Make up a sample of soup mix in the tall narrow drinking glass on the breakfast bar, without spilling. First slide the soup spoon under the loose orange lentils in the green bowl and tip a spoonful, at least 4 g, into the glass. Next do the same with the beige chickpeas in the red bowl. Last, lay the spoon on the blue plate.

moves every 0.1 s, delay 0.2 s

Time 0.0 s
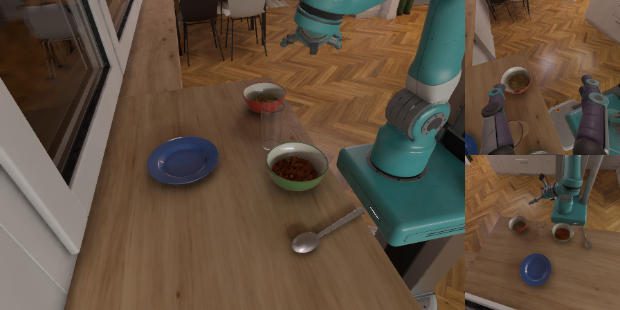C541 R543565419517553583598497482106t500437622i510562623m490562623e596525389

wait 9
R499500500499499500500t500501500i500499500m500499500
R495500499496495498500t500509500i500491500m500491500
R489499498491489495500t500512500i500488500m500488500
R482500495485481492500t500511499i500489499m500489499
R477500492482475489500t500508499i500490499m500490499
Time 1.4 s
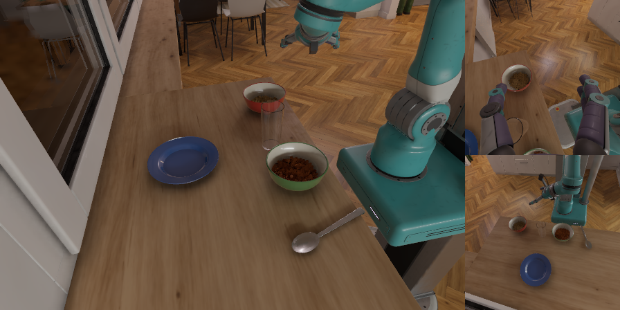C541 R540565419513558581599493489095t500444623i510554624m490554624e596525390

R476500490482471488500t500507500i500489496m500489496
R477501488484468489500t500506500i500488492m500488492
R480502486487466489500t500506498i500486487m500486487
R481502484489466490500t500507495i500488489m500488489
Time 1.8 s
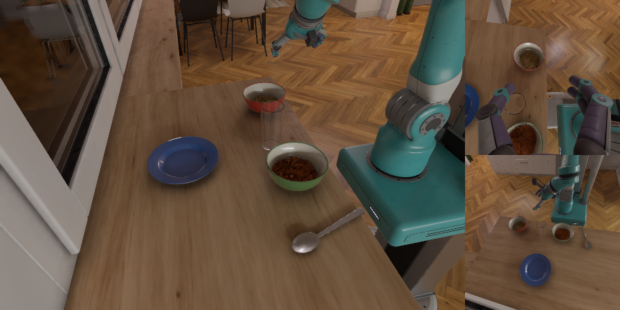C541 R530566415495576565593479531071t500454622i510540620m490540620e598525390

R482503482491465490500t500508492i500489493m500489493
R483504481493464491500t500509490i500490498m500490498
R486505480496464491500t500511490i500495499m500495499
R488505479497463492500t500509494i500495500m500495500
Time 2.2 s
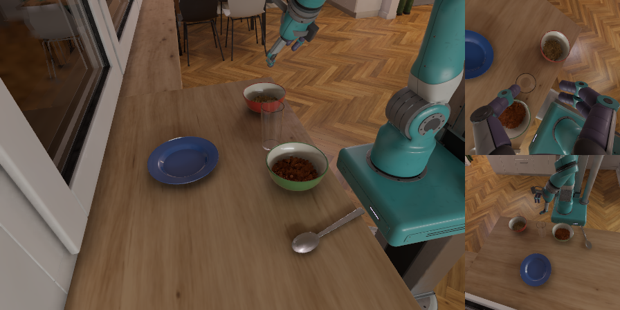C541 R523567407478585548563474574046t500464615i510525609m490525609e600525391

R489505478499463493500t500507497i500495500m500495500
R491506478500463494500t500505499
R492507477502463495500t500508500
R493507476503463495500t500506499i500500499m500500499
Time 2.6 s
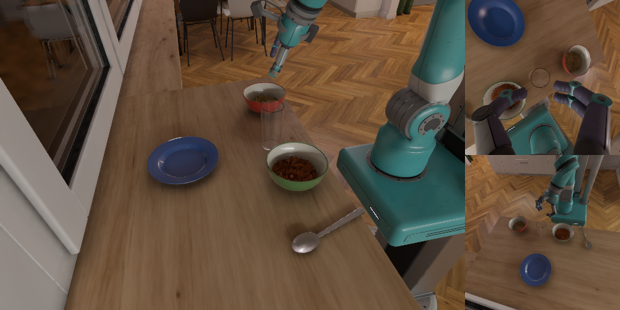C541 R518570398467589532515471595031t500474608i510519609m490519609e601525391

R495507476504463496500t500508497i500497498m500497498
R497508476505463497500t500499500i500499500m500499500
R499509475506463498500t500501499i500496499m500496499
R499509475507463498500t500500501i500501501m500501501
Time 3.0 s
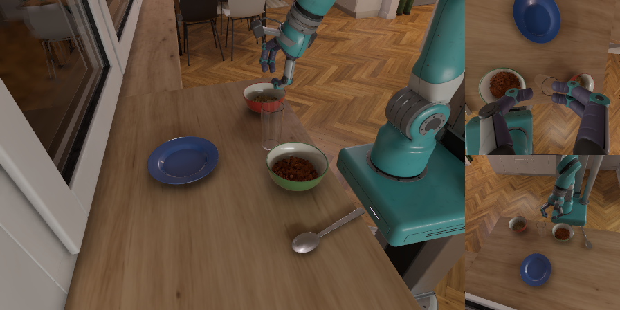C541 R515573388459590518464466587021t500481607i510517608m490517608e603525391

R500509475508464499500t500501501
R502510475508464499500
R504510475509464500500
R505511475510464500500
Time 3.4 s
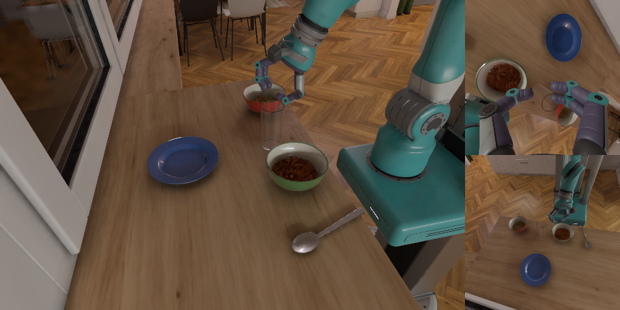C541 R515577377455589506426459553022t500481608i510518609m490518609e604525392

R506511475510464501500
R507512476510464501500
R508513476511464502500
R509513476512465502500
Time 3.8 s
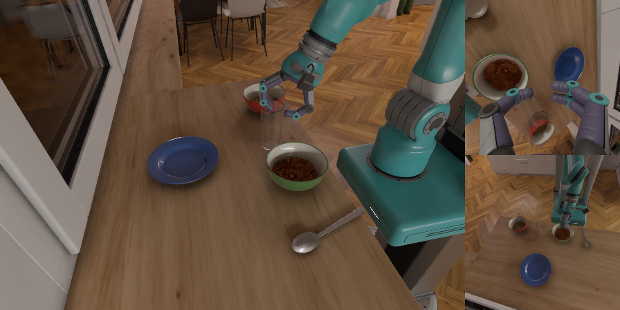C541 R517581367454589496411454504022t500481608i510518609m490518609e605525392

R511514477512465502500
R512515478512465501500
R513516478512465501500
R513517479512465501500
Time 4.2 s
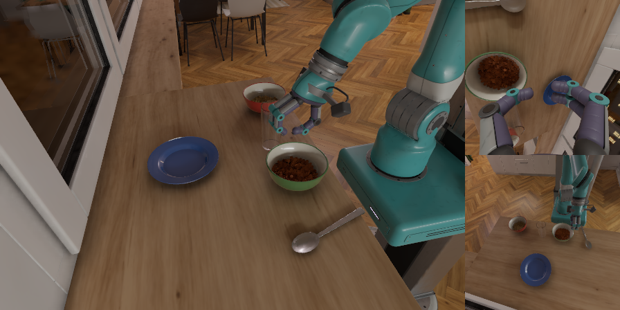C541 R522587357456589489423456453022t500481608i510518609m490518609e604525392

R514518480512464501500
R515519480512465501500
R516520481512465500500
R517522482513465499500
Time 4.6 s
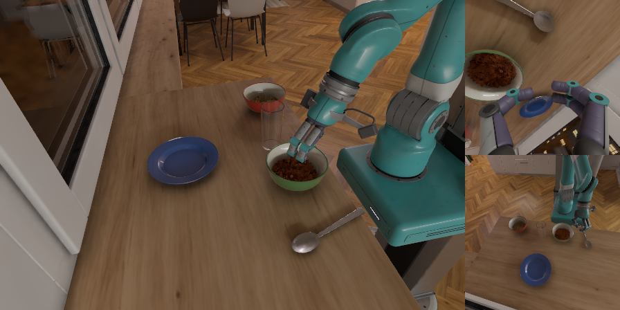C541 R527595348462591484458467416022t500481608i510518609m490518609e602525391

R517523483513465497500
R517526484512466496500
R517529486512466494500
R517532487512468492500
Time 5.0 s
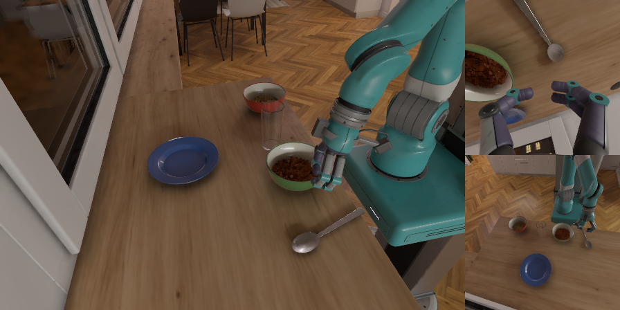C541 R534604341473595485503485401022t500481608i510518609m490518609e597525388

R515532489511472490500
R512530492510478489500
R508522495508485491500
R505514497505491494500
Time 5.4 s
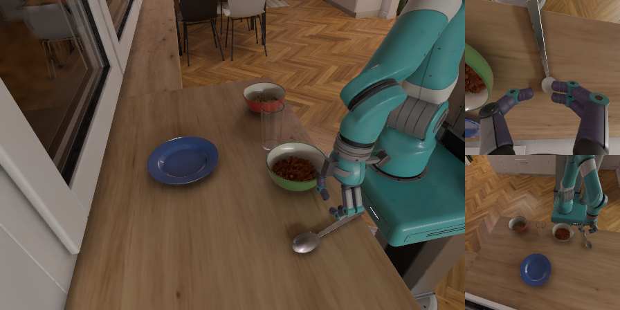C541 R541617337490599493541497409022t500481608i510518609m490518609e588527379

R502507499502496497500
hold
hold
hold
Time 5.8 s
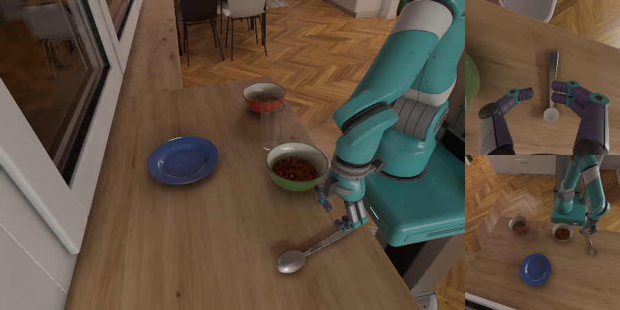C541 R542621336496600497548499412022t500481608i510518609m490518609e584528375

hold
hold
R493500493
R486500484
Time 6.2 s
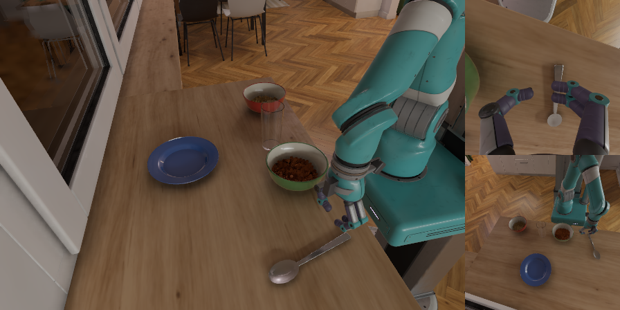C541 R542621336496600497548499412022t500481608i510518609m490518609e585528375

R478500473500501500500
R474500468
R478500473500501500500
R486500482
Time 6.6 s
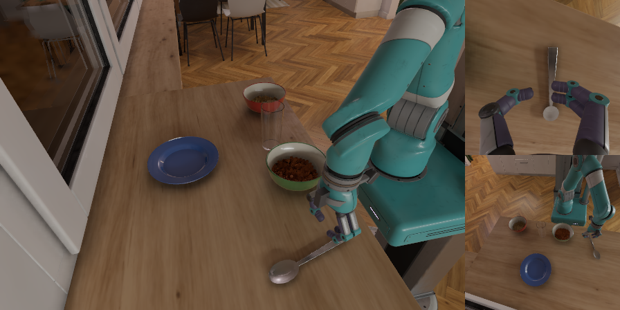C541 R534621327496600497547499412022t500481608i510518609m490518609e578532368

R493500492
hold
hold
hold
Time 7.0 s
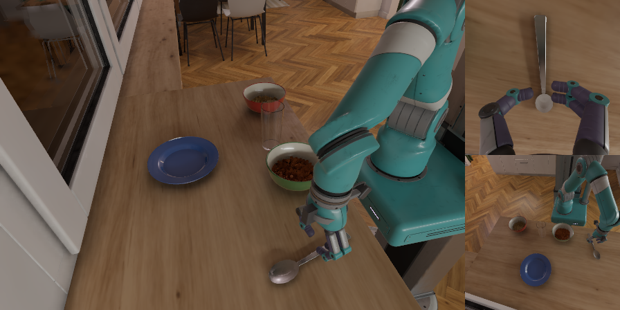C541 R530621322497600497547499412022t500481608i510518609m490518609e574535365

R500507500500500499500
R500515499501500498500
R500520499502500498500
R500521499503500498500
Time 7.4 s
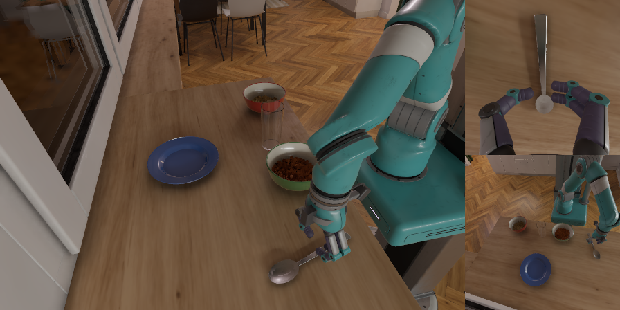C541 R530624322498600498547499411022t500481608i510518609m490518609e573536363

R500518500
R500514500
R500509500
R500506500
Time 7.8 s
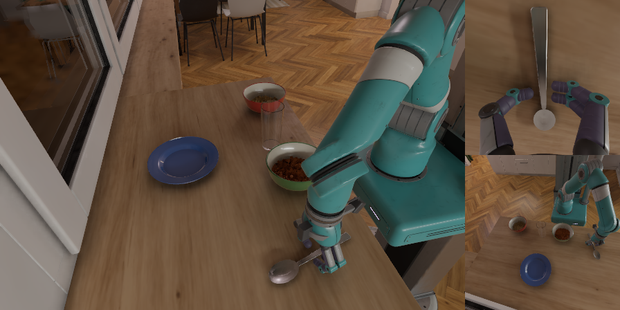C541 R530631322500600500547500411022t500481608i510518609m490518609e570539360

hold
hold
Rt500504501i500497501m500497501
Rt500505501i500496501m500496501
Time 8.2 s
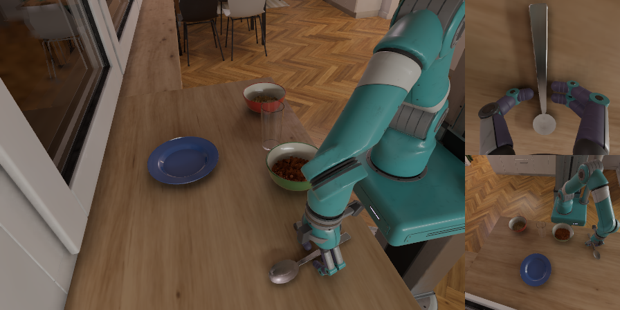C541 R530632322500600500547500411022t500481608i510518608m490518608e570539360

Ri500496501m500496501
Rt500503500i500495500m500495500
R500503501t500503500i500495500m500495500
Ri500495500m500495500
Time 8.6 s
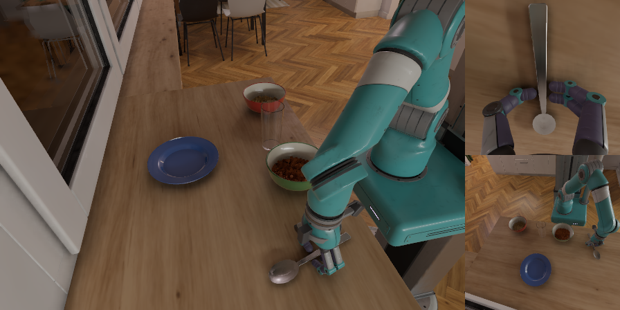C541 R530632321500600500547500411014t500486608i510514609m490514609e570539360

Rt500503501i500496501m500496501
Rt500503501i500496501m500496501
Rt500499500i500500501m500500501
Rt500504496i500496497m500496497
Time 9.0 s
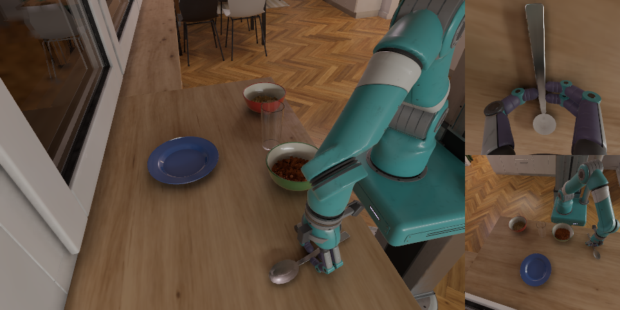C541 R530632322499600500547500411007t500488608i510510609m490510609e570539360

Rt500510492i500491494m500491494
Rt500514490i500488493m500488493
Ri500489494m500489494
Rt500515491i500488494m500488494
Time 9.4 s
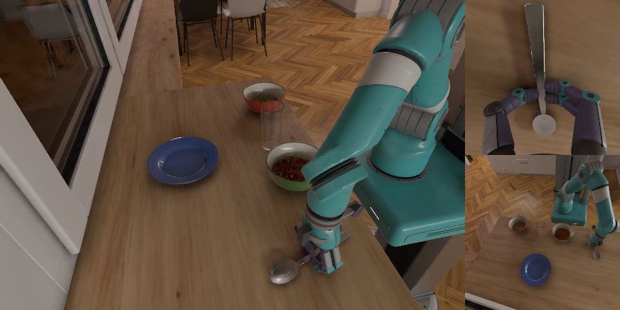C541 R530633322500600500547500411006t500488607i510509608m490509608e570540360

hold
hold
hold
R500501500
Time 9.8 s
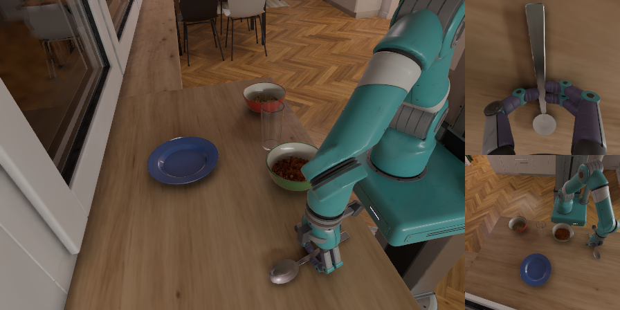C541 R530632322500600500547500412006t500489607i510509608m490509608e570539360

R500500500
hold
R500499500
R500496501
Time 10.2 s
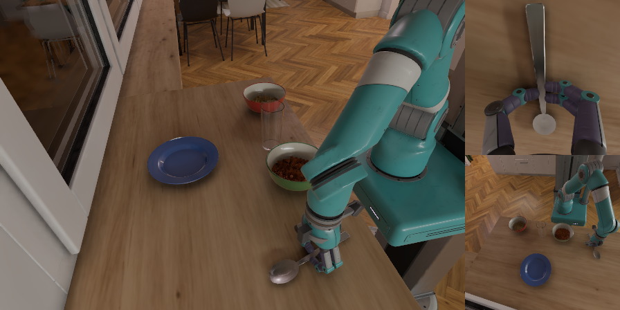C541 R530632322500600500547500412006t500489608i510509609m490509609e570539360

R500493501499501500500t500514489i500487492m500487492
R500491501
R499491502
R498489504500502501500
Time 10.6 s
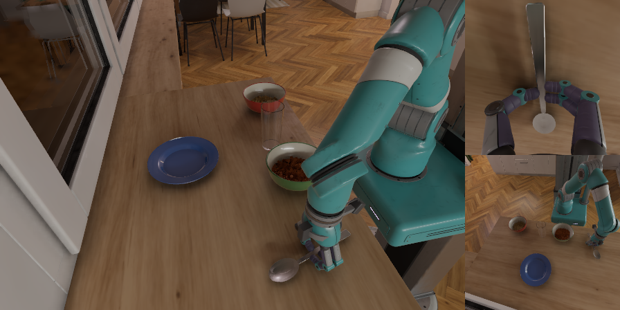C541 R530630322500600499546500411005t500489608i510509609m490509609e570538361

R498487507500504501500
R497485511500506500500
R496484514500507500500
R494483519500510500500
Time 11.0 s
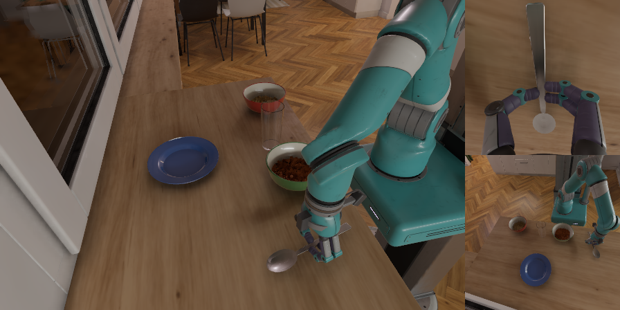C541 R530625325499600499541500409005t500489608i510509609m490509609e572536364

R494482523500512500500
R494483527500514500500
R495485529501515500500
R496488529501515500500
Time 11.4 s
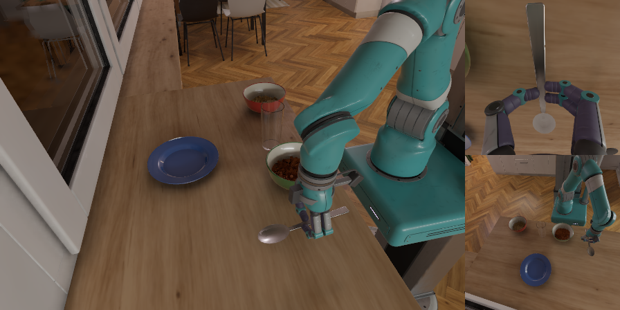C541 R527618334499600499526499403005t500489608i510509609m490509609e575533370

R497490529500515499500
R498492529500515500500
R498493529501516500500
R500495529501516500500
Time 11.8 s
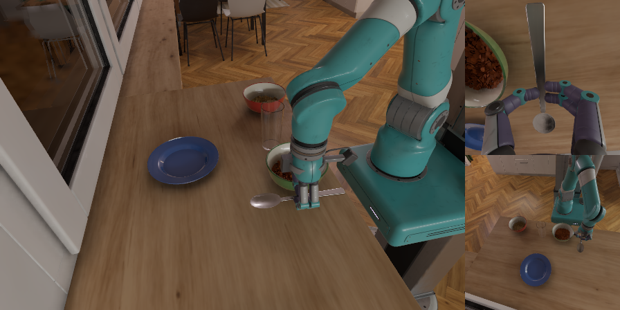C541 R526614346499600499505499400005t500489608i510509609m490509609e578530377

R501496529501516500500
R502497528500516500500
R503497528500516500500
R504498528501516500500
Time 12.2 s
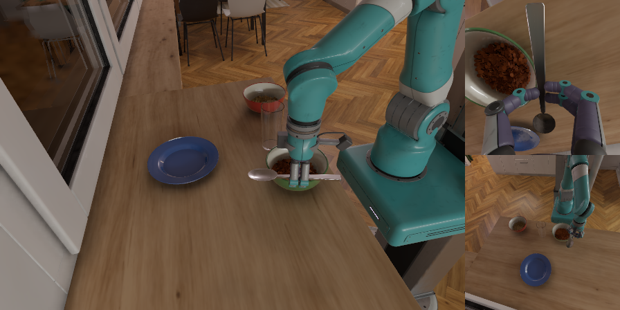C541 R527612357499600500482500402005t500489608i510509609m490509609e582528382

R505498527501516500500
R506499526501516500500
R506499523500515500500
R505500517500511500500
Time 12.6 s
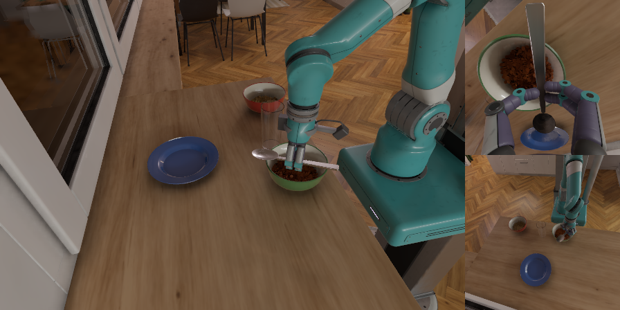C541 R529611369499600500460500408005t500489608i510509609m490509609e586527386

R503500511501507499500
R502500505501503499500
hold
hold
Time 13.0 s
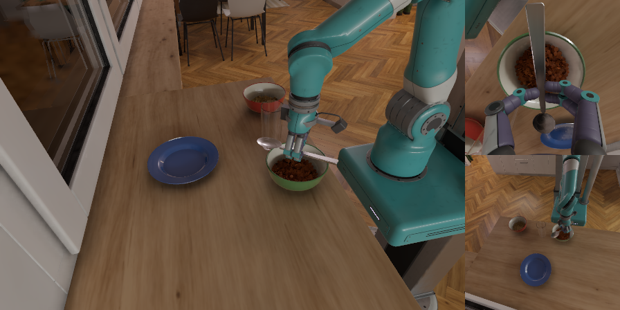C541 R530611374500600501450500414005t500489608i510509609m490509609e588526388

hold
R500507500501501501500
R501513500502501501500
R501513499
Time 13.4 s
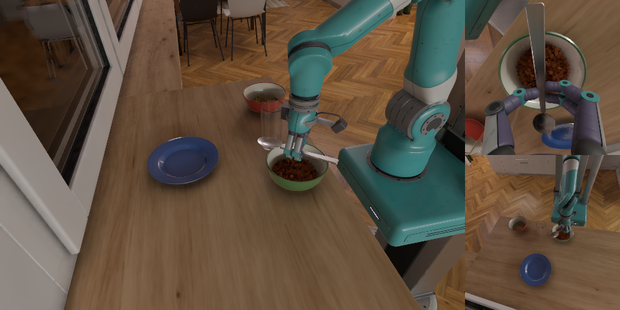C541 R530612374499600501449501414005t500489608i510509609m490509609e588526388

R500509499501500500500
R500506500
R500504500t500511492i500490494m500490493
R500502500t500504497i500496498m500496498
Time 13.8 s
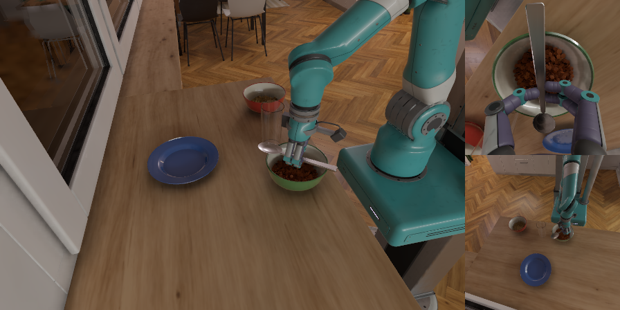C541 R531616374499600503449502414005t500489608i510509609m490509609e586527387

Rt500499500i500501500m500501500
Rt500498500i500502500m500502500
Rt500496500i500504500m500504500
Rt500496500i500505500m500505500
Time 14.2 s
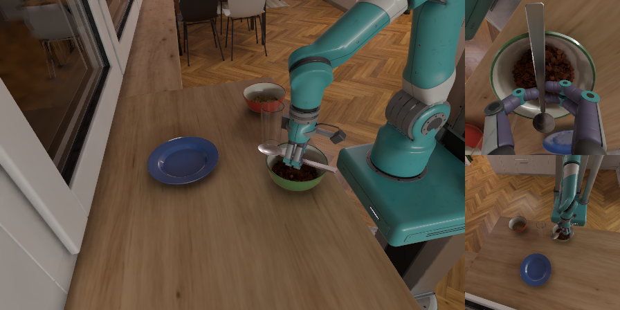C541 R531617374499600503449502414008t500487608i510510609m490510609e586527387

Rt500495500i500506500m500506500
Rt500497500i500504500
hold
hold
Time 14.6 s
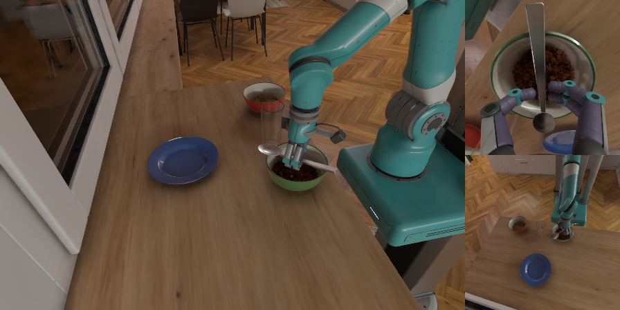C541 R531617374499600503449502414018t500483608i510516609m490515609e586527387

R500499500
R501492500
R503485499499500499500
R511483495497500496500
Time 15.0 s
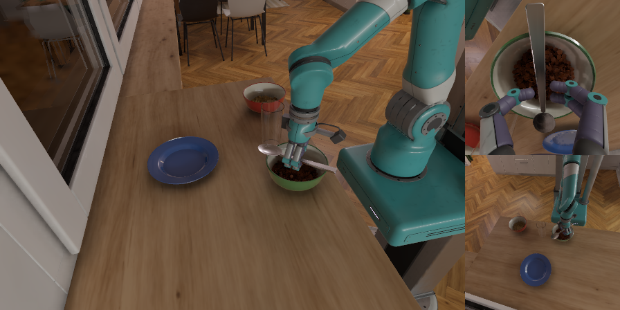C541 R531616374499600503449502414020t500482608i510516609m490516609e587526387

R518486491496500494500
R520488489495499494500
R518491490495499494500
R511495495
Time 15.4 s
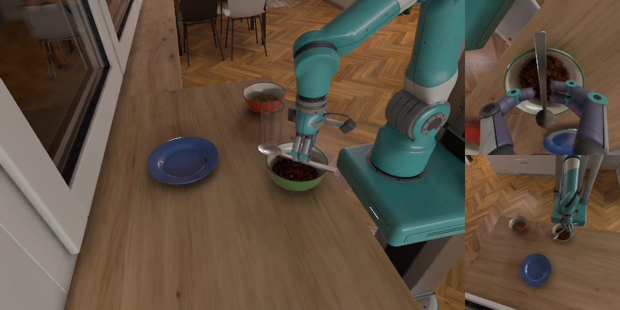C541 R537610370505600498449501414020t500482608i510516609m490516609e591526388

R504498498
hold
hold
hold
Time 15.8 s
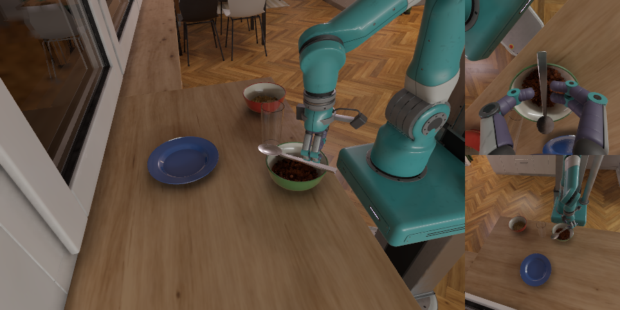C541 R540608369508600495450500414020t500482608i510516609m490516609e593525388

Rt500495506i500506505m500505505
Rt500481514i500520513m500519513
Rt500469515i500536514m500536514
Rt500462508i500539508m500539508
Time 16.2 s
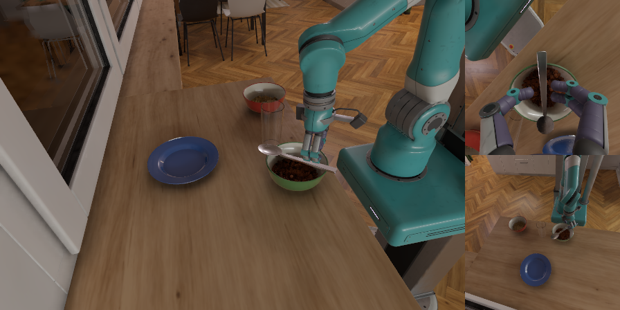C541 R540608369508600495450500414032t500476615i510523615m490523615e593525388

Rt500473502
Rt500484498i500514499m500514499
Rm500505499
hold
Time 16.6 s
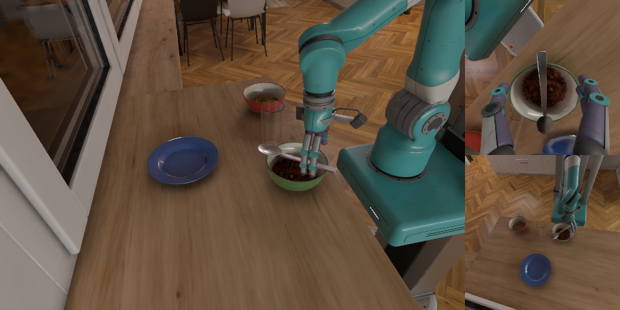C541 R540608369508600495450500414106t500439623i510561623m490561624e593525388

Rt500503500i500496500m500496500
Rt500512500i500487500m500488500
R499501500
Rt500510499i500490499m500490499
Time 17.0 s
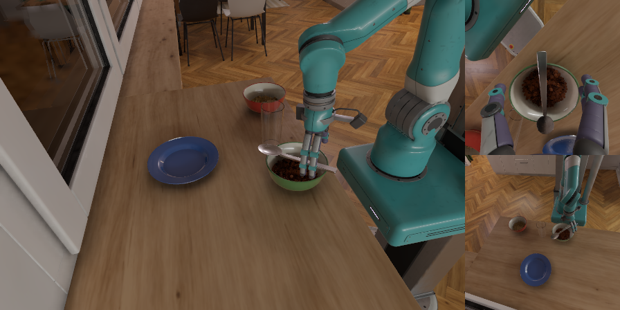C541 R540608369508600495450500414101t500441623i510557624m490557624e593525388

Rt500507499i500490499m500490499
Rt500506500i500489500m500489500
Rt500505500i500488500m500488500
Rt500506500i500488500m500488500
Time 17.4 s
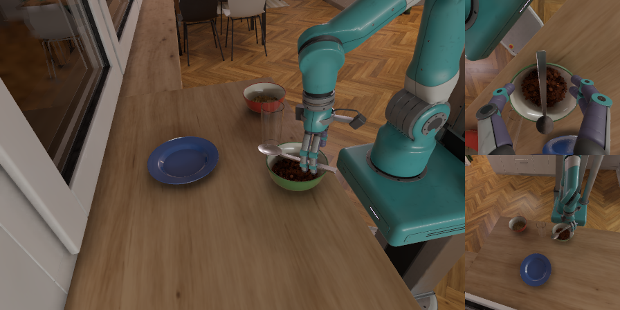C541 R539608369508600495450500414076t500453622i510544623m490543623e592525388

Rt500507500i500488500m500488500
Rt500508500i500488500m500488500
Rt500509500i500488500m500488500
Rt500509500i500488500m500488500
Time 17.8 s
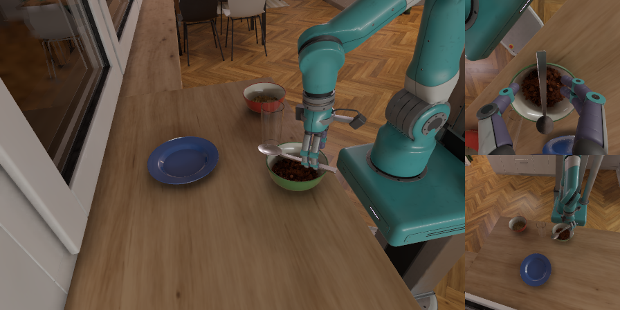C541 R539608369508600495450500414055t500460622i510530623m490530623e593525388

Rt500509500i500493500m500495500
Rt500512500i500495500m500495500
Rt500512500i500496500m500496500
Rt500507500i500499500m500499500
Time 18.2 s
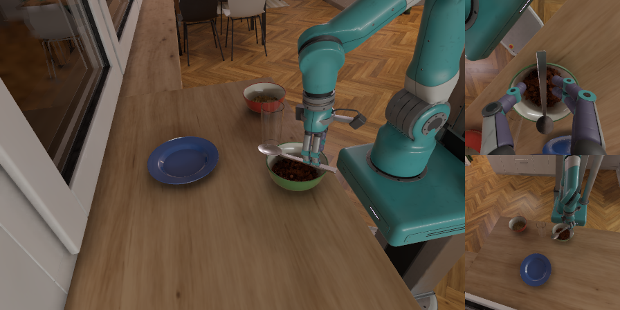C541 R539608369508600495450500414034t500472623i510519623m490520623e593525388

Rt500507498i500492498m500492498
Rt500504500i500499500m500498500
Rt500507498i500496499m500495499
Rt500513495i500492497m500492497
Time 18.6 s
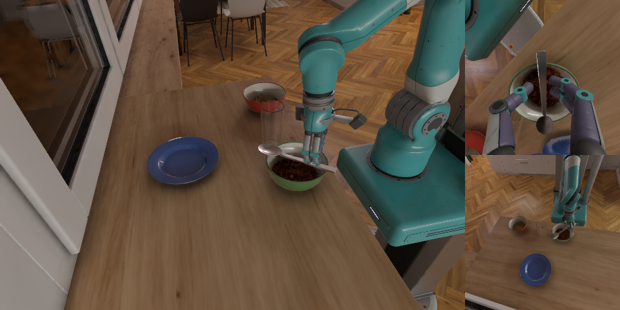C541 R539608369508600495450500414019t500481622i510514622m490515622e593525388

Rt500500501i500502501m500502501
Rm500504501
Rt500494503
R500501500
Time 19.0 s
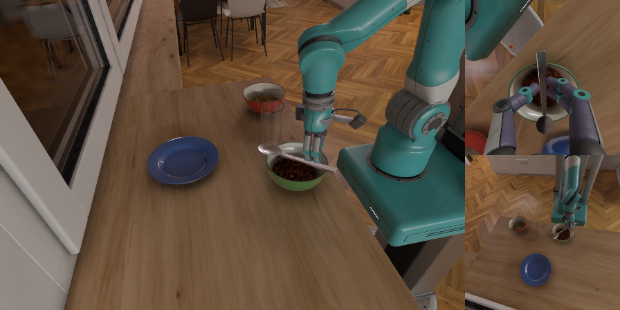C541 R539608369508600495450500414014t500485621i510514623m490514623e593525388

Ri500501500
hold
hold
R500501500
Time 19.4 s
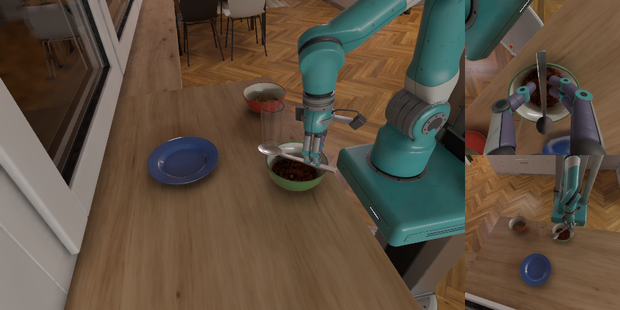C541 R539609369508600495450500414018t500483622i510516623m490516623e592525388

hold
hold
R500501500
R500505500
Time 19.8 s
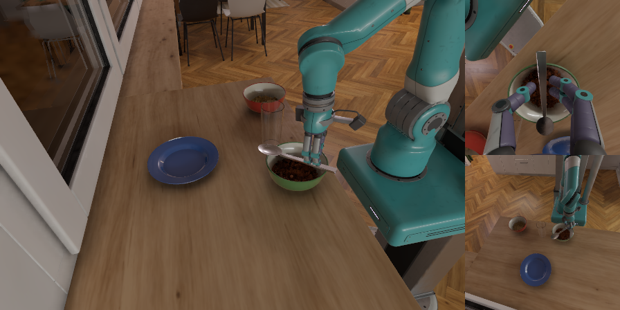C541 R539609369508600495450500414019t500483622i510516623m490516623e592525388

R500509500
R499510501
R500510501
R500508500
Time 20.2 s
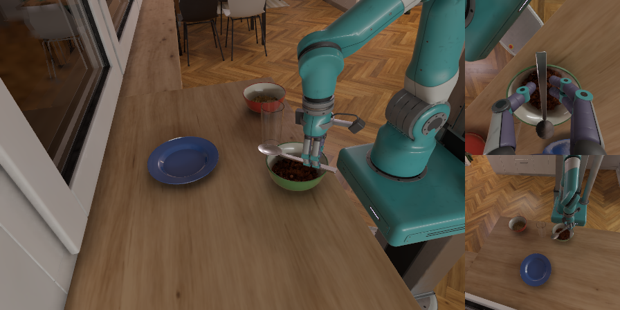C541 R539612369508600495450500414019t500483622i510516623m490516623e591526388

R500506500
R500503500
hold
hold
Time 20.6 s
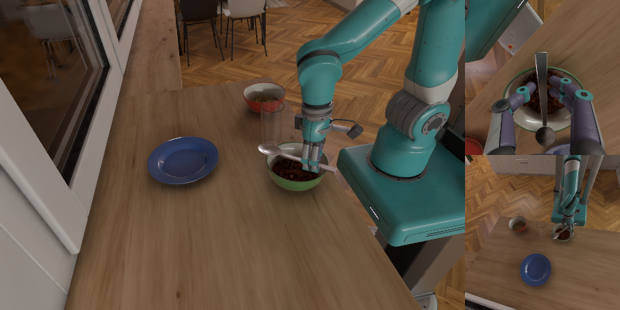C541 R539615369508600495450500414019t500483622i510516623m490516623e590526388

hold
Rt500505500i500495500m500496500
hold
Rt500506500i500494500m500496500
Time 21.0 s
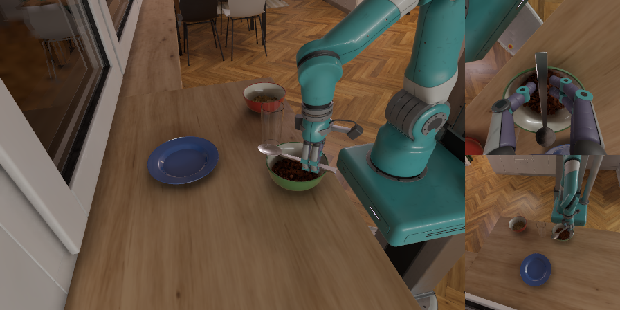C541 R539615369508600495450500414017t500484622i510516623m490516623e590526388

Rt500506500i500494500m500495500
Rt500500499i500499499
Rt500506498i500495498m500497499
R500501500t500517491i500486494m500489495
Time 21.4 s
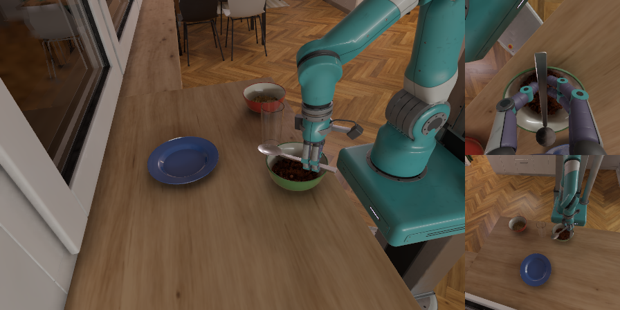C541 R539614369508600495450500414010t500487623i510512624m490512624e590526388

Rt500527485i500480490m500482491
Rt500528482i500477488m500480489
Rt500527483
Rm500480489
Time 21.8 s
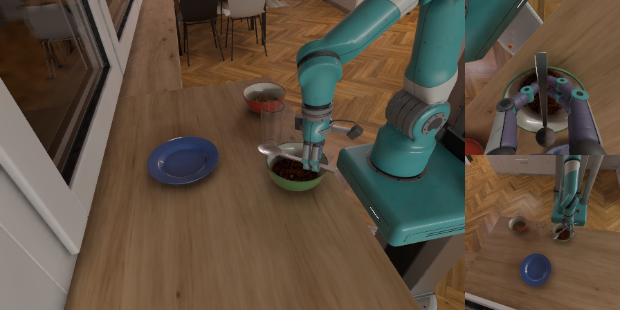C541 R539615369508600495450500414007t500490622i510511623m490511623e590526388

Rt500526484
hold
hold
hold
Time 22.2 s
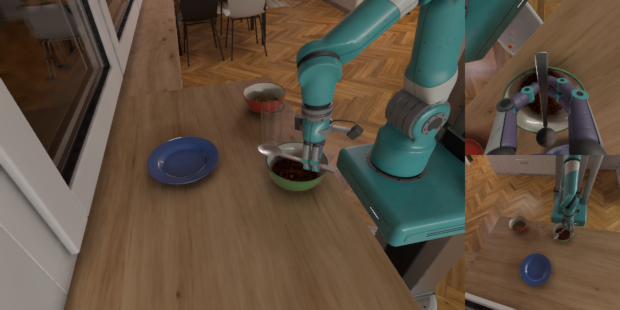C541 R539615369508600495450500414007t500490622i510511623m490511622e590526388

R500499500
R500494500
R500489499
R498486498498503500500
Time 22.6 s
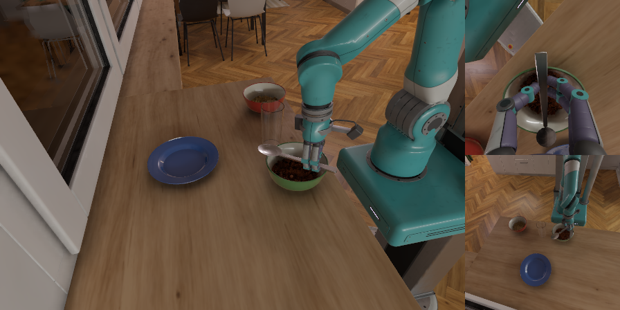C541 R539614369508600495450500414007t500490622i510511623m490511623e590526388

R496485496496507501500
R495485495494511501500
R494485493492513501500
R493484492490515500500
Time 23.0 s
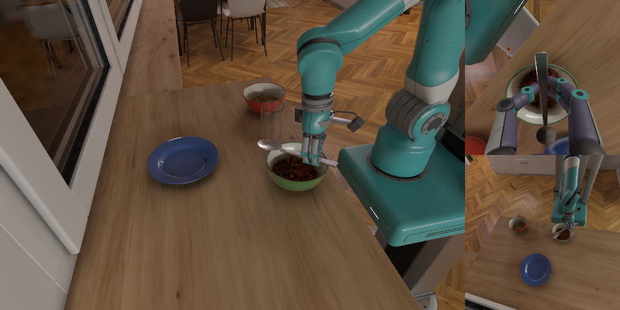C541 R538608367507599490442496418007t500490622i510511623m490511623e593525389

R492484491490516500500
R493485491490516499500
R493486490489516499500
R493487490489516498500
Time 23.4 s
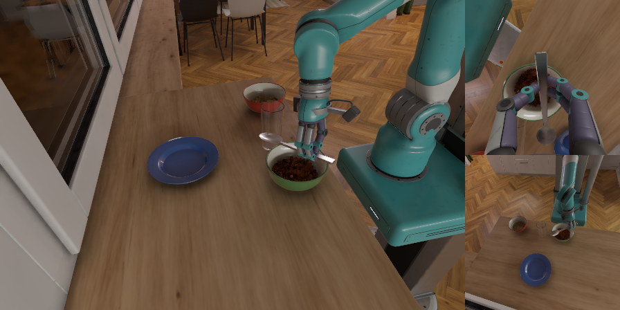C541 R535602364503597475426485434007t500490622i510511623m490511623e595525390

R493487490489515498500
R493487490489515497500
R493488490489515497500
R493489490489515496500
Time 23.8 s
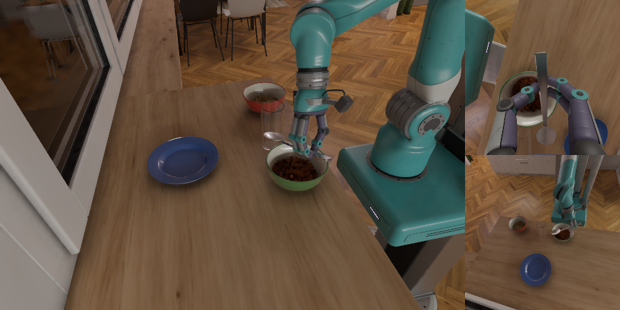C541 R532596359499592460413479455007t500490622i510511623m490511623e595525390

R494489489489515495500
R494490489488515495500
R494491489488514494500
R494492489488514494500
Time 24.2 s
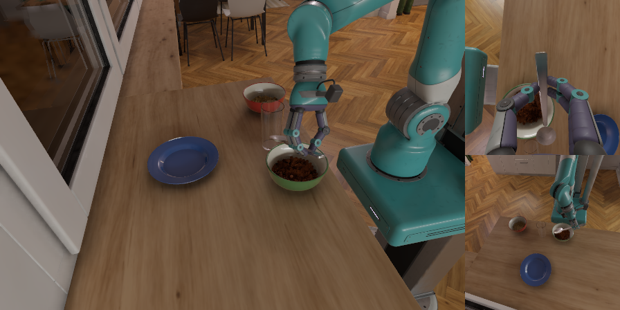C541 R529592354494584447405480478007t500490622i510511623m490511623e596525390

R494492489488514493500
R495493489488513493500
R495494489488512493500
R495496489489512493500
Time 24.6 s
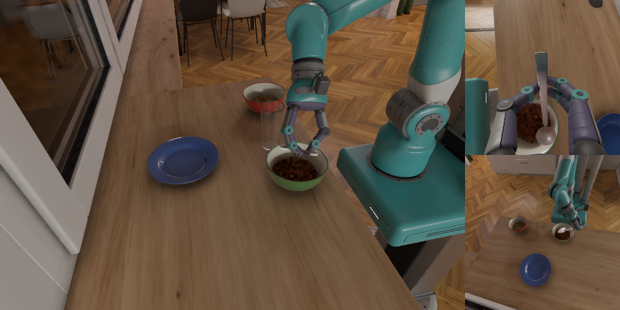C541 R527588350490575435401487500007t500490622i510511623m490511623e595525390

R496498490490511493500
R497499492492508494500
R498500495494505496500
hold
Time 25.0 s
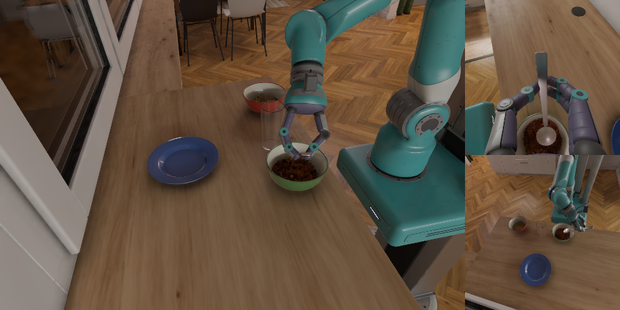C541 R525587345487566426401498516007t500490622i510511623m490511623e594525390

hold
R500499500500500500500
hold
R500501500
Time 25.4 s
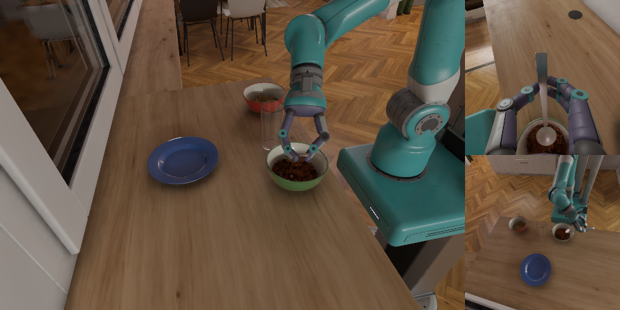C541 R525587345486564425402500518007t500490622i510511623m490511623e593525390

R500509501498501500500
R501518502496502501500
R501523503496502501500
R501524503498502501500
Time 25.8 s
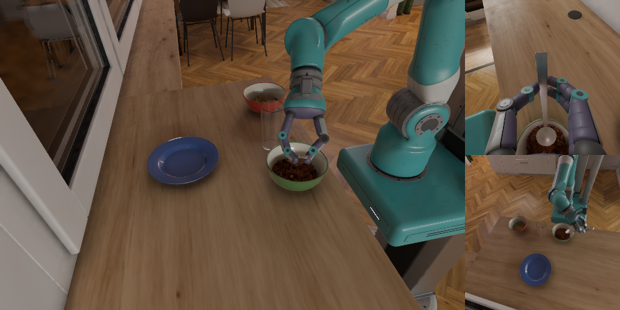C541 R525590345485562423402500519007t500490622i510511623m490511623e592525391

R501521502501501501500
R500517503503501500500
R501515504505500499500
R501515505506500499500
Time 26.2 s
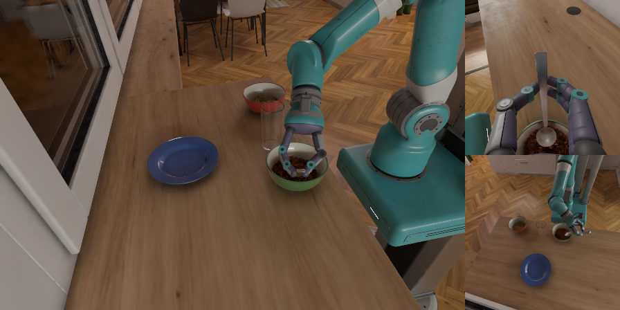C541 R525599346483562423402499521007t500490622i510511623m490511622e589526391

R501513505508500499500
R501512506509500499500
R501511506509500498500
R501510506510500498500t500525485i500476488m500479489
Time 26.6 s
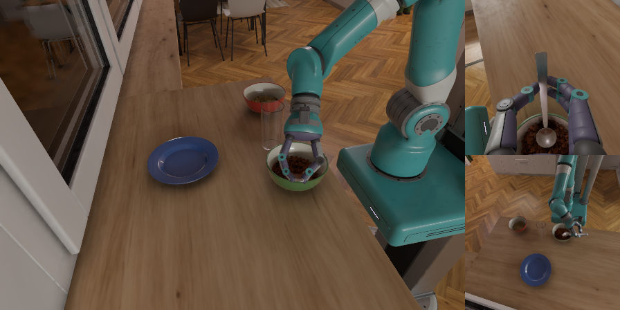C541 R526605348484570430402498521007t500490622i510511623m490511622e588526390

R501509505511500498500
R501509505511500499500
R500508505511500498500
R500507505511500498500
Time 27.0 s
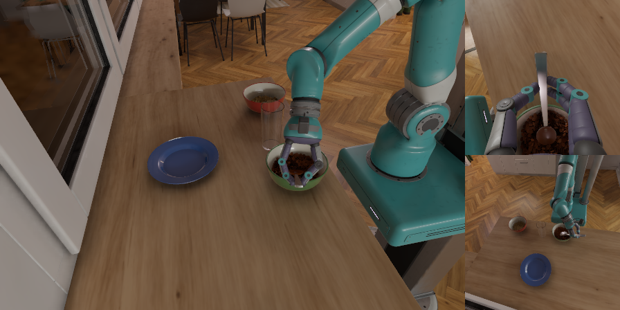C541 R526609350486579441402498521007t500490622i510511623m490511622e588526389

R501505503512500498500
R501503501512500498500
R500503499512500498500
R500503498512500498500
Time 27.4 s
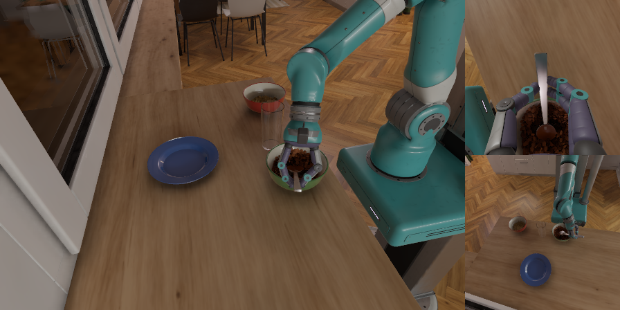C541 R527611352488588454402498520006t500490622i510511623m490511623e588526388

R499504495513500498500
R499504493513500498500
R498504491513500498500
R498505490512500498500
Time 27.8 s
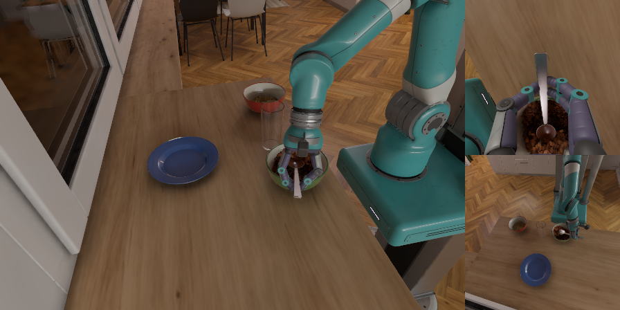C541 R526613351491595471402497520006t500490622i510511623m490511622e585527386

R498504489512500498500
R499504488511500498500
R499503488511500498500
R498502489511500498500
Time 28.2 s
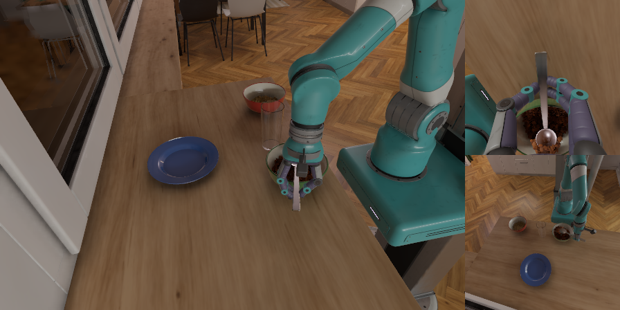C541 R525615347494599487402497519006t500490622i510511623m490511622e581528380

R498501491511500498500
R499501492510500498500
R499500494507500498500
R499500496505500499500
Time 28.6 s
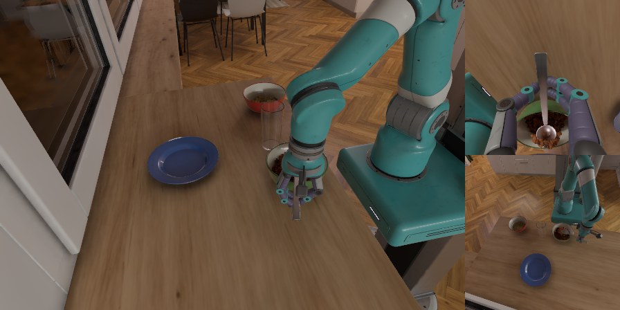C541 R525615343497600503402497519007t500490622i510511623m490511622e576531374

hold
hold
hold
hold
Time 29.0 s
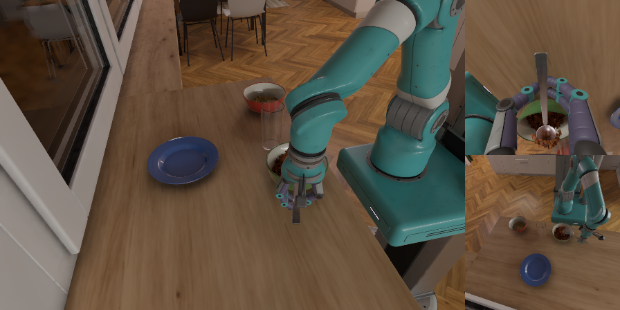C541 R525615342498600507402497519006t500490622i510511623m490511622e575532372

hold
hold
hold
hold
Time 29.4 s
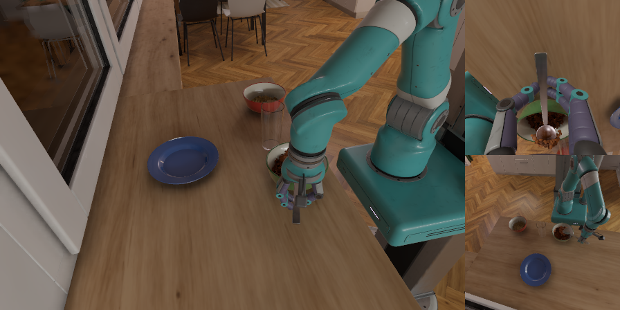C541 R525615342498600507402497519006t500490622i510511623m490511622e575532373

hold
R500496500
R500492501
R499486504500499500500
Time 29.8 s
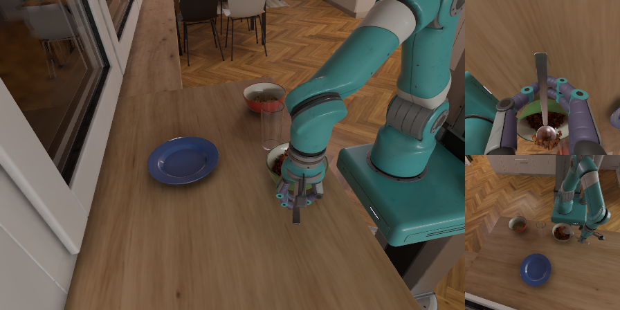C541 R525615342498600507402497519006t500490622i510511623m490511622e575532373

R498481508500497500500
R496477515500494500500
R495475521501492500500
R495476525501490500500
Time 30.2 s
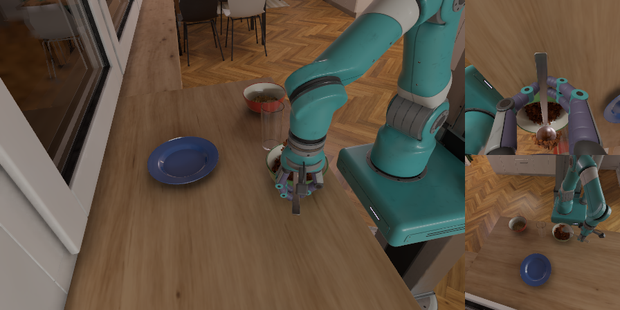C541 R524608345498600507401497515006t500490622i510511623m490511622e578530376

R495479528501489500500
R496483530501488500500
R496486532501487500500
R498491532502487500500
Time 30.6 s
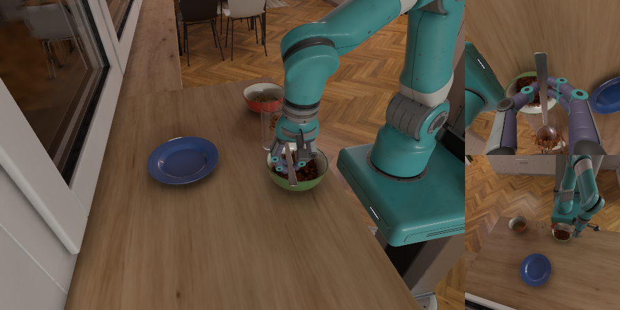C541 R522599356496600507400496499006t500490622i510511623m490511622e582528381

R499495531502488500500
R500499527501489500500
R501502522501491500500
R501504515501494500500
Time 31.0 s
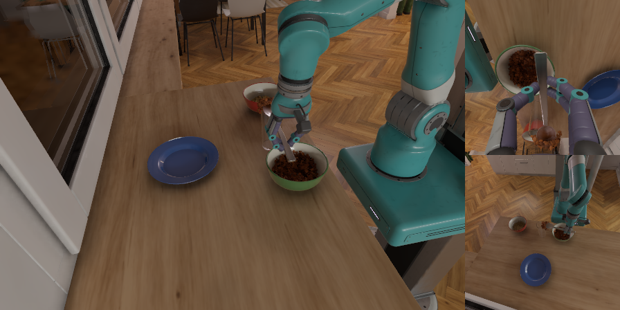C541 R522596369495600507402496482006t500490622i510511623m490511622e585527385

R501503509501497500500
R500502504501498500500t500525486i500476487m500478488
hold
hold
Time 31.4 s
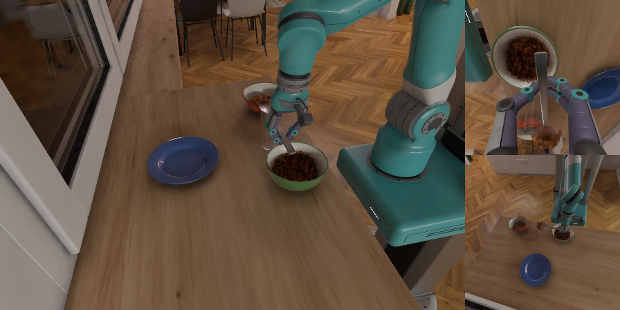C541 R522598374495600508403497476006t500490622i510511623m490511622e587526387

hold
R500503500499501502500
R499506499499500503500
R500505500498499507500
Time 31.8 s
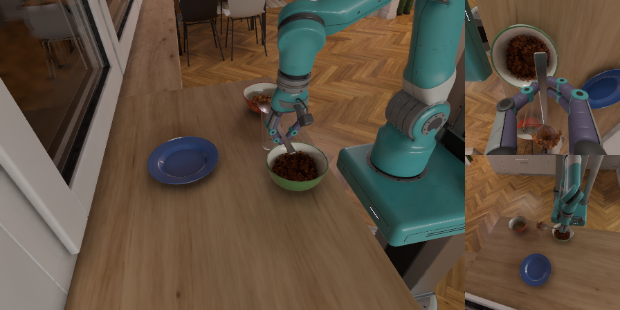C541 R522598373494600508403496476007t500489622i510511623m490511622e587526387

R502503500497497511500
R504501501496496513500
R504499501496495513500
R503499501496495512500
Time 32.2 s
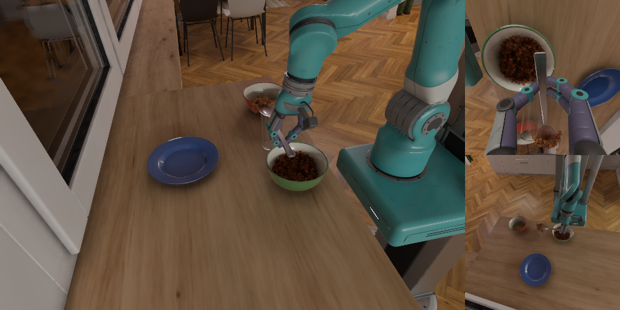C541 R522600373480598503406482473007t500489622i510511623m490510622e594525389

R504499502496496511500
R504499502497496509500
R504499501498496508500
R504499501498497507500
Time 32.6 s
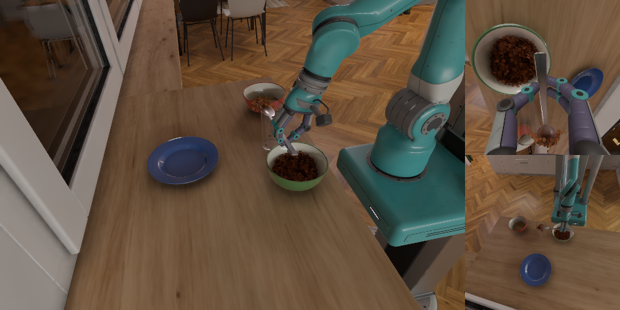C541 R523600374465594497411466468007t500489622i510511623m490510622e603525391

R504498501497497507500
R503498501497497506500
R503498501497497506500
R504498501496497506500
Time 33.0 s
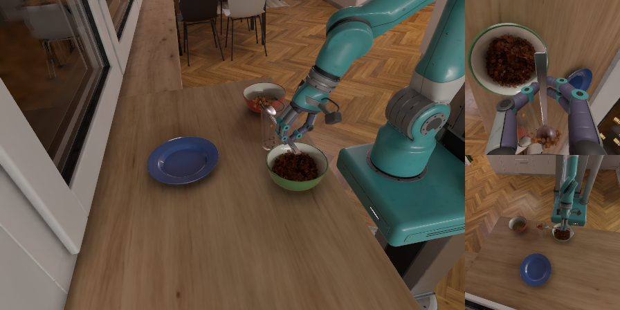C541 R525599374457590491417456466007t500489622i510511623m490510622e609525393

R505497501495497506500t500526485i500477488
R504496501495497507500
R504495501495498507500
R505495502494498507500
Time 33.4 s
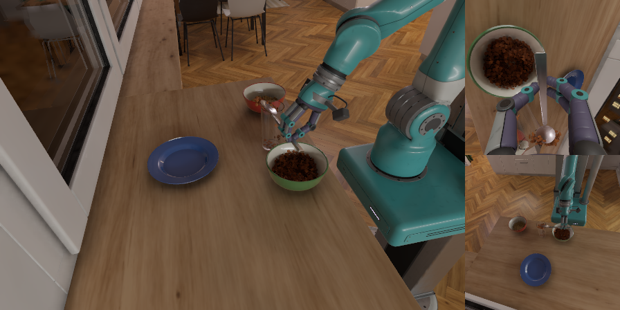C541 R526598374449585484423447465007t500489622i510511623m490510622e616526393

R506495502492498507500
R506494502491497508500
R506492501490498507500
R507489502489498504500
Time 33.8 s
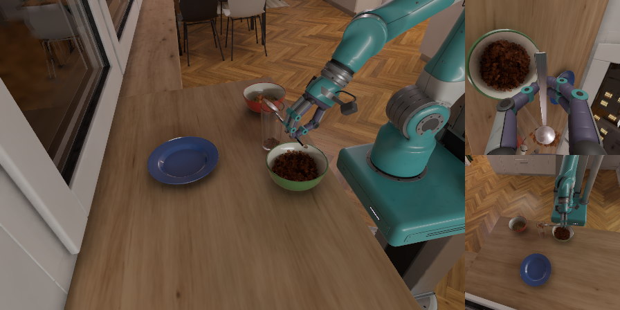C541 R528596374441577474430436469007t500489622i510511623m490510622e623528392

R508486503487497501500
R507483504486497497500
R506482505485497493500
R506482507486496490500
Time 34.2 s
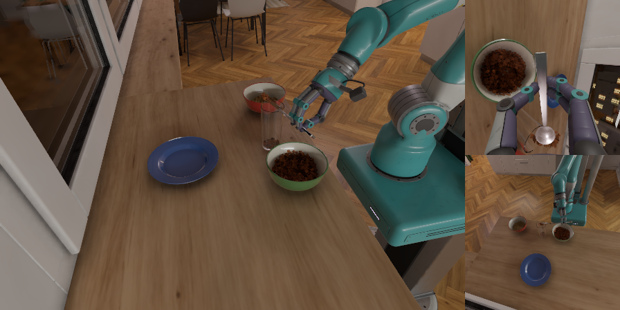C541 R532590375441569459432430479007t500489622i510511623m490510622e626529386

R506482508486495488500
R505483508488495486500
R503485509491494485500
R502487509493493484500
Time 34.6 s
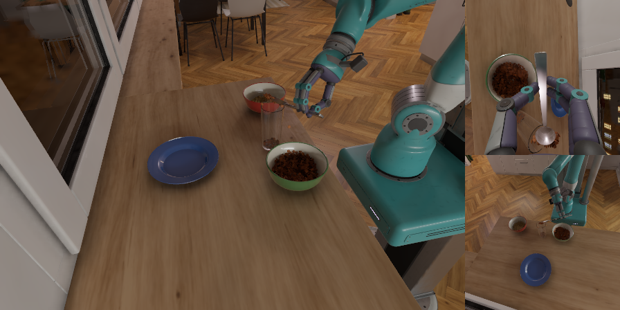C541 R534582378455568442422438488007t500489622i510511623m490510622e617527383

R501488509495492483500
R501489509496492483500
R501490508496491484500
R501492507497492487500
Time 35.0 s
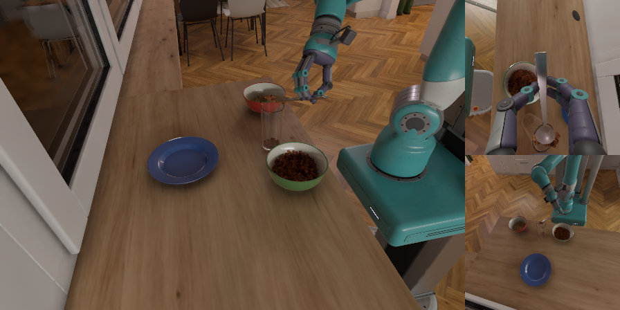C541 R536577382477571433411456484007t500489622i510511623m490510622e605525389

R500494505498494490500
hold
R500499500
hold
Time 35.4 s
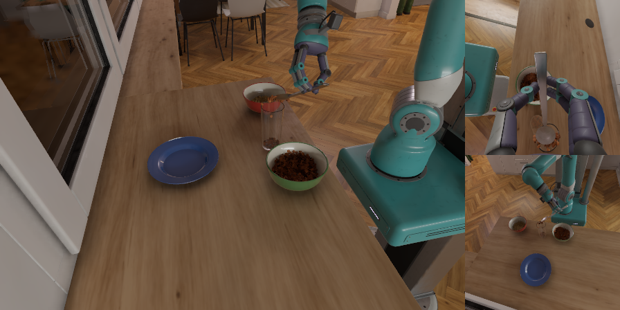C541 R536575384493571430408469477007t500489622i510511623m490510622e597525393

hold
hold
hold
hold
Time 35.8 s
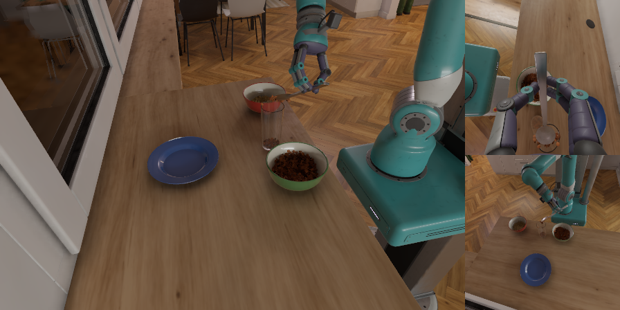C541 R536575384493571430408469477007t500489622i510511623m490510622e597525393

hold
hold
hold
hold
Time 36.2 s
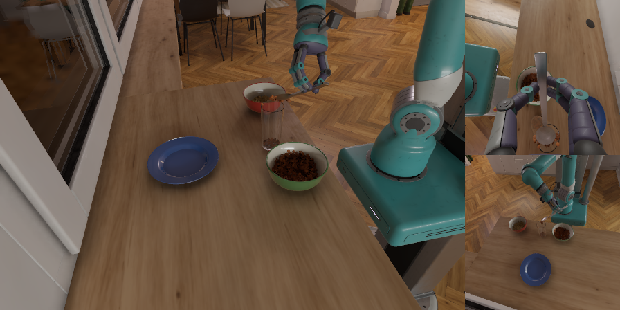C541 R536575384493571430408469477007t500489622i510511623m490510622e597525393

R500496500
R500491499
R497488494499502498500
R493487487498505496500
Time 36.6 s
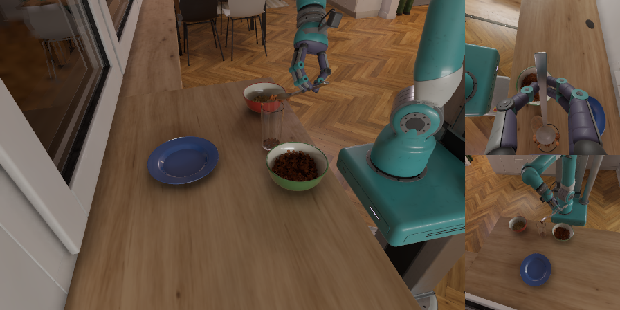C541 R536573384493571430408469478007t500489622i510511623m490510622e598525393

R489490479497508494500
R487495472496510493500
R486500468496512492500
R487504465496513491500
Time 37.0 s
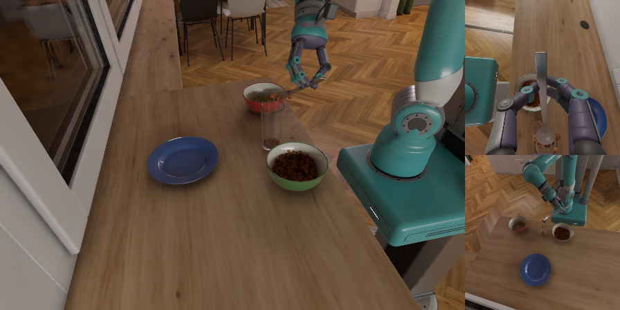C541 R532569376492569428404475488007t500489622i510511623m490510622e598525392

R489508464495512491500
R492511463495512491500
R494516465495511492500
R496521466496510492500
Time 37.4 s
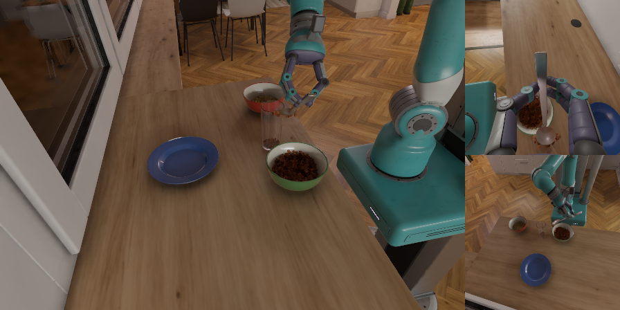C541 R527572361488566426401488505007t500489622i510511623m490510622e598525391

R497527471497509493500
R498530477497507495500
R500525487498505497500
R500518495
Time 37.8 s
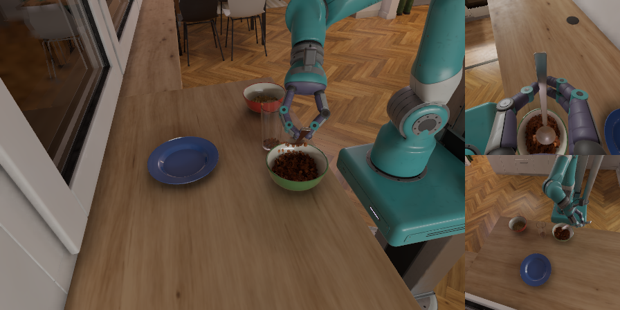C541 R525582349485563424402498518007t500489622i510511623m490510622e596525391

R500510499
hold
hold
hold
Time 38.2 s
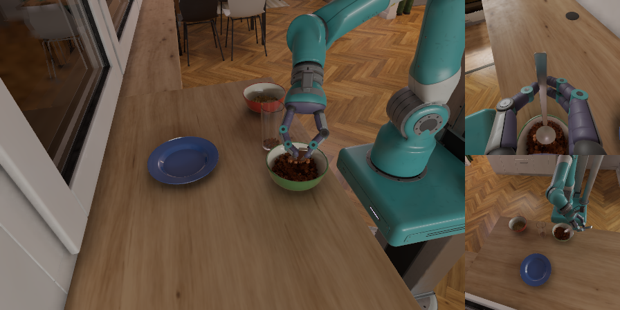C541 R525587347484563424402499520007t500489622i510511623m490510622e595525391

hold
hold
R500506501499500500500
R500513501498500500500
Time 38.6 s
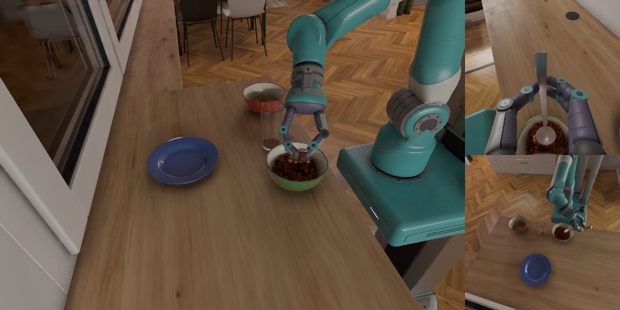C541 R525587347484563424402499520007t500489622i510511623m490510622e595525391

R500520500497500499500
R499523499497500499500
R498517495
R498508490
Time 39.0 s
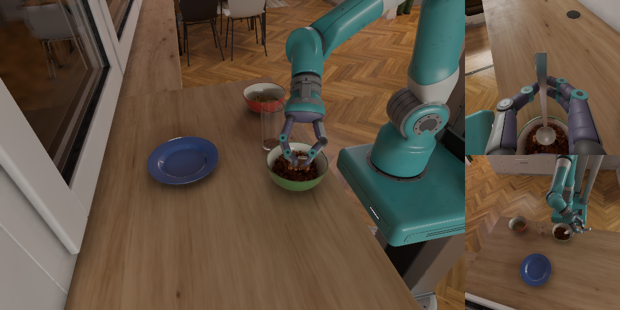C541 R525594347485560421402501520007t500489622i510511623m490510622e590526391

R499498488
R499491489i500478489
R498488490
R498488489
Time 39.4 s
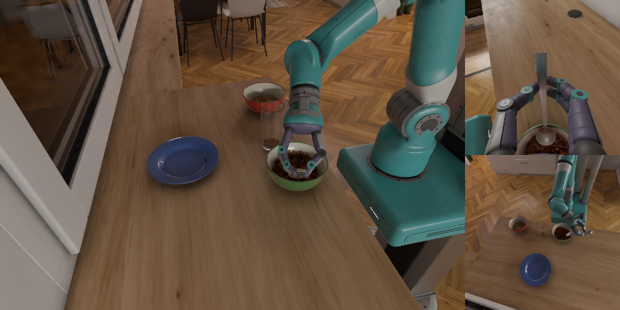C541 R525595343485560421402501520007t500489622i510511623m490510622e589526390

R498490488
R498491488
R498491489
R498489490
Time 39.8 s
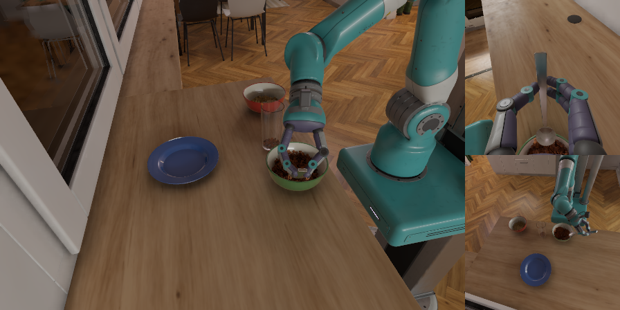C541 R524590338485560421402501520007t500489622i510511623m490510622e590526390

R499486495
R500484502
R502486511502499500500
R503491516504499499500
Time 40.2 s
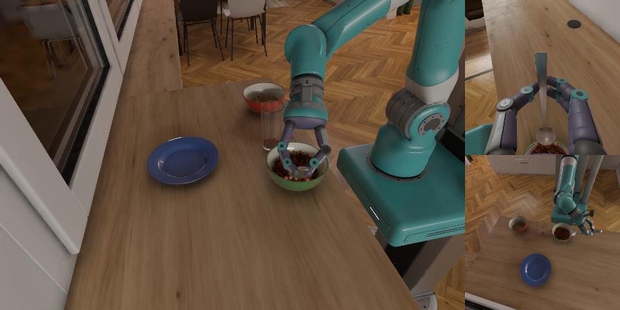C541 R523585336485560421402501520007t500489622i510511623m490510622e592525389

R503499514508500499500
R501505510511500498500
R501506506510500498500
R500505504507500499500
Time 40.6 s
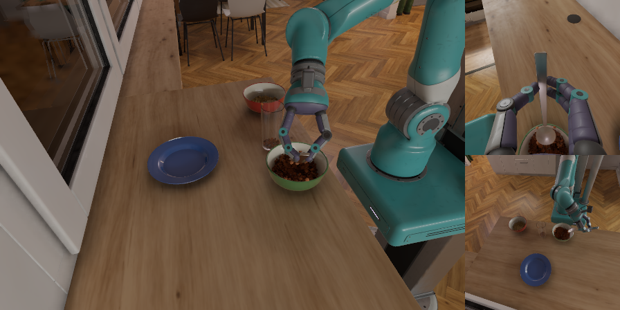C541 R524584342486568428402500519007t500489622i510511623m490510622e594525390

R500503502504500500500
hold
hold
hold
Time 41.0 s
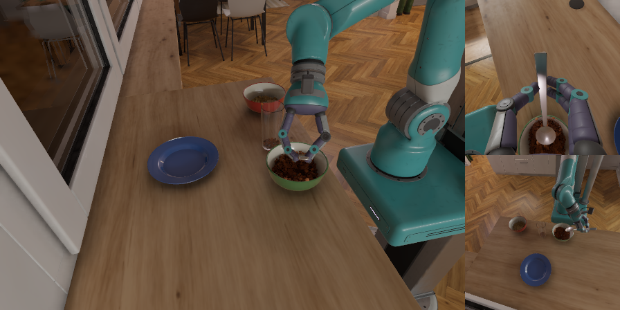C541 R524586343487572432402500519007t500489622i510511623m490510622e594525390

hold
R494492505501502499500
R487483511501505499500
R479475520501508500500
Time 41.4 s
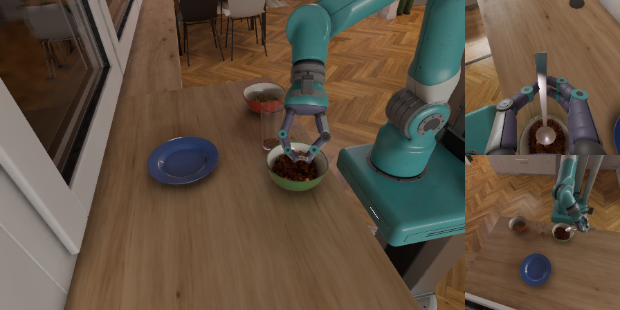C541 R524585343486573433402500520007t500489622i510511623m490510622e594525390

R473470527501510501500
R470469533502511500500
R469472536502512500500
R470477540501513500500
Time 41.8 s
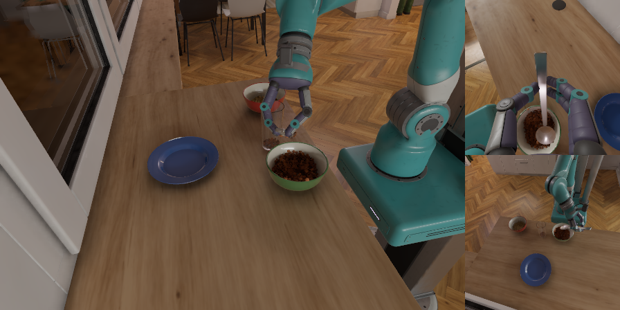C541 R514573354478574436405500533007t500489622i510511623m490510622e592525391

R472481542500513501500
R474486545500513501500
R476490547500513501500
R479495549500513502500
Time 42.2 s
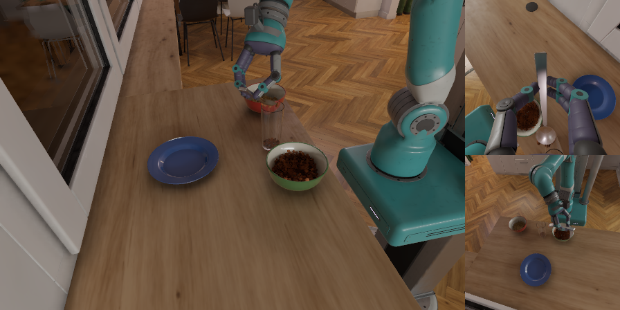C541 R502565371467574442413500549007t500489622i510511623m490510622e585527393

R481499551500513502500
R484503551500512502500
R486507552499512502500
R489511552499512502500
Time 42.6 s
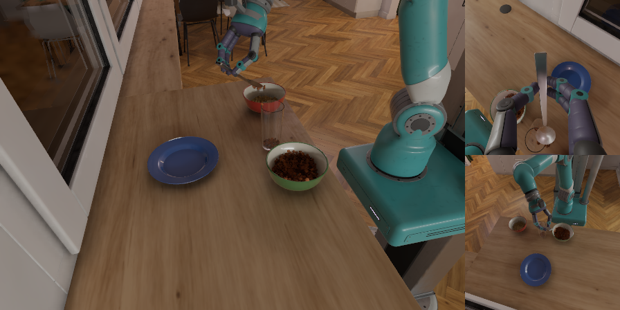C541 R494564392456573448423498564007t500489622i510511623m490510622e581528399

R492514552498512502500
R496518552498512502500
R498521552498511502500
R500524550498511502500
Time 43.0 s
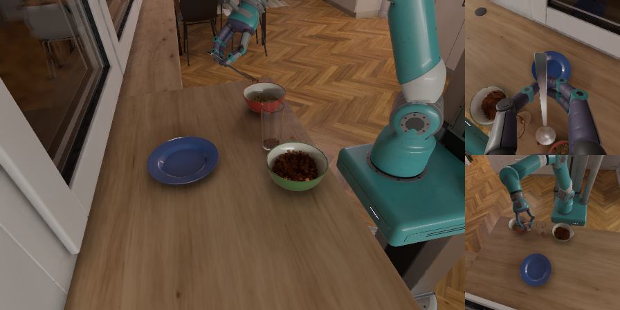C541 R491570414446570454435499576007t500489622i510511623m490510622e578530405

R502526549498510502500
R504528546498509502500
R505528541498508502500
R505522531498507502500
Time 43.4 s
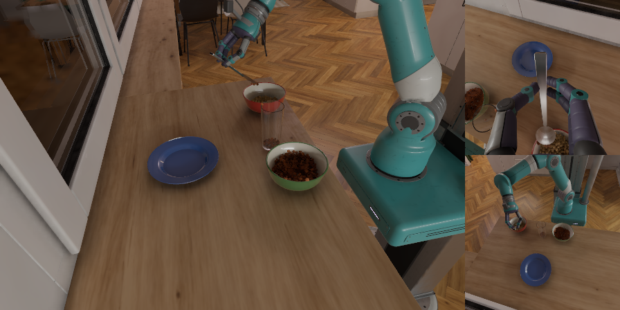C541 R492580434438567460446500584007t500489622i510511623m490510622e576533414

R504515519499505501500
R502507509
hold
hold
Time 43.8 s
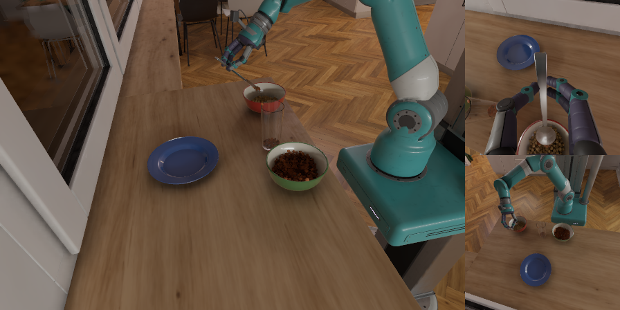C541 R493587443434565463452501587007t500489622i510511623m490510622e575535418

hold
R501509500499500501500
R503519501499500502500
R503524501499500502500
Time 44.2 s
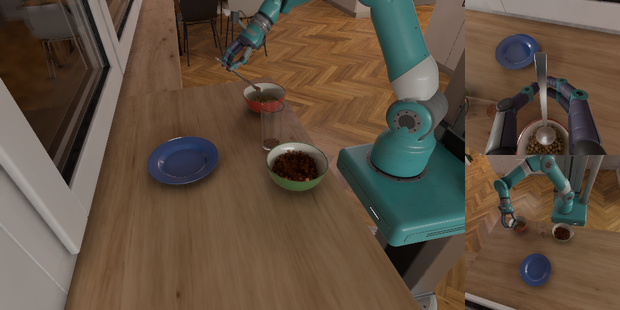C541 R493588443433565463452500587007t500489622i510511623m490510622e575535418

R502524501
R502521501
R503518502501500498500
R503515502502500496500
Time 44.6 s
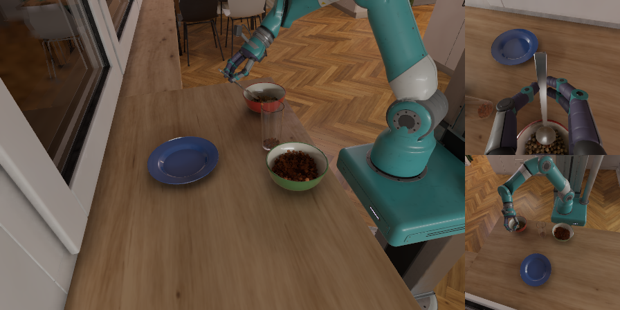C541 R494598444432563462451500587007t500489622i510511623m490510622e574537421

R504514502503500494500
R505513502504500493500
R505512503505500493500
R504510503505500492500
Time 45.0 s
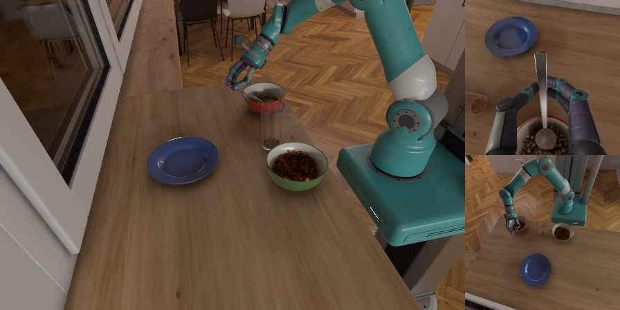C541 R496604445437569465451501587007t500489622i510511623m490510622e573538421

R504510503505500491500
R504509502505500490500
R504508502506500490500
R504507502506500490500
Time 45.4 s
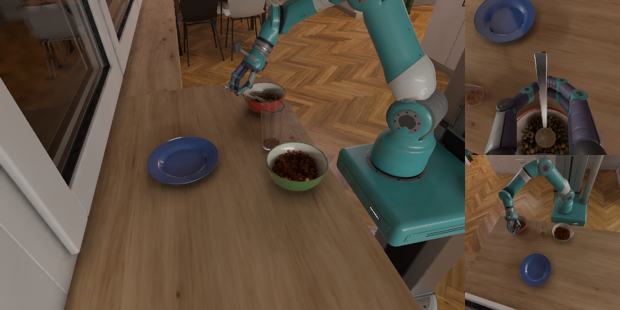C541 R498608446446579470451501587007t500489622i510511623m490510622e571538421

R503507502506500490500
R501505501506500490500
R500503500506500490500
R498502499506500490500
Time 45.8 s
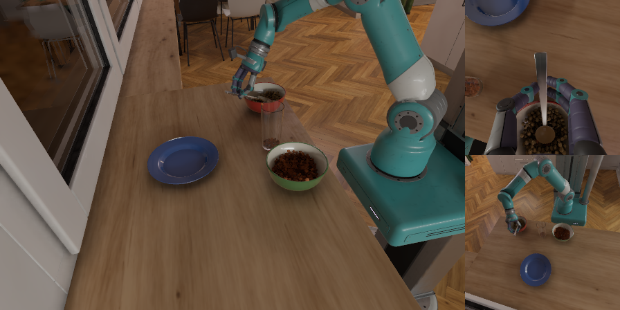C541 R499611447458588476451500587007t500489622i510511623m490510622e569538419

R496502497506500489500
R494503496507500489500
R492505495507500489500
R491505494506500490500
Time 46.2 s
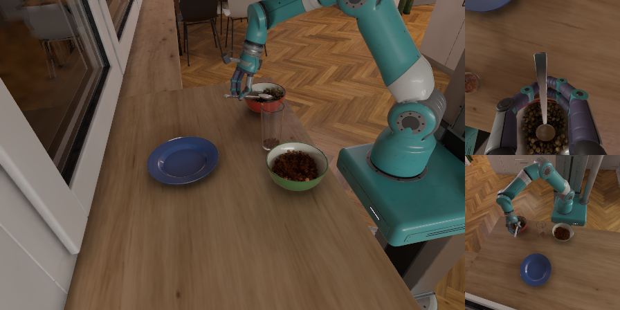C541 R498612446472595484452500587007t500489622i510511623m490510622e565540418

R490505494506500490500
R490504494506500490500
R490504494506500489500
R491503495506500490500
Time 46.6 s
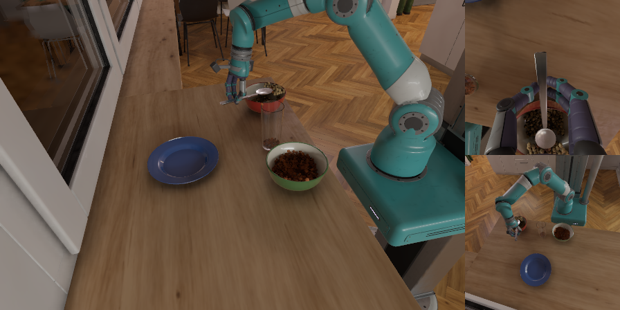C541 R495614444486599493452499588007t500489622i510511623m490510622e558544416

R492502496506500490500
R494501496505500491500
R494500496505500491500
R496499497504500493500
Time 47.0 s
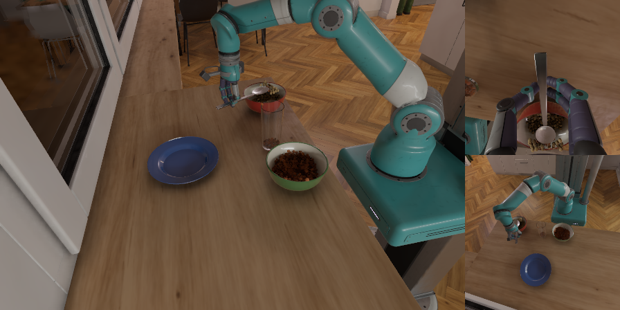C541 R492615443500600501452499588007t500489622i510511623m490510622e551550414

R497499498502500496500
hold
R500500500
hold
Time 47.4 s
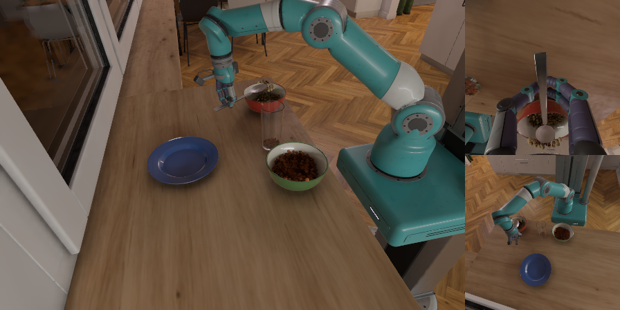C541 R490615442507600504452500588007t500489622i510511623m490510622e547554414

Rt500526484m500479489
hold
hold
R499498497
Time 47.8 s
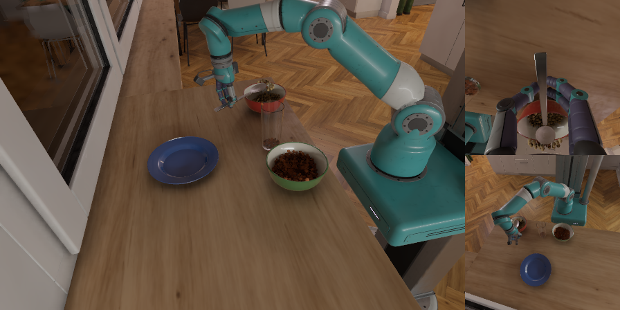C541 R491615442507600504452500588007t500489622i510511623m490510622e547554414

R498496493
R496492486
R495488481501501499500
R494482474500502499500
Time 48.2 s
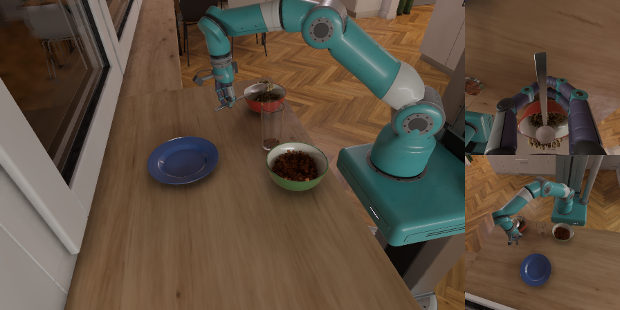C541 R490613439507600504452500587007t500489622i510511623m490510622e547553412

R494477469500502500500
R494474467500502500500
R495473466500502500500
R496475464500502500500
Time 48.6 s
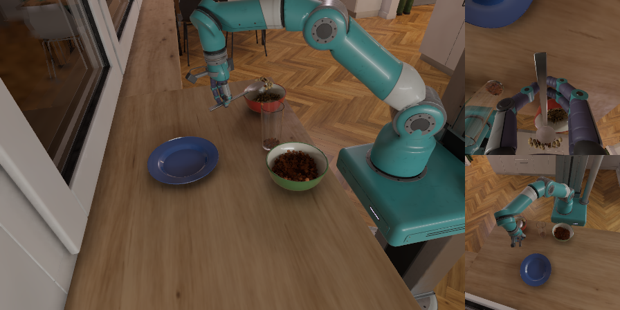C541 R487605427507600505454499589007t500489622i510511623m490510622e546552407

R497477463500502500500
R498483461500502499500
R499490462499503499500
R500500467
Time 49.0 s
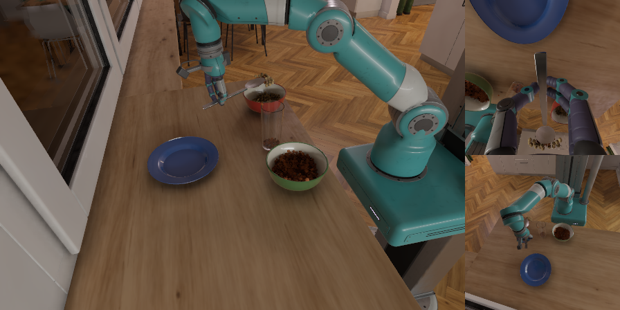C541 R486595412507600505457499590007t500489622i510511623m490510622e545551399

R502506474500502500500
R501508483
R501507490
R500504496
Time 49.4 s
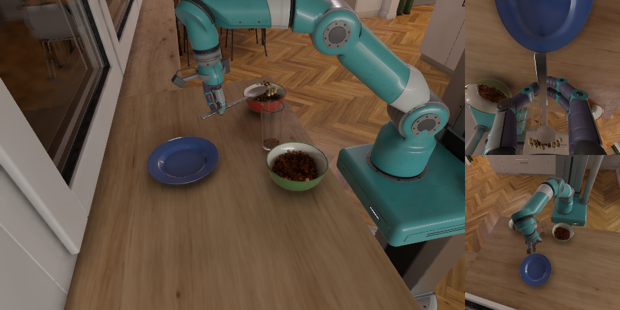C541 R486597401508600505459499591007t500489622i510511623m490510622e546549394

hold
hold
hold
hold
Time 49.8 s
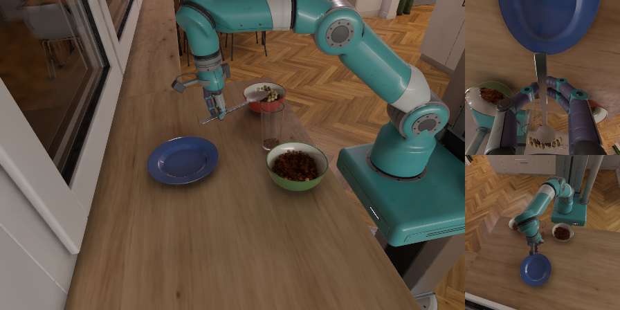C541 R486598400508600504459499591007t500489622i510511623m490510622e546549394

hold
hold
R500503500501500501500
R500506501503500502500
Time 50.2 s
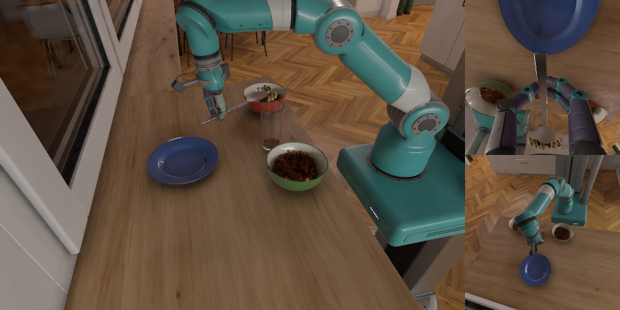C541 R486598400508600504459499591007t500489622i510511623m490510622e546549394

R500506501507499503500
R501504502511499504500
R501502502514499505500
R502500501514499505500
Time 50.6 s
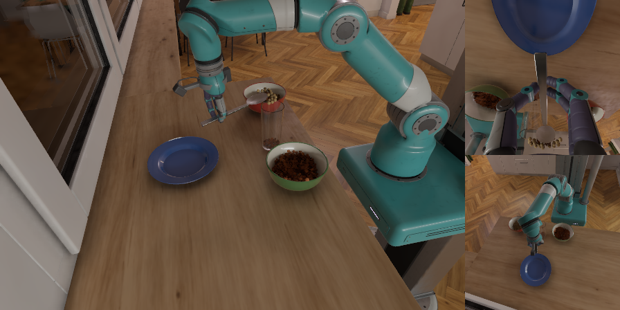C541 R486600401504599513459490590007t500489622i510511623m490510622e549546392

R502499501513499505500
R502499501511499505500
R502499500509500504500
R502499500508500504500
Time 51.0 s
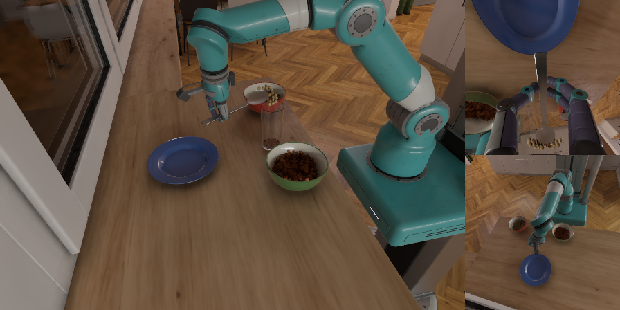C541 R486600401497595531459470586007t500489622i510511623m490510622e554542388

R501499500508500503500
R501498500507500503500
R500498499507500504500
R501497499507499505500
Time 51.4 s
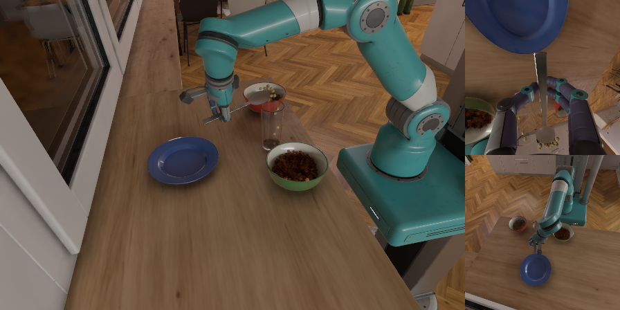C541 R486599402492591541461459582007t500489622i510511623m490510622e556540386

R501497499507499505500
R501496498507500505500
R500495498507500506500
R500494497508500507500
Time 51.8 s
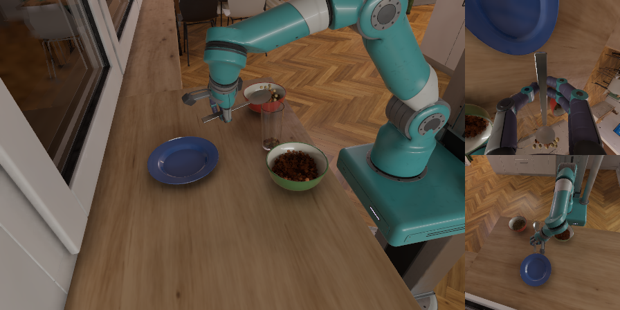C541 R487598401485585550463448577007t500489622i510511623m490510622e559539384

R500493497508500509500
R500492496507500510500
R500490496506500512500
R500488495504501513500
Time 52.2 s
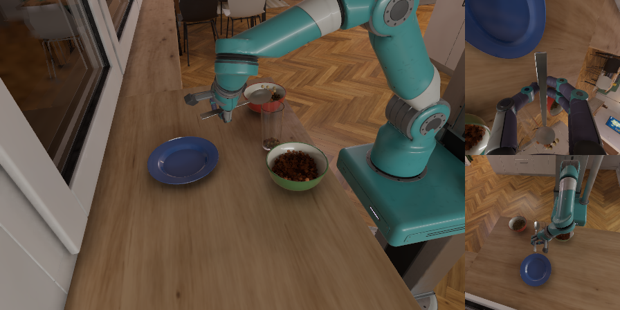C541 R486595400476577559470436571007t500489622i510511623m490510622e563536382

R500485495499501514500
R501482495495501515500
R503480496492501516500
R505480497490500515500
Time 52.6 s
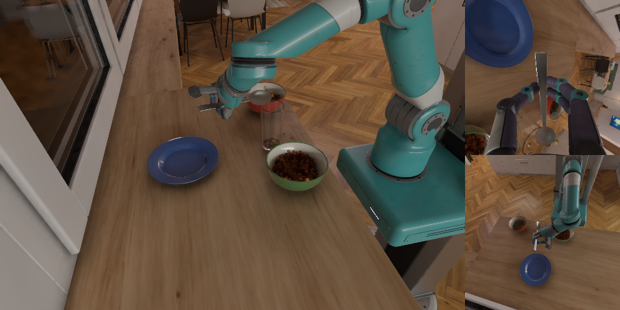C541 R486589398461571559485432571007t500489622i510511623m490510622e569533382

R506481498488499514500
R508483499486498512500
R508486499484496510500
R508487499483494508500
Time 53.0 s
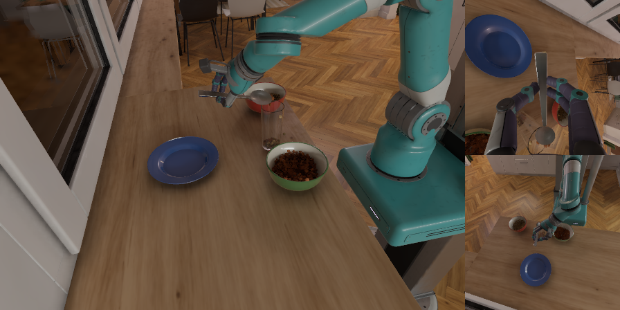C541 R488581397447570547497442582007t500489622i510511623m490510622e581528386

R508488500483493507500
R509488500484493506500
R507490500487494505500
R505493499491495504500
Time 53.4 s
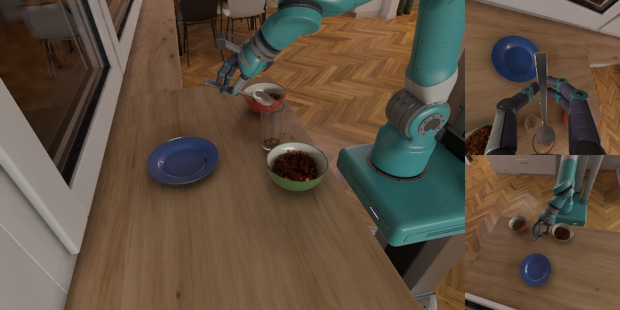C541 R491576396435572525494462592007t500489622i510511623m490510622e592525390

R502497499495497502500
R501498500
hold
hold
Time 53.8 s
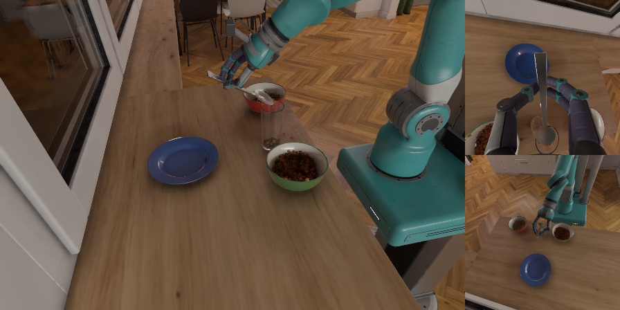C541 R493574396432571516491470595007t500489622i510511623m490510622e596525391

hold
hold
R500496500
R500492501
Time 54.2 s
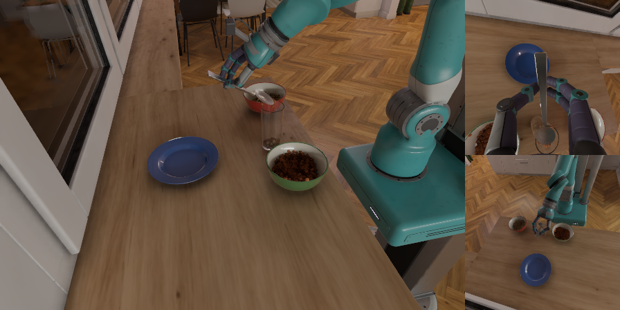C541 R493574396432571516491470595007t500489622i510511623m490510622e596525391

R499489508498498500500
R497489517496495499500
R495494528494493499500
R494500535493491499500
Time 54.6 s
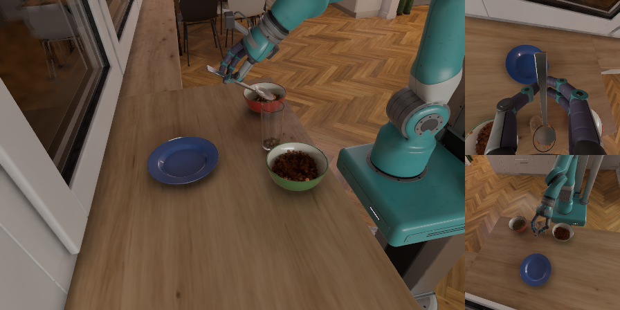C541 R492571399432572512488473596007t500489622i510511623m490510622e597525391

R495505541492490500500
R497509543492489501500
R498514543492488502500
R499516542492488502500
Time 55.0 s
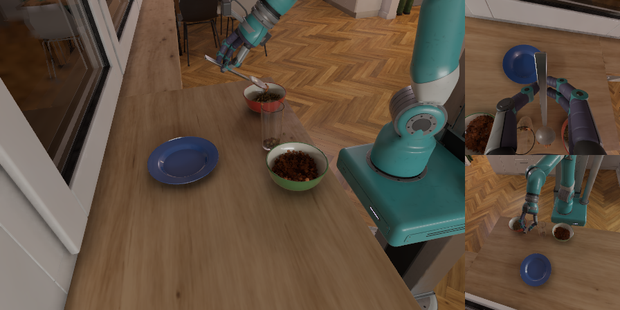C541 R491572414432573495475484596007t500489622i510511623m490510622e591526395

R501518543492489502500
R502520542493490502500
R504521540493490503500
R505521536493491503500
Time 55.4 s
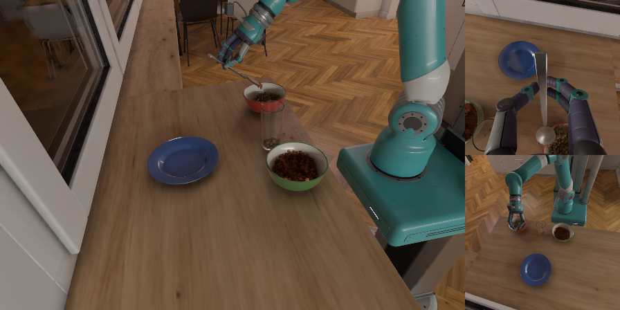C541 R491580431432569476461494592007t500489622i510511623m490510622e581529406

R504517527495494502500
R503512517497496501500
R502506507
hold
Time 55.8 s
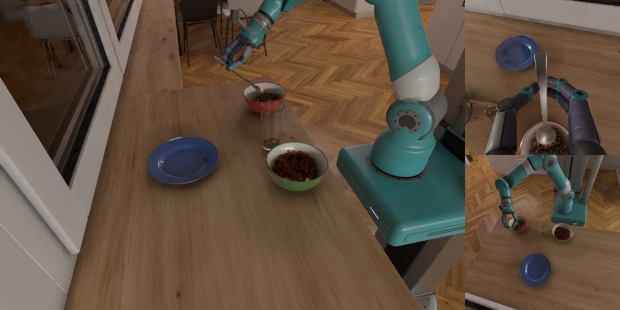C541 R493586443433565464452500588007t500489622i510511623m490510622e575535417

hold
hold
hold
hold
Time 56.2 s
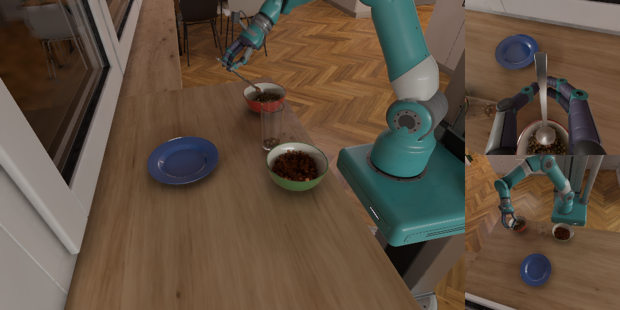C541 R493587443433565463452500588007t500489622i510511623m490510622e575535418

R501509501499500501500
R503519501499500502500
R503525502499500502500
R503525501
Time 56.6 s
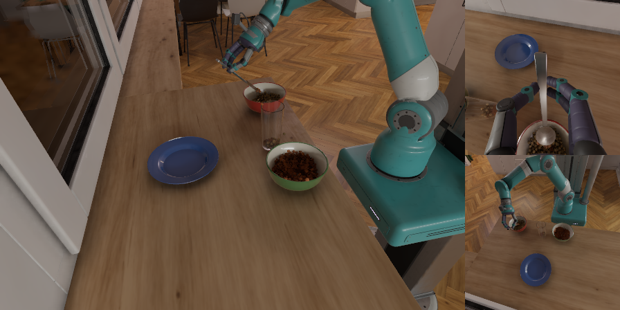C541 R494591443432563462452500588007t500489622i510511623m490510622e575535419

R502521501501500499500
R503517501502500497500
R504515502502500496500
R504514503503500495500
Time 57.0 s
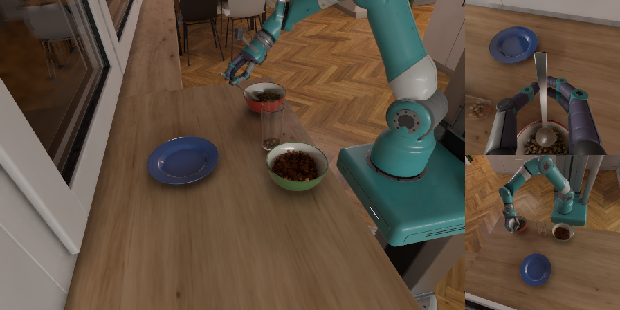C541 R495599444433564463452500588007t500489622i510511623m490510622e574537421

R504513503504500494500
R505511502504500492500
R505511502505500491500
R504510503506500491500
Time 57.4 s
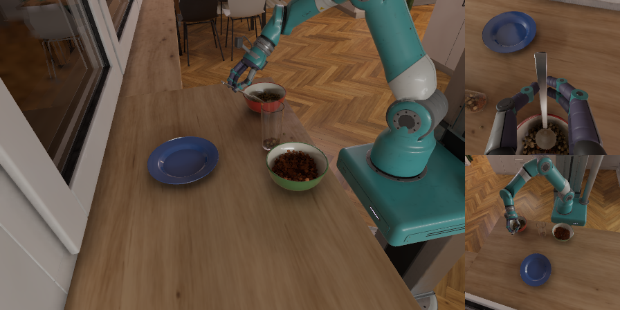C541 R497605445438571466452500587007t500489622i510511623m490510622e573537421

R504509503506500491500
R504508503505500491500
R504507502505500490500
R503506501506500490500
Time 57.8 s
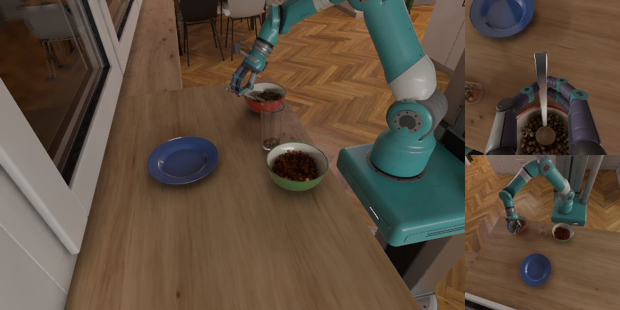C541 R499609446448581472452499587007t500489622i510511623m490510622e571538420

R501505500506500489500
R499503500506500489500
R498503499506501489500
R496503497507500490500
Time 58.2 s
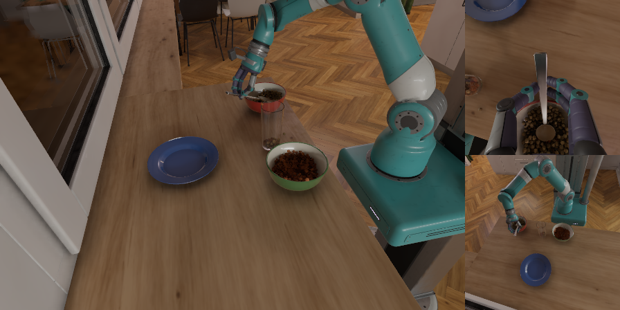C541 R500611447461590479451500587007t500489622i510511623m490510622e569538419

R494503496507500490500
R492504495506500489500
R491505495506500489500
R490505494506500490500
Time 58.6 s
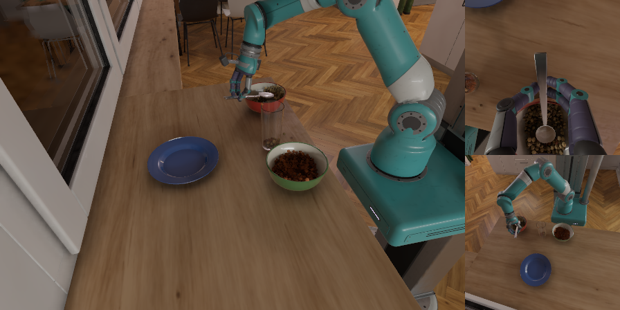C541 R498613446475596487452499588007t500489622i510511623m490510622e564540417

R490504494506500490500
R491504494506500490500
R491504495506500490500
R492502495506500490500
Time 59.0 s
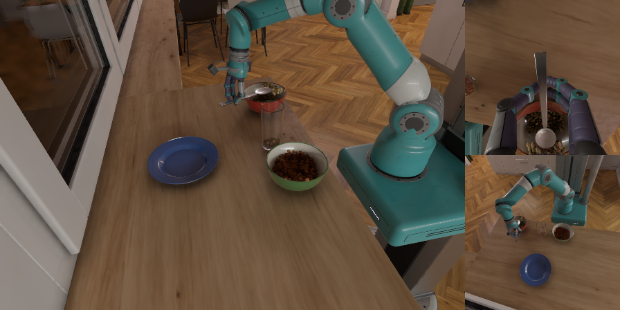C541 R494615444489599495452499587007t500489622i510511623m490510622e557545415

R493501496505500490500
R494500496505500491500
R496499497504500494500
R498499498503500496500
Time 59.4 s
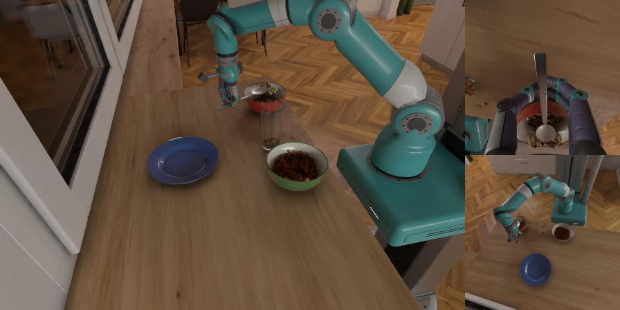C541 R491615442503600503451499587007t500489622i510511623m490510622e549551414

hold
hold
hold
hold
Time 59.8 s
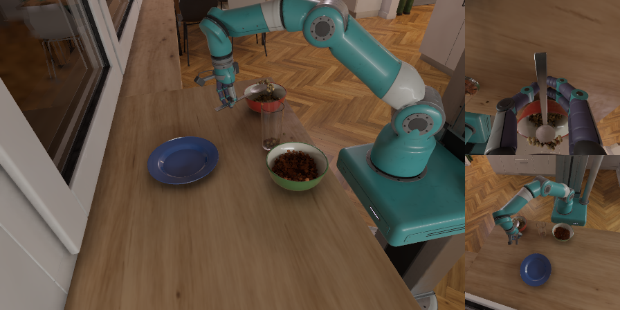C541 R491615442507600506451498587007t500489622i510511623m490510622e548553413

hold
hold
hold
R499497499
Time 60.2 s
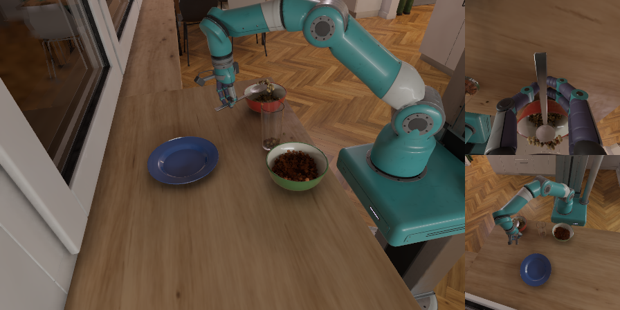C541 R491615442506600506451498587007t500489622i510511623m490510622e548553413

R499493497
R498489492
R497485486500501500500
R496481479500502499500
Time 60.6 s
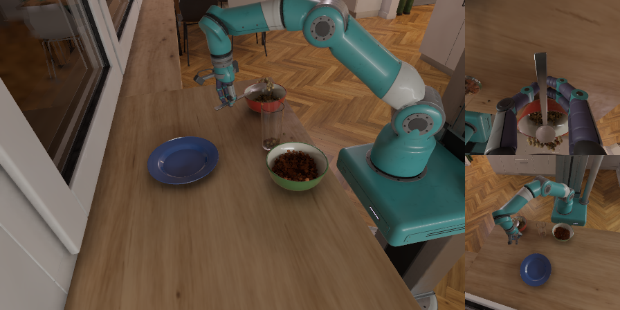C541 R490613440506600506451498587007t500489622i510511623m490510622e548552412

R496479473500502499500
R495479469500502499500
R496480467500503500500
R497482465500503500500
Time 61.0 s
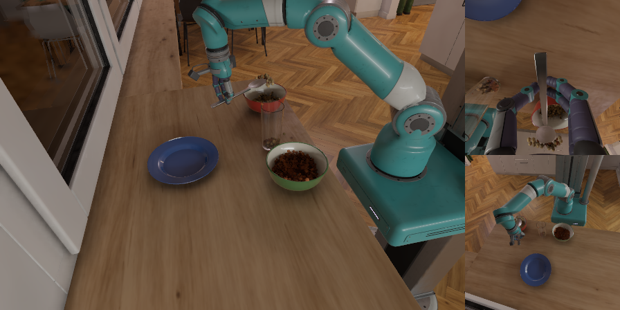C541 R489604430507600506454498589007t500489622i510511623m490510622e547551408

R498483465500502499500
R499484464500502499500
R500487464500503499500
R502490463500503499500
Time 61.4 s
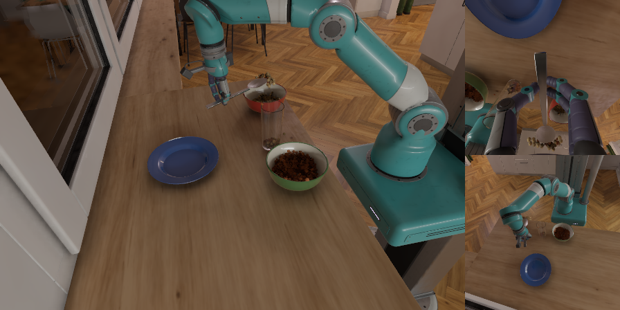C541 R487597416508600506457498590007t500489622i510511623m490510622e547549401

R503493463500503499500
R504497463499503499500
R505501465499503500500
R505505471500503500500
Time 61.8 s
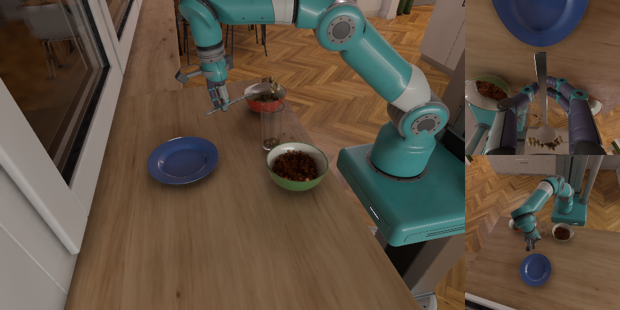C541 R488594400509599505461499592007t500489622i510511623m490510622e548547394

R504507478
R502507485
R501505491i500479490
R501503496
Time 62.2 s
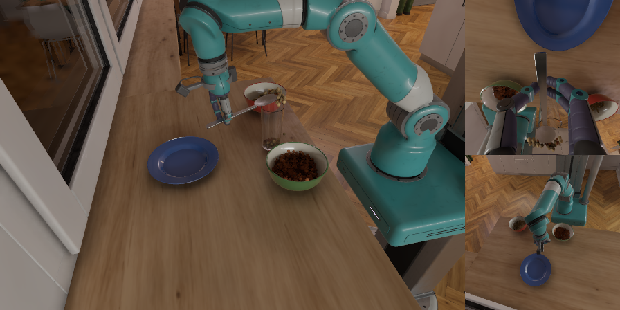C541 R490597391509599505464498593007t500489622i510511623m490510622e550545389

hold
hold
hold
R501503500498501500500
R501506499496501501500
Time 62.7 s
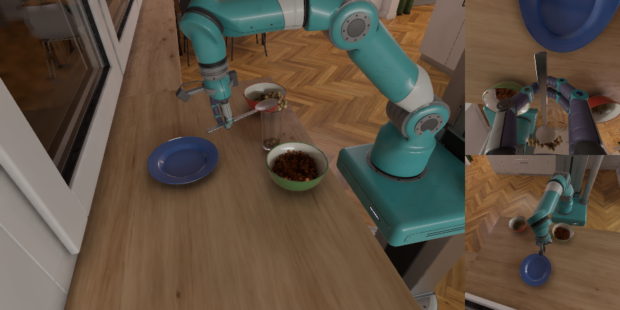C541 R490597390509599505464499593007t500489622i510511623m490510622e550545389

R500505500492501500500
R499501501488501499500
R498499502486502497500
R499498502486502496500
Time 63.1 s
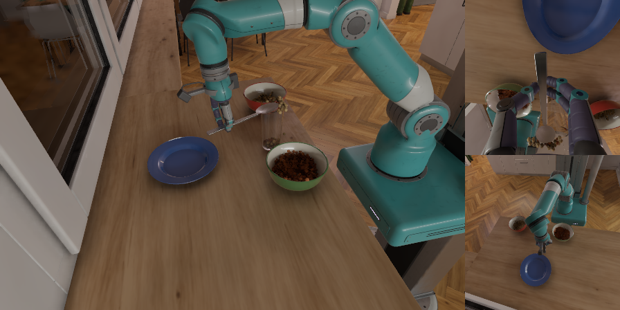C541 R490599389509599495465508593007t500489622i510511623m490510622e550545391

R500499502487501496500
R500499502488501496500
R500499502490501496500
R500499502492501496500
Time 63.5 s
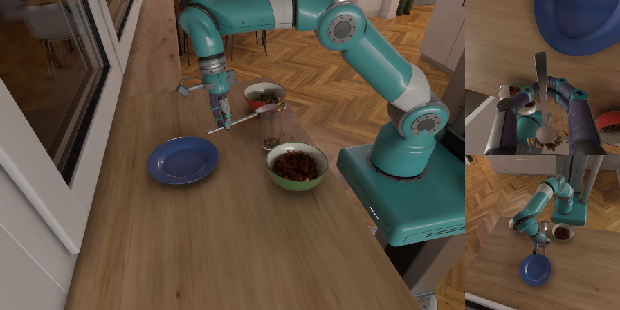C541 R490598390514596476468527591007t500489622i510511623m490510622e547548396

R500499501493501497500
R500499501493501498500
R500497502492501498500
R500496502492500498500
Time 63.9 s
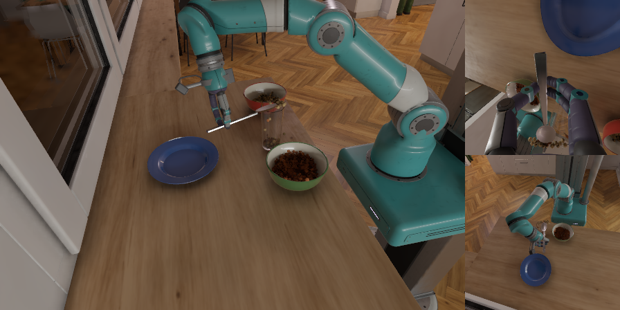C541 R490598390517592466470538587007t500489622i510511623m490510622e545552400

R499496502492500499500
R499496501491501500500
R500495502490501500500
R500495503490500499500
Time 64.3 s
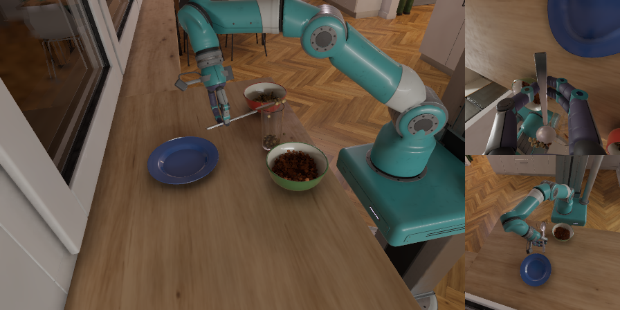C541 R490596390518587455471549582007t500489622i510511623m490510622e543554403

R499495503489500499500
R499494503488500500500
R499492503487500501500
R499490503487500504500
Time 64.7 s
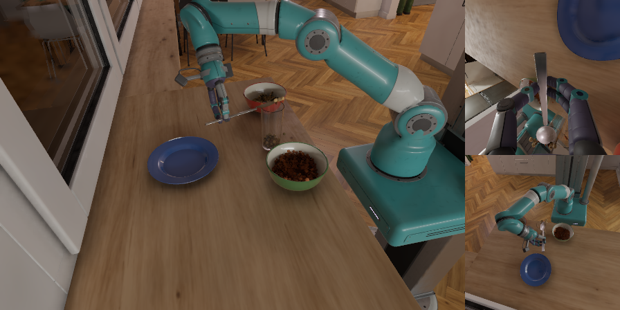C541 R489594391518579442472561574007t500489622i510511623m490510622e542557407

R498487503490500509500
R498483504493500513500
R499481505495501516500
R500481507497501518500
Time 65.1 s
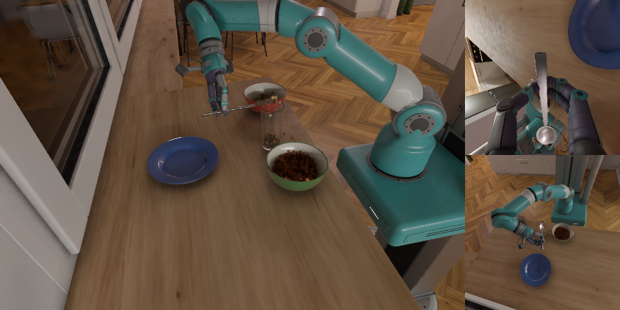C541 R488588392510571431464567564007t500490622i510511623m490510622e545555410

R503482507500502519500
R505483507502504518500
R505485507505505517500
R505487507507506517500
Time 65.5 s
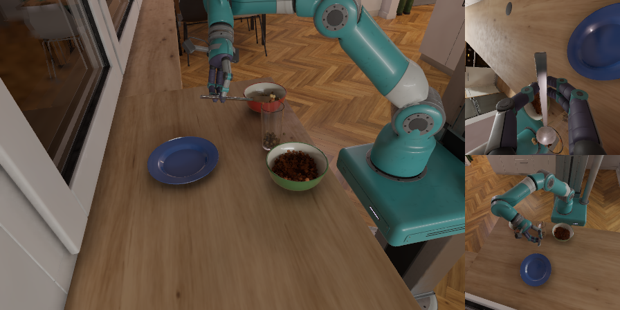C541 R489581395490571430450557565007t500490622i510511623m490510622e555544410

R505488507508507517500
R506488506507508515500
R505491506506507512500
R504494504505505509500
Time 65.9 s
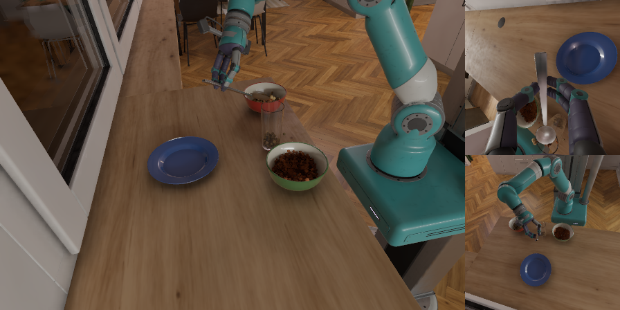C541 R491576398466572439445538575007t500490622i510511623m490510622e569534405

R502497502
R501498501501501501500
hold
hold
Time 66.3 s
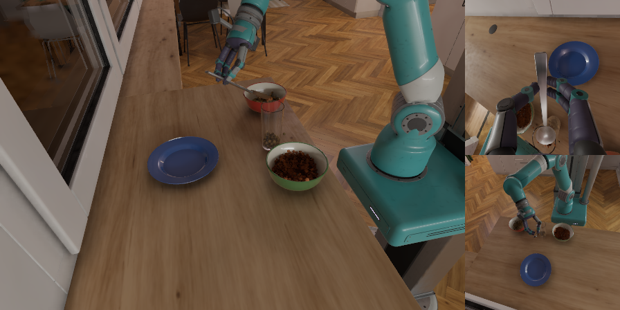C541 R492574399458571444446530579007t500490622i510511623m490510622e575531403

hold
hold
hold
hold
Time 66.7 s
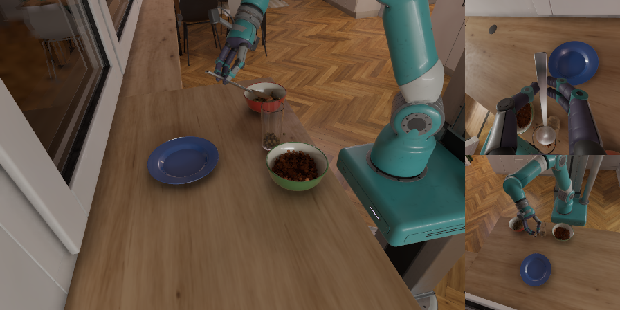C541 R491574399458572444446530579007t500490622i510511623m490510622e575531403

hold
R500495500
R499491499501499501500
R496490496504495502500
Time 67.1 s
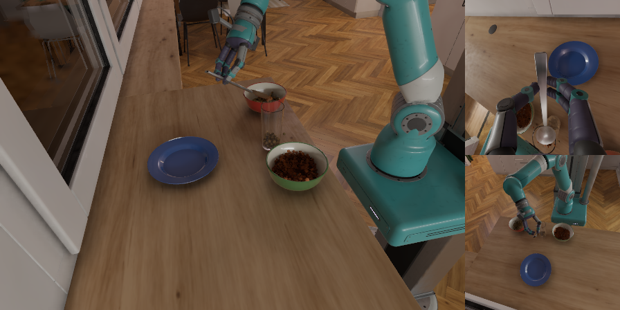C541 R491574399458572444446530579007t500490622i510511623m490510622e575531403

R492493493507491504500
R489498491509489505500
R489503489510487505500
R489506488510486506500
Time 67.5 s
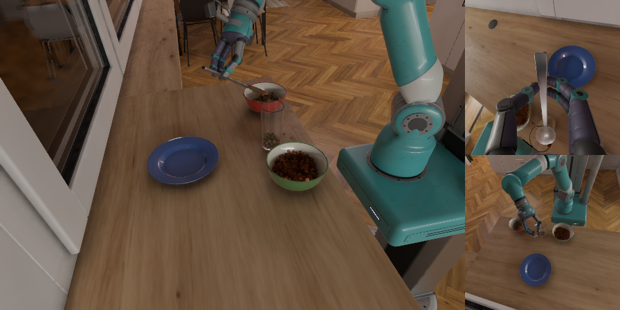C541 R489571397460574446437521575007t500490622i510511623m490510622e572532403

R488509488510485506500
R488511488510485505500
R488512488511485505500
R488514487510484505500
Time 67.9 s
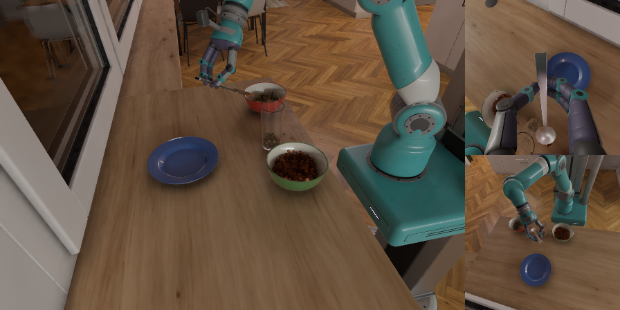C541 R484574392466579450422505562007t500490622i510511623m490510622e566534402

R488515487510484505500
R488516487510484504500
R489516487509484504500
R489518486509484504500
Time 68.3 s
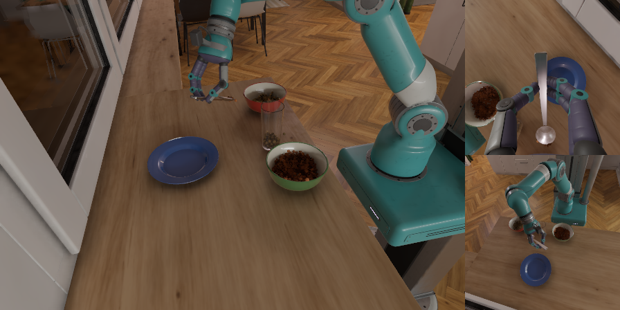C541 R479581387471584455410492542007t500490622i510511623m490510622e560538399

R489519486509483503500
R489520485509483503500
R490521485508483503500
R490522486508483503500
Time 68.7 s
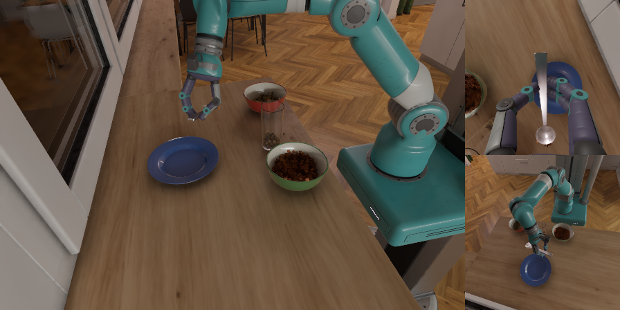C541 R475589381478589459403484518007t500490622i510511623m490510622e552544397

R490524486508484502500
R490527485508484502500
R490530485507484502500
R491533487506484501500
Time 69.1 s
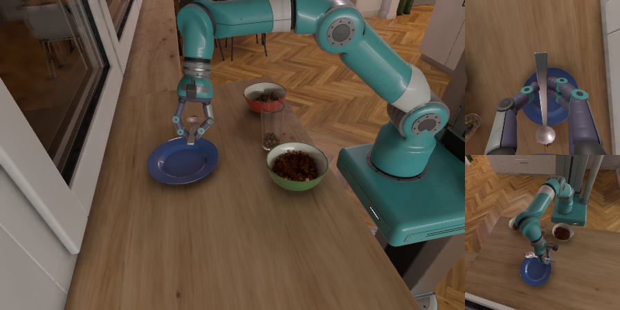C541 R471599375484592465402481493007t500490622i510511623m490510622e545550393

R493536488505486501500
R495531492504491501500
R498521496
R500511500501499500500
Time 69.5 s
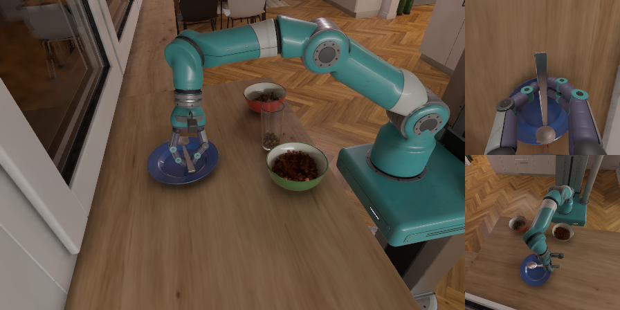C541 R468612371489595470406481473007t500490622i510511623m490510622e539558389

hold
R500500500
hold
hold
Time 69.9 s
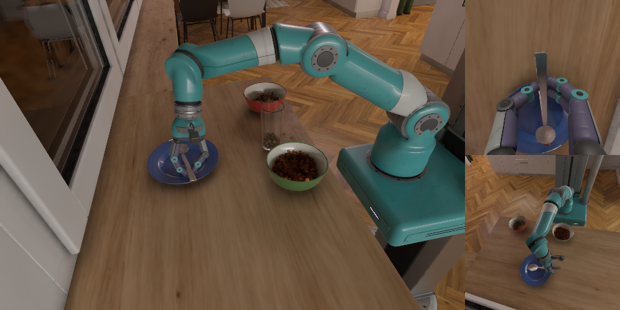C541 R467615371490595470406481471007t500490622i510511623m490510622e539558389

hold
hold
R500508500
R500515500
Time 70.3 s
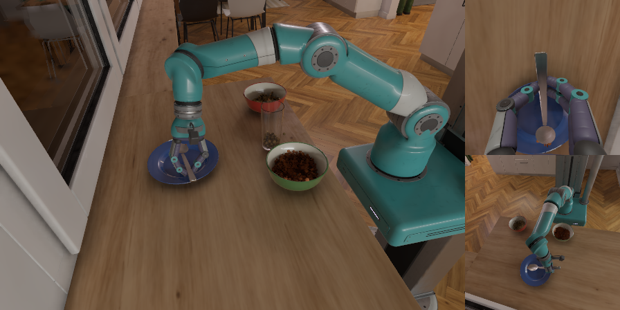C541 R467615371490595470406481472007t500490622i510511623m490510622e539558389

R500516500
R500512501
R500509501
R499506500t500520489i500483493m500483492
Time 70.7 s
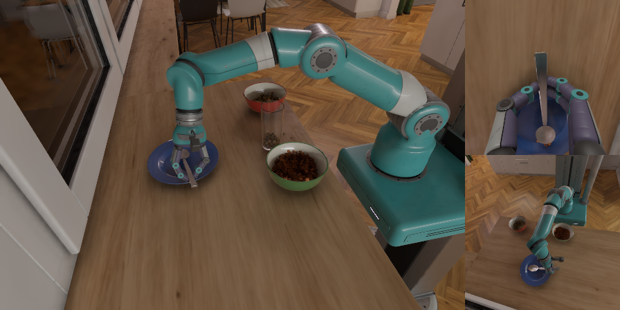C541 R467621371490595470406481471007t500490622i510511623m490510622e539559389

R498503499t500507497i500494498m500494498
R497500499t500499500i500501500m500501500
Rt500498500i500502500m500502500
Rt500497500i500503500m500503500
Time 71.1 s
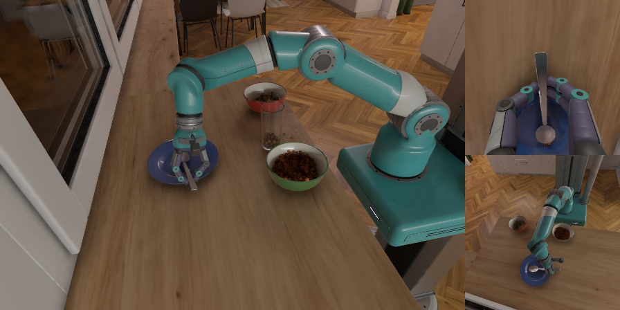C541 R467623370490595470406481472009t500488622i510512623m490511623e538560389

Rt500497500i500504500m500504500
Rt500495500m500505500
Rm500503500
Rt500498500
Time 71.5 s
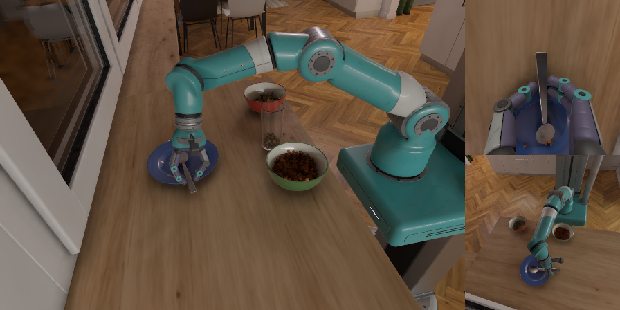C541 R467622370490595470406481472017t500484622i510516624m490515623e538560389

hold
hold
hold
hold
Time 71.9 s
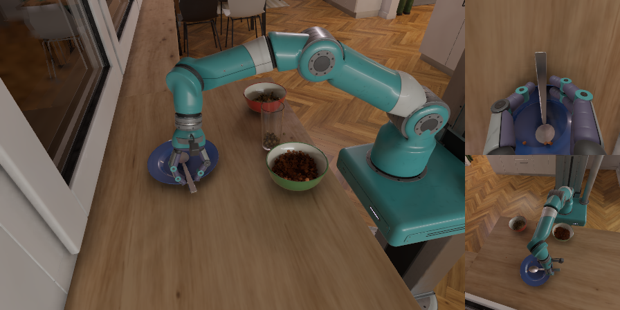C541 R467622370490595470406481472020t500482622i510517624m490517623e538560389

hold
hold
hold
hold
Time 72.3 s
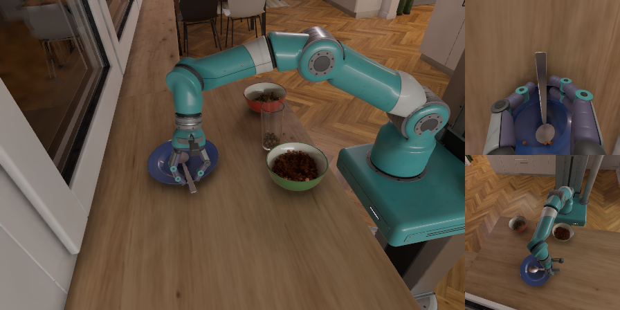C541 R467622370490595470406481472020t500482622i510517624m490517623e538560389

hold
hold
hold
hold
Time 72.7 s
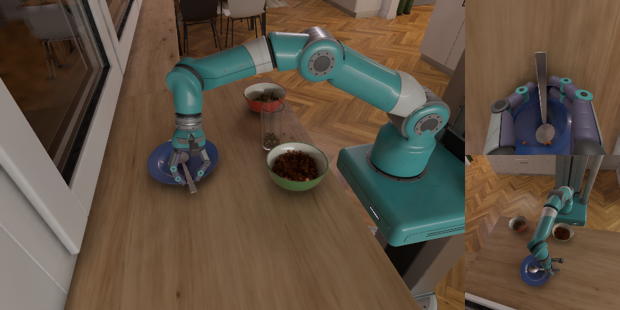C541 R467622370490595470406481472020t500482622i510517624m490517623e538560389

R500499500
R500495501
R501491503
R502485505
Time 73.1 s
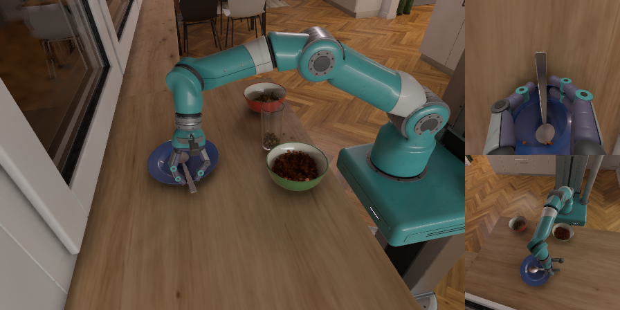C541 R467622371490595470406481472020t500482622i510517624m490517623e538560389

R504479505501500502500
R508473503503500506500
R512468501504501510500
R517464500505502513500
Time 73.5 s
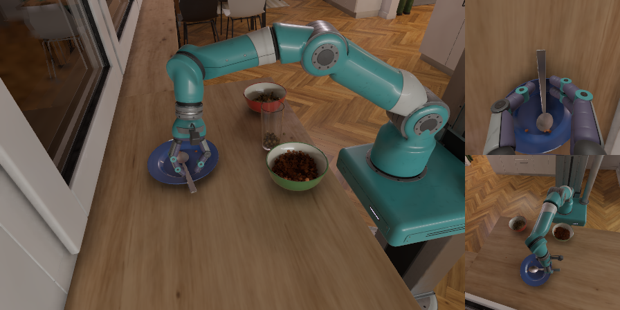C541 R468614372486595472407478471020t500482622i510517624m490517623e542554390

R520463501506503515500
R522465500507503516500
R522468501507503517500
R521474501507503517500
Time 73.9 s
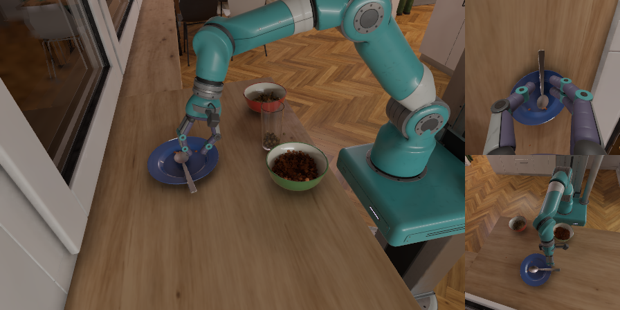C541 R475599373466592481412461472020t500482622i510517624m490517623e560538388

R520480501506503515500
R515488500505502512500
R509495500503501508500
R504499500
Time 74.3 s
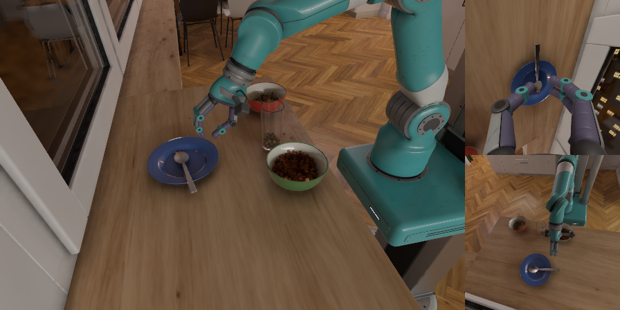C541 R483590373446584490421446471020t500482622i510517624m490517623e577529387

hold
hold
hold
hold
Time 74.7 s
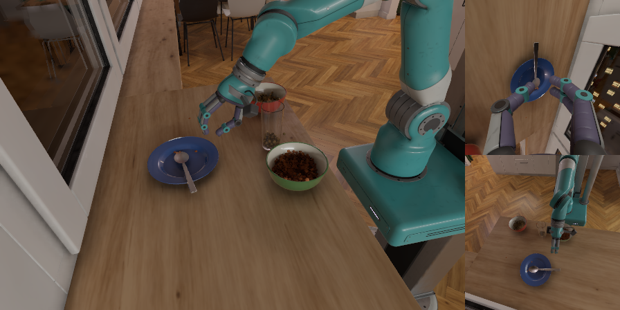C541 R484590373443582491423444471020t500482622i510517624m490517623e579528388

hold
hold
hold
hold
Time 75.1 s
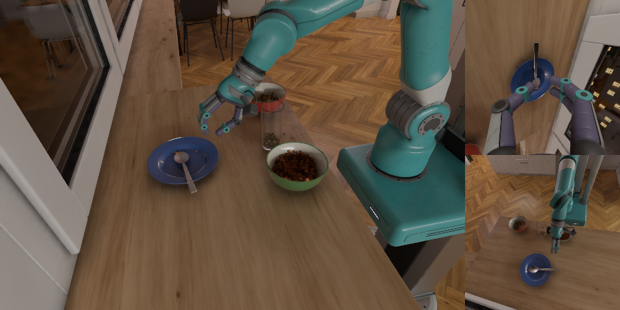C541 R484590373444582491423444471020t500482622i510517624m490517623e579528388

hold
hold
hold
hold
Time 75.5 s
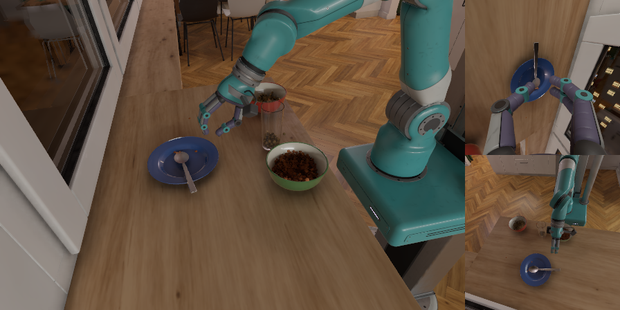C541 R484590373444582491423444471020t500482622i510517624m490517623e579528388

done
